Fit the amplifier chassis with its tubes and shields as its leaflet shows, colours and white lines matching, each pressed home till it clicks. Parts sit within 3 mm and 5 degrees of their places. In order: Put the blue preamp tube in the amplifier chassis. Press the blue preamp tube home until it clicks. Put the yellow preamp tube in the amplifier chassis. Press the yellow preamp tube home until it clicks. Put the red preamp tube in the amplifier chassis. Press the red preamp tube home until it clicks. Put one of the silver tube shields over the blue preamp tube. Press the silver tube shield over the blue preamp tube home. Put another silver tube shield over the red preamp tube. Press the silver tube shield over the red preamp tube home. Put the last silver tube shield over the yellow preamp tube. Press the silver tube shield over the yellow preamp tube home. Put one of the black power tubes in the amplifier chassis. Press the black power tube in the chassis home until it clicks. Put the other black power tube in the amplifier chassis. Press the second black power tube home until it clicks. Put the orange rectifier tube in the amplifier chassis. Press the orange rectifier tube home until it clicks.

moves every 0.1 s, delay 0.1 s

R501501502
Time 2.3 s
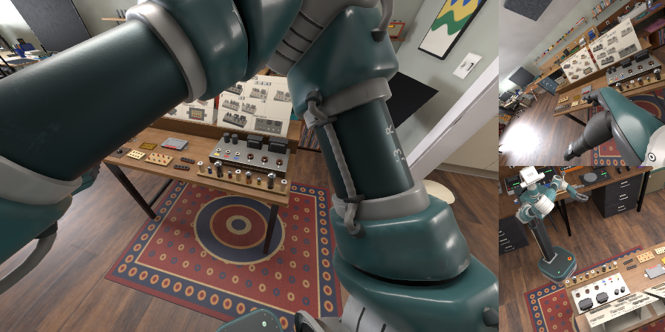C544 R424531288412534533540516590096t515488623i521606624m504606625r487607622l472604602e514497307

B501502498
B503506494
B506512487
B509519479
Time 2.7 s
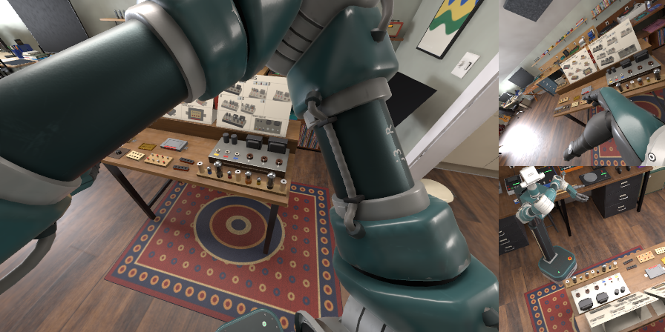C544 R424531288412534533540516590096t515488623i521606624m504606625r487607622l472604602e513497307

B512525472
B515531466
B518537461
B521542455
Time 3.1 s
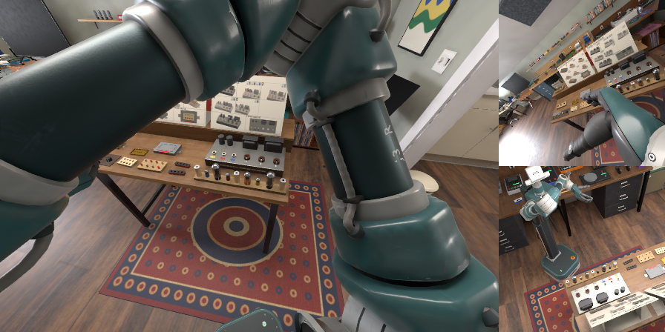C544 R424531288412534533540516590096t515488623i521606624m504606625r487607622l472604602e513497307

B523546449
B526550444
B528554440
B530557436
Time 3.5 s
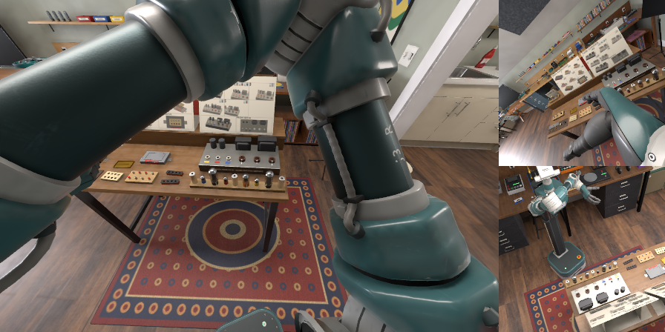C544 R424531289412534533540516590096t515488623i521606624m504606625r487607622l472604602e513497307

B532560433
B533562430
B534564428
B536565425
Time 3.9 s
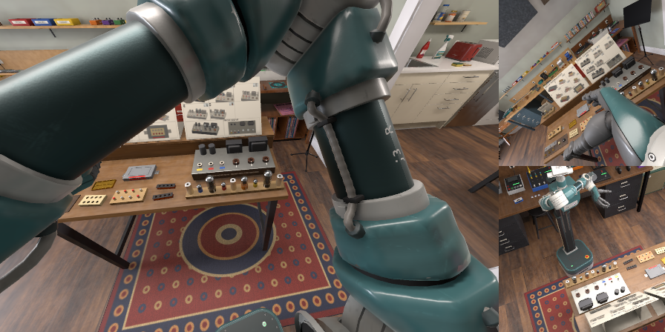C544 R423530289412533533540516590096t515488623i521606624m504606625r487607622l472604602e509498309

B537565425
B536566427
B535565428
B533564429
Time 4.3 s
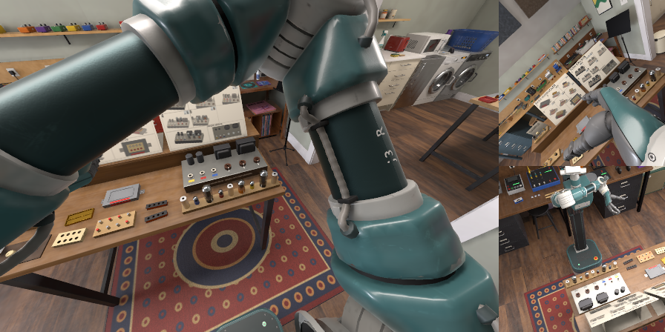C544 R421532291412534533540516590096t515488623i521606624m504606625r487607622l472604602e509499309

B531561431
B530559433
B529557437
B528554441
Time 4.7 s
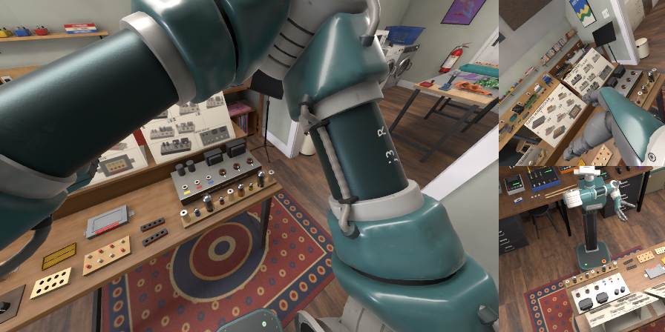C544 R421531291412534533540516590096t515488623i521606624m504606625r487607622l472604602e508499310

B525549445
B523545450
B520540456
B520535458
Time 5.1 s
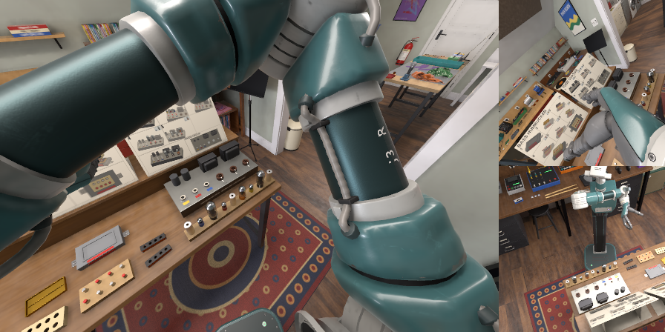C545 R421531290412534533540517590096t515488623i521606624m504606625r487607622l472604602e506498305

B517530465
B511525475
B507518482
B504511489
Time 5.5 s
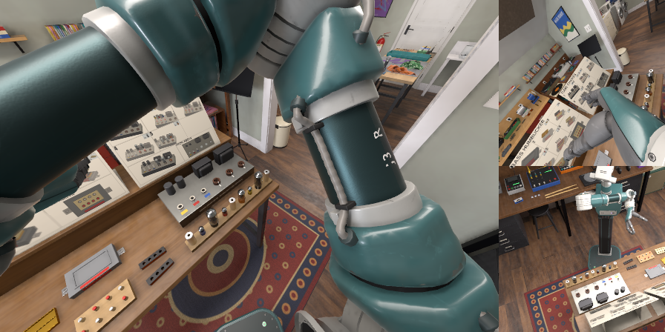C545 R420531286412534533540516590096t515488623i521606624m504606625r487607622l472604602e504497303

B501504495
hold
hold
hold
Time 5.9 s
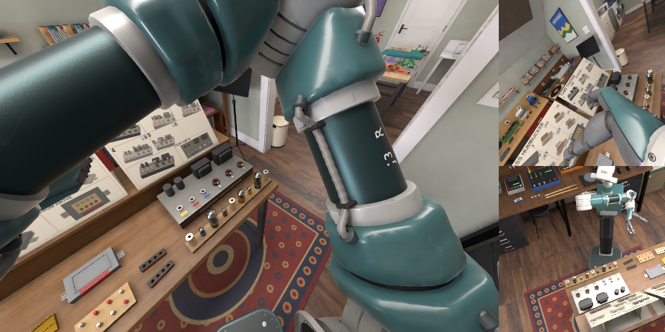C545 R420531287412534533540516590096t515488623i521606624m504606625r487607622l472604602e503497303

hold
hold
hold
hold
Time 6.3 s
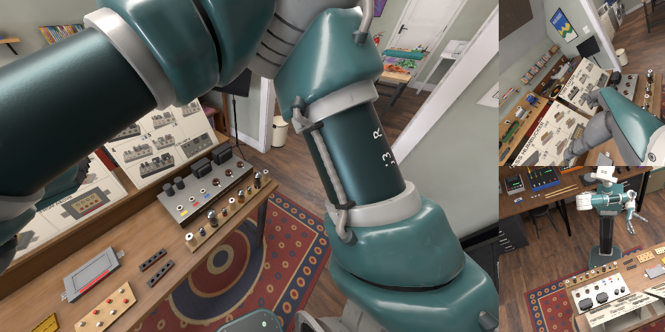C545 R419531287412534533540516590096t515488623i521606624m504606625r487607622l472604602e503497303

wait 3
Rr500499500
Ri501500500m501500500r500482501l500495503
Ri502500500r501452490l503467506
Ri502500500m502500500r502438461l507440489
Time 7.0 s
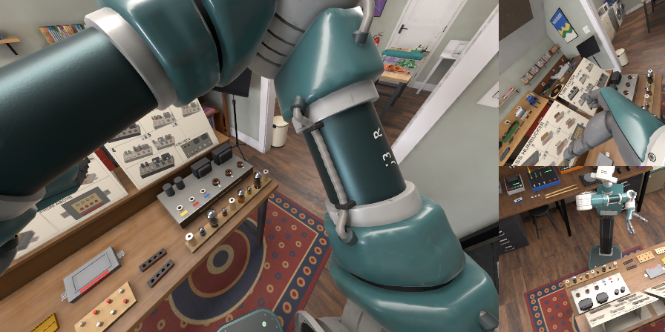C545 R419531287412534533540516590096t515488623i522605624m505606625r488583621l473593607e503497303

Rr502458450l507444460
Rr501484463l502472455
Rr501498482l501495473
Rl501501492
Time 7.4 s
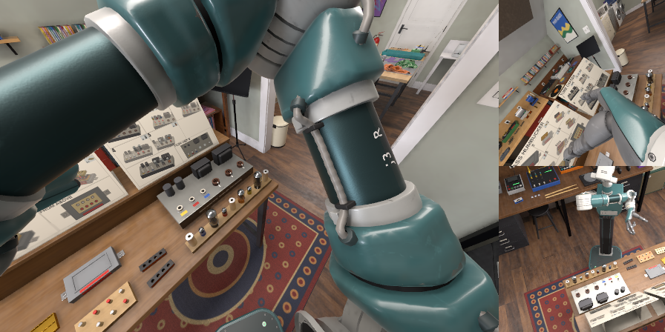C545 R419531287412534533540516590096t515488623i523606624m506606625r490540571l478538564e503497303

Rr500500495l501500498
R498503501r500500498l501500498
R497506500498499499500l500500498
R496511499494498498500e509499504
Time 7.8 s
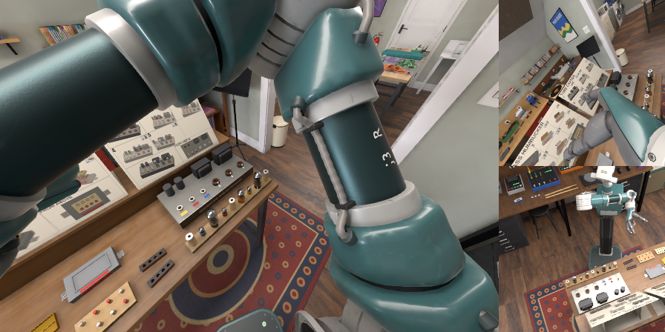C545 R419532287412534532540517590096t515488623i523606624m506606625r490540567l479538561e503498303

R495515497491497497500r500501499l500500499e511501506
R495520495488495497500e511503507
R494524491485494497500l500501499e511505509
R494528488481493496500e512506511
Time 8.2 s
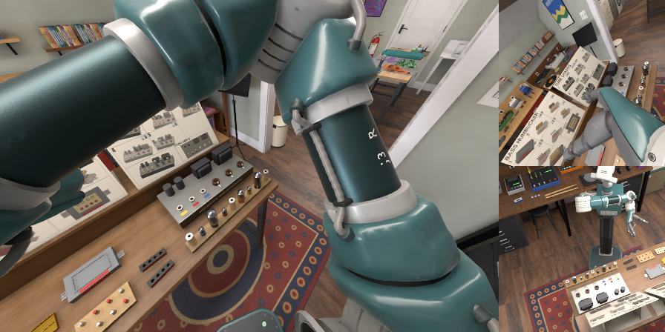C545 R418540284412542521535530589096t515488623i523606624m506606625r490540566l479539560e504500306

R494530484477493495500e512509512
R495531480474492496500e513511514
R496531474471492496500e514513515
R498529469468491497500e515515516
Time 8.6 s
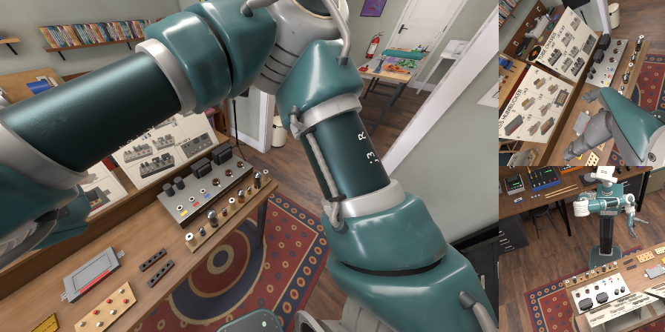C545 R417552274413550495529558576096t515488623i523606624m506606625r490541566l479539560e505506311

R499523464464492498500e516518517
R499517461461493499500e517520518
R499509458458494500500e517521517
R499499458455495501500e518523517
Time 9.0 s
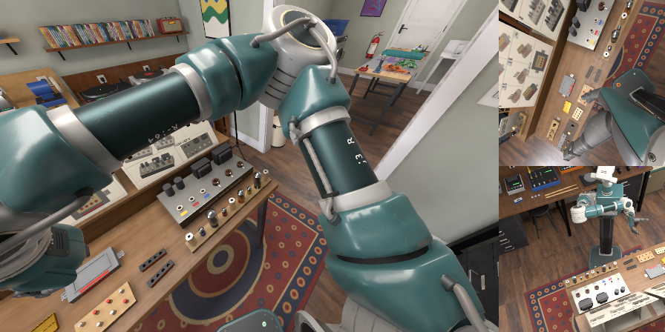C545 R417558256416539462524589538096t515488623i523606624m506606625r490541566l479539560e508515317

R499489461453498502500e519524517
R498480467451501502500e520526516
R496472474450504503500e520527515
R493466484449507502500e520527514
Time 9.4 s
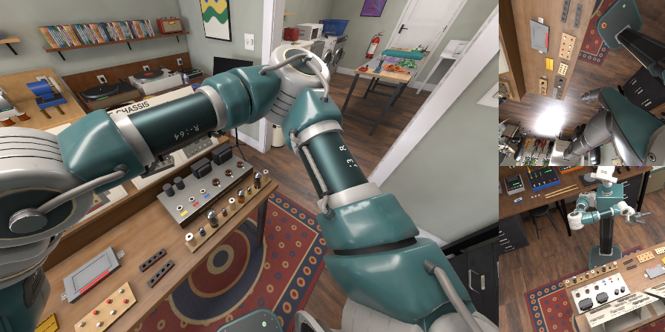C545 R417549241414504449521594473096t515488623i523606624m506606625r490541566l479539560e512526323

R491462496448510501500e520526512
R489463509448513500500e521526511
R487466521448515499500e521527510
R486472534448518497500
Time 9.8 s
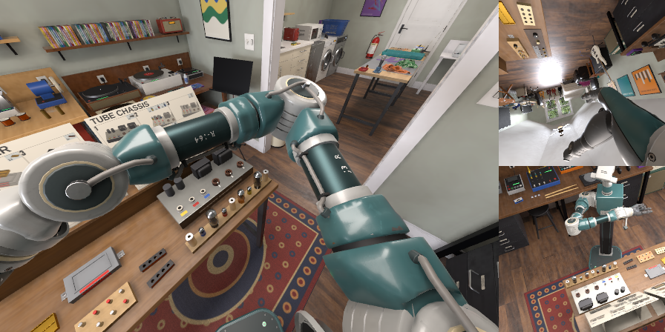C545 R413533244407474474510551414096t515488623i523606624m506606625r490541566l479539560e516538327

R485481545449520495500
R486492554450522494500e522522506
R488505560452523492500e520524504
R491519565454525490500e521524503
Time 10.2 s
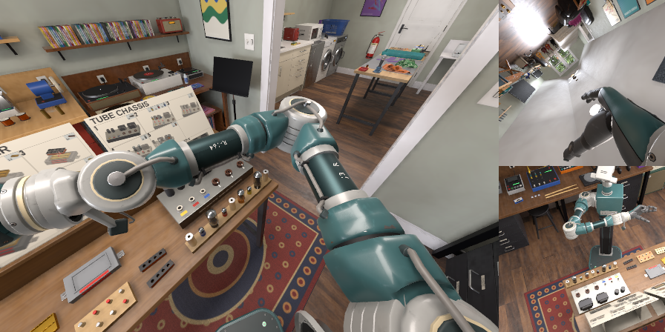C545 R408528266404482521482483403096t515488623i523606624m506606625r490541566l479539560e521548329

R495531566457526489500e520521502
R501542564459527487500e520520501
R507551559462527486500
R513557553465527484500
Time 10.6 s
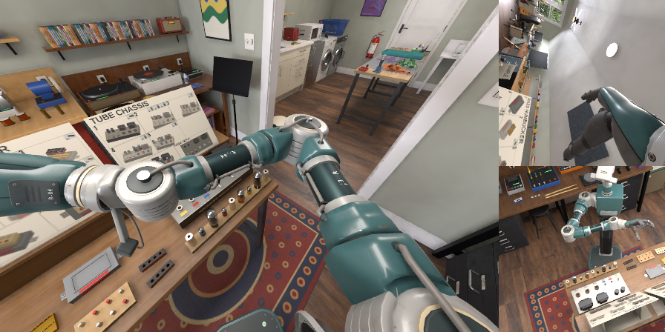C545 R409544293419521555445442440096t515488623i523606624m506606625r490541566l479539560e526557329

R519563545468527483500
R525565538471526483500
R530564530474525483500
R533560523477523482500
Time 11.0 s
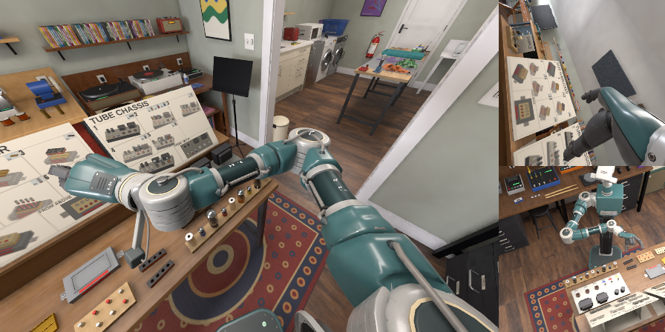C545 R420571310450562561418443491096t515488623i523606624m506606625r490541566l479539560e530566329

R535556515479521482500e517508498
R536552510482519483500
R535546506485517483500
R533540503488515484500
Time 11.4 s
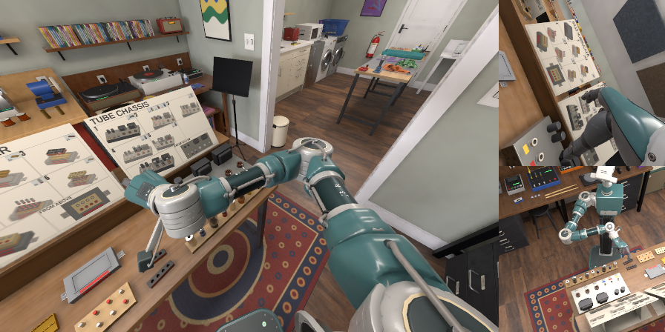C545 R437594314484585551410466527096t515488623i523606624m506606625r490541566l479539560e533571328

R530532500490513486500
R526527498491511488500
R522521498493509490500
R517516499495507492500
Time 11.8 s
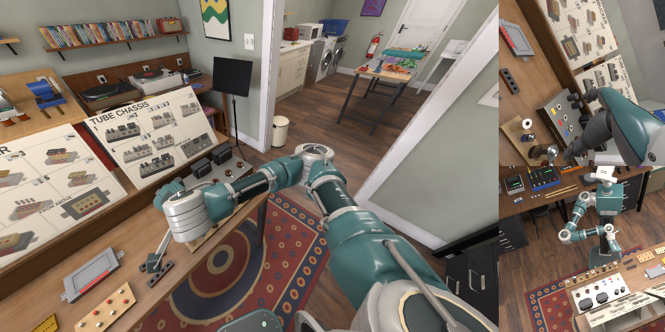C545 R449605313506591540411486544096t515488623i523606624m506606625r490541566l479539560e535575327

R511511499497504494500
R505507500498502496500
R501504500499501498500
R499502501
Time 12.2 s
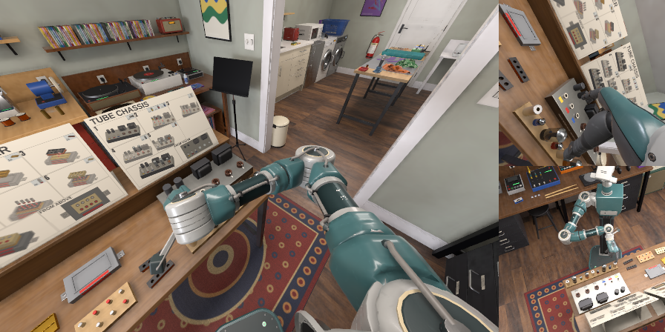C545 R453608312513592537413493548096t515488623i523606624m506606625r490541566l479539560e536575327

hold
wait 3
R497503502
hold
hold
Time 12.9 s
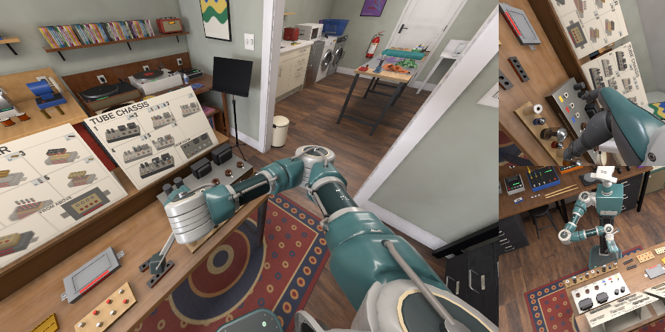C545 R453608313513592537413493548096t515488623i523606624m506606625r490541566l479539560e535575327

hold
R498505501t500504501i500492501m500496500
R497509501t500510501i500487501m500490500
R497512501500501500500t500511501i500486500m500488500
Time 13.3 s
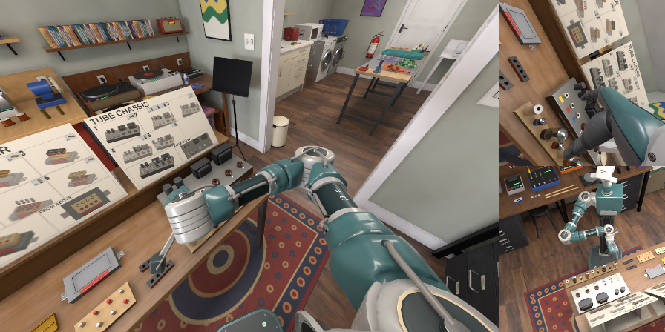C545 R453609313513592537413493548092t515493624i523597625m506602625r490541566l479539560e536576326

R498512501t500513500i501488500m500488500
R498511501t500512500i501488500m500488500
R498510501t500512500i500487500m500488500
R498511501t500513500i500488500m500488500
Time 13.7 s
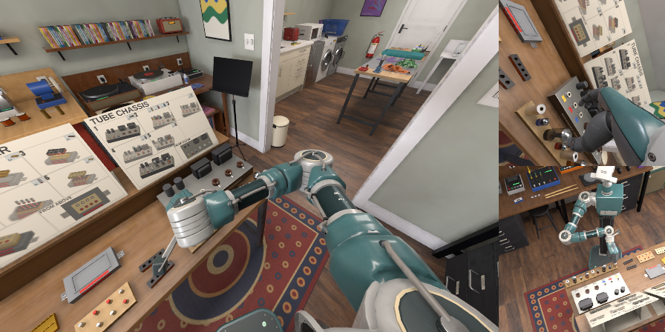C545 R453613313513592537413493549060t515508624i524581625m506586625r490541566l479539560e536579326

R498512501500501500500t500511500i500490500m500488500
R498511502t500510500i500495500m500489500
R497511501t500503500i500497500m500495500
R498511502t500503500m500496500
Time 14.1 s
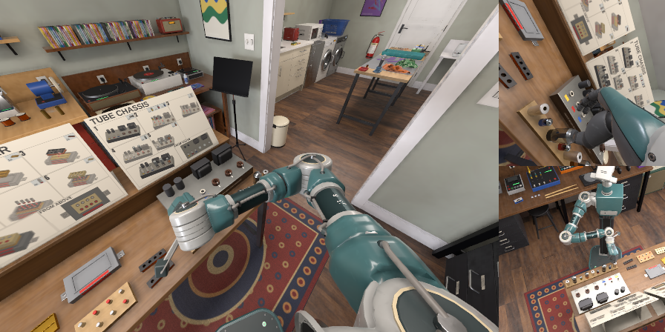C545 R452617313514592537414493550036t515520624i524571625m506572625r490541566l479539560e536581325

R498511501t500499500m500499500
R498511501t500508498i499496499m500495498r500500499l500500499
R497511501500501500500t500502500i500499500m500499500r500500501l501500500
R498511501t500505500i500498500m500497500r500499500
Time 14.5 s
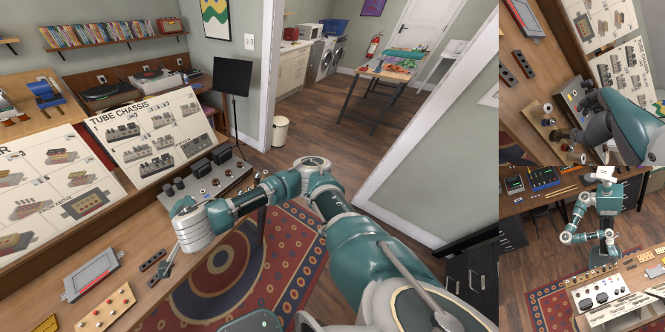C545 R452621313514592537414493550029t515524624i523568625m506569624r490540565l479539559e536583324

R498510501t501512498i500495499m500495499r500500498l500500498
R498507501t500499500i500501500m500501500r500500501l500499500
R498504501r500500501l500500501
Ri500504501l500500501
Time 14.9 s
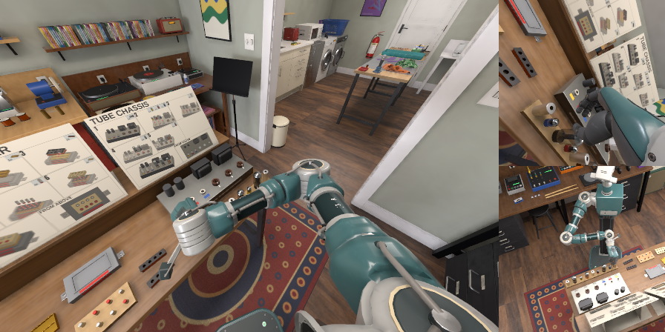C545 R452623314514592537414493551027t515526624i524568625m506569625r490540566l479539560e536585323

hold
R499503501
R499511501500500501500e513500499
R500521502e515505497
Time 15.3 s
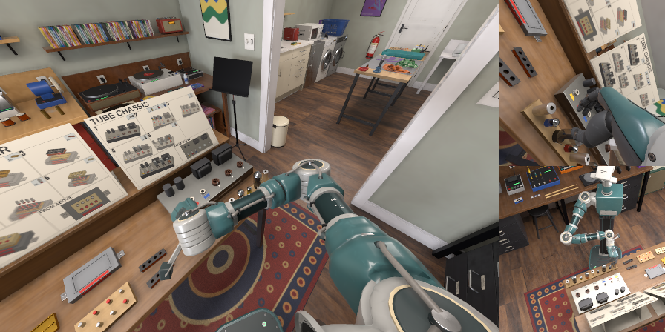C545 R452625314513592537414492551031t515523624i524570625m506570625r490540566l478539560e537585323

R499531502e516510495
R499537501499500500500t500502500i500497500m500498500e515514492
R499537500t500505500i500495500m500496500e513513492
R499533500i500495500m500496500
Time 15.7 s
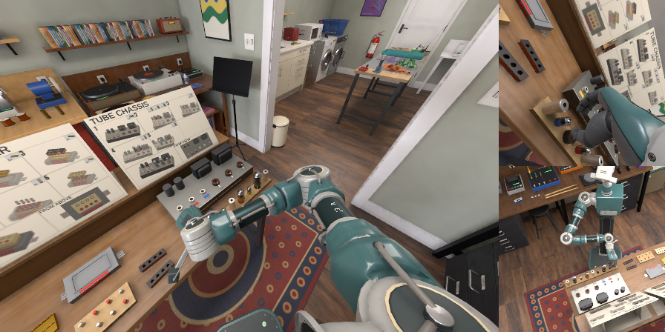C545 R452638314513592536414492551027t515525624i524567626m506568625r490540566l478539560e539590321

R498525501t500504500i500494500m500496500
R498517500t500503500i500494500m500496500
R499509501t500503500i500494499m500496500
R499505500t500503500i500494499m500496500
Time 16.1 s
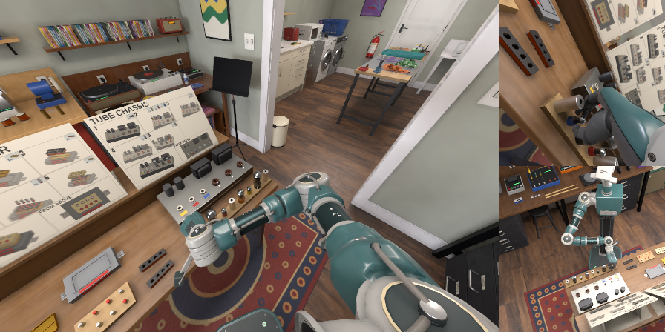C545 R452645314513592536414492551017t515530624i524560625m506563625r490540566l478539560e539594319

Rt500499500i500499500m500496500
Rm501500500
Rt501507498i499498499m500498499r500500499l501500499
Rt501514496i499495498m500496498r500500497l501500497
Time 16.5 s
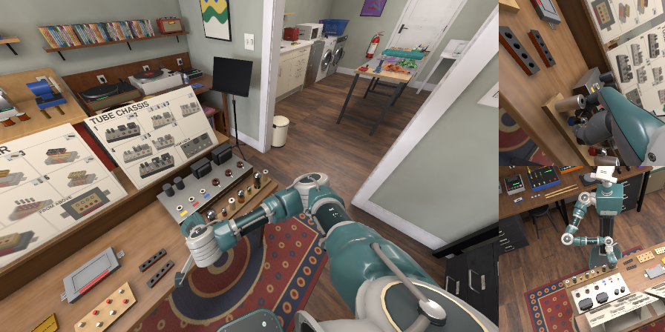C545 R452645314513592536414492551016t515529624i524559625m507561625r490540566l479539559e539594319

R499501501
R498496501t501511497i499494498m500495498r500500497l501500497
R498490501t501510498r500500497l501500497
R498482501r500500497
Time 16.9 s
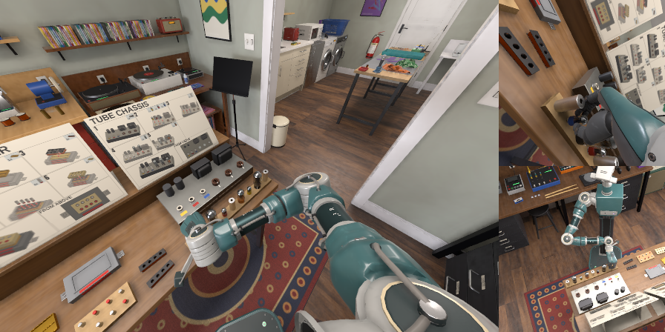C545 R452643314513592536414492551013t515532624i524559625m507561625r490540562l479539556e539593319

R499476502r500500497l500500498
R498474502r500500497l500500498e507484507
R498478501e506484507
R498488500r500501498l500501498e507490504
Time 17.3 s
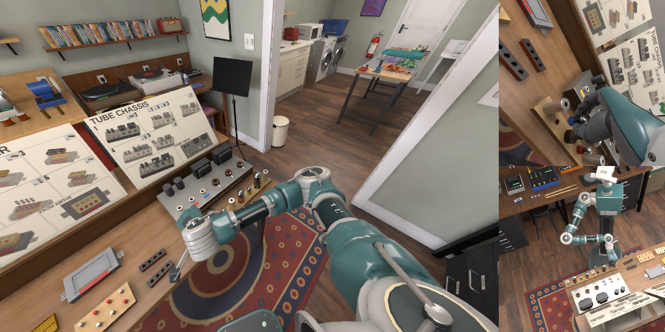C545 R452633314512592536414492551013t515532624i524559625m507561625r491540558l479539553e538588322

hold
hold
Rr499501499l500501499
R498500502
R497493506
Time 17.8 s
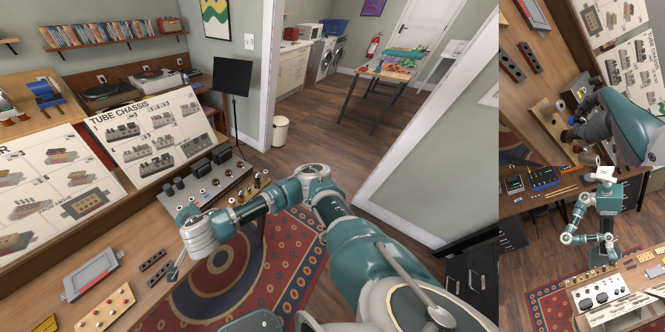C545 R452631314513592536414492551013t515532624i524559625m507561625r490541557l478541551e538587322

R497487513r500502499l500501500
R495488528498500499500
R493494541497500499500
R492498550t501511497e519483504
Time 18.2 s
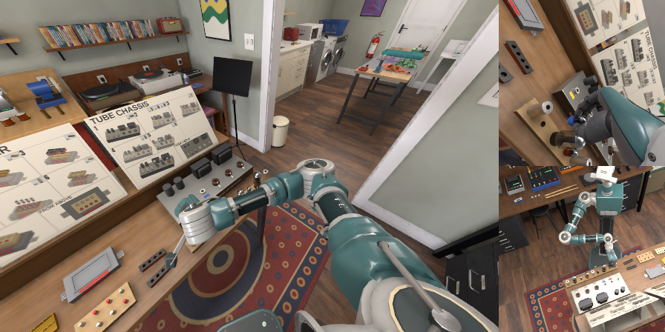C545 R451626324514593534414494551013t515532624i524559625m507561625r490543556l478542551e540583324

R492501551498500500500t501513496i499494498m499494498e517484503
R491502551497500500500t501514495i499493497m499494497e513486503
R492502550497500500500t502515495i499492497m499493497e510489502
R492503547497500500500t502515495i498491497m500492497e508491502
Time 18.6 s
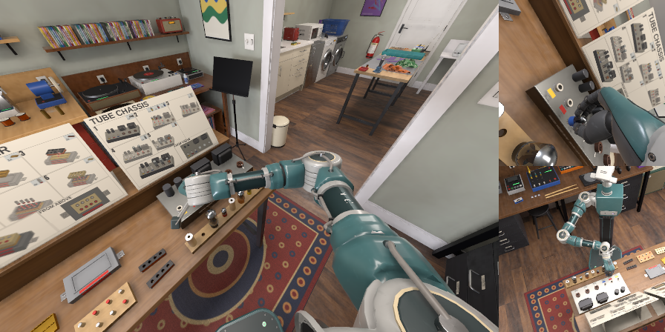C545 R448626344514594531414496551012t515533624i524558625m506560625r490543556l478542551e541578325

R493506541498500500500i498492498e506493501
R495510527
R497511514
R498509504500500500500
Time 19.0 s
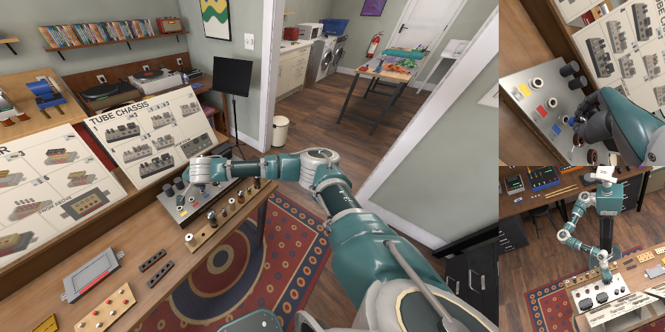C545 R446629356514595529414497551011t516532624i524558625m506560625r490543556l478542551e539577325

hold
Rt500515495
R499502501
hold
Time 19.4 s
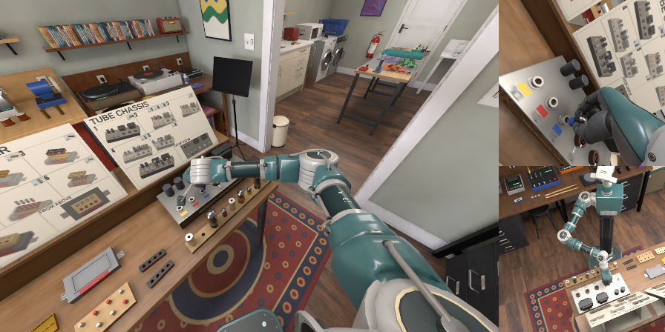C545 R446630356514595529414497551011t516533624i524558625m506560625r490543556l478542551e539577325

hold
R498502501498500502500t500512496i499494497m500494497
R498501501496500504500
R498501501496500506500i499494498
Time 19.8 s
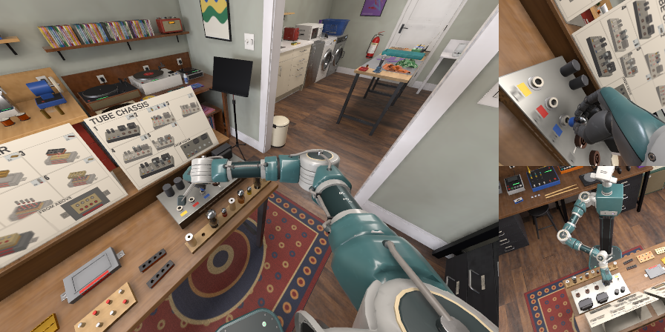C545 R446630356511596526414496552011t515532624i524557624m506560625r490543556l478542551e540578325

R497501501496500505500
R498502501497500503500
R498501501
hold
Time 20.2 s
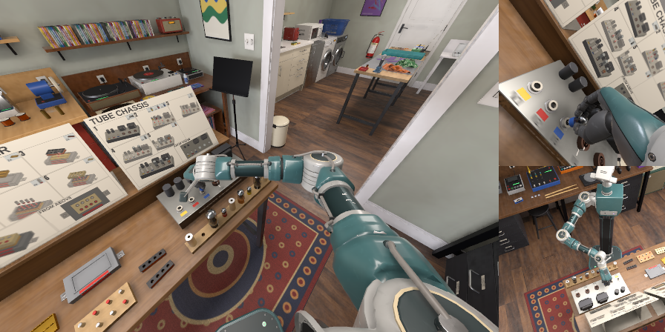C545 R445629355506597523415494552011t515533624i524557625m506560625r490543556l478542551e542578325

hold
R498503501499500502500
R498504501499500503500
R499505502
R498505501
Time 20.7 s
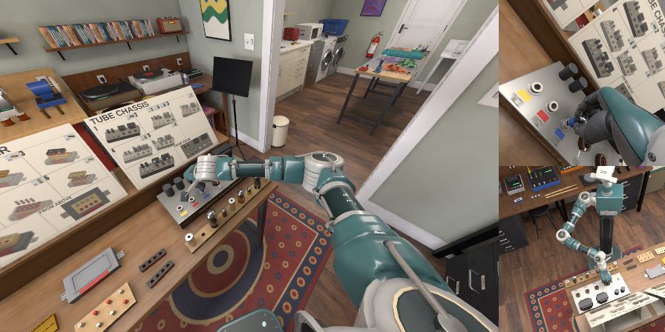C545 R445630355504598522415492552011t515533624i524557625m506560625r490543556l478542551e543579324

R498506501
R498506501t501513496m500493497
hold
R499503501
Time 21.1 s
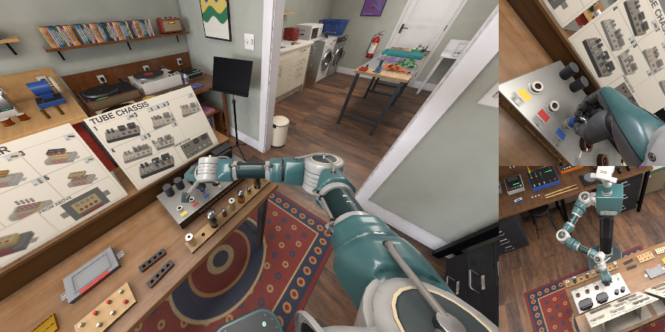C545 R445631356504598522415492552010t515533623i524557625m506560625r490543556l478542551e543580324

Rt501513496
Ri499494498
Rt501510497i499496498m500494498
R498503501t500503499i499499499m500498499
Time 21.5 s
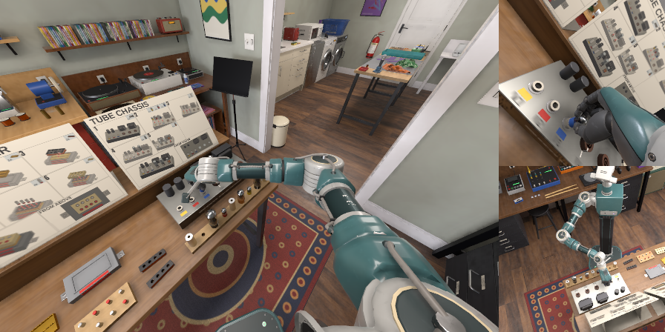C545 R445631356504598522415492552010t515533623i524556625m506560625r490543556l478542551e543580324

R498504501t500499500i500501500m500501500
Rt500499500i500501500
Rt500499500i500502500m500502500
Rt500498500i500503500m500502500
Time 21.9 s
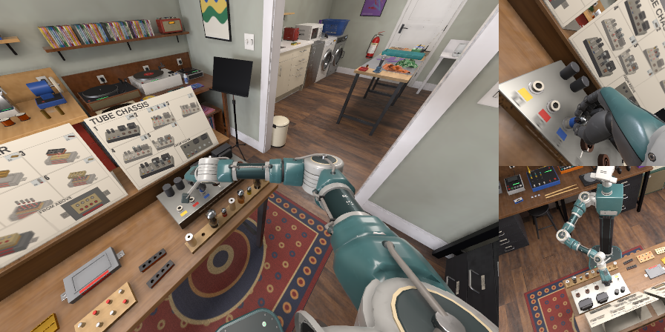C545 R445632356504598522415492552014t515531624i524558624m506562625r490543556l478542551e542580324

R499501501t500495500i500508501m500506500r500499501l500499501
R499492501t500492500i500510501m500507500r500499502l500500503
R499483501r500498506l501498505
R500478500502500498500t500498500r500499504l500499503
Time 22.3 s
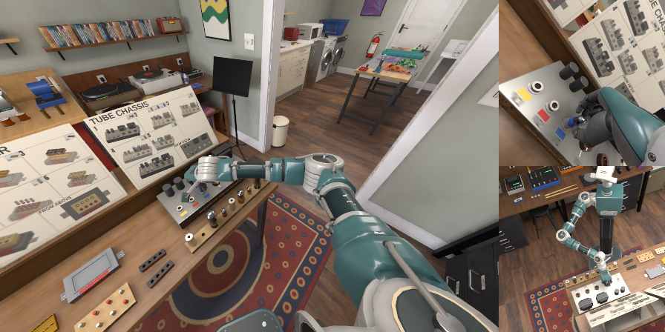C545 R445628355504598522415492552030t515523624i524568625m506569625r490541559l478541554e543579324

R503479499503500496500l501498504
R506487499506500495500r500500502
R509497498507500493500l501499503
R509503498508500492500r500500502
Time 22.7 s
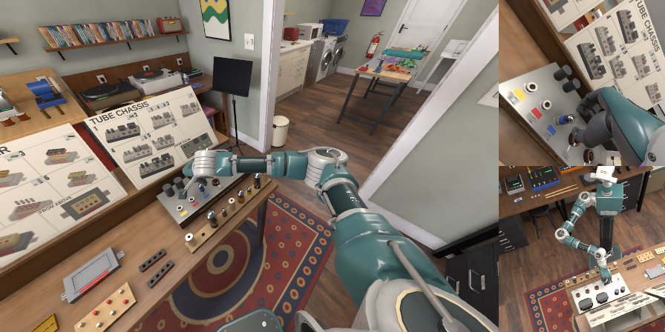C545 R448622355510595529414494551030t515524624i524569625m506570625r490541563l479539558e544575326

R507503498507500494500r500500502e511493500
R503506499504500496500r500500502l500500501
R501508501r500500502
R499511501t500500501
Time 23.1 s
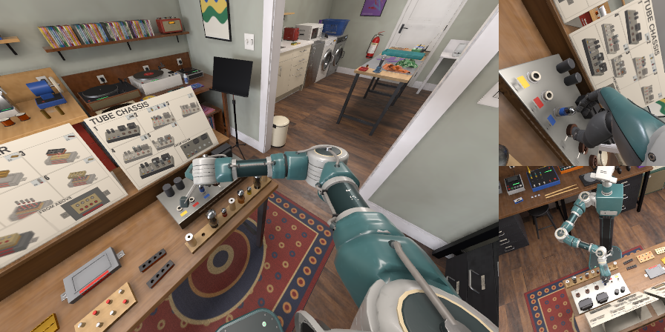C545 R451624354516592535414496551030t515524624i524569625m506570625r490541565l479539559e543575326

R499512501
R499516500i500501500
R500519501
R501519501i501503501
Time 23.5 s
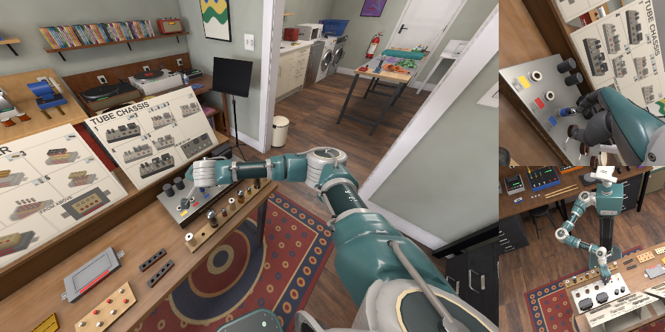C545 R450625355514592537414493551029t515524625i522567624m506570625r490541566l479539560e543576326

Ri502504502
Ri502505502
Ri503506503
R502515501i503507503
R502504501i504508503
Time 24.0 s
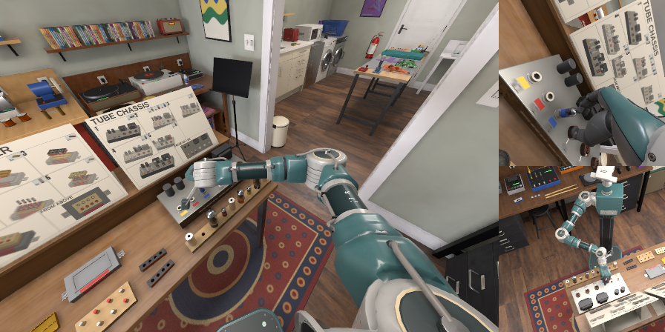C545 R450625356514592537414492551029t515524625i522566624m506570625r490541566l479539560e543577326

R504494501i504509503
R516491503499501498500i503508502
R531491505500501500500i500502500
R544496506501502502500t500499500i498497499e556489488
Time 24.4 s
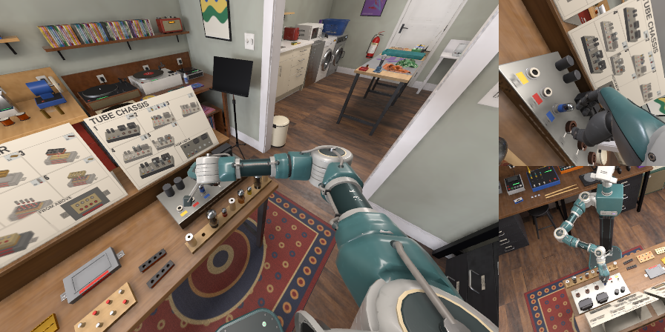C545 R457621355516592535415495552033t515524625i526575627m506570625r490541566l479539560e551574324

R548501507501502502500i498496498
R548504508501502502500i499497499
R547505509501502502500
R548504509
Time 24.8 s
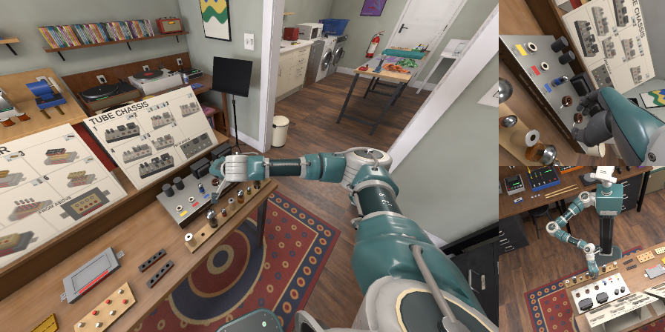C545 R477622358513592537416490554032t515523625i524571626m506570625r490541566l479539560e569572318

R547504508501501501500
R539504507501501501500
R529504505500501501500
R514502504500501501500
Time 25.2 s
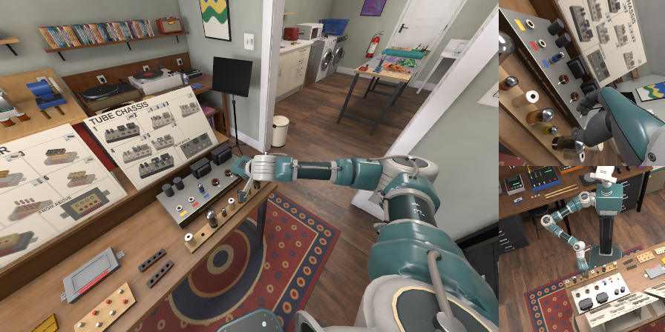C545 R493622361512592538417488555032t515523625i524571626m506570625r490541566l479539560e583569310

R504502502500501500500
hold
hold
R498512500e509498493
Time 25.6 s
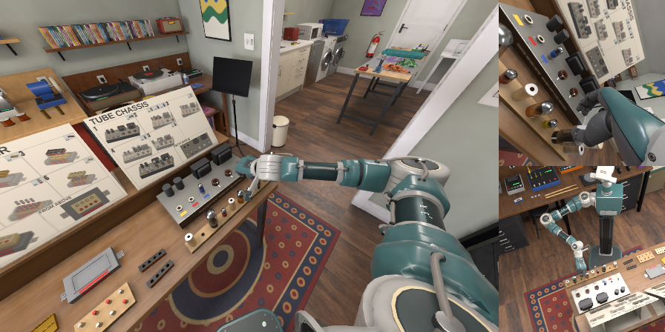C545 R495622361512592538418488556032t515523625i524571626m506570625r490541566l479539560e585569309

R498522500e508502493
R498533500e506507493
R498537501t500504500i500496500m500498501
R498538500t500506500i500494500m500496501
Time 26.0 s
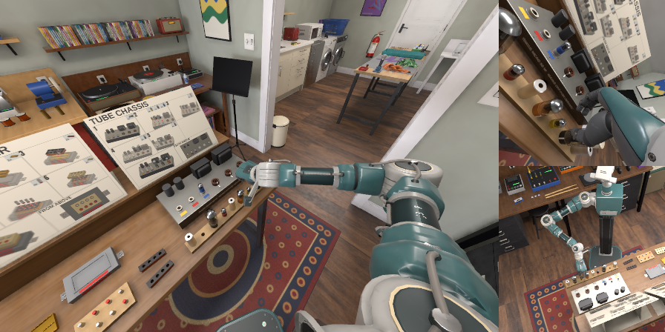C545 R495633361512592538418488556031t515524625i524570626m506569625r490541566l479539560e583573309

R499534500t500506500i500494500m500495501
R499525500t500506500i500494500m500494500
R499517500t500505500i500494500m500494500
R499509501t500506500i500494500m500494500
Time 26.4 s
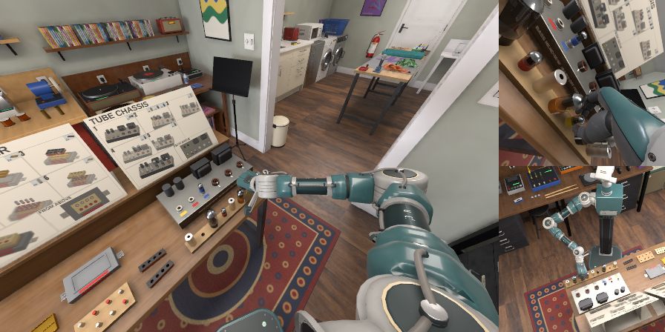C545 R495644361512592538418488556016t515531625i524562626m506563626r490541566l479539560e581578308

Rt500500499i500493499m500499499
Rt501505498i499497499m500497498
Rt501512496i499496498m500494497r500500499l500501499
Rt502516496i498495498m500493498r500500497l501500497
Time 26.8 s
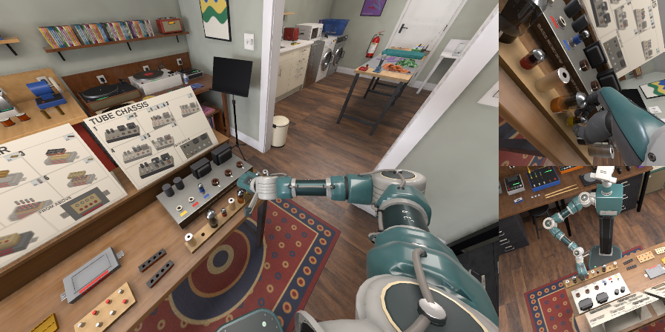C545 R495644361512592538418488556014t515531624i524559626m506561625r490541565l479539559e581579308

Rl501500497
R499501501r500500497l501501497
R498496501i499494498r500500497l501500497
R498489501l500500498
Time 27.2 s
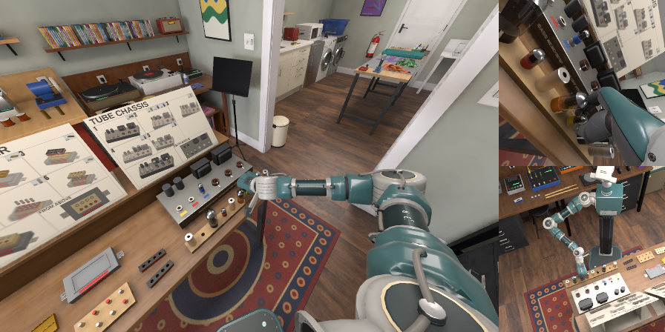C545 R495644361512592538418488556013t515532625i524560626m507561626r490541561l479540555e581578308

R498478502r500500497l500500498
R499472501
R499471501t501513496m499493497r500501497l500501498e514480495
R498476501e513482495
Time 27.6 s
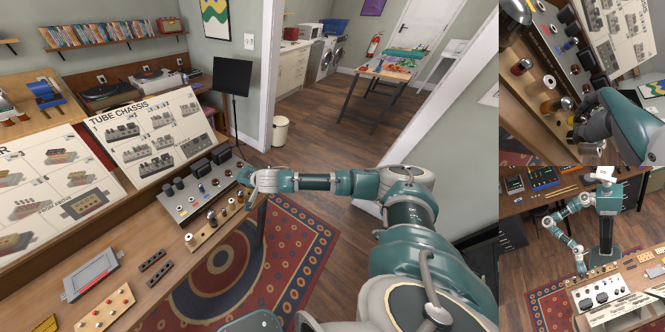C545 R495633361512592538418488556013t515532625i524560626m506561626r490541558l479540553e583573309

R498486501e512487494
Rr499501499l500501499
R499502501
hold
hold
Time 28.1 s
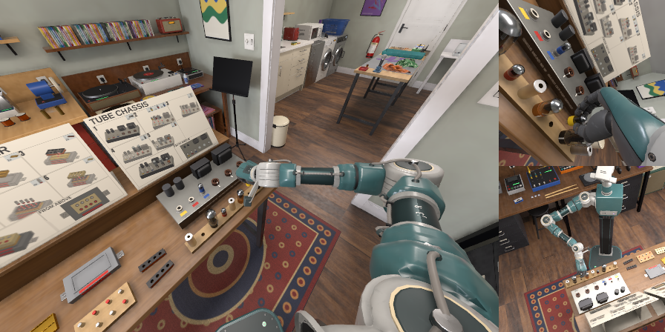C545 R495629361512592538418488556013t515532625i524560626m506561626r490542557l478541552e584571309

hold
R487501504
R474501508
R460500509
R452500505
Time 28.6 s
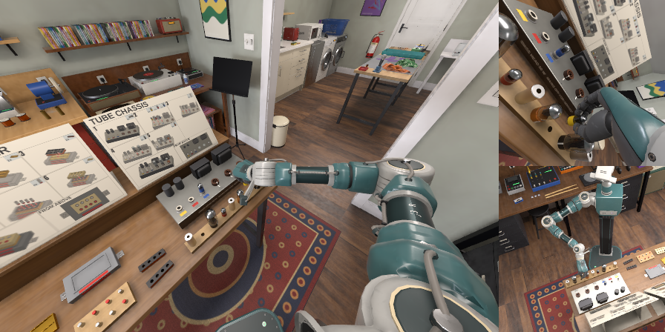C545 R488629363512592538418488556013t515532625i524560626m506561626r490542557l478541552e576573314

R450499493r500501499l500501499e472507514
R453499480499500501500e475505511
R458499470
R461499464
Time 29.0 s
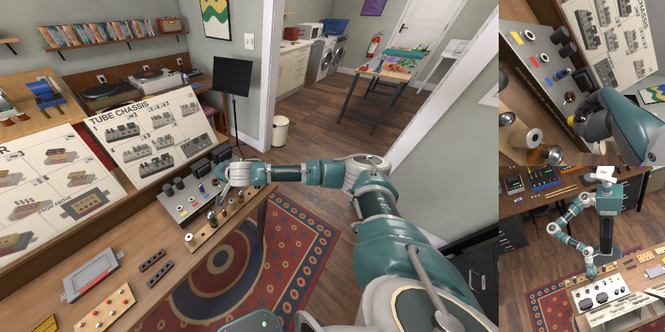C545 R470628358512592537418488556013t515532625i524560626m506561626r490543556l478542551e561577320

R462499462
R462499463e474507505
R461500463499500500500
R460499465
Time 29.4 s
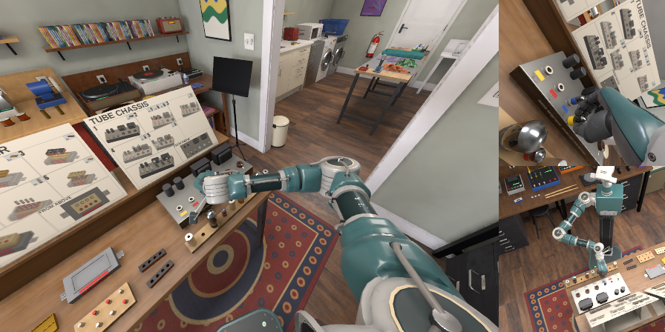C545 R455627342511592537418488556013t515532625i524560626m506561626r490543556l478542551e546582323

R456500473
R452500485499500500500e461503501
R452501498e464498501
R456503507t500514496i499493498
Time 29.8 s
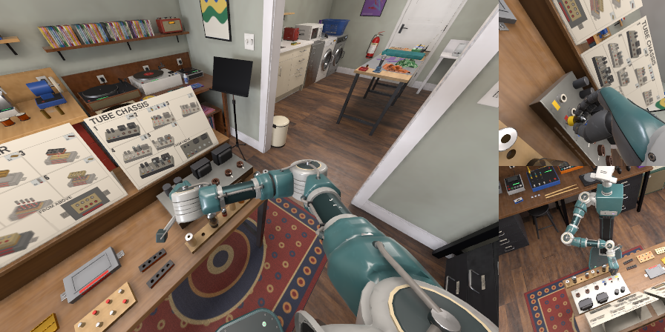C545 R437627333512593535418489556013t515532625i524560626m506561626r490543556l478542551e527584323

R470508508t500516495i498492497m500492497
R484510506t500517494i498491497
R494508503t501518494m500491496
hold
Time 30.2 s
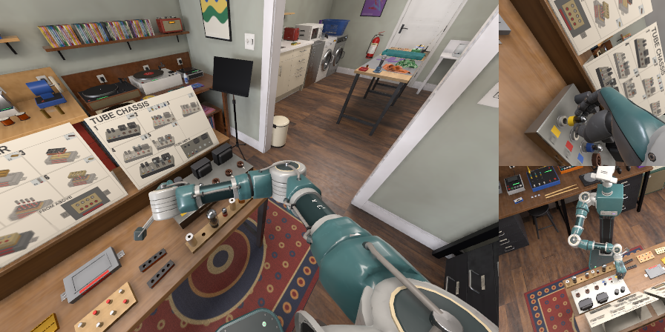C545 R427629335512593535418489556012t514533624i524559625m506561626r490543556l478542551e520585322

hold
R498503501500500501500
R498504500
R498505500499500501500
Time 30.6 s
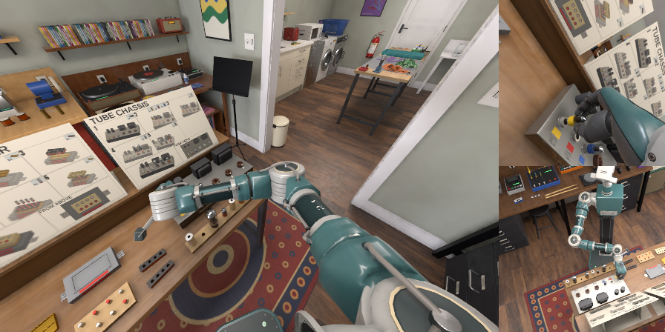C545 R427629335511593535418488556012t514533624i524559626m506561626r490543556l478542551e520586322

R498506501
R499506502
R499506501
hold
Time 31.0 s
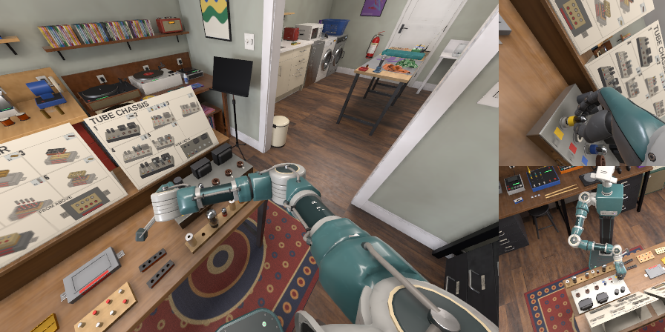C545 R427631335510593534418488556012t514533624i524559626m506561626r490543556l478542551e520587321

R498503501
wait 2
R498503501t501513496i499493498m500493497
Rt500505499i500498499m500498499
Rt500499500i500501500m500501500
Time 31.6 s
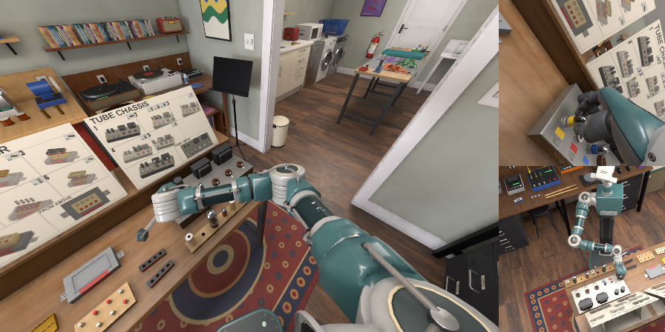C545 R426632335510593534418488556013t514532624i524559626m506561626r490543556l478542551e520587321

Rt500499500i500502500m500501500
Rt500499500i500502500m500502500
R499501501t500498500i500503500m500502500
R499493500t501495500i500506500m500505500r500499501l500499501
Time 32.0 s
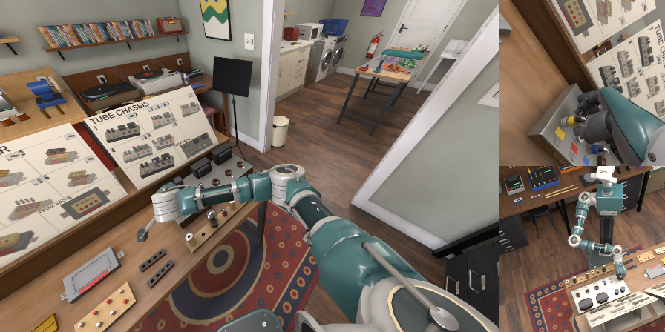C545 R426632335510593534418488556018t514530625i524562626m506564626r490543556l478542551e520587321

R499484500t501493500i500508500m500507500r500499502l501497503
R502479500500500498500t501495500r500498506l501497504
R506480500500500496500r500499504l501499505e510483508
R510489498500500494500l500500503
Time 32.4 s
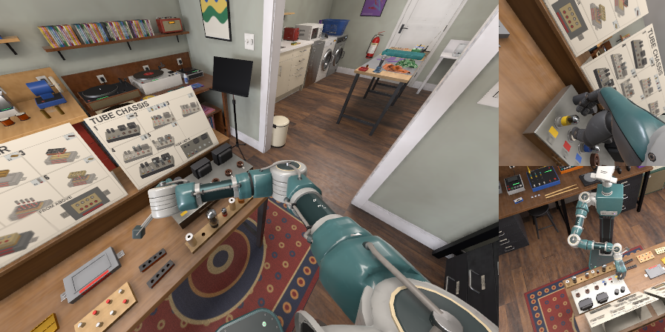C545 R428624334512593535418490556031t515524625i524570626m506570626r490541561l478539555e521583323

R512498498500500493500r500498503l500500502
R508505498r500498503l500500502
R502507501500500498500r500499503
R499511501l501500502
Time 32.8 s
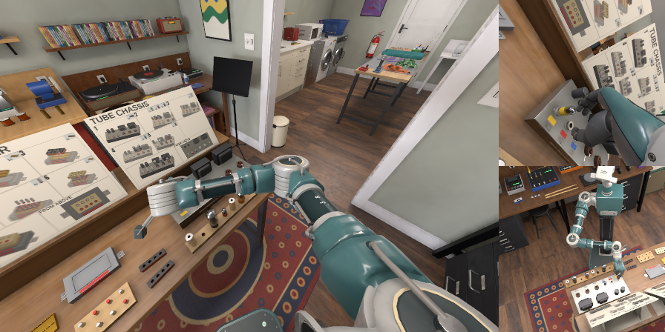C545 R432624334518592535417495556032t515523625i524570626m506570626r490539564l478539558e522582324

R498513501r500501501
R498516500i500501500m500499499r500501501
R499519501r500501501l500500501
R500518501
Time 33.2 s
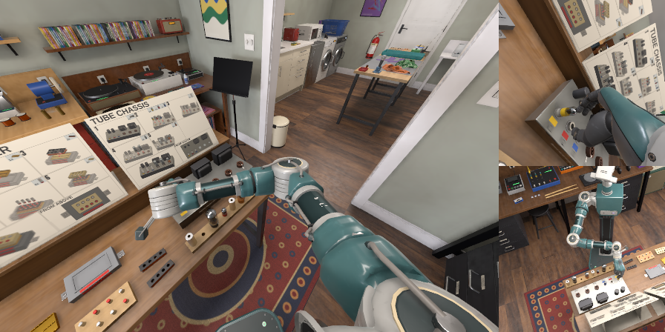C545 R431625335516592536417493556030t515523625i522567624m506570625r490540565l479539559e521583324

Ri502504502
Ri502505503
Ri503506503
Ri503507503
R502510501i504508503
R501498501
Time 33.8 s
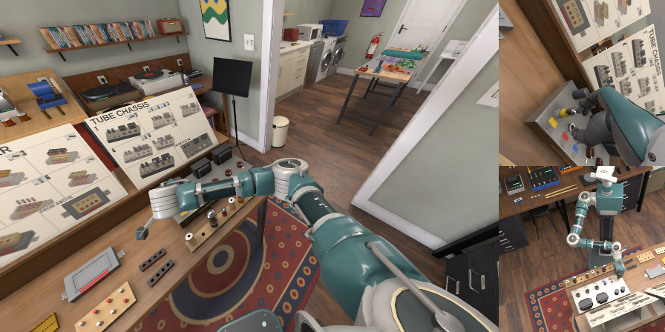C545 R431625335515592536417492556029t515523625i522566624m506569625r490540566l479539560e521583324

R508491501498501499500i504509502m500501501
R521490500500502504500e536493505
R535493499501503509500i499498499m500501500
R541498499501503511500i498495499
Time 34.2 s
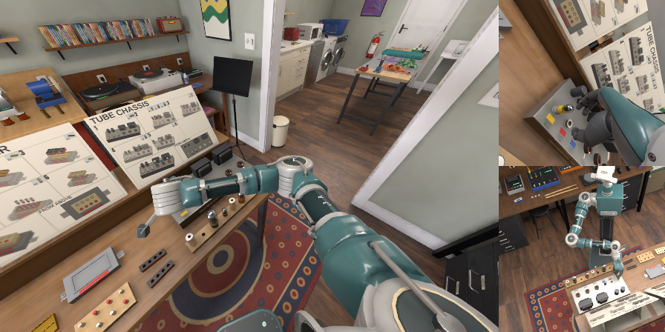C545 R438621334514593535419490557034t515523625i526575627m506570626r490540566l479539560e532582324

R542501500500504512500i498496499
R541503501500504512500
R541503501501504512500e569501482
R541503501501504512500e569497478
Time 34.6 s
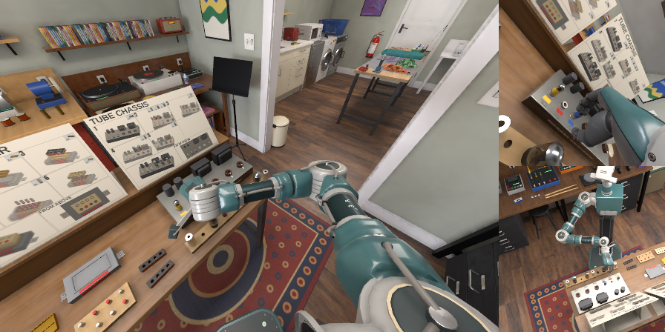C545 R455621333499593536425476561032t515523625i524571626m506571625r490540566l479539560e555585320

R538503500501503511500e564494475
R531503501501503508500
R520503501500502505500
R508503501
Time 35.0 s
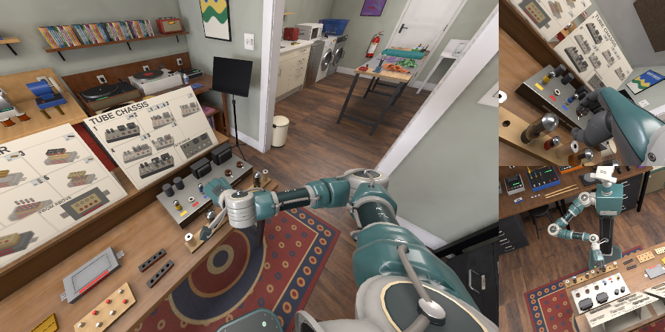C545 R469621334487592538432464564032t515523625i524571626m506571625r490540566l479539560e571584313

hold
R498502501500500500500
hold
hold
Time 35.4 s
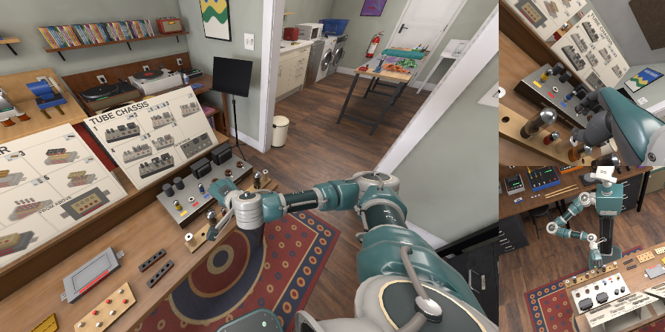C545 R470621333486592537433464564032t515523625i524571626m506571625r490540566l479539560e573584312

R499512502
R499523503
R499534502
R499539501t500504500i500496500m500497500
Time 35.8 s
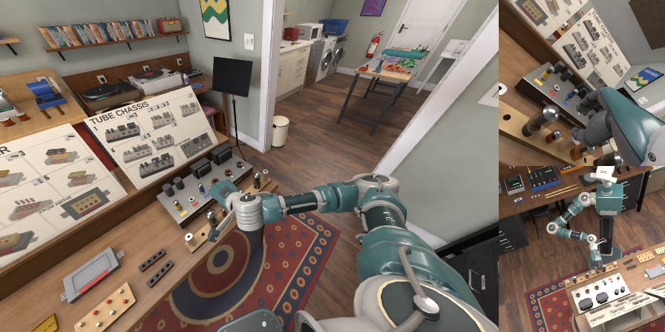C545 R470627334486592537433464564032t515523625i524571626m506571625r490540566l479539560e573588310

R499540500t500506500i500493500m500495500e511510487
R499535500t500506500m500495500e510507489
R499527500t500506500i500493500m500495500e510504491
R499518501t500505500i500493500m500495500
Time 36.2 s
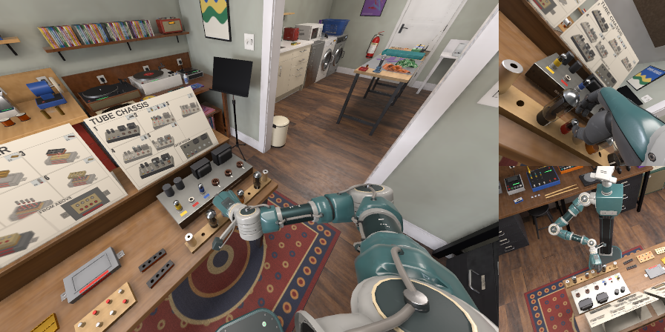C545 R470641334486592537433464564021t515529625i524564626m506566625r490540566l479539560e572593307

R498510501t500505500i500493500m500495500
R498505501500499500500t500502499i499497499m500499499
Rt501509497i499496498m500497498l500500499
R499502502500500500500t502515495i498494497m500494497r500500497l501500497
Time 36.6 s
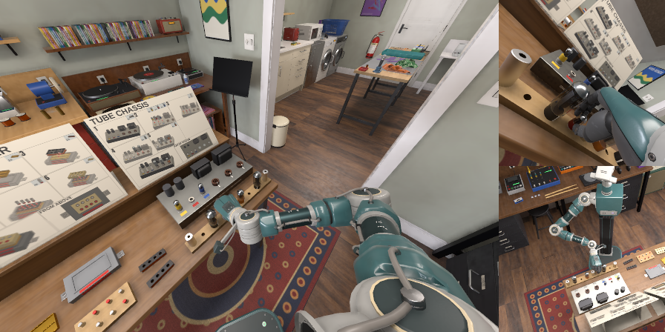C545 R470644334486592537432463564016t515530625i524559626m506564626r490540566l479539560e572594307

Rt502519494i498492497m500491497
Rt501513496i499495498m500494498r500500497l501501497
R498501501t502515495i499494498m500493497r500500497l501500498
R498495501t502516495i499493498l500500498
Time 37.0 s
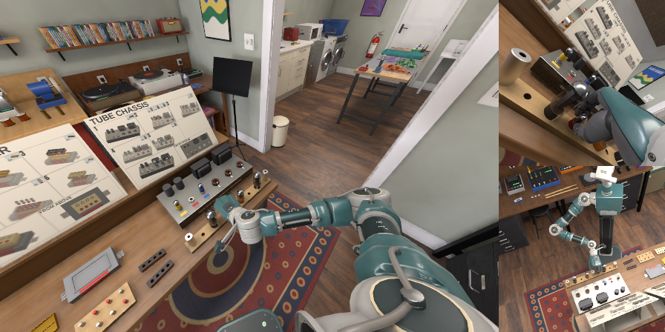C545 R470645334486592537433464564014t515532624i524559625m506563625r490540562l479540556e572594307

R498486501m499492497r500500497l500500498
R498473502t502518494i498492497l500500498
R498465501r500501497l500501498
R499464501m500492497l500501498e514478504
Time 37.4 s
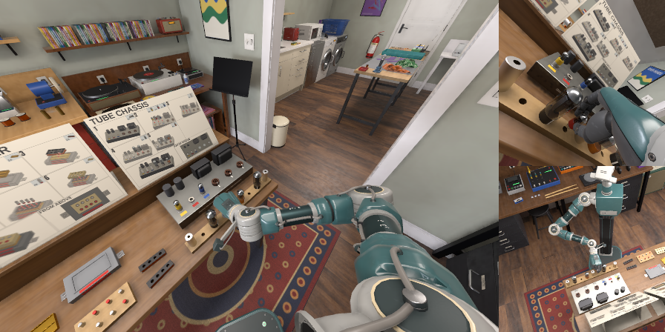C545 R470636334485592537433463564013t515532624i524558625m506563625r490540559l479540554e573590309

R499470501r500501498l500501498e513479503
R498483501
Rt501515495i499494498m500493497r499501499l500501499
Rt501512497i499495499m500494498
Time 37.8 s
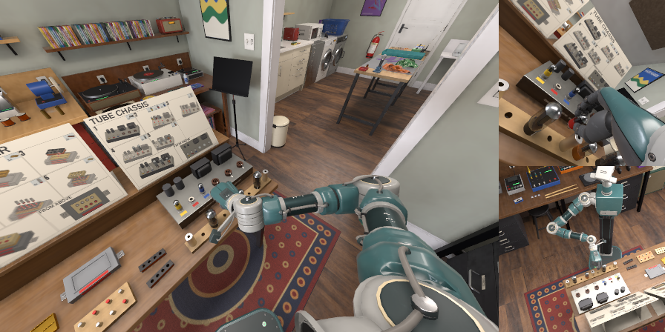C545 R470626334486592537432463564013t515532624i524558625m506563625r490541557l478541551e573586311

Rr500501499
R497502502r500502499
R488502505i499495498
R477501508499500499500
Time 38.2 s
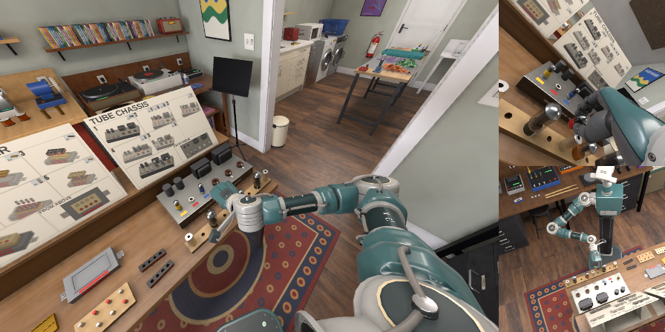C545 R470626334486592537433463564014t515532625i524558626m506563625r490543556l478542551e572587311

R464501512
R455502515499500498500
R451503517499500498500e462500515
R451502517499500498500t501514495i499494498
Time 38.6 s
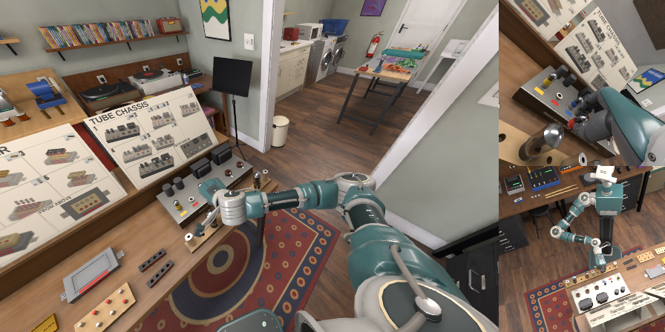C545 R455626339487592536432466564014t515532625i524558625m506563625r490543556l478542551e555589318

R455503515499500498500t501516495m500493497
R460505513499500498500t501518494i499493498m500492497
R472508510
R484510505
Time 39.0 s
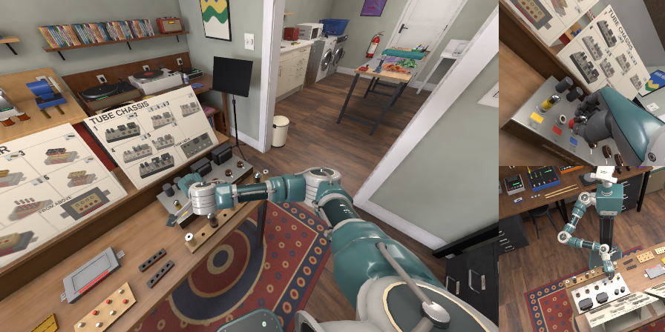C545 R438627345490593534431469565013t515532624i524558625m506563625r490543556l478542551e539590321

R494508502i498493497
hold
hold
hold
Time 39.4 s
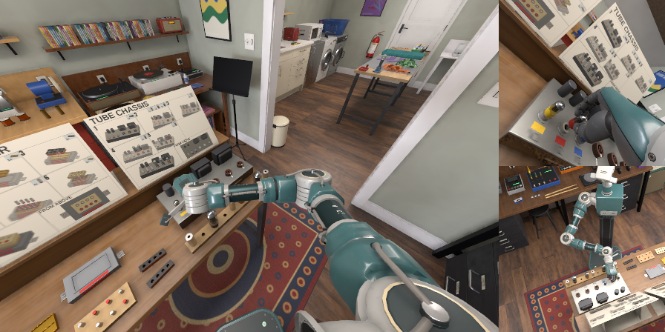C545 R436629345490593535431468565013t515532624i524558625m506563625r490543556l478542551e538591320

R499503501498500500500
R499504501497500500500
R499505501
R498505501499500499500
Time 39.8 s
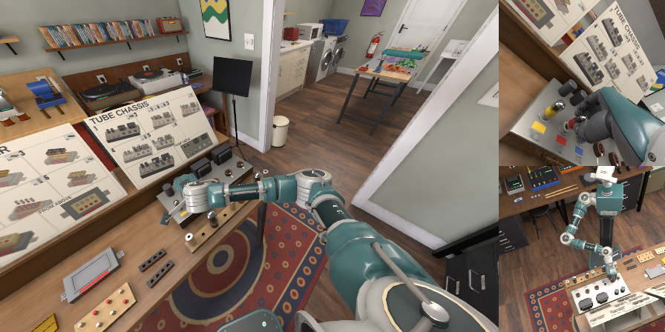C545 R436629345490594532431470566013t515532624i524558625m506563625r490543556l478542551e538591320

R498506500
R498506501
hold
hold
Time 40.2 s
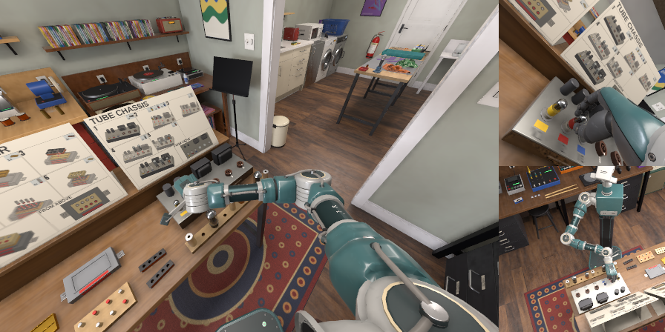C545 R436631345491594532431471566013t515532624i524558625m506563625r490543556l478542551e538591320

hold
R499503501t501509497i499497499m500496498
Rt500499500i500499500m500499500
Ri500501500m500501500
Rt500499500i500502500m500502500
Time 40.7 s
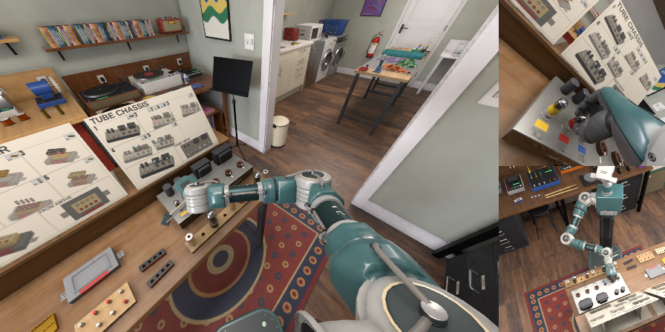C545 R436631345490594532431471566015t515531624i524559625m506564625r490543556l478542551e538591320

Rt500499500i500503500m500502500
R498501501t500498500i500503500m500503500
R498494501t500493500i500509500m500507500r500498504l501498502e510492503
R498486501m500505500r500499503l501498503e510488505
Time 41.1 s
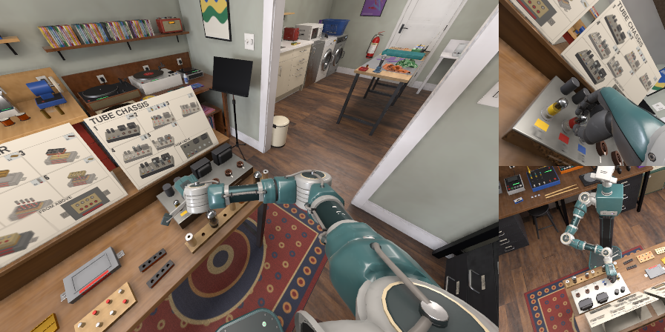C545 R436631345491594532431471566020t515529624i524562625m506567625r490543556l478542551e538591320

R499479500500500498500t500496500m500502500r500498507l500498506e509484507
R500479499500500496500r500500504
R501486500500499493500r500500504l500499503
R502496499500498490500r500500502l501500502
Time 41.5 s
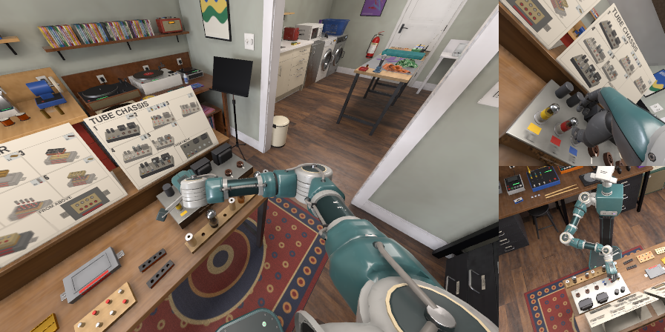C545 R437622345494594532430473566031t514524624i524570625m506570625r490541563l478539557e537585323

R503502499500498488500r500500502
R503503499500498488500l500500502
R503503499500498488500r500499501l500500501
R503502499500498489500r500499501
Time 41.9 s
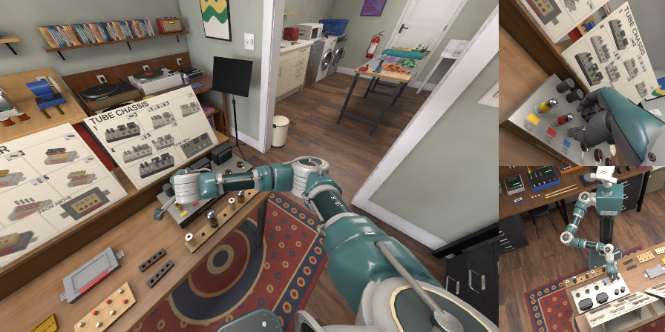C545 R439622344508594532424485563031t514524624i524570625m506570625r490541565l479539559e533581324

R503502499500498490500r500499501
R502503499500498492500
R500505500500499495500
R499508500
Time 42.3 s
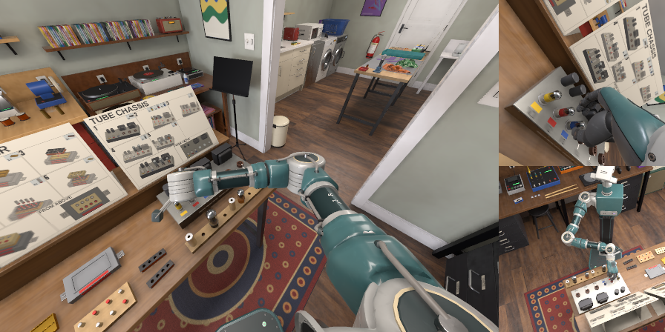C545 R441623343519592533421494561031t514524624i524570625m506570625r490540566l479539559e530579325

R499511501
R499513501e510500500
R499516501
R499518501
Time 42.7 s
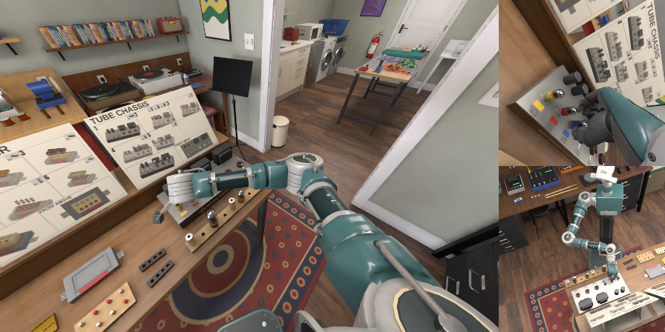C545 R441624344519592534421493561030t514524624i523568624m506570625r490540566l479539559e530580326

R500518501i501503501
Ri502504502
Ri503505503
Ri503506503
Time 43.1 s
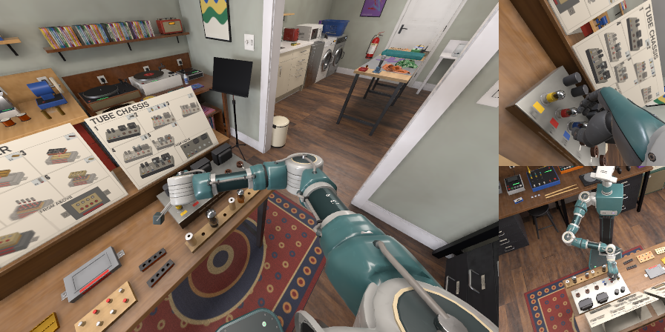C545 R440625345517592535421492561029t514524624i522566624m506570625r490540566l479539559e530581326

R502515501i503507503
R502504501i504508503
R504494501t501497500i504512503m500502500
R514493500499498499500i504512502m500503500
R526495499501496502500i500504499
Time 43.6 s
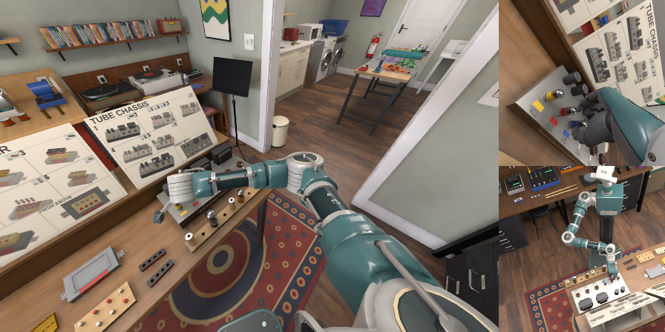C545 R442623344519592533421494561036t515522625i526575627m506571625r490540566l479539559e533579325

R537502497502495504500t500499500i498497498
R541507497501495504500e564496490
R541510498501494504500i499497499e565496485
R539511499501494504500e566494481
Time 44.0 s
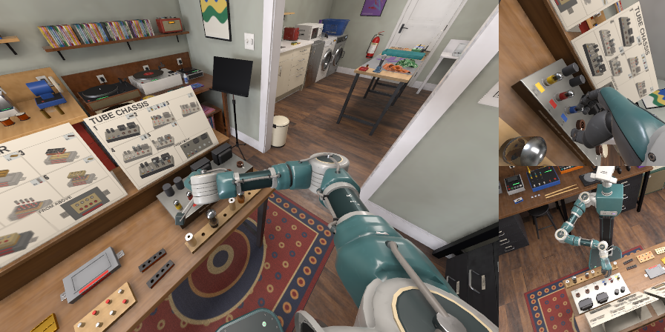C545 R457624342511592536417488555038t515521625i524574625m506573625r490540566l479539559e554579322

R539512499501494505500e566494476
R539510499501494505500e563491472
R533509499501495504500e554490473
R523507499501496502500
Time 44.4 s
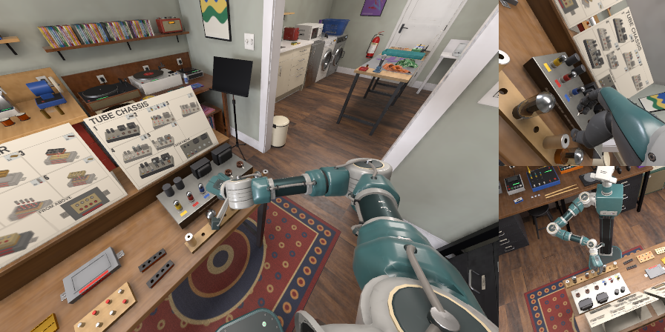C545 R473627342502592539414481548037t515521625i524573625m506573625r490540566l479539559e574577314

R511505500
hold
R499502502500500500500
hold
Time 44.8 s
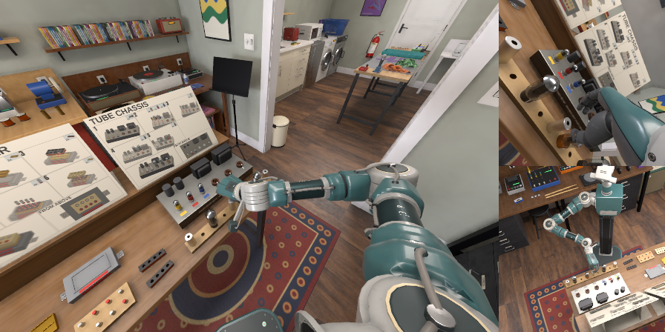C545 R478628341499592540413480545037t515521625i524573625m506573625r490540566l479539559e578576312

R499502501
R498503501
R498511501
R498521502499500500500t500503500i500498500m500497500
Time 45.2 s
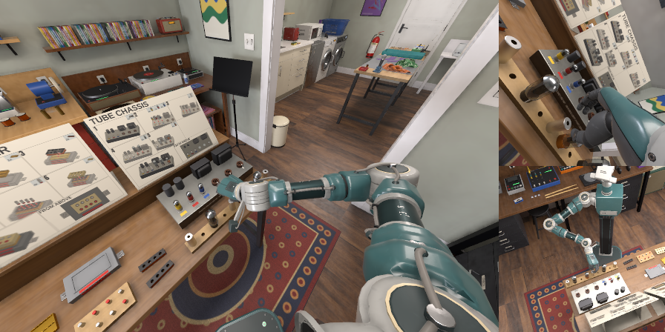C545 R478629342499592540413480545037t515521625i524573625m506573625r490540566l479539559e578577312

R499528501t500505500i500496500m500495500
R499529502t500505500m500495500
R499524501t500505500i500496500m500495500
R499517501t500505500i500496500m500495500
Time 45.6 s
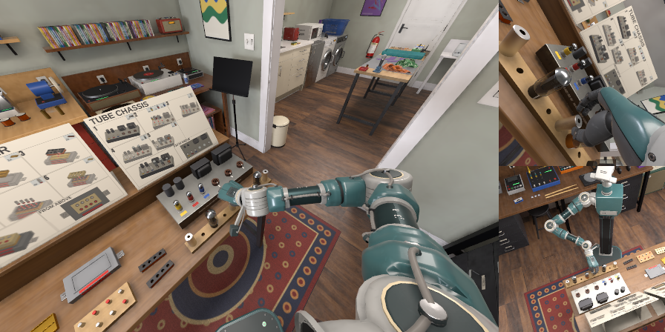C545 R478639342499592539413480545028t515525625i524570625m506568625r490540566l479539559e577582310

R499510500t500505500i500496500m500495500
Rt499500500i500496500m500499500
Rt500499500i500496501m500501500
R498502501i500498500
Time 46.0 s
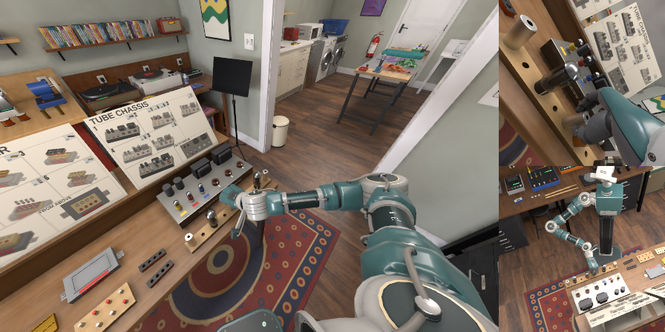C545 R478642342499592539413480545023t515527625i524565625m506565626r490540566l479539559e577583310

Rt501508498i499499499m500495498
Rt501514496i499497498m500493497r500500497l501500497
R499500501t501510498i499499499m500495499
R499496501t501510498i499497499m500495499r500500497
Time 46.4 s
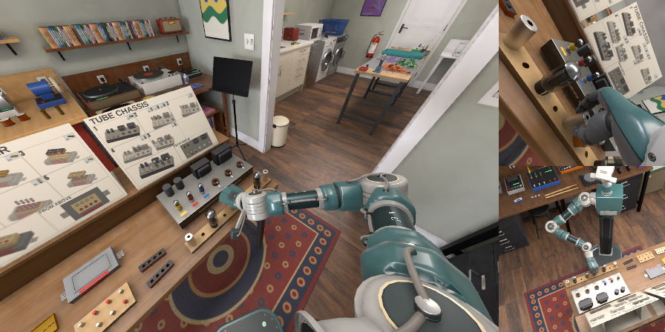C545 R478642342499592539413480545020t515529624i524565625m506565625r490540564l479539558e577583310

R498489501t501511497i499496499m500494498r500500497l501500497
R498479501t501512497i499495499
R498471502m499493498r500500497e515480498
R499471502i499494499m499493498r500500497l500500498e515478498
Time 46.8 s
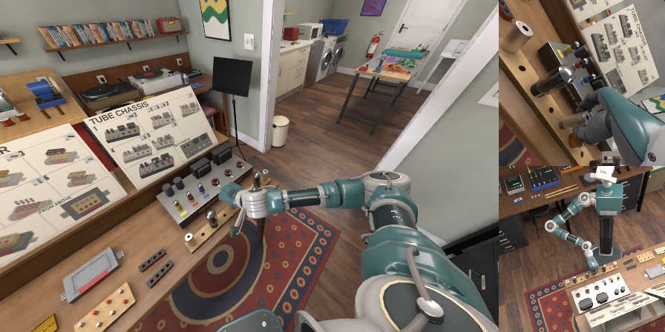C545 R478635342499592539413480545020t515530624i523565625m507565625r490540561l480539554e577579311

R499476501t500512496e514481497
R498487500t500513496m500493497r500501498l500501498e512487496
R498496501
Rr499501499l500501499
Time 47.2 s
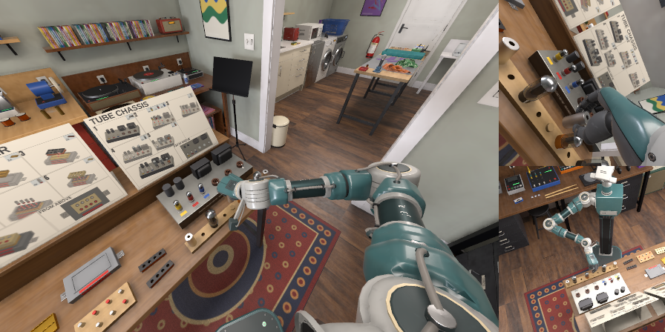C545 R478627342499592539413480545019t515530624i523565625m506564625r491540558l479540552e578575312

Rt500514496i500494498r499501499l500501499
R497501501m500493497
R490496504t500515496r500501499l500501499
R481490509499500500500i499494498m500492497r500501499
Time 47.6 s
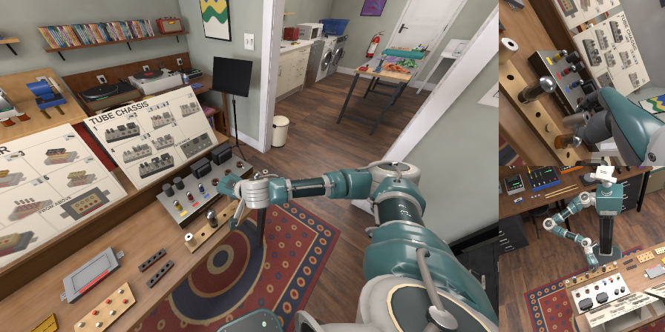C545 R477626342499592539413480545019t515530624i524564625m506564625r490541557l479541551e577575313

R469486515498500500500r500502499
R459485519497500500500t501516495
R454485520497500500500
R454485520497500499500i499494498
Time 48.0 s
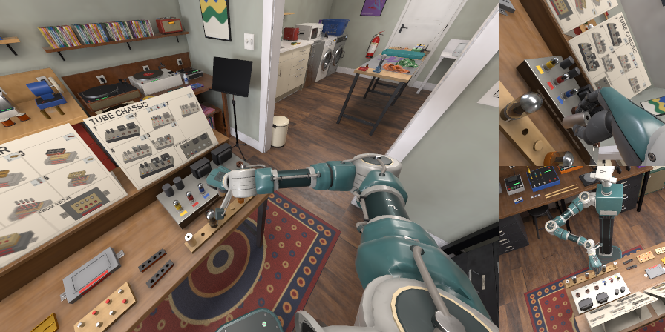C545 R464620348499593536413481546019t515530624i524564625m506564625r490543556l478542551e563574321

R457487519497500499500e470487514
R461490517498500500500
R472498513
R484505507499500500500
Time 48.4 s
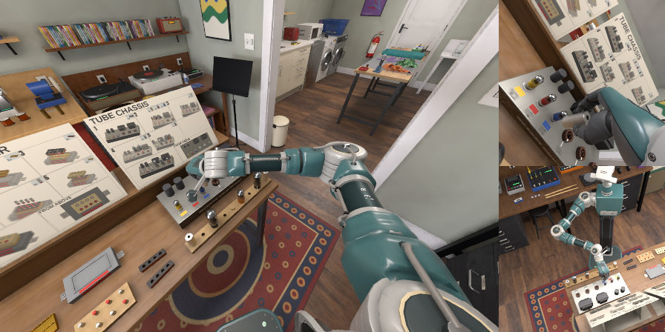C545 R448615354500595533413484546019t515530624i524564625m506564625r490543556l478542551e548571326

R494506504
hold
R498502501
hold
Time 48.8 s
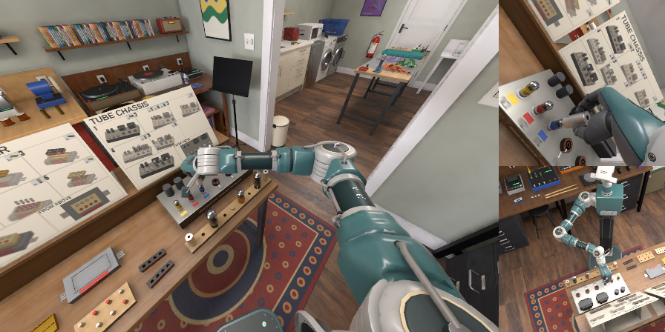C545 R446616356500595532413484546019t515530624i524564625m506564625r490543556l478542551e546572326

hold
hold
R499505501501500499500
R499509500501500498500
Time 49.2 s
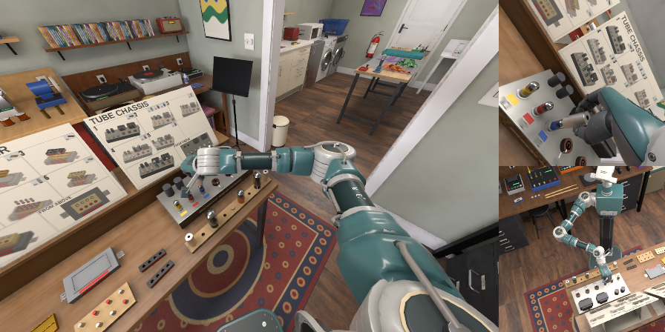C545 R446616356500595533413484546019t515530624i524564625m506564625r490543556l478542551e546572326

R498515500
R498520501500500499500
R498524501
R499523500
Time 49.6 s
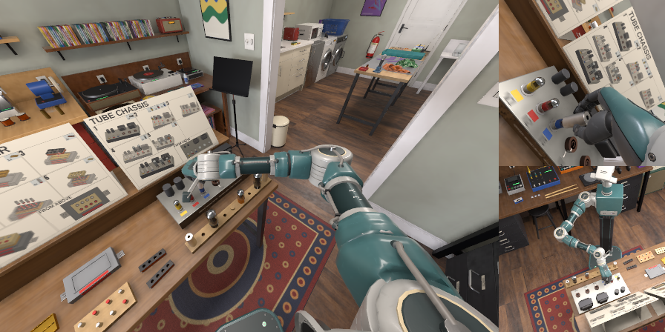C545 R446623356502594533413485546019t515530624i524564625m506564625r490543556l478542551e545575325

R498519500
R498513501
hold
hold
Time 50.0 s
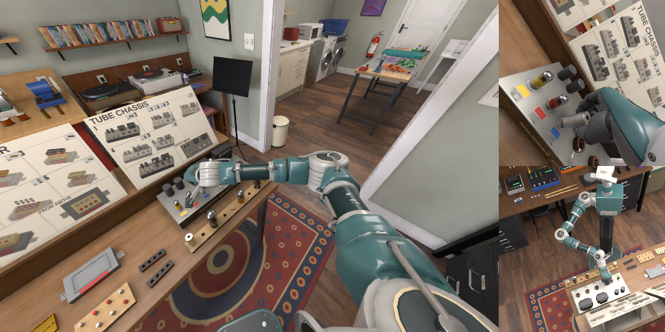C545 R446628356502594533413485546019t515530624i524564625m506564625r490543556l478542551e545578324

hold
R499503501
hold
R499504500
R498504500
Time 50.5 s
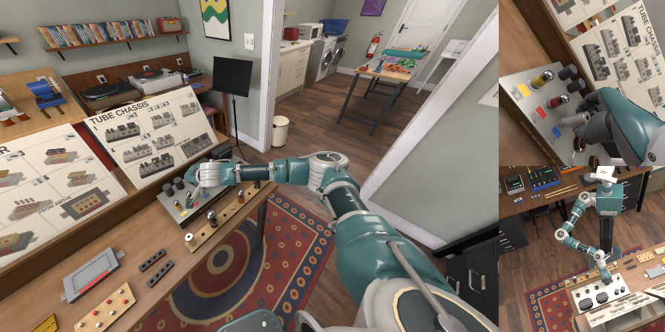C545 R446629355502594533413485546019t515530624i524564625m506564625r490543556l478542551e545579324

R498506501
R498506501
R499505501
hold
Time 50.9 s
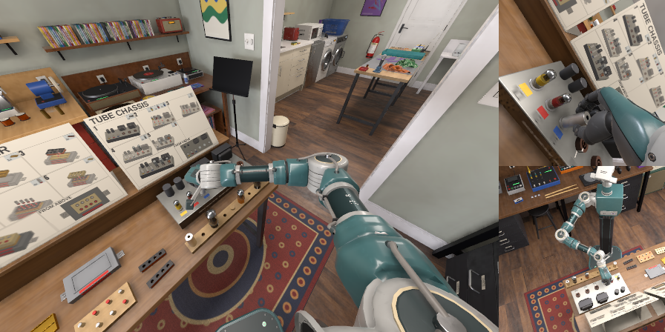C545 R446630355502594533413485546019t515530624i524564625m506564625r490543556l478542551e545579324

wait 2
R498503501t500508498i499497499m500496498
R498505501t499500500i500499500m500499500
Rt500499500i500501500m500501500
Rt500499500i500502500m500502500
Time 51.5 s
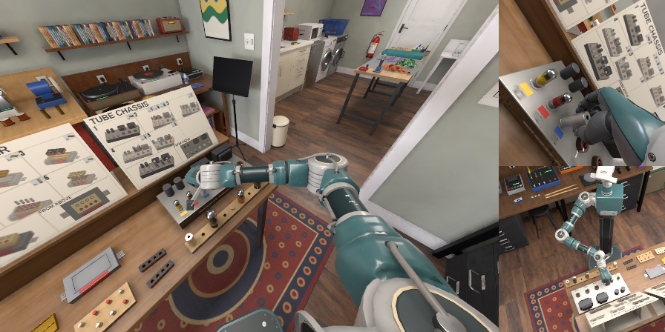C545 R446631355502594533413485546021t514528624i524565625m506565625r490543556l478542551e545580324

R499502501t500499500i500503500m500502500
R499501501t500498500i500503500m500503500
R499495501t501493500i500506500m500506500r500498503l500499503
R499487501500500499500r500497504e512487502
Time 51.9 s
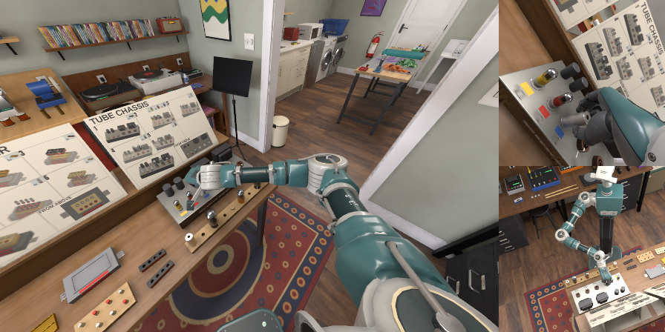C545 R446630355502594533413485546029t514525624i524569625m506569625r490543557l478541551e545580324

R499479501r500498506l501498506e511481504
R501477500500500497500r500499503l500499504
R505485499501500495500r500500502l500500502
R509494499501500492500i500500501r500500502l500500502
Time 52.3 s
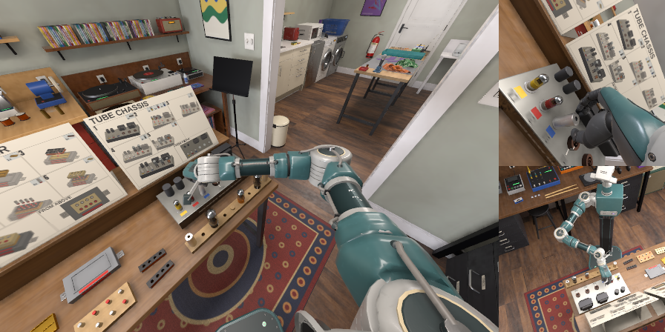C545 R447621355505594534412488546036t515521624i524572625m506573625r490540562l478540557e545573326

R510501499501500492500
R508503499502500493500r500500502
R504506499501500495500r500500502l501500502
R500508500r500500502
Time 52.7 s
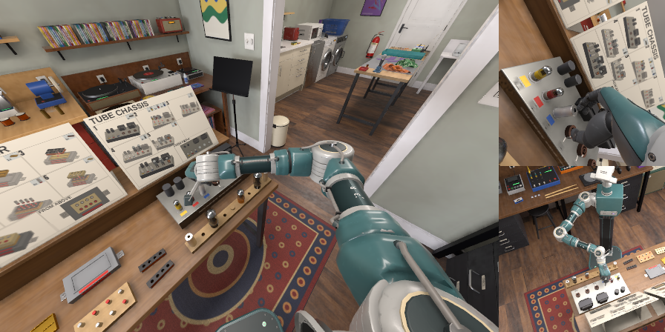C545 R452622354514592536411496546037t515521624i524572626m506573625r490540564l478539559e545571326

R498511501
R498513501
R499515501i500501500
R500518501
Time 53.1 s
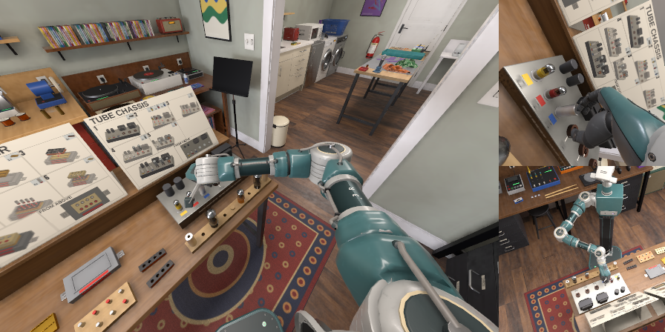C545 R451624355513592537411494546037t515521624i523572625m506573625r490540566l479539560e545573327

hold
R501516501i502503501
Ri503504501
Ri503505501
R502514501
R501503501i504506502
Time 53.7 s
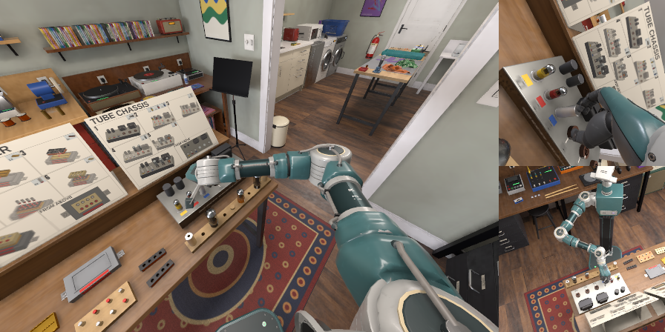C545 R450624355512592537411493546035t515521624i522570624m506573625r490540566l479539560e545574327

R503491502i504507502m500501500
R516488508500502499500
R531489514501504502500i501503500e544488492
R543496518501505503500i498498500e553490487
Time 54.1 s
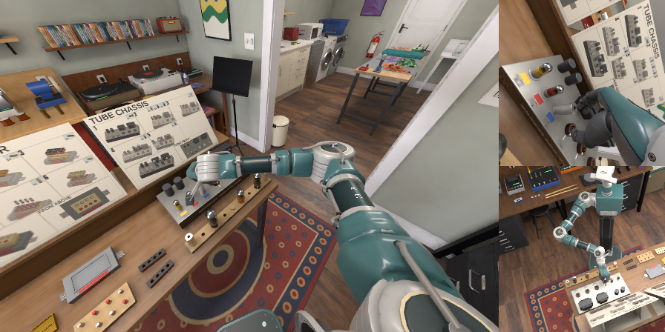C545 R456621356514592536412494548039t515521624i526577626m506574625r490540566l479539560e552571325

R546499520501505504500i498497499e554492483
R546503521502505504500e555494479
R546503521502505504500i499498500
R546503521502505503500
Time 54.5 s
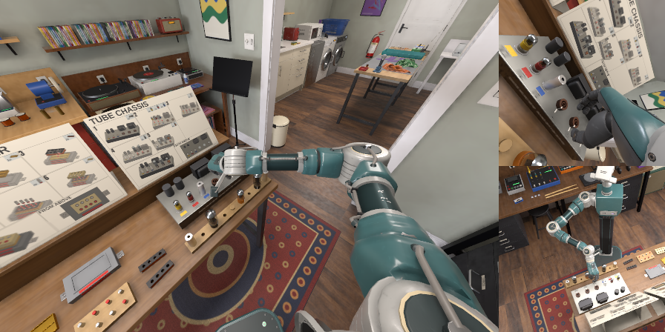C545 R474620364511592538416488553038t515521624i524574625m506574625r490540566l479539560e569569319

R547503521501505503500
R547503521501505504500
R547503521502505504500
R547504521502505504500
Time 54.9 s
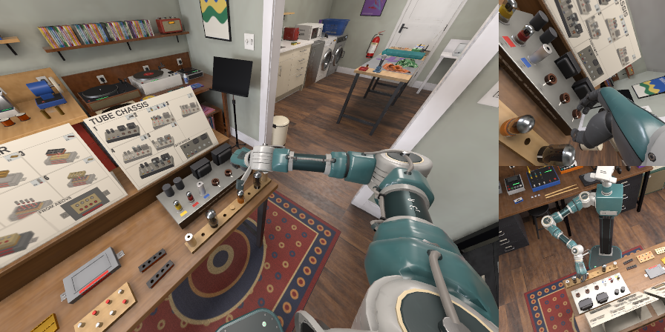C545 R494620372508592539421482559037t515521624i524573626m506574625r490540566l479539560e583568310

R546503521502505503500
R538503517501504503500e528487476
R529502513501503502500
R515502508
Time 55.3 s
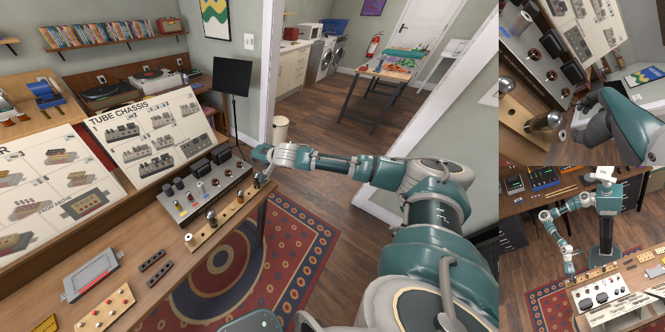C545 R511621380506591540426477563037t515521624i524573626m506574625r490540566l479539560e592564303

hold
hold
hold
hold
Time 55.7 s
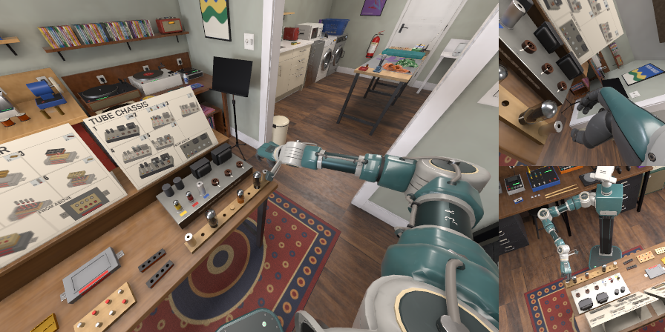C545 R514621381506591541427476564037t515521624i524573626m506574625r490540566l479539560e592564303

R499511501500500501500
R499521501
R498531501
R498535501t500503500i500496500m500497500
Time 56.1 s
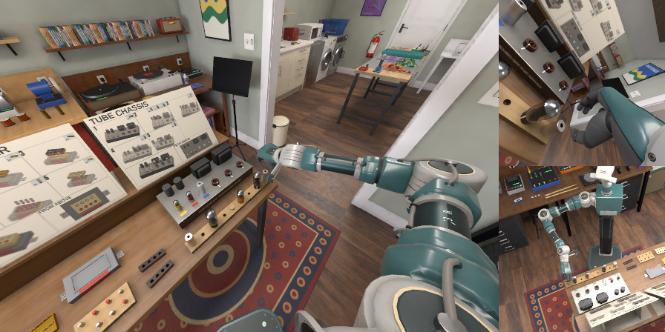C545 R514626381505591541427475564037t515521624i524573626m506574625r490540566l479539560e591567303

R498535500t500505500i500494500m500495500
R499530500i500494500m500495500
R498522500t500504500i500494500m500495500
R499516500t500504500i500494500m500495500
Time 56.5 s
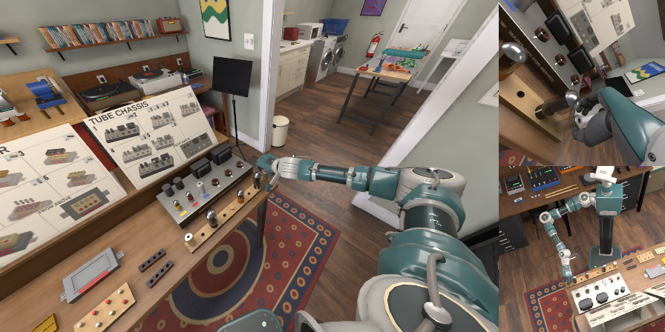C545 R514638381505591541427475564027t515525624i524567626m506569625r490540566l479539560e589573303

R499508501t500504500i500494500m500495500
R499504501t499500500i500493500m500499500
Rt500501499i500498499m500499499
Rt501508498i499497498m500496498r500500499l500500499
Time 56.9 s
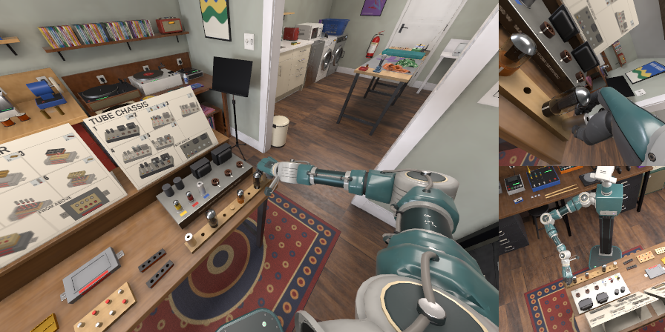C545 R514641382505591541427475564022t515526625i524560626m506566626r490540566l479539560e589574303

Rt502515496i499495498m500493498r500500497l500500497
Rm500494498
Rt501512497r500500497l501500497
R498496501r500500497
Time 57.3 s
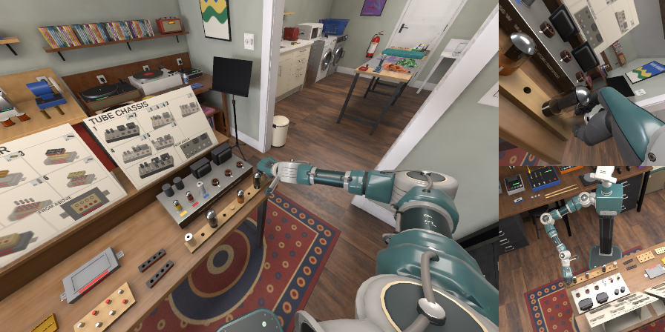C545 R514641382505591541427475564019t515529624i524560626m506565625r490540563l479539557e589574303

R498489501t501512497i499494498m500493498l501501498
R499478501t501513497r500500497l500500498
R499472501l500500498
R499471501r500501497l500500498
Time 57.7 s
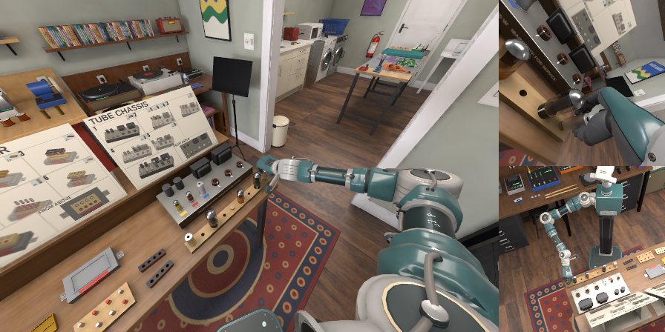C545 R514634381505591541427475564019t515528624i524560625m507565625r490540560l479540554e591570303

R498476501t501514496m499493497l500501498
R498486501l500501498
Rr499501499
Rt501515496i499494498l500501499
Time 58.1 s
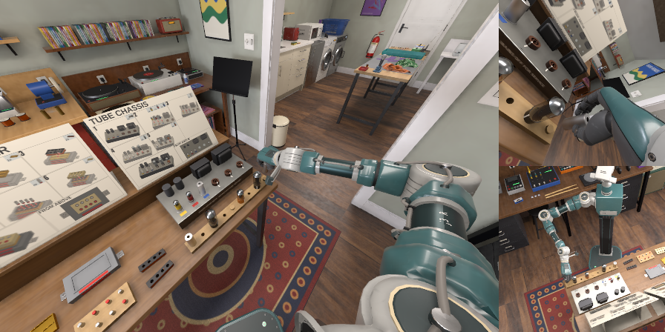C545 R514626381505591541427475564018t515529624i524560625m506564625r490541557l479541552e592567303

Rr500501499
R497502501r500501499
R487501503t501516496i498493498m500492497r500501499e500496501
R474499506t501516495e491499509
R458498507e483503515
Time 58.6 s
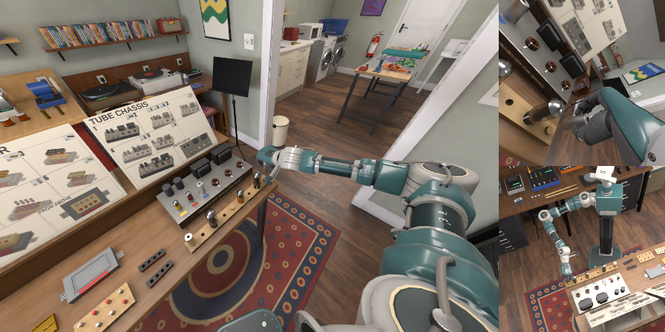C545 R511626382505591541427475564018t515529624i524560625m506565625r490543556l478542551e588567306

R449497503499500499500i499493497e477506518
R448494492e480504515
R452493479499501499500
R457492469499500499500
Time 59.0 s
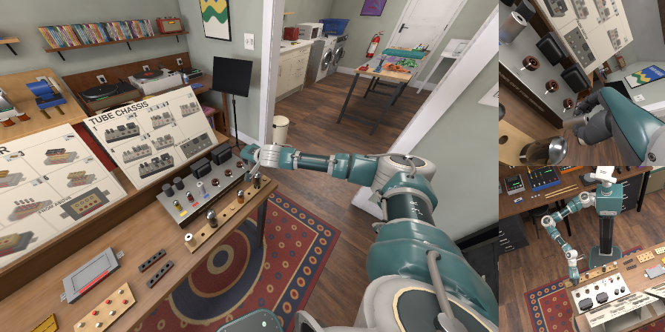C545 R492623380506592540427477564018t515529624i524559625m506565625r490543556l478542551e577571314

R460493464498500499500
R461493462
R461494462498500499500e486501507
R461493462e483501508
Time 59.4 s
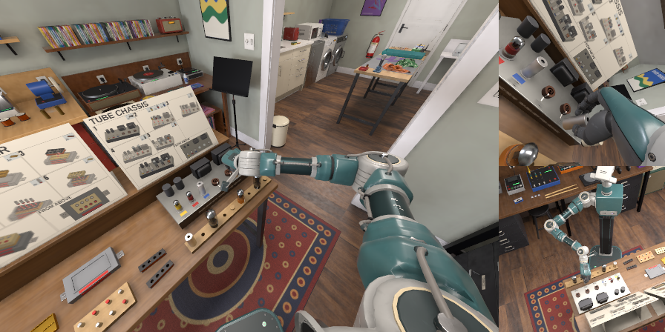C545 R476620365507592538427479565018t515529624i524559625m506565625r490543556l478542551e567573319

R461493462498500499500e479501509
R460494462498500499500e475503509
R459493465498500499500e471502509
R454493473e465501509
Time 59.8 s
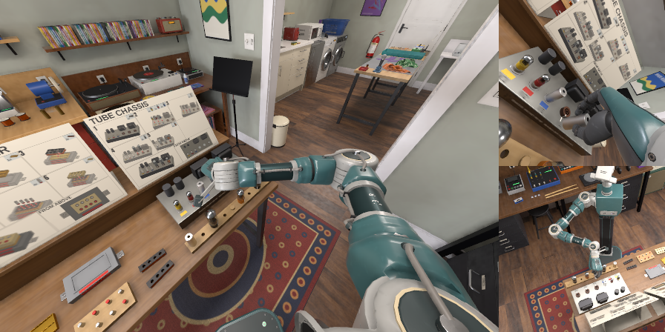C545 R461617349508593536426481565018t515529624i524559625m506565625r490543556l478542551e552575324

R450494483498500499500e460500508
R449497496e460498506
R453500505
R467505508
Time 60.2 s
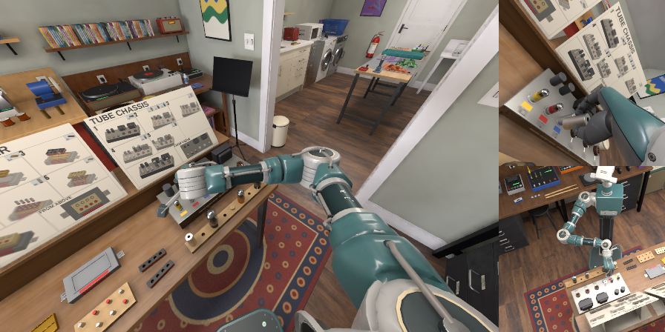C545 R442614344509594534426484565018t515529624i524559625m506565625r490543556l478542551e532576326

R481509505
R493508503
R497504501
hold
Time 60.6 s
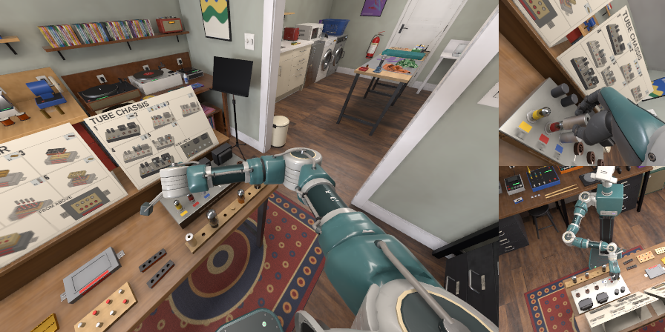C545 R435616345509594534426484565018t515529624i524559625m506565625r490543556l478542551e528577326

hold
R498503500500500498500
R499505499500500497500
R499505500
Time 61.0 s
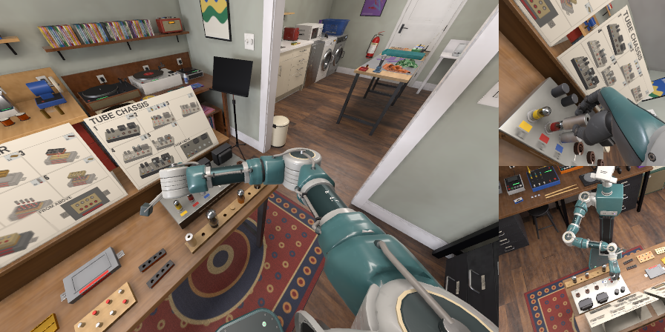C545 R435617345511593534426485565018t515529624i524559625m506565625r490543556l478542551e527577326

R499507501
R498513501
R498520501
R498523500
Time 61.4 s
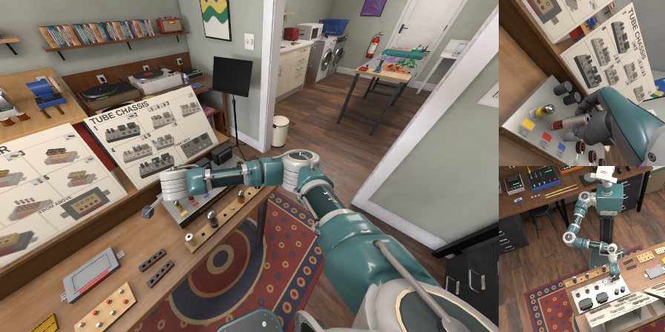C545 R435621345512593534426486565018t515529624i524559625m506565625r490543556l478542551e527579325

R498522501
R498518501
R499513501
hold
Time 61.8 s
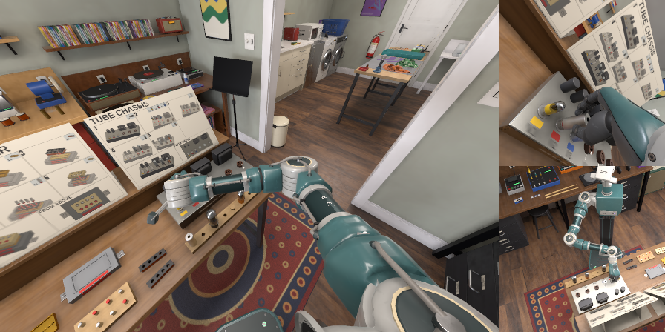C545 R435628345512593534426485565018t515529624i524559625m506565625r490543556l478542551e527583324

hold
hold
R497502501
R497503502e509495502
R497504501499500500500
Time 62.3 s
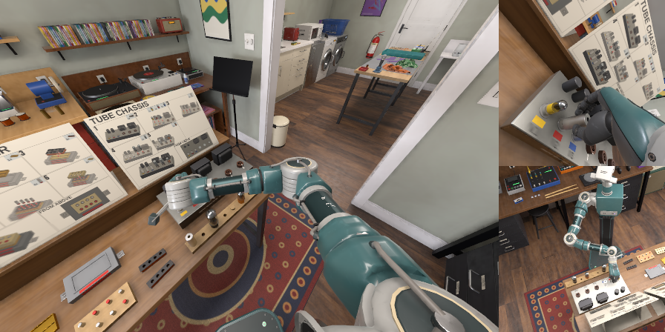C545 R435629345511593534426485565018t515529624i524559625m506565625r490543556l478542551e527583324

R498504501
R499506501
R499506501
R499506501
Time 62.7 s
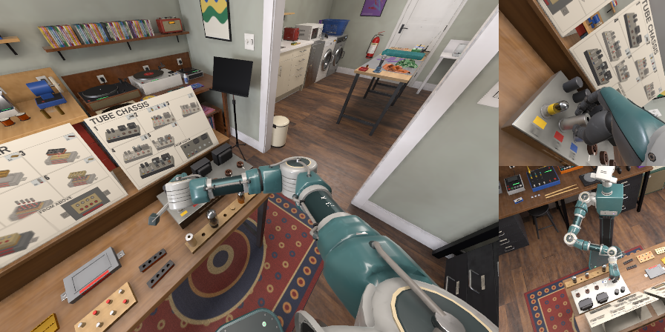C545 R435629345511594533426485565018t515530624i524560625m506565625r490543556l478542551e527583324

hold
hold
R501503502
R501502502
R501502503
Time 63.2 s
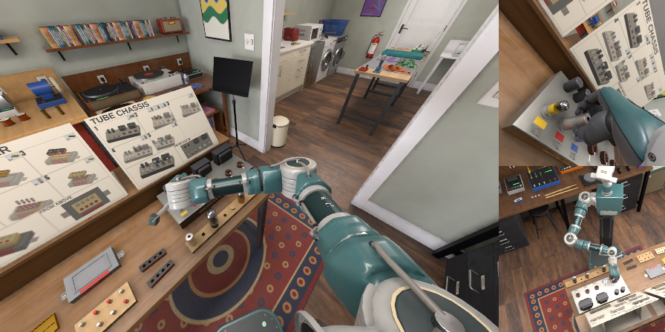C545 R435629345511594533426486566018t515530624i524560625m506565625r490543556l478542551e528583324

R499502503
R497502502
R496502501
R497502500
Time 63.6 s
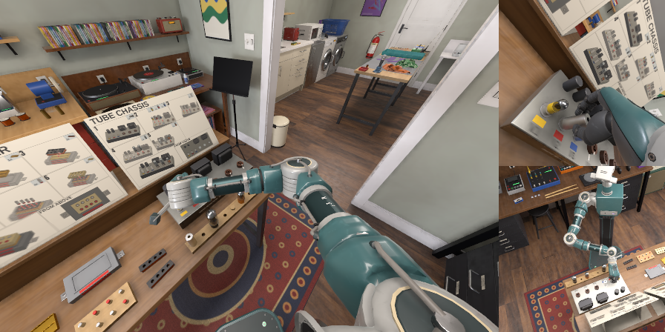C545 R435630345511594533426486566018t515529624i524560625m506565625r490543556l478542551e527583324

R497502499
R498502499
R499503499
R500503500
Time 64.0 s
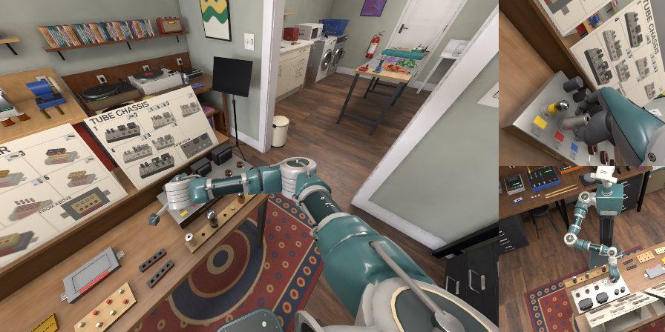C545 R435630345511594533426486566018t515529624i524560625m506565625r490543556l478542551e527583324

R501503501
R499503502
R498503502
hold
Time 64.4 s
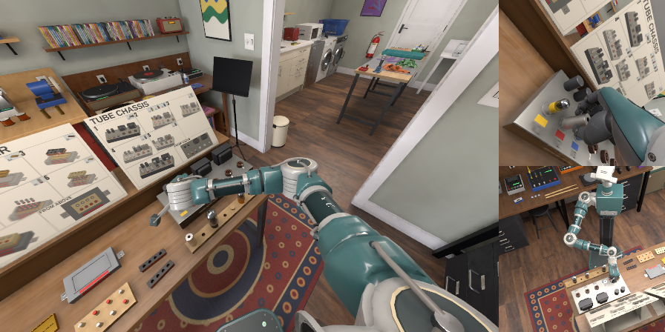C545 R435630345511594533426486566018t515529624i524560625m506565625r490543556l478542551e528584324

hold
R498504501t501512497i499495499m500493498
R498506501t500504499i500498500m500498499
Rt500499500i500501500m500501500
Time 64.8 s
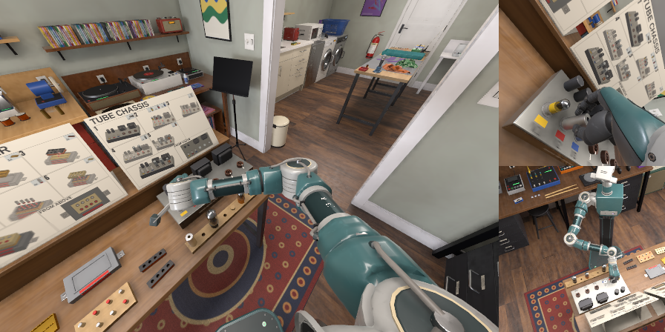C545 R435631345511594533426486566018t515529624i524560625m506565625r490543556l478542551e527584323

Rt500499500m500501500
Rt500499500i500502500m500502500
R499501501t500498500i500503500m500502500
R499495501t500495500i500508500m500505500r500499501l500499501
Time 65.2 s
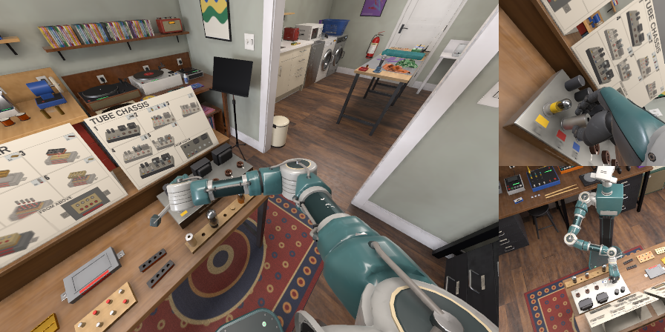C545 R435631345511594533426486566022t515527624i524562625m506567625r490543556l478542551e528584323

R498488501t500493500i500510500m500506500r500497503l501498503
R499481501500499499500t500496500m500504500r500498506l501498505
R502478500500499497500t500498500e511482507
R507485498500498495500r500500503
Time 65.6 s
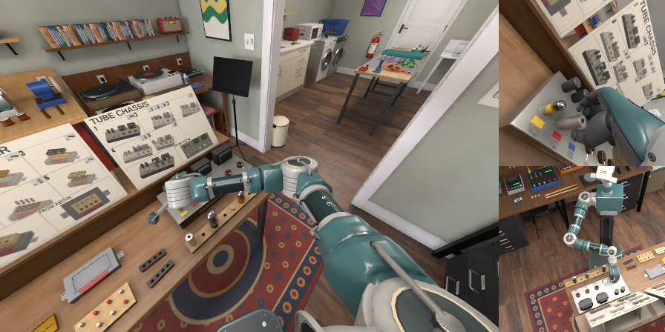C545 R436625345512594533425486565036t515521624i524572625m506573625r490540561l479539555e528580325

R511496497499497493500r500500502l500500502
R511503497499497493500r500500502
R509503499499497493500r500500502l500500502
R504505499r500500502l500500502
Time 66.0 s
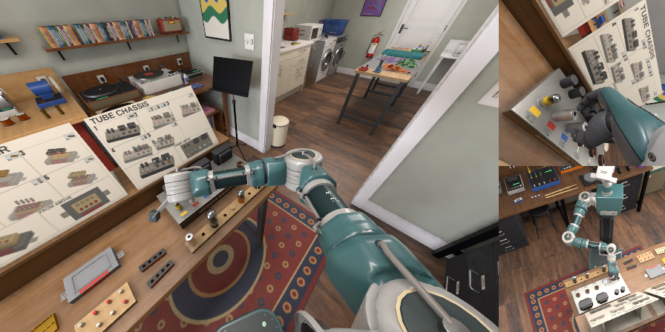C545 R441622343519592534422493562037t515521624i524572625m506573625r490540564l478539557e530577326

R500508500r500500502
R498511500
R498512501i500501500
R499515501
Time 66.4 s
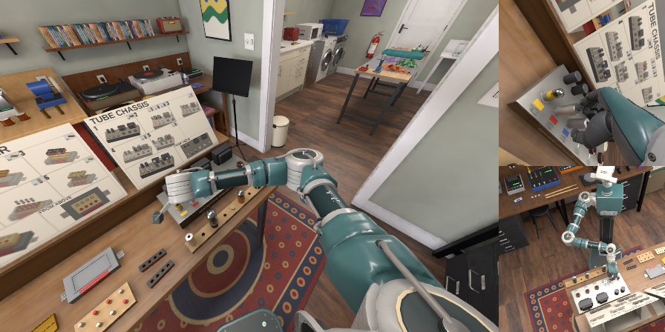C545 R441624343520592534421495561036t515521624i523571625m506573625r490540566l478539559e530578326

R500518501
R500518501i501502501
Ri502504502
Ri503505502
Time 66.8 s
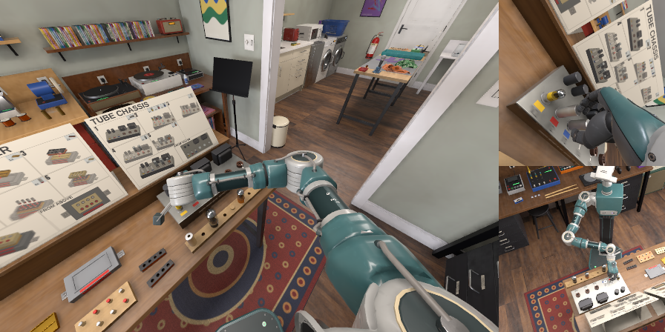C545 R440625344518592535421492561035t515521624i522569624m506573625r490540566l478539559e529579326

Ri503506502
R501514501i503508502
R501503501i504509503
R501493499498500497500i504510503m500501500
R501491486499498499500i504509502e514490503
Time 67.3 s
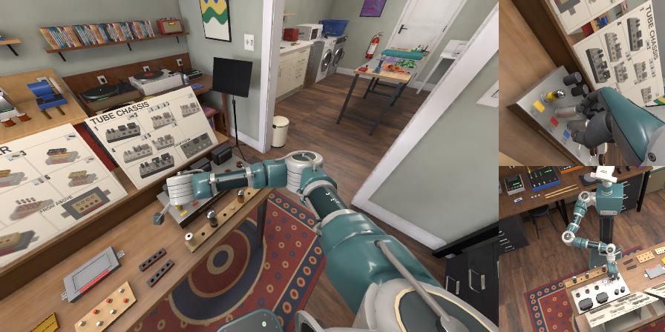C545 R441624344519592534421494561036t515521624i523571626m506573625r490540566l478539559e530578326

R501494470500495502500i503507501e516496501
R503501459501493504500i500499499e519505498
R503507456501493505500i498495499e518511496
R502509456501493505500e516511496
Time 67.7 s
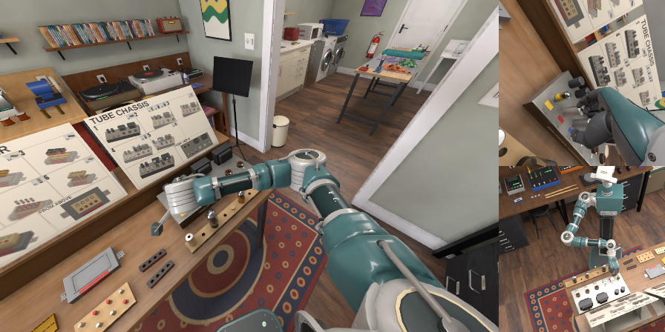C545 R443622331513592536417490555039t515521624i526577626m506574625r490540566l478539559e533580325

R502510456501493505500e514513495
R502511456502492505500i499499499e513515494
R502514458501493505500e511515494
R502519469501495503500
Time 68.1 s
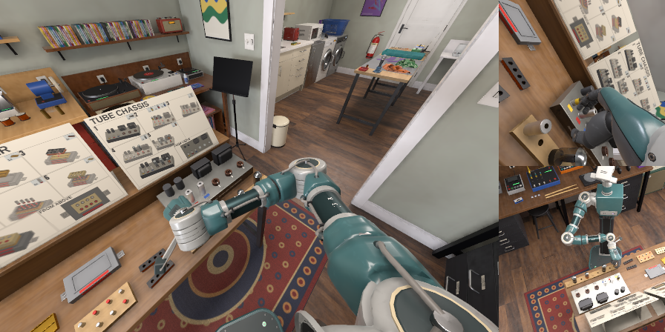C545 R444626312502592539413483545038t515521624i524573625m506574625r490540566l478539559e534586323

R500521482500497502500
R499516493
hold
hold
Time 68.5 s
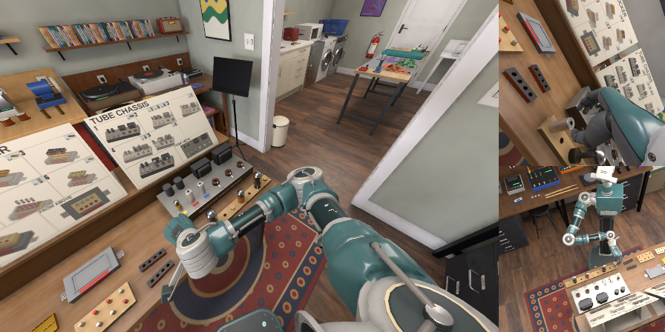C545 R444632305498592539412480542038t515521624i524573625m506574625r490540566l478539559e534590321

hold
R499515502t500504500i500496500m500495500
R499527503500499500500
R499529503t500504500i500496500m500495500
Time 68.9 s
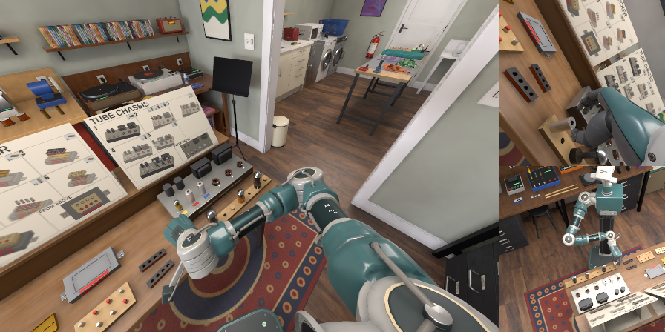C545 R444635306498592539412480542033t515522624i524571625m506571626r490540566l478539559e536593320

R499521502t500504500i500496500m500495500
R498513500i500496500m500495500
Rt500504500i500496500m500495500
R498502501t500504500i500496500m500494500
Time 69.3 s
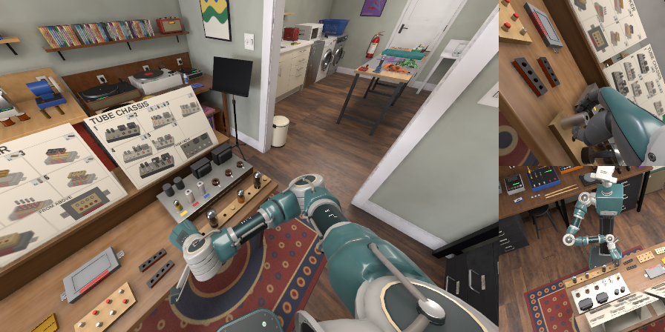C545 R444642306498592539411480542024t515526624i524566625m506565626r490540566l478539559e536595318

Rt500499500i500496500m500499499e508495502
Ri500496500m500500499
Rt500506499i500499500m500496499
Rt501513497i499498499m500493498r500500498l501500498
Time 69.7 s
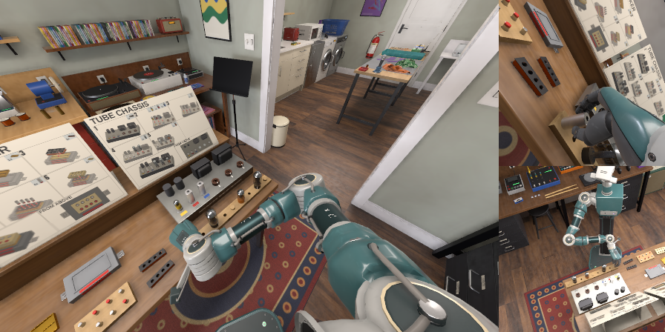C545 R444642306498592539411480542023t515525625i524563625m506564625r490540566l478539559e536594319

Rt501515497i499497499m500492498r500500497
R499502500i499496498r500500497l501501497
Ri499495499m500492497r500500497
Ri499495498r500500497l501500498
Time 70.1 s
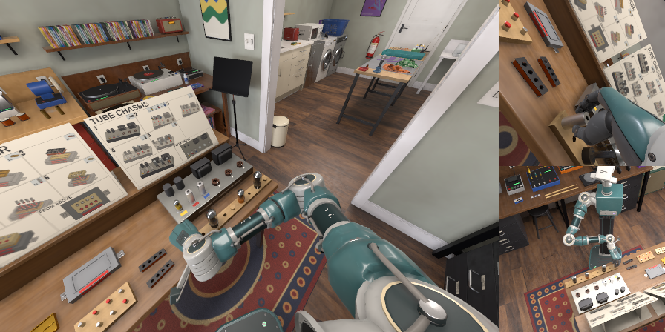C545 R444642306498592539411480542020t515528624i523563625m506563626r490540563l479540556e536594319

R499503501t501514496r500500497l500500498
Rm499491496r500500497l500500498
Rl500500498
R498498501t502516495i499493498m499490496r500501498l500501498
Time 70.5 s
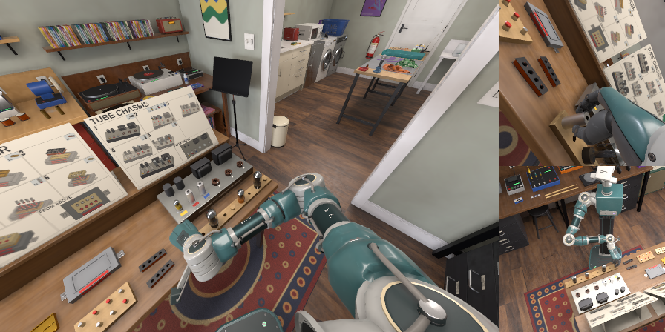C545 R444642306498592539411480542019t515528624i523563625m506563626r490540559l479540554e536594319

R498491501t502518495r500501498l500501498
R498482501
R498476501m500490496r500501499l500501499
R498480500t501517495l500501499
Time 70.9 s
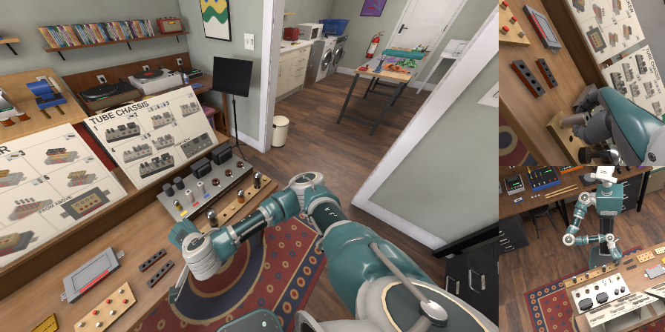C545 R444637306498592539411480542019t516529624i523563625m506562626r490541557l478541552e536592320

R498490501
R499499500t500517495r499501499
hold
hold
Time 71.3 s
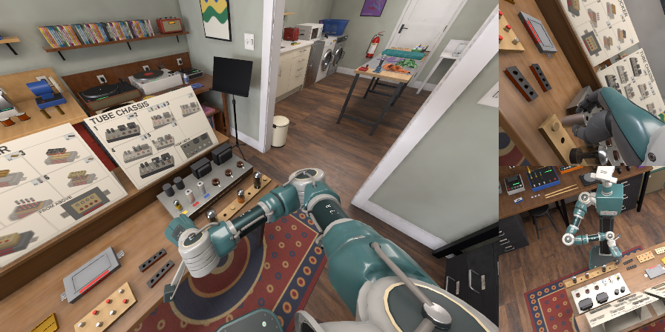C545 R445633306498592539411480542019t516529624i523563625m506562626r490542556l478542551e536591320

R495493507e505489504
R490484515500500499500
R482478527499500498500
R477478536
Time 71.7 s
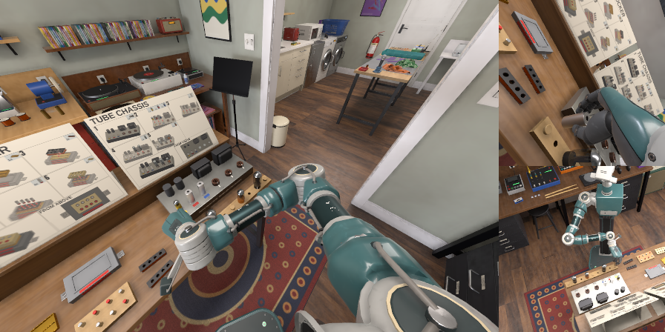C545 R441627311499592539411481542019t516529624i523563625m506562626r490542556l478542551e534586323

R474478543499500498500e498473510
R474479543499500497500e498473510
R475481541499500498500e496477507
R477485537498500498500e497482505
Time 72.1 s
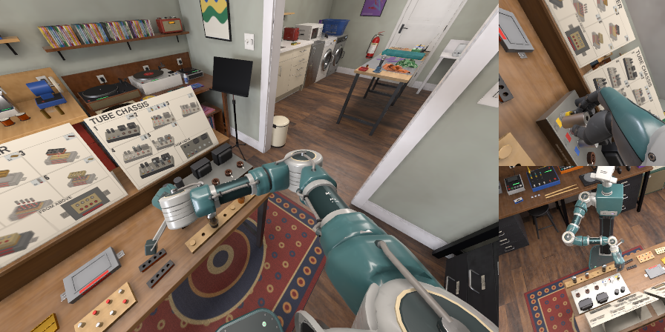C545 R432618328502593537411485542019t516529624i523563625m506562626r490542556l478542551e528576326

R483494527e501489503
R490503516e505497501
R495506507e509499501
hold
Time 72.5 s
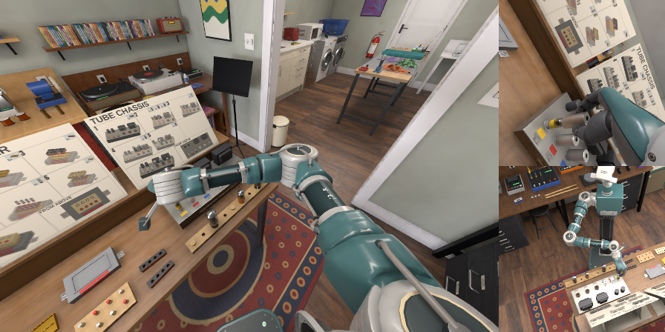C545 R427616335503593536410486542019t516529624i523563625m506562626r490542556l478542551e526574326

hold
hold
R499505500
R498509500499500500500
R498515500
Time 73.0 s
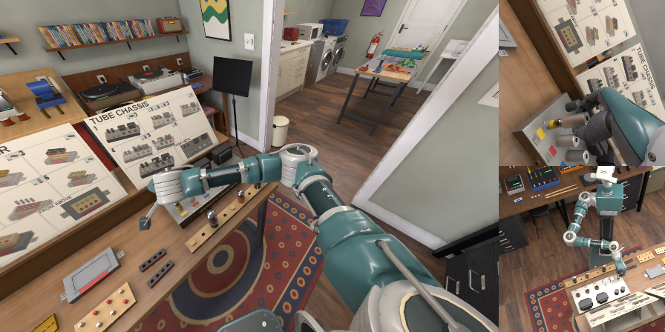C545 R427617335503593536410486542019t516529624i523563625m506562626r490542556l478542551e526575326

R498520501
R499524501t499517495r500501500
R499523501
R499519501
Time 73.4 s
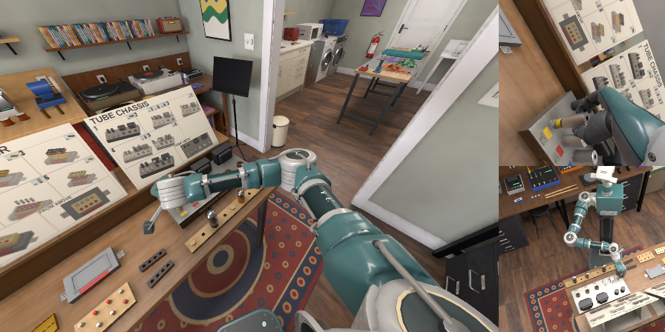C545 R427624335503593536410486542019t515529624i523563625m506562626r490543556l478542551e526579325

R498512501
R498507501
hold
Ri500494499m499489495
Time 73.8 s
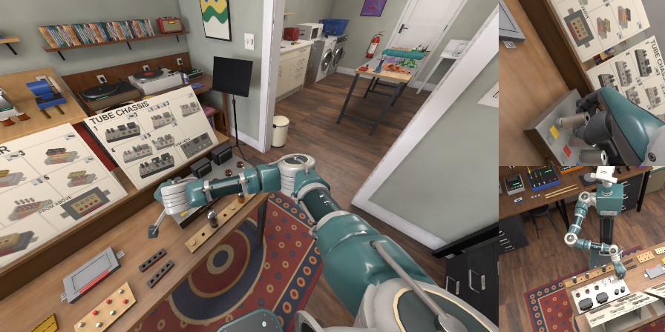C545 R427628335503593536410486542019t515529624i523563625m506562626r490543556l478542551e526581324

hold
hold
R498503501500500501500
hold
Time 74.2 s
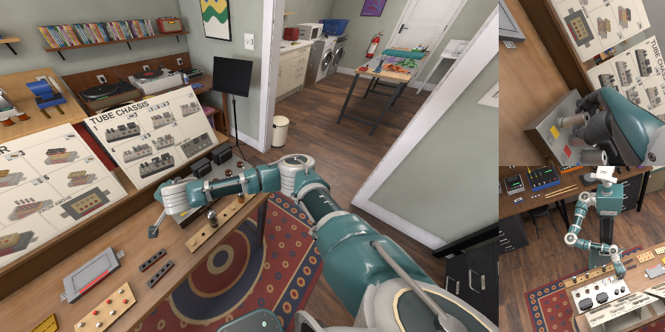C545 R427628335502593536410486542019t515529624i524563625m505562625r490543556l478542551e526581324

R499504501499500501500
R498505501
R498506501
R498506500
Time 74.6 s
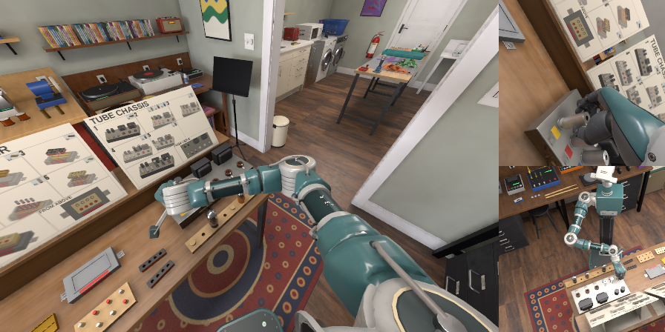C545 R427629335501594535411485542018t514529624i524563625m505562625r490543556l478542551e526582324

hold
hold
hold
R499504501t501509498i499497499m500494498
R499506501t500500499i500499500m500499500
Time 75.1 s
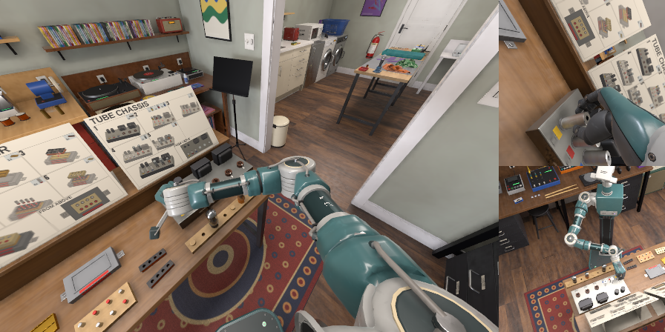C545 R427630335501594535411485542019t514529624i524563625m505562625r490543556l478542551e526583324

Rt500499500i500501500m500501500
Rt500499500i500502500m500502500
Rt500499500i500503500m500502500
R498500501t500498500i500503500m500503500
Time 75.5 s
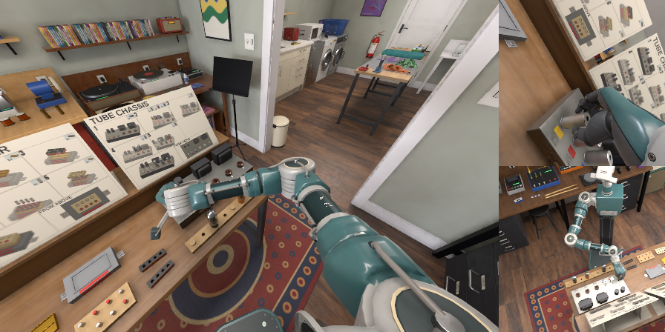C545 R427631335501594535411485542023t514526624i524564625m505564626r490543556l478542551e527583324

R498491501t500493500i500508500m500509500r500498503l500499503
R499481501t500495500r500497504e510484506
R503478500501500497500m501505500r500498506l501498506
R508482499501500493500l500499503
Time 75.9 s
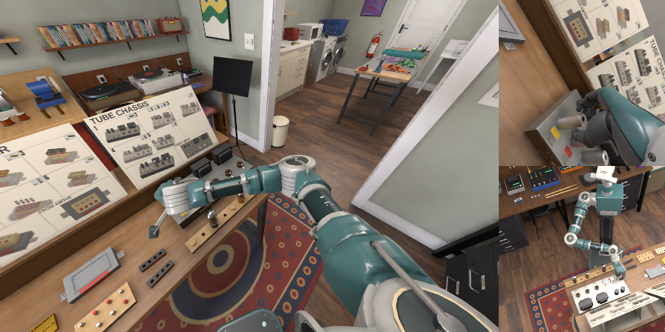C545 R427626335501594535411485542036t514521624i524572625m505573626r490540560l478541554e527579325

R511491498501500491500t501500500i499500500l500500503
R511498498501500491500r500500502l500500502
R507505499r500500502
R502508500r500500502
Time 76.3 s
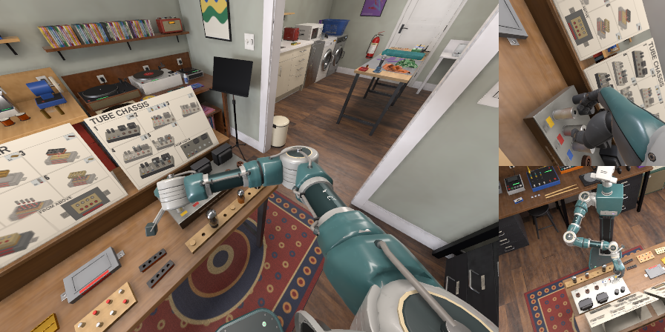C545 R433622334512592537409495542037t515521624i523572625m506573626r490540564l478540558e526575326

R499512501500500499500r500500502l501500501
R498513501
R499515501
R500518501i501501501l500499501
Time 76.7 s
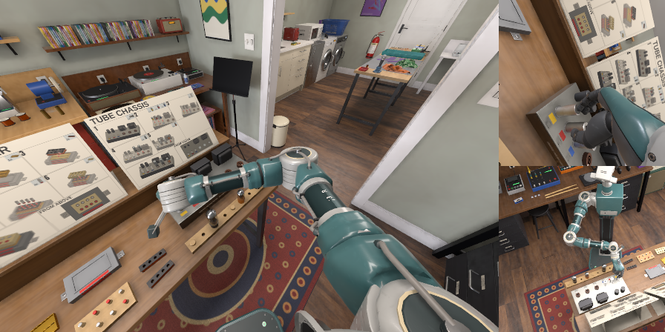C545 R432624334512592538409494542036t515521624i522572625m506573626r490540566l479540559e526577326

Ri502501501
hold
Ri503504501
R501516502
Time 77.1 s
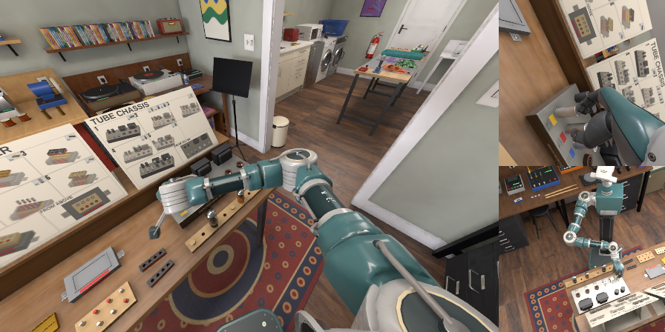C545 R432625335510592538409492542035t515521624i522570624m506573626r490540566l478539560e526578327

R501514502i504506502
R501503501
R502492500498500497500t500497500i505510502m500503499e512486505
R510489497499496500500t500494500i504513501m500506500
R520490493499492503500i502512500
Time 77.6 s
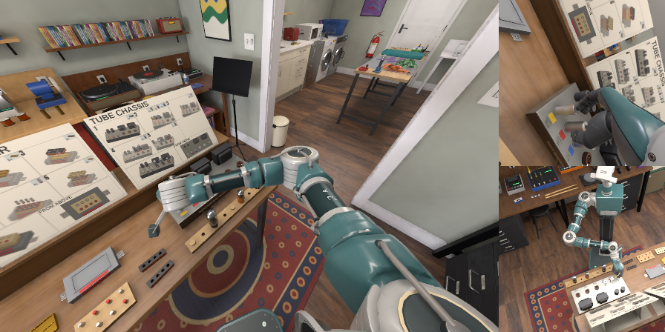C545 R434622334510592537409494540044t515518624i526579626m506576625r490540566l478539560e529574326

R530497489499490505500i498501499m500503500
R533501488499489506500i497496499
R532504488499488506500
R531504490499488506500i499498500
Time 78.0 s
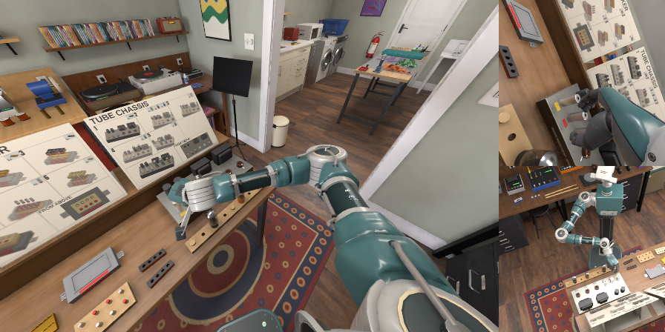C545 R447621329497593537404486526049t515515624i524580625m506579625r490540566l478539560e548575325

R531504490500488506500
R531504490500489506500
R526504491499490505500
R519504494499493503500
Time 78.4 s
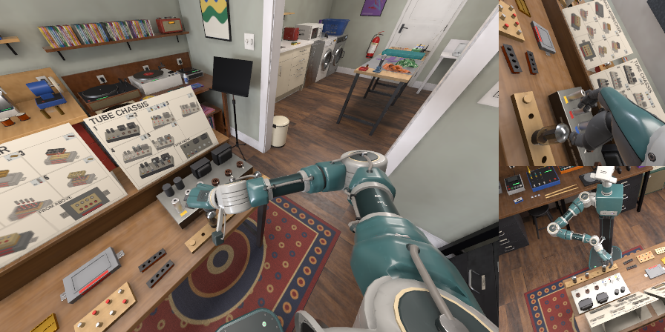C545 R459621324483592536403478510049t515515624i524579625m506579625r490540566l478539560e568574319

R509503497499496502500
hold
hold
hold
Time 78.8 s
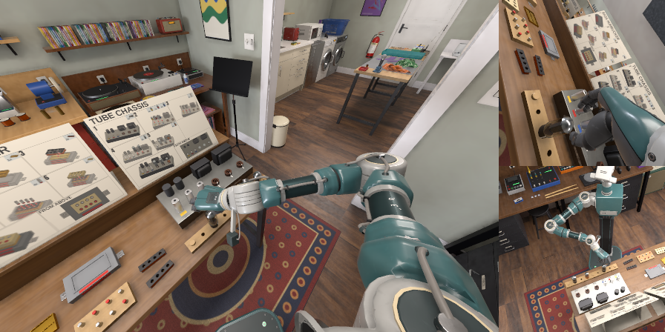C545 R461622323480592534403476507049t515515624i524579625m506579625r490540566l478539560e572573317

hold
hold
R499513502500500499500
R499525502t500503500i500497500m500497500e510504493
R499534501t500505500i500495500m500495500e510511491
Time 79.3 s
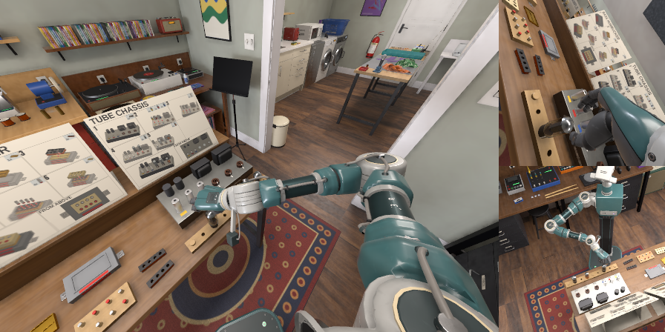C545 R461625323481592534403477507049t515515624i524579625m506579625r490540566l478539560e571575317

R499535501i500495500m500495500
R499529501t500504500i500495500m500495500
R499520501t500504500i500495500m500495500
R498510500t500504500i500495500m500495500
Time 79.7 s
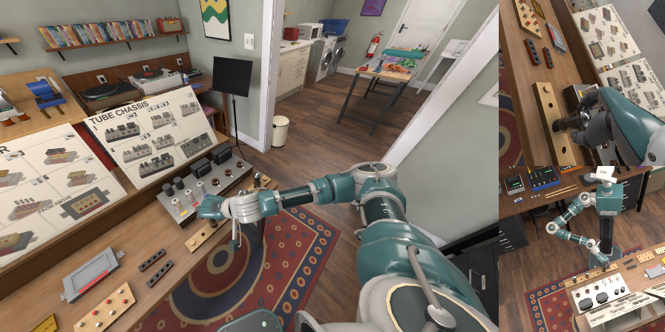C545 R461636324481592534403477507037t515520624i524572625m506572625r490540566l478539560e571581315

R498505500t500501500i500495500m499500500
Ri500499500m500499500
Rt501509498i499497499m500496498r500500499l501500499
Rt502516496i499494498m500492497r500500497l501500497
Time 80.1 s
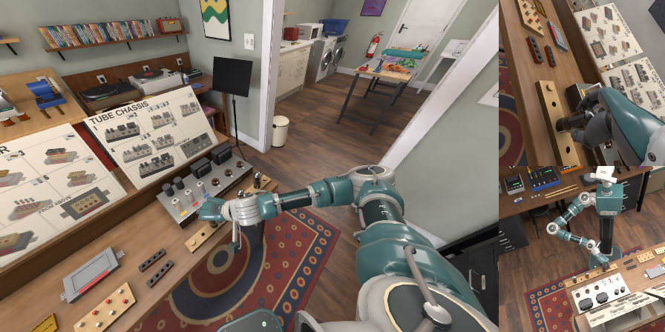C545 R461638324481592534403477507034t515521625i524570626m506571626r490540566l478539560e571581315

Rt502515497m500493498
R499501501i499493498m500493498r500500497l501500497
R499496501t501514497r500500497l501500497
R499488501t501515497m500493498
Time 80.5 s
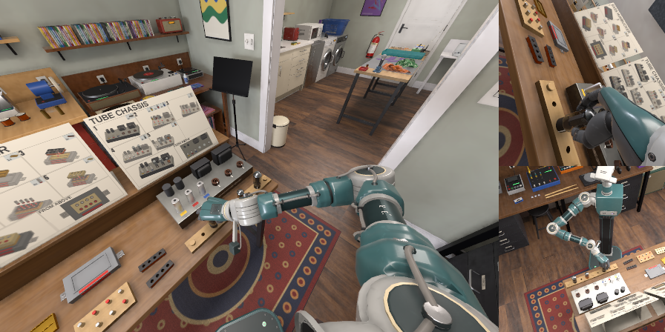C545 R461637324481592534403477507032t515522624i524569625m506570625r490540562l479539556e571581315

R498476501r500500497l500500498
R498467501t501516497i499493499l500500498
R498467501t501516496i499492499m500493498r500501497l500501498
R498473501t501518495i499491498m500492497l500501498
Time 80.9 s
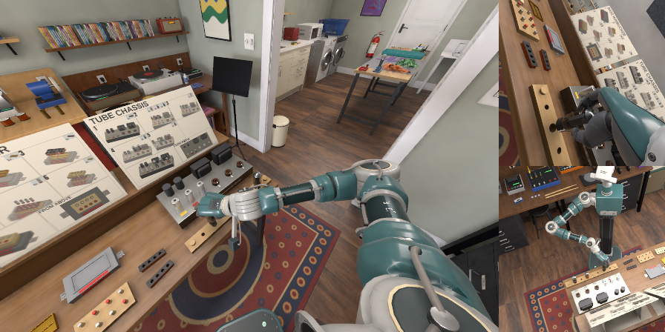C545 R462627323481592534403477507032t515523624i523569625m506570625r490540559l479539553e572574316

R498485501t501519495m499491497
Ri499490497r500501499l500501499
R498501501
Rr500501499l500501499
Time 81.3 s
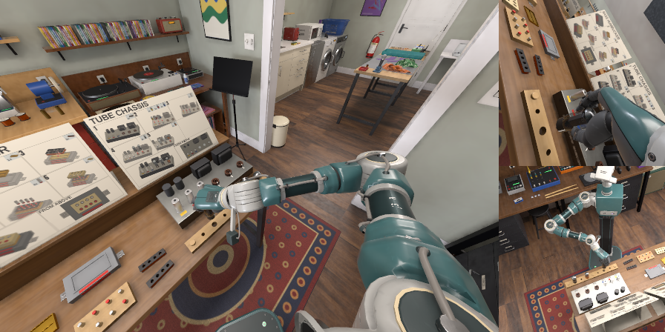C545 R461621323481592534403477507031t515523624i523569625m506569625r490541557l479541552e572572317

R498501502
R498501508500503500500e510492496
R497500516499506500500i499491498r499501499l500501500e508493497
R496499525499510499500
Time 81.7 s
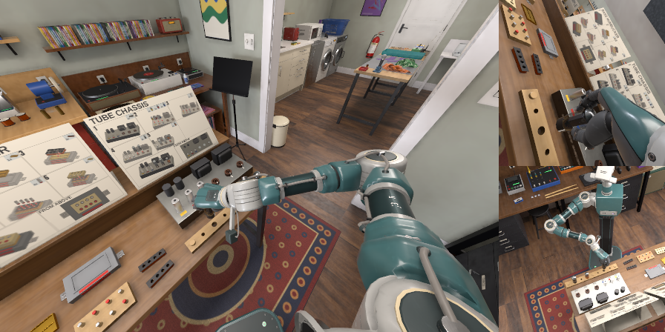C545 R461620326482592535403477511031t515523624i524569625m506569625r490542556l478542551e571571318

R495498531499512499500
R495498534499513499500
R495498535499514499500
R495498534499514499500
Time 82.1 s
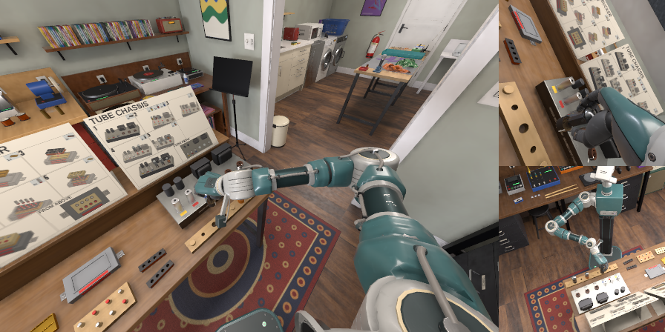C545 R460619339490593536407479529031t515523624i524569625m506569625r490542556l478542551e566571320

R494497534499514499500
R495497534499513499500e496493503
R495498535499513499500
R495498535500514499500
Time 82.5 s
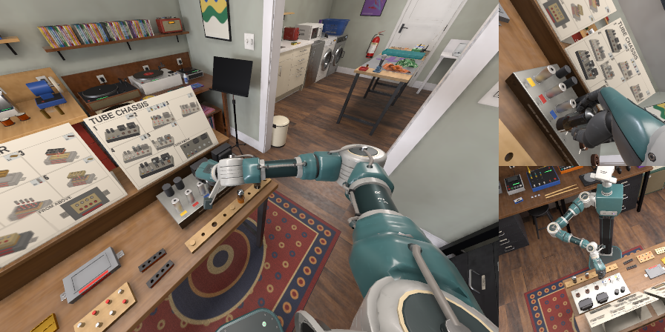C545 R459618353497594535414480546031t515523624i524569625m506569625r490542556l478542551e560570323

R495499534500514499500
R495499532499513499500
R495501529499511499500t500519495r500501500
R496505520500508500500
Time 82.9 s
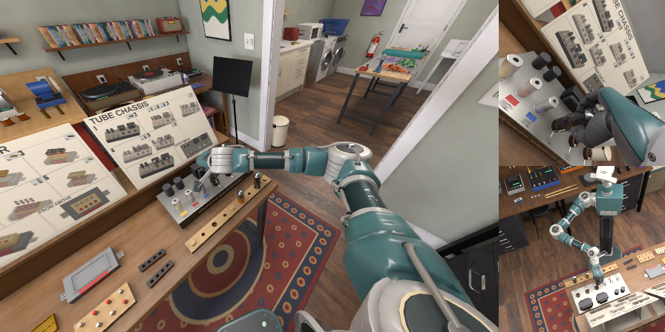C545 R458617366505594533423482562031t515523624i524569625m505569625r490543556l478542551e553571325

R498509512500504500500
R499508504500502500500
hold
hold
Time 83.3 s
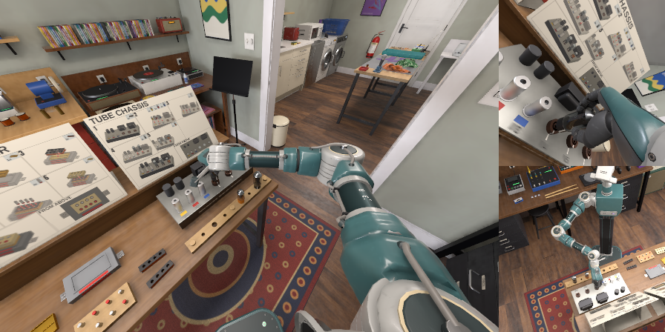C545 R458619369506594533426482565031t515523624i524569625m505569625r490543556l478542551e551572325

R498502501
R498502501500499500500
R499503501501497500500
R499504501501495501500
R499505500
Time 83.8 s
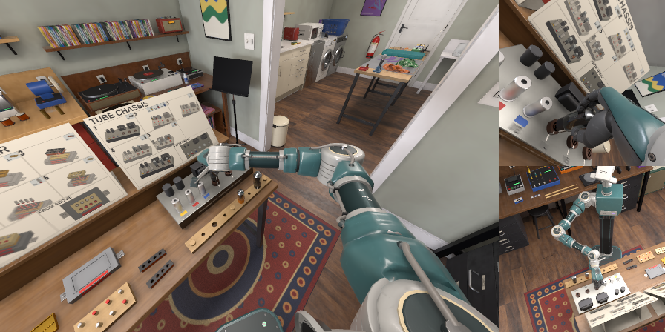C545 R458619369505594534425481563031t515523624i524569625m505569625r490543556l478542551e552573324

R498506501500498500500e513497497
R498506501e511496498
R498505501
hold
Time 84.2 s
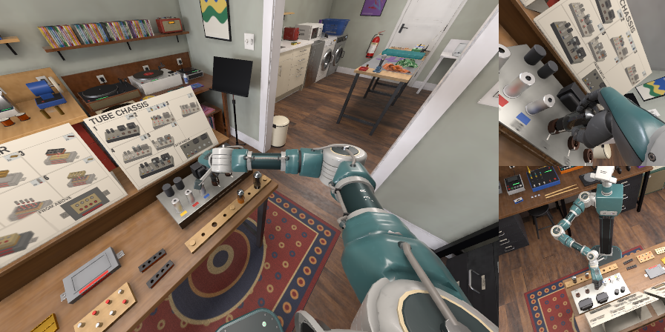C545 R457621369504594534423481561031t514523624i524569625m505569625r490543556l478542551e553572324

R499503501
hold
hold
R498505501
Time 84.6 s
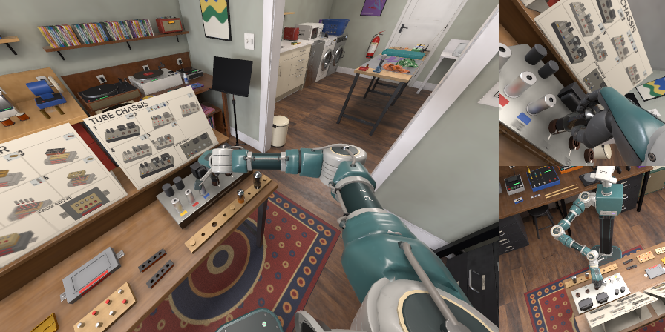C545 R457621369504594534423481561031t514523624i524569625m505569625r490543556l478542551e553573324

R499508500t500515497i499493499m500494499
R499508500t500505499i500498499m500498499
R499505501t500499500i500501500m500500499
Rt500499500i500501500m500501500
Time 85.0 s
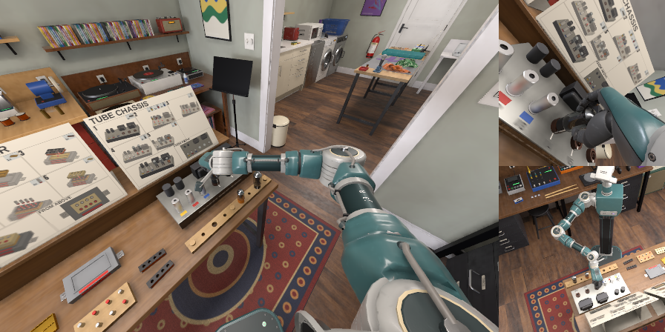C545 R458623368504594534423481561033t514522624i524570625m506570625r490543556l478542551e553574324

Rt500499500i500502500m500502500
Rt500498500i500502500m500502500
R498501501t500495500i500506500m500505500r500499501l500499501
R498494501t501494500i500506500m500506500r500500503l500500503
R498485501t501496500r500499504l500499504
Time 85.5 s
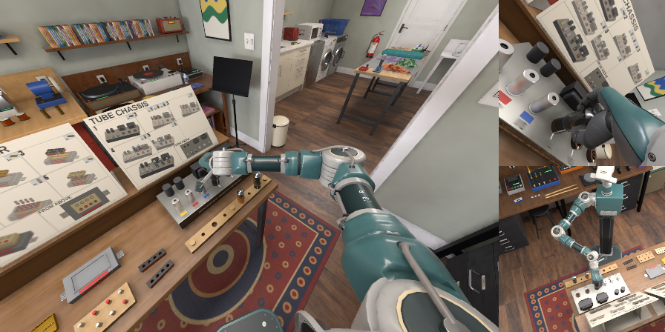C545 R457623368504594534423481561042t514518624i524575625m506575625r490542557l478542552e552573324

R499475501500500501500i500502500m501502500r500497505l501498505
R499470501500500500500r500497504
R502473500499500497500r500498504
R505481498499500494500r500500502l500500502e513479500
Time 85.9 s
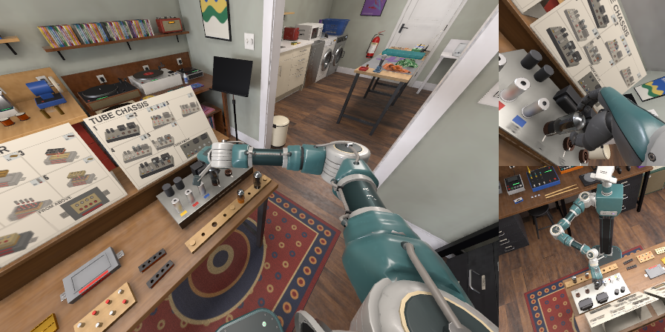C545 R458612368504594535423480561048t515515624i524578625m506578625r490540563l478540557e553568325

R508491496499500492500r500500502
R510499495499500490500
R510503496499500490500r500501502l501500501
R508503496499500492500
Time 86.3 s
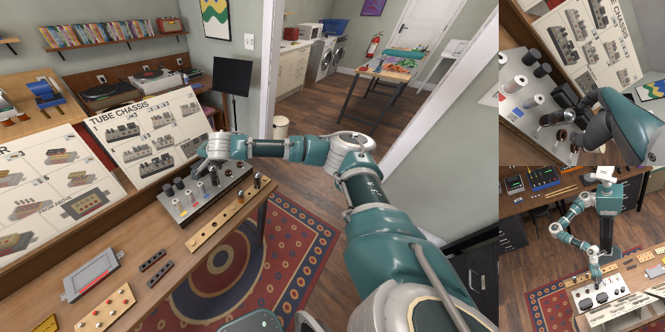C545 R462609366515593533421491561048t515515624i524578625m507578625r490539565l478540559e553563326

R504505498
R501508500l500499501
R499511501500500499500
R498512501
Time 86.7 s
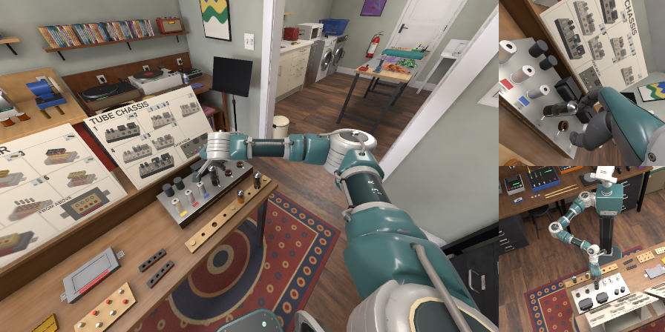C545 R465610365519592533421495561048t515515624i523578625m507578625r490540566l479539560e553563326

R498515501
R499519502
Ri502501501
R501517501
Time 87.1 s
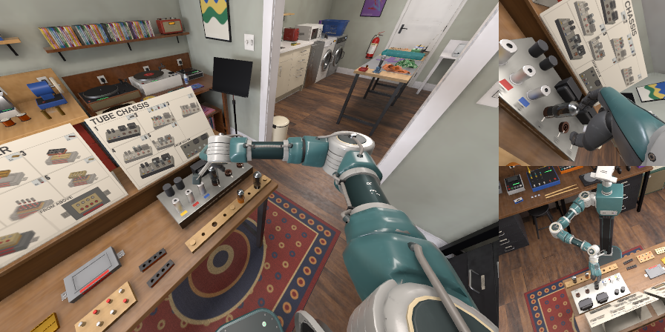C545 R463611366518592535421492560047t515515624i521576624m507578625r490540566l479539560e553565327

Ri503504502
hold
R501515501i504505502
R501504501
R503494502497501497500i505506501m500501500
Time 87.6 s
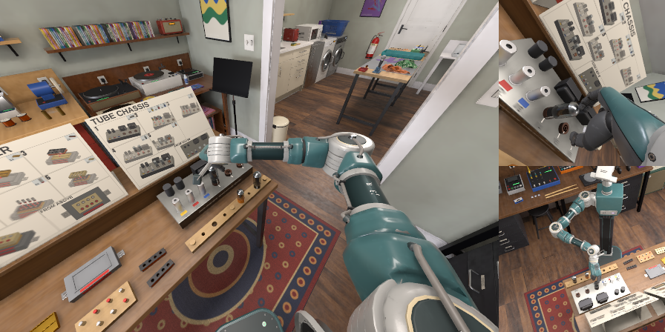C545 R463611367517592535421492560047t515515624i522576625m507578625r490540566l479539560e553565327

R512494503499504499500i504506501
R523497504501508501500i501503500e531494491
R532506503502511503500i498498499e538499487
R534511505503511504500e538501485
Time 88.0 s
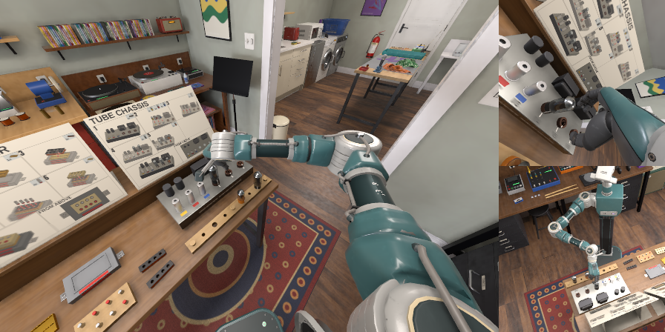C545 R471609366520592533426492566050t515515624i526582626m507579625r490540566l479539560e560563324

R534515506503511503500e537507483
R533515506503511503500i499499500e536506482
R533515506503512504500e536504481
R534515506503512504500
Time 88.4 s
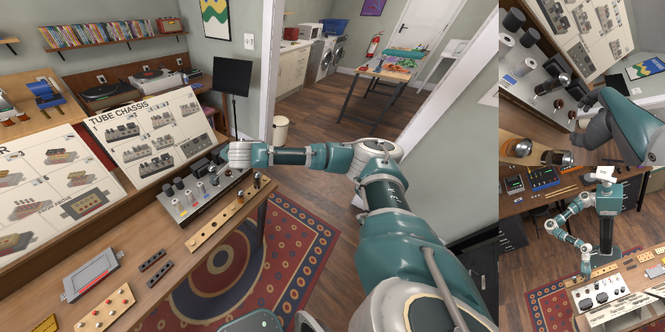C545 R485614368520592534438485577049t515515624i524579625m507579625r490540566l479539560e570566319

R534515506503512504500
R533515505503511503500
R528512505502509503500
R521510504502507502500
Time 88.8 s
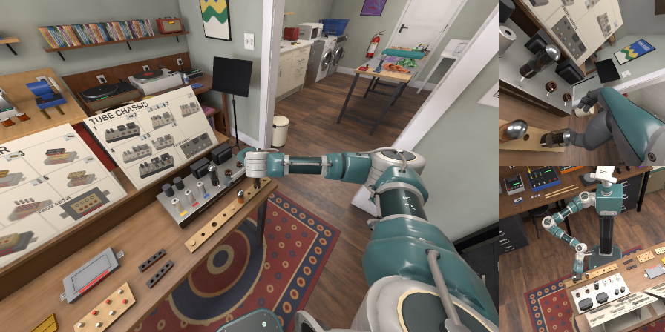C545 R500620371520592535452478585049t515515624i524579625m507579625r490540566l479539560e579569313

R511506503501504501500
hold
hold
hold
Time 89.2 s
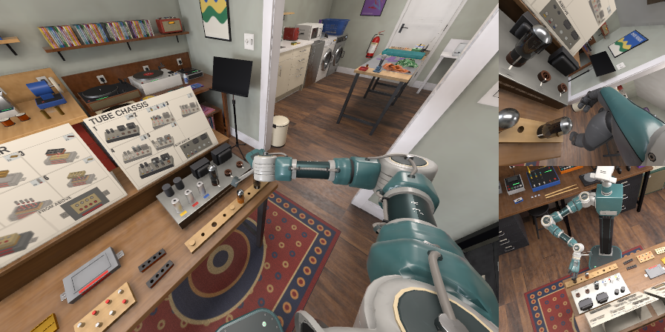C545 R504621371520592535457476587049t515515624i524579625m507579625r490540566l479539560e581569312

hold
R499514500
R499526500t500503500i500497500m500498500
R499535500t500505500i500495500m500496500
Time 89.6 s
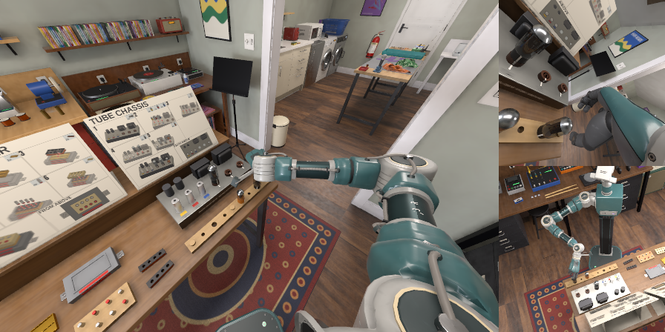C545 R504624371520592534457477587049t515515624i524579625m507579625r490540566l479539560e580571312

R499535501i500495500m500496500e505507494
R499529501t500504500i500495500m500496500
R498519501501500500500t500504500i500495500m500496500
R498511500i500495500m500496500
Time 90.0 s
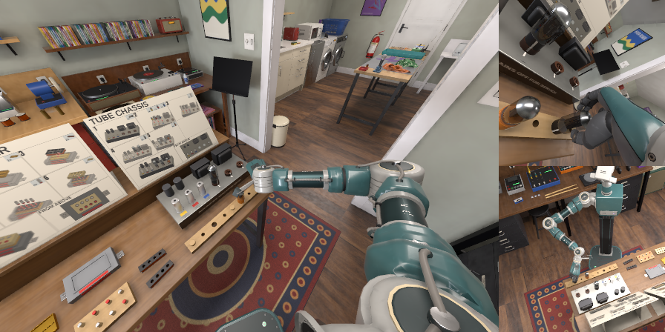C545 R504636371520592535457477587038t515520624i524572625m506574625r490540566l479539560e579575312

Rt500499500i500495500m500496500
R499502501i500495500m500501500
Rt500507499i500498499m500498499r500500499l500500499
Rt501516497i499496499m500494498r500500497l501500497
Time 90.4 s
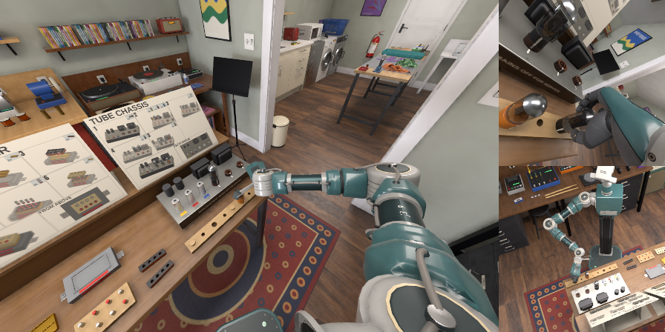C545 R504638371520591535457476587035t515520624i524568626m507572625r490540566l479539560e578576312

Rt502522495i499493498m499491498
R499501501t502519495i499492498r500500497l501501497
R499495501t502519495i499490497m500490497r500500497l501500497
R498487501i499489497r500500497l501500498
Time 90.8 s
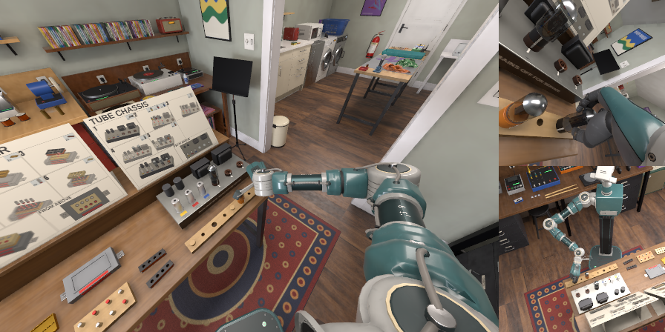C545 R504638371520592535457476587031t515524624i524568625m506571625r490540563l479539556e579576311

R498476501m500490497r500500497l500500498
R498468501i498490498r500500497l500500498
R498467501
R498473501r500501498l500501498
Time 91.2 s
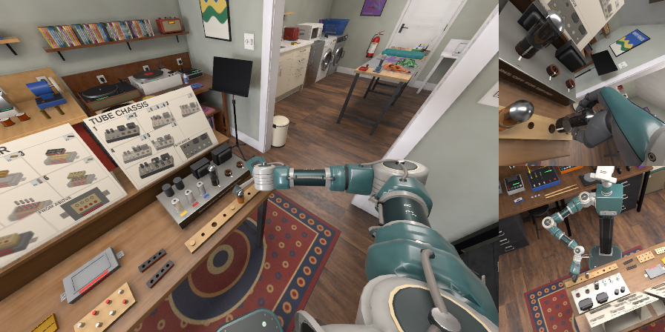C545 R504627371520591535457476587031t515523624i524568625m506571625r490540559l479539554e580571311

R499485501
R499495501
Rr500501499l500501499
hold
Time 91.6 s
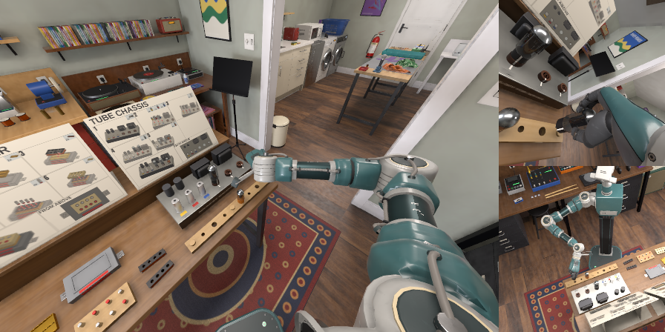C545 R504621371520591535457476587031t515523624i523568625m506571625r490541558l479540552e581570312

R498502501
Rr499501499l500501499
hold
R498502501
hold
R498501501
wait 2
R495495502500498500500e510489495
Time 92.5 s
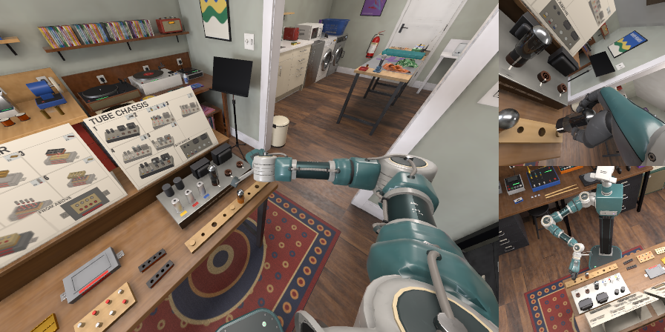C545 R504621371520591535457476587031t515523624i523568625m506571625r490542556l478542551e581570312

R491490504500495500500e510489495
R485491506499490500500e510490495
R480497507499486499500
R477499507499484499500
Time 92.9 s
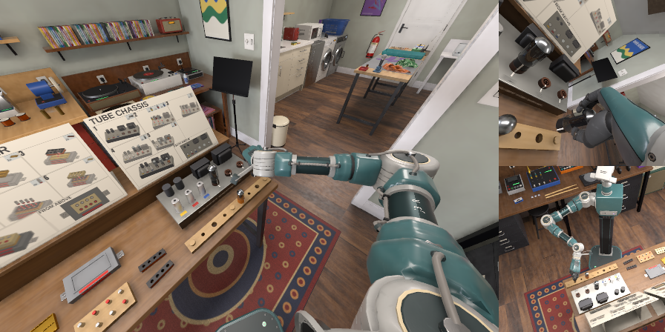C545 R499617373516592537446477581031t515523624i523568625m506571625r490542556l478542551e580567313

R477500508500484500500
R477500508500484500500
R478501508500484500500
R478501508499483500500t500519495r500501499
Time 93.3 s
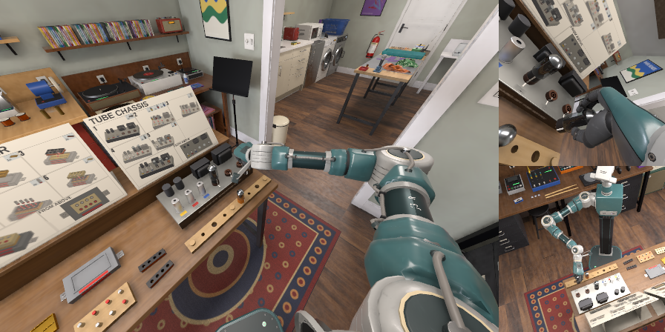C545 R489616376508592540429477567031t515523624i523568625m506571625r490542556l478542551e577566315

R478501508499483500500
R477501508499484500500
R477501508500484500500
R478501508500484500500
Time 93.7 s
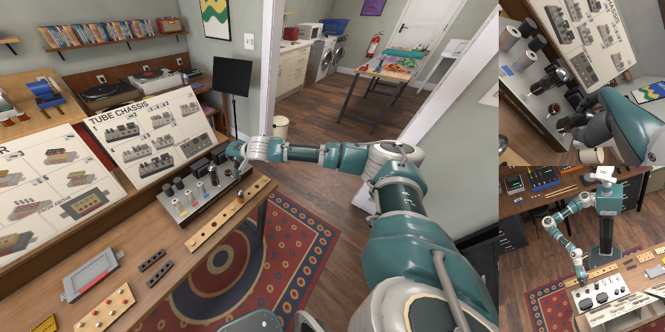C545 R480616379499592539415478548031t514523624i523568625m506571625r490543556l478542550e573564318

R479501508499484500500e495483505
R479502507499485500500
R481503507500487500500
R486507505500491500500
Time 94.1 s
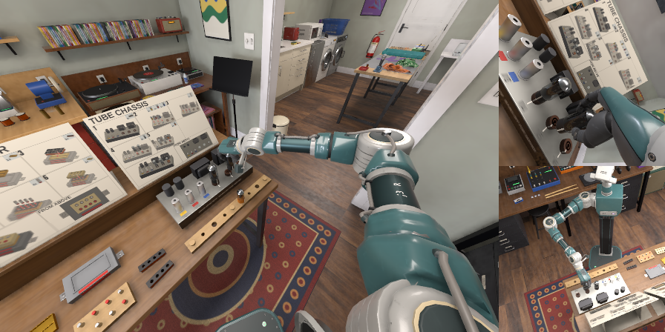C545 R472616381490592538407478529031t514523624i523568625m506571625r490543556l478542550e567558322

R492509503500495500500
R497508501
R498504501500499500500t502519495
R498502500
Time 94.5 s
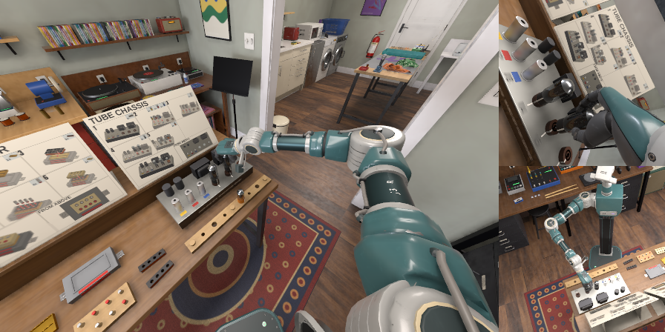C545 R471618382488592538406478525031t514523624i523568625m506571625r490543556l478542550e565558322

hold
hold
hold
R499502500
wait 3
R498502500499501500500
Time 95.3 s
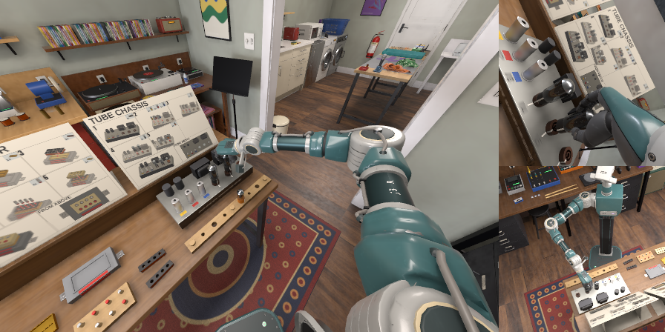C545 R471618382488592537406478525031t515523624i523568625m506571625r490543556l478542550e565558322

R498504499
R498505499
R498506500
R498506501
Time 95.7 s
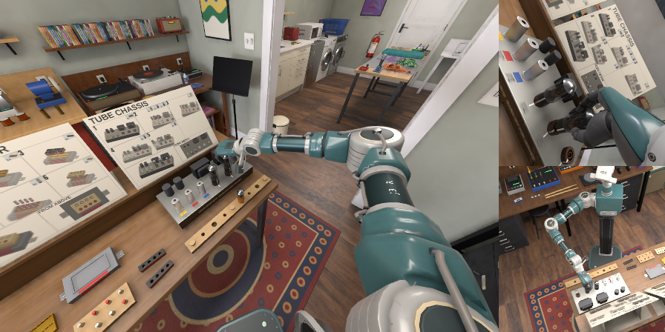C545 R470619382488592537406478526031t515523624i523568625m506571625r490543556l478542550e565559323

R498506500
hold
hold
hold
R498505501
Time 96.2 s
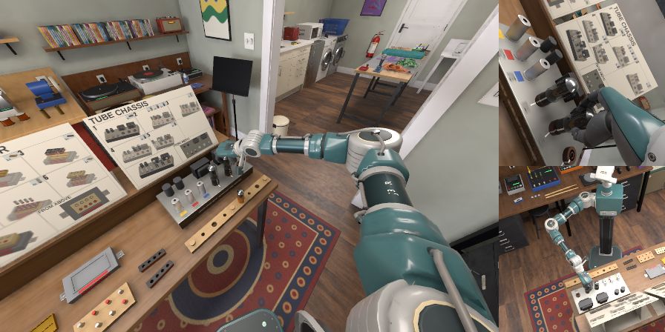C545 R470621382488592537406478526031t515523624i523568625m506571625r490543556l478542550e564560322

R498508502500501500500t502515497i499493498m500492498
R498508502t501505499i500498499m500497499
R499505501t500499500i500501500m500501500
Rm500502500
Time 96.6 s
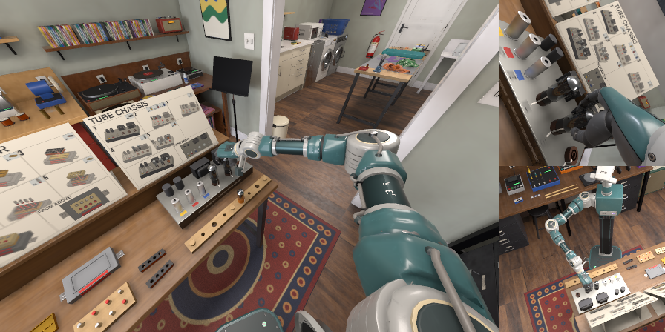C545 R470622382489592537406478527033t515522624i524568625m506571625r490543556l478542550e564561323

Rt500499500i500502500m500502500
Rt500498500i500502500m500502500
R498501501t500495500i500508500m500505500r500499501l500499501
R498494501t500494500i500508500m500506500r500499502l501497503
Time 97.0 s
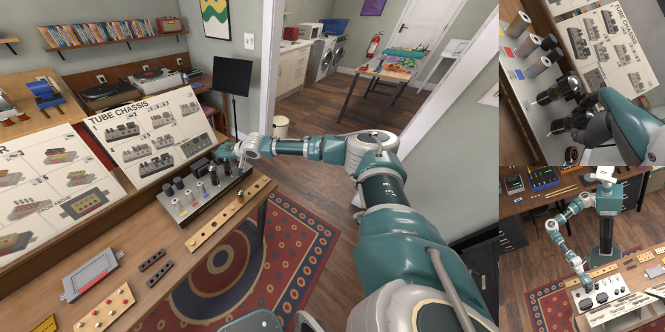C545 R470623382489592537406478527039t515519624i524572625m506575625r490543556l478542551e564561323

R498484500t500496500m500503500r500499505l500499504
R499474500m500501500r500499504l501498504
R499470500r500499506l501499505e514481495
R502474501500500497500r500499505e513480495
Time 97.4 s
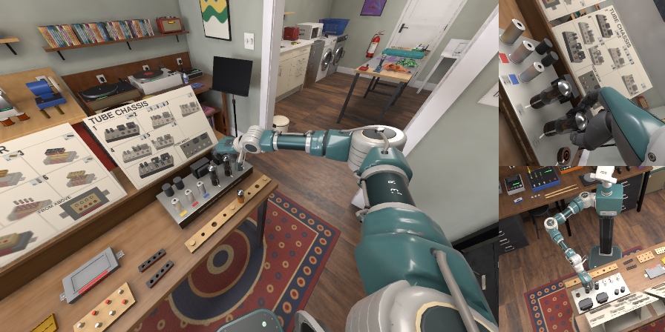C545 R470613382489592537406478527048t515515624i524578625m506578625r490541561l479539556e565557322

R506482501500500494500r500499504l500501503
R510492501500500491500r500500502l500500502
R512499501501500490500
R511502501501500490500r500500501
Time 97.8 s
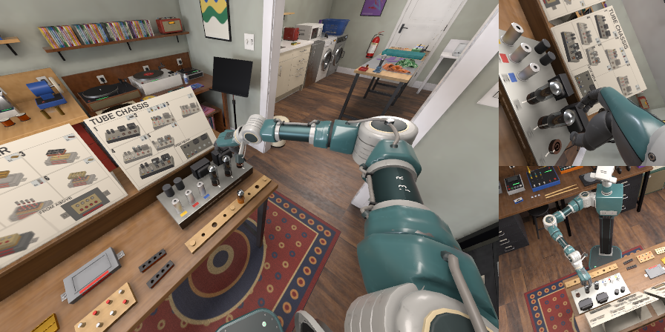C545 R475609382498593538404488526048t515515624i524578625m506578625r490540566l479539559e566552322

R509502501500500492500
R505505500500500495500
R501508500
R499511501
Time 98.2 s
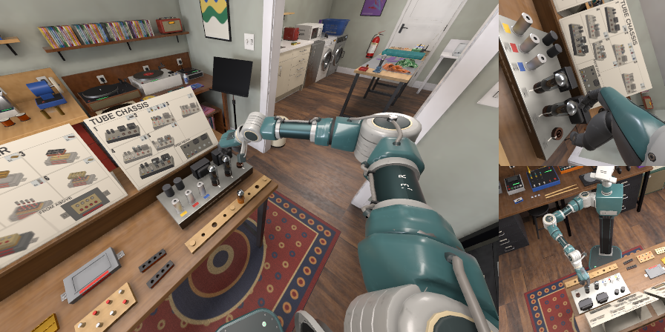C545 R478610382506592538404495526048t515515624i524578625m506578625r490540566l479539559e566551322

R498512501
R499515501
R500518501
R500518501
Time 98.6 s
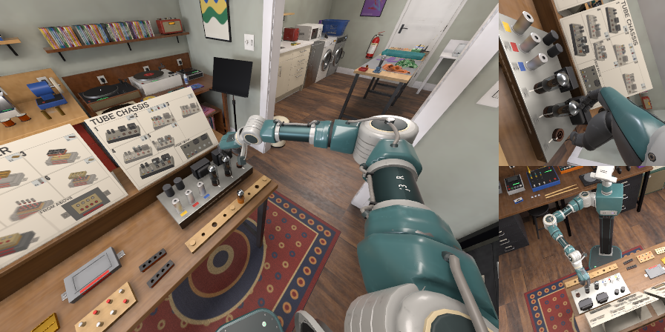C545 R477611383503592539404492526047t515515624i522577625m506578625r490540566l479539559e566553323

Ri502502501
R501516502
Ri503504502
R501514502i504505502
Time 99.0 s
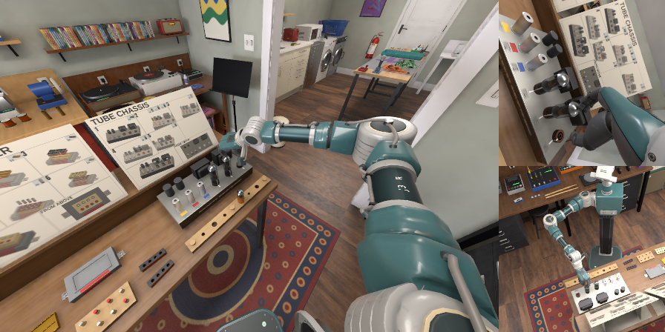C545 R477611383502592540404491526046t515515624i522575624m506578625r490540566l479539559e566553323

R501503502
R502493499t500503500i503501501m500497500
R503495487499500499500t501504500i500498500m500498500e522491489
R506500473500500503500t501510499i498493499m500495499r500500498l500501498
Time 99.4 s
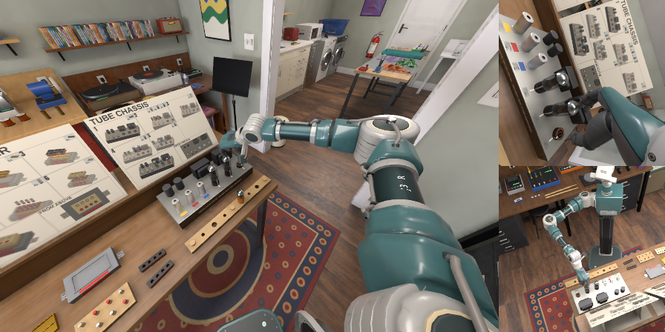C545 R479609380504592538404493526044t515517624i525577626m506576625r490540566l479539559e568551321

R509510463500500506500t501517497i498490498m500492498r500500497l501500497
R511515461500500507500t500498500i500501500m500500501r500500501l500500501
R510520461499500507500m500503501r500500502l500500502
R509522462499500507500
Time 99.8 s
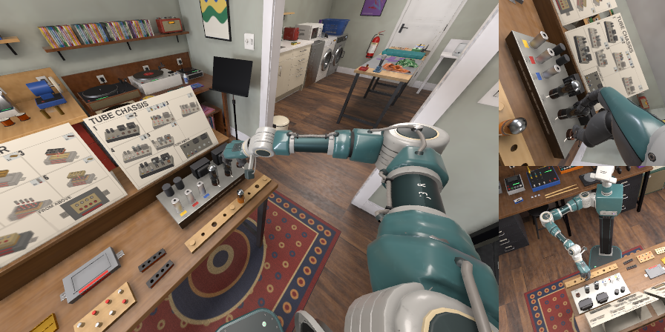C545 R483613365496592538405484526037t515522624i524574625m506574625r490540566l478539559e579555315

R508525463499500507500
R507527466499500506500
R505528477499500504500
R502526489
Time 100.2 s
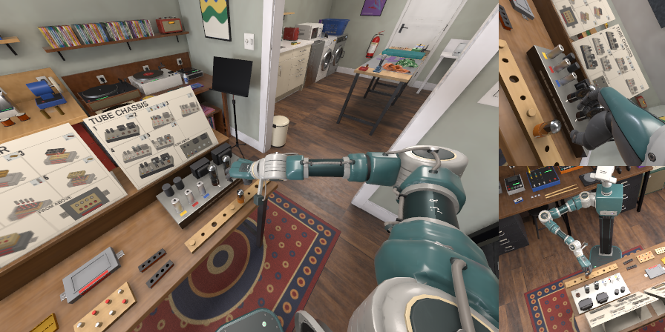C545 R486623352488592538407477527042t515518624i524575625m506575625r490540566l478539560e587563308

R499518498
R498508500500499500500
hold
hold
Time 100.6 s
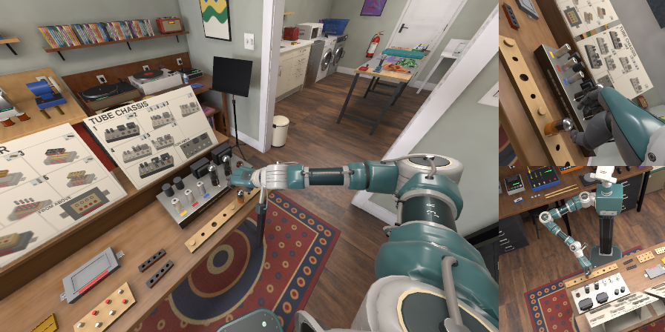C545 R486627351487592538407476526042t515518624i524575625m506575625r490540566l478539560e588566307

R499512501
R498522501t500503500i500497500m500497500e506503494
R498530501t500505500i500495500m500495500
R498530501t500505500i500495500m500495500
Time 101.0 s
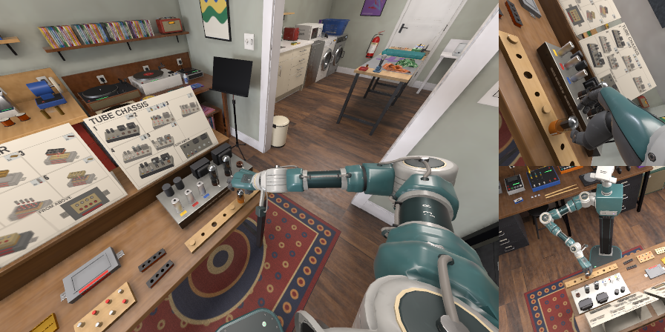C545 R486634351487592538407476526037t515521624i524573625m506573625r490540566l478539560e586568308

R499526501t500504500i500495500m500495500
R499518500t500503500i500495500m500495500
R499510501t500503500i500495500m500495500
Rt500499500i500495500m499500500
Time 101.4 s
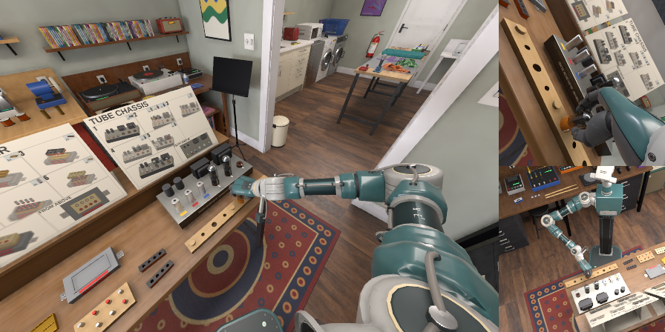C545 R486641351487592538407476526028t515524624i524566625m506568626r490540566l478539560e585573307

Ri500495500m500501500
Rt500501500i500499500m500498500
Rt501510499i499497499m500495499r500500499l501500499
Rt501514497i499496498m500493498r500500497l501500497
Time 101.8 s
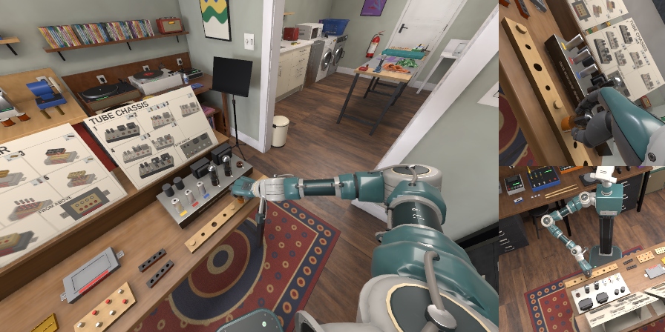C545 R486641351487592538407476526026t515524624i524564626m506567626r490540566l479539560e585573307

Rt501514497i499495498
Ri499494498m500493497r500500497l501500497
Rt501513497r500500497l501500497
R499501502r500500497
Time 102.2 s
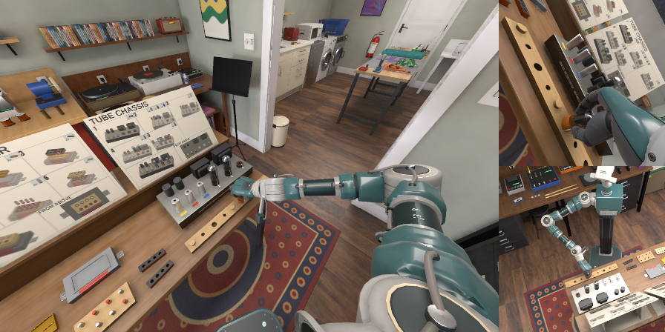C545 R486642351487592538407476526024t515525624i524564625m506566625r490540562l479539556e585573307

Rr500500497l500500498
hold
R498501501r500501497l500501498
hold
R498498501
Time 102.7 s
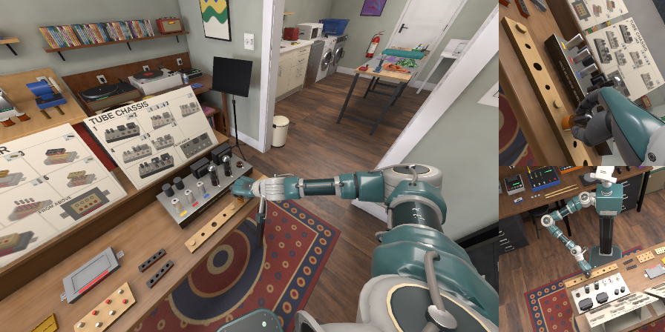C545 R486641352487592538407476526024t515525624i524564625m506566625r490540558l479540553e585573307

R498493501r500501498l500501499
R498483501
R498473501
R499464501r499502499l500501499
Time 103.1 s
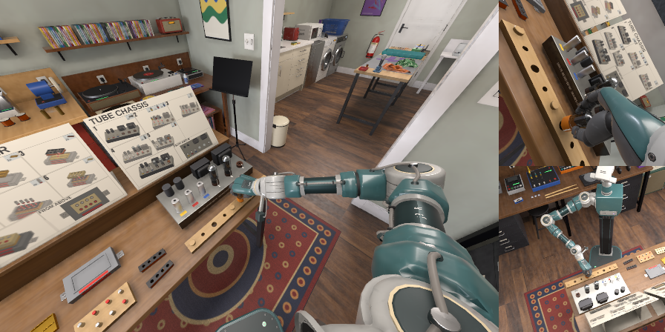C545 R486636352487592538407476526024t515525624i524564625m506566625r490541556l479541551e586569308

R499458500
R499460501500500500500
R498468501
R498480501
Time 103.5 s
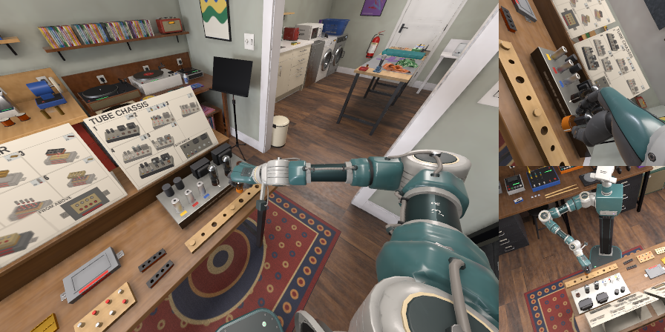C545 R486620351487592538407476526024t515525624i524564625m506566625r490543556l478542551e589561307

hold
hold
hold
hold
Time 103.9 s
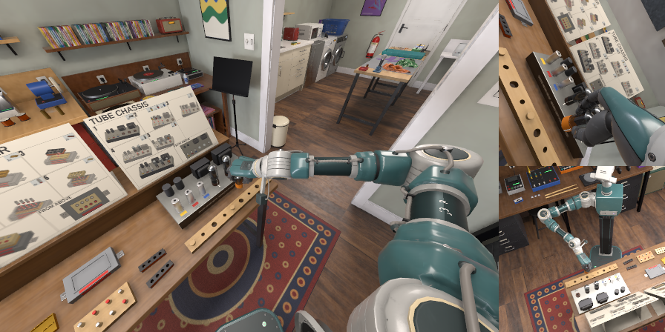C545 R486616351487592538407476526024t515525624i524564625m506566625r490543556l478542551e589559307

hold
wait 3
R491502510500501500500t500514496i499495499e501496499
R484503521500502500500e493494507
R481504534499504499500e486496512
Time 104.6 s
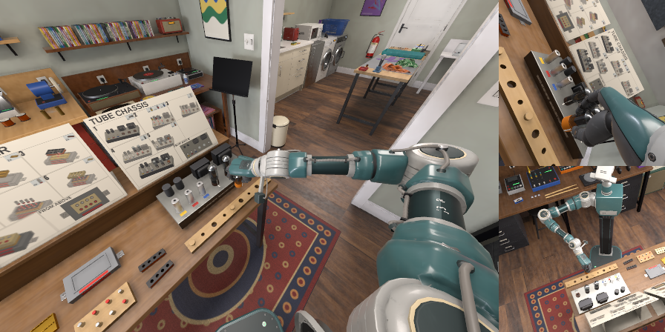C545 R483616355487592538407476527024t515526624i523564625m506567625r490543556l478542551e585559310

R484504541499506499500e486499511
R496505541499509498500i500494498e492499506
R509506537499511498500t500516496i499493498m500492498e502498499
R519506533499512498500t500518495i499492498m500491497e509498494
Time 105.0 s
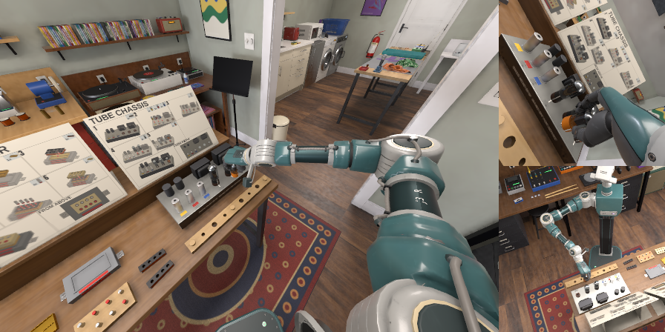C545 R482617371493593537410478538024t515526624i524563625m506567625r490543556l478542551e578559315

R521506532499512498500e509499494
R514506535499511498500t501519495i499491498m499489497e502498499
R503506539499510498500t502519495e492500505
R489506541500508499500t502517496i499493498m499490497e481501511
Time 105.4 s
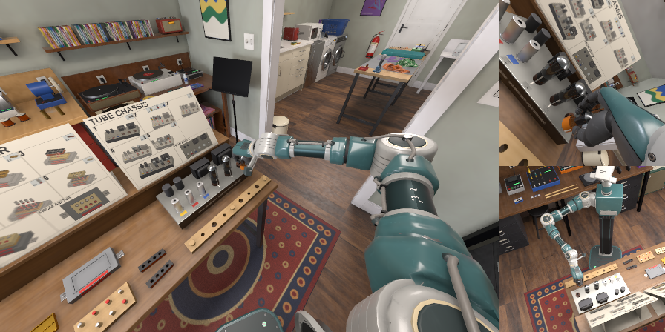C545 R488619385501593535417481552023t514526624i524563625m506566626r490543556l478542551e574559318

R480506538500505499500t502519495i499493498m500490496e477500512
R482509526500503499500t502520494i498492497m500489496
R489510514
R496509505
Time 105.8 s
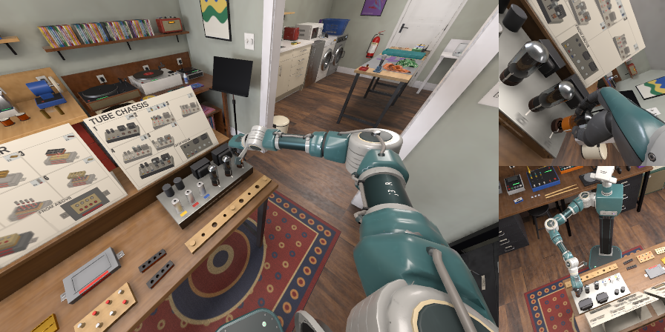C545 R483622396504594535420482557023t515526624i524562625m506566626r490543556l478542551e564561323

Rt501514496i499495498m500492497
R499502501
hold
Ri499495499
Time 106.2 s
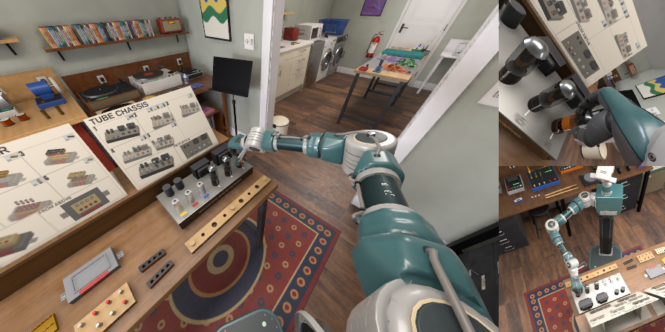C545 R483623397504594535420482557024t515526624i524563625m506566626r490543556l478542551e563562323

R498503501501499500500
R499504501
R499505501501499501500
R499505501
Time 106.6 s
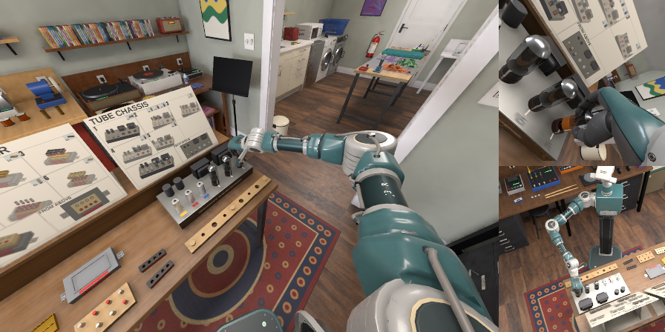C545 R483624397503593536419481556024t515526624i524563625m506566626r490543556l478542551e563562323

R499506501500500500500
R499506501
R498505501
hold
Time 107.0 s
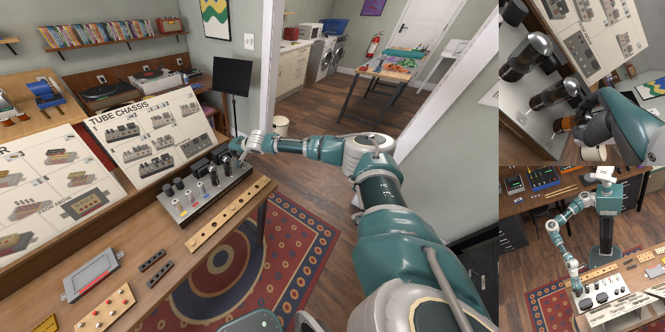C545 R483625397503593536419481556024t515526624i524563625m506566626r490543556l478542551e563563323

hold
hold
R499505500501500500500
R499508500502499500500t501511498i500496499m500494498
R499509500t500504499i500499499m500498499
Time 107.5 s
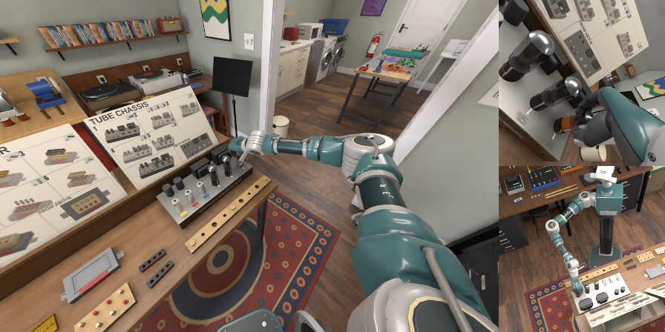C545 R483627397503593538419480555024t515525624i524563625m506566626r490543556l478542551e563564322

Rt500499500i500501500m500501500
Rt500499500i500502500m500501500
Rt500498500i500502500m500502500
Rt500498500i500503500m500502500
R498501501t500495500i500507500m500506500r500499501l500499501
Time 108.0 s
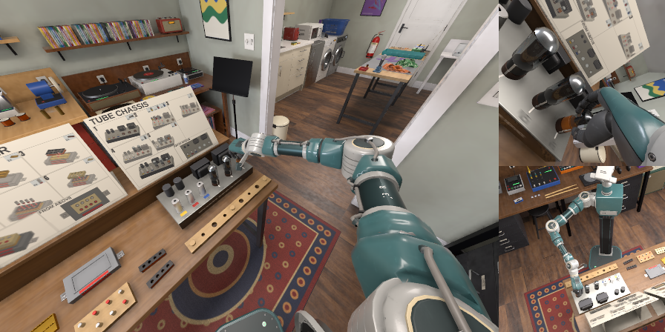C545 R483627397502592538419480555029t515523624i524565625m506568626r490543556l478542551e563565322

R498492500t500495500i500509500m500507500r500499502
R499480500t500497500m500505499r500498506l501498505
R500470500r500499504l501499503
R502468500500501498500l501499506
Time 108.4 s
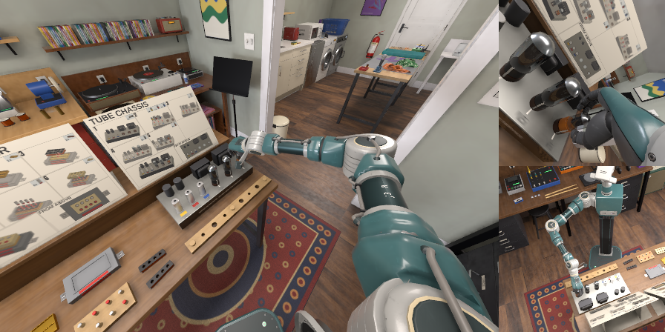C545 R483622397502592538419479555041t515519624i524574625m506575625r490541560l478540554e565561322

R506479499498500494500r500498503e511478497
R511492498497500490500r500498503l500499504
R512501497497500489500r500499503l500500502
R511503497497500491500
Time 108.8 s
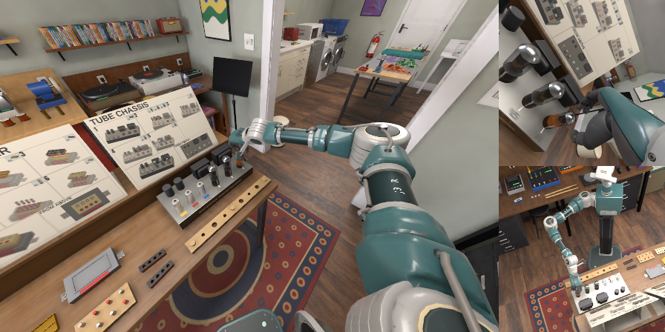C545 R487615395511593536417488555041t515518624i524575625m506575625r490539564l478539559e565555322

R506505499498500494500r500501502
R502508500
R499511501
R498512501
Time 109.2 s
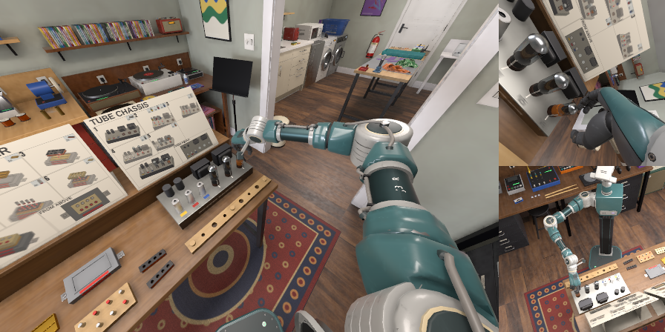C545 R490616395517592534417495555041t515518624i524575625m506575625r490540566l478539560e565555323

R499515501
R500518501
R501519501i501502501
R501517501
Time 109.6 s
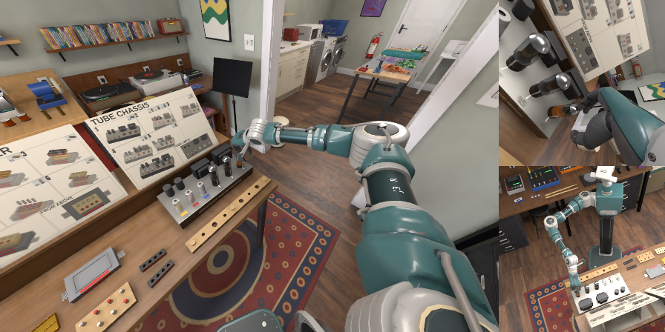C545 R489617396516592536417493555040t515518624i522572624m506575625r490540566l478539560e565556324

Ri502504502
Ri502505502
R502515501i503506503
R502504501i503507503
R503490500t500497500i504512502m500503500
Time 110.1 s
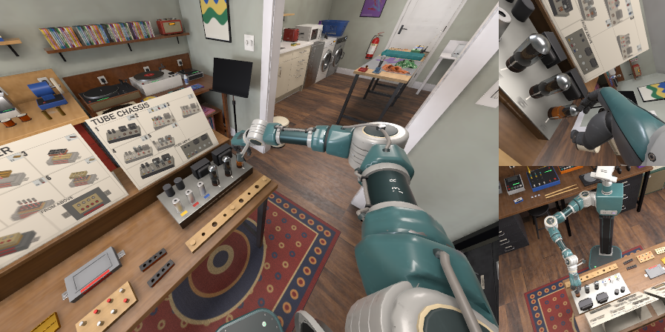C545 R489617396515592536417492555040t515518624i523571625m506575625r490540566l478539560e565556324

R507475496t500493500i503516501m500507500
R512462489t500494500i500509499e531478484
R524464478i498500499e543480476
R534474471i498496499e550487469
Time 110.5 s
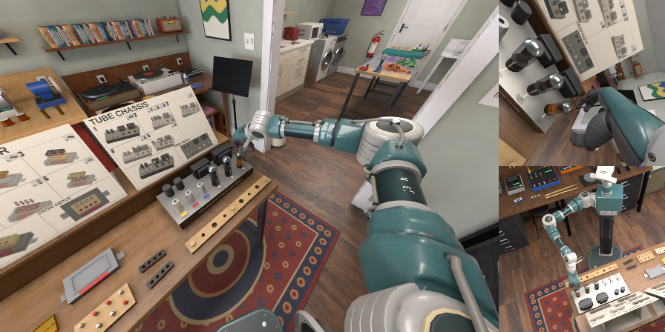C545 R494606391517592535417495555056t515513624i525586626m506582625r490540566l478539560e573549318

R540482468
R539485469
R533489473
R524492479
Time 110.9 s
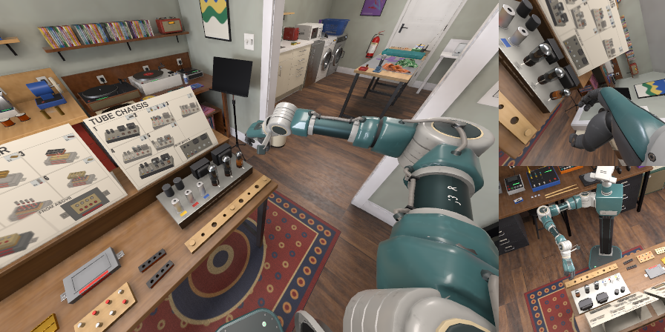C545 R510598378517592535417495555055t515512624i524582625m506582625r490540566l478539560e589548307

R512496489
R503500497
hold
hold
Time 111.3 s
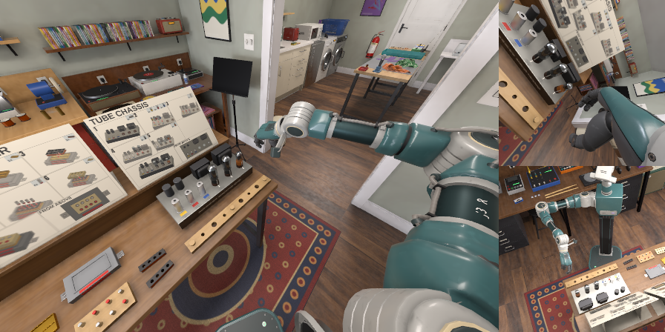C545 R515596374517592535417495555055t515512624i524582625m506582625r490540566l478539560e593548303

hold
hold
hold
hold
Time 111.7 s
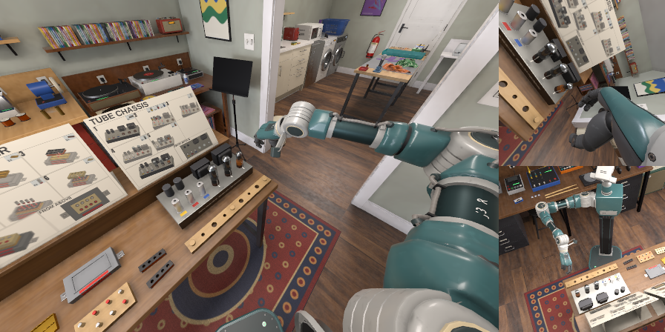C545 R515596374517592534417495555055t515512624i524582625m506582625r490540566l478539560e593548303

hold
hold
hold
hold
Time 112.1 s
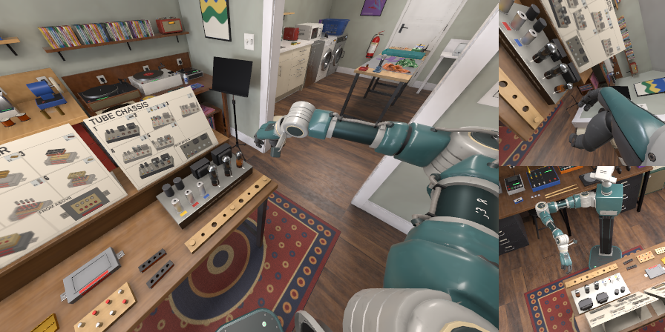C545 R515596374517592534417495555055t515512624i524582625m506582625r490540566l478539560e593548303

done
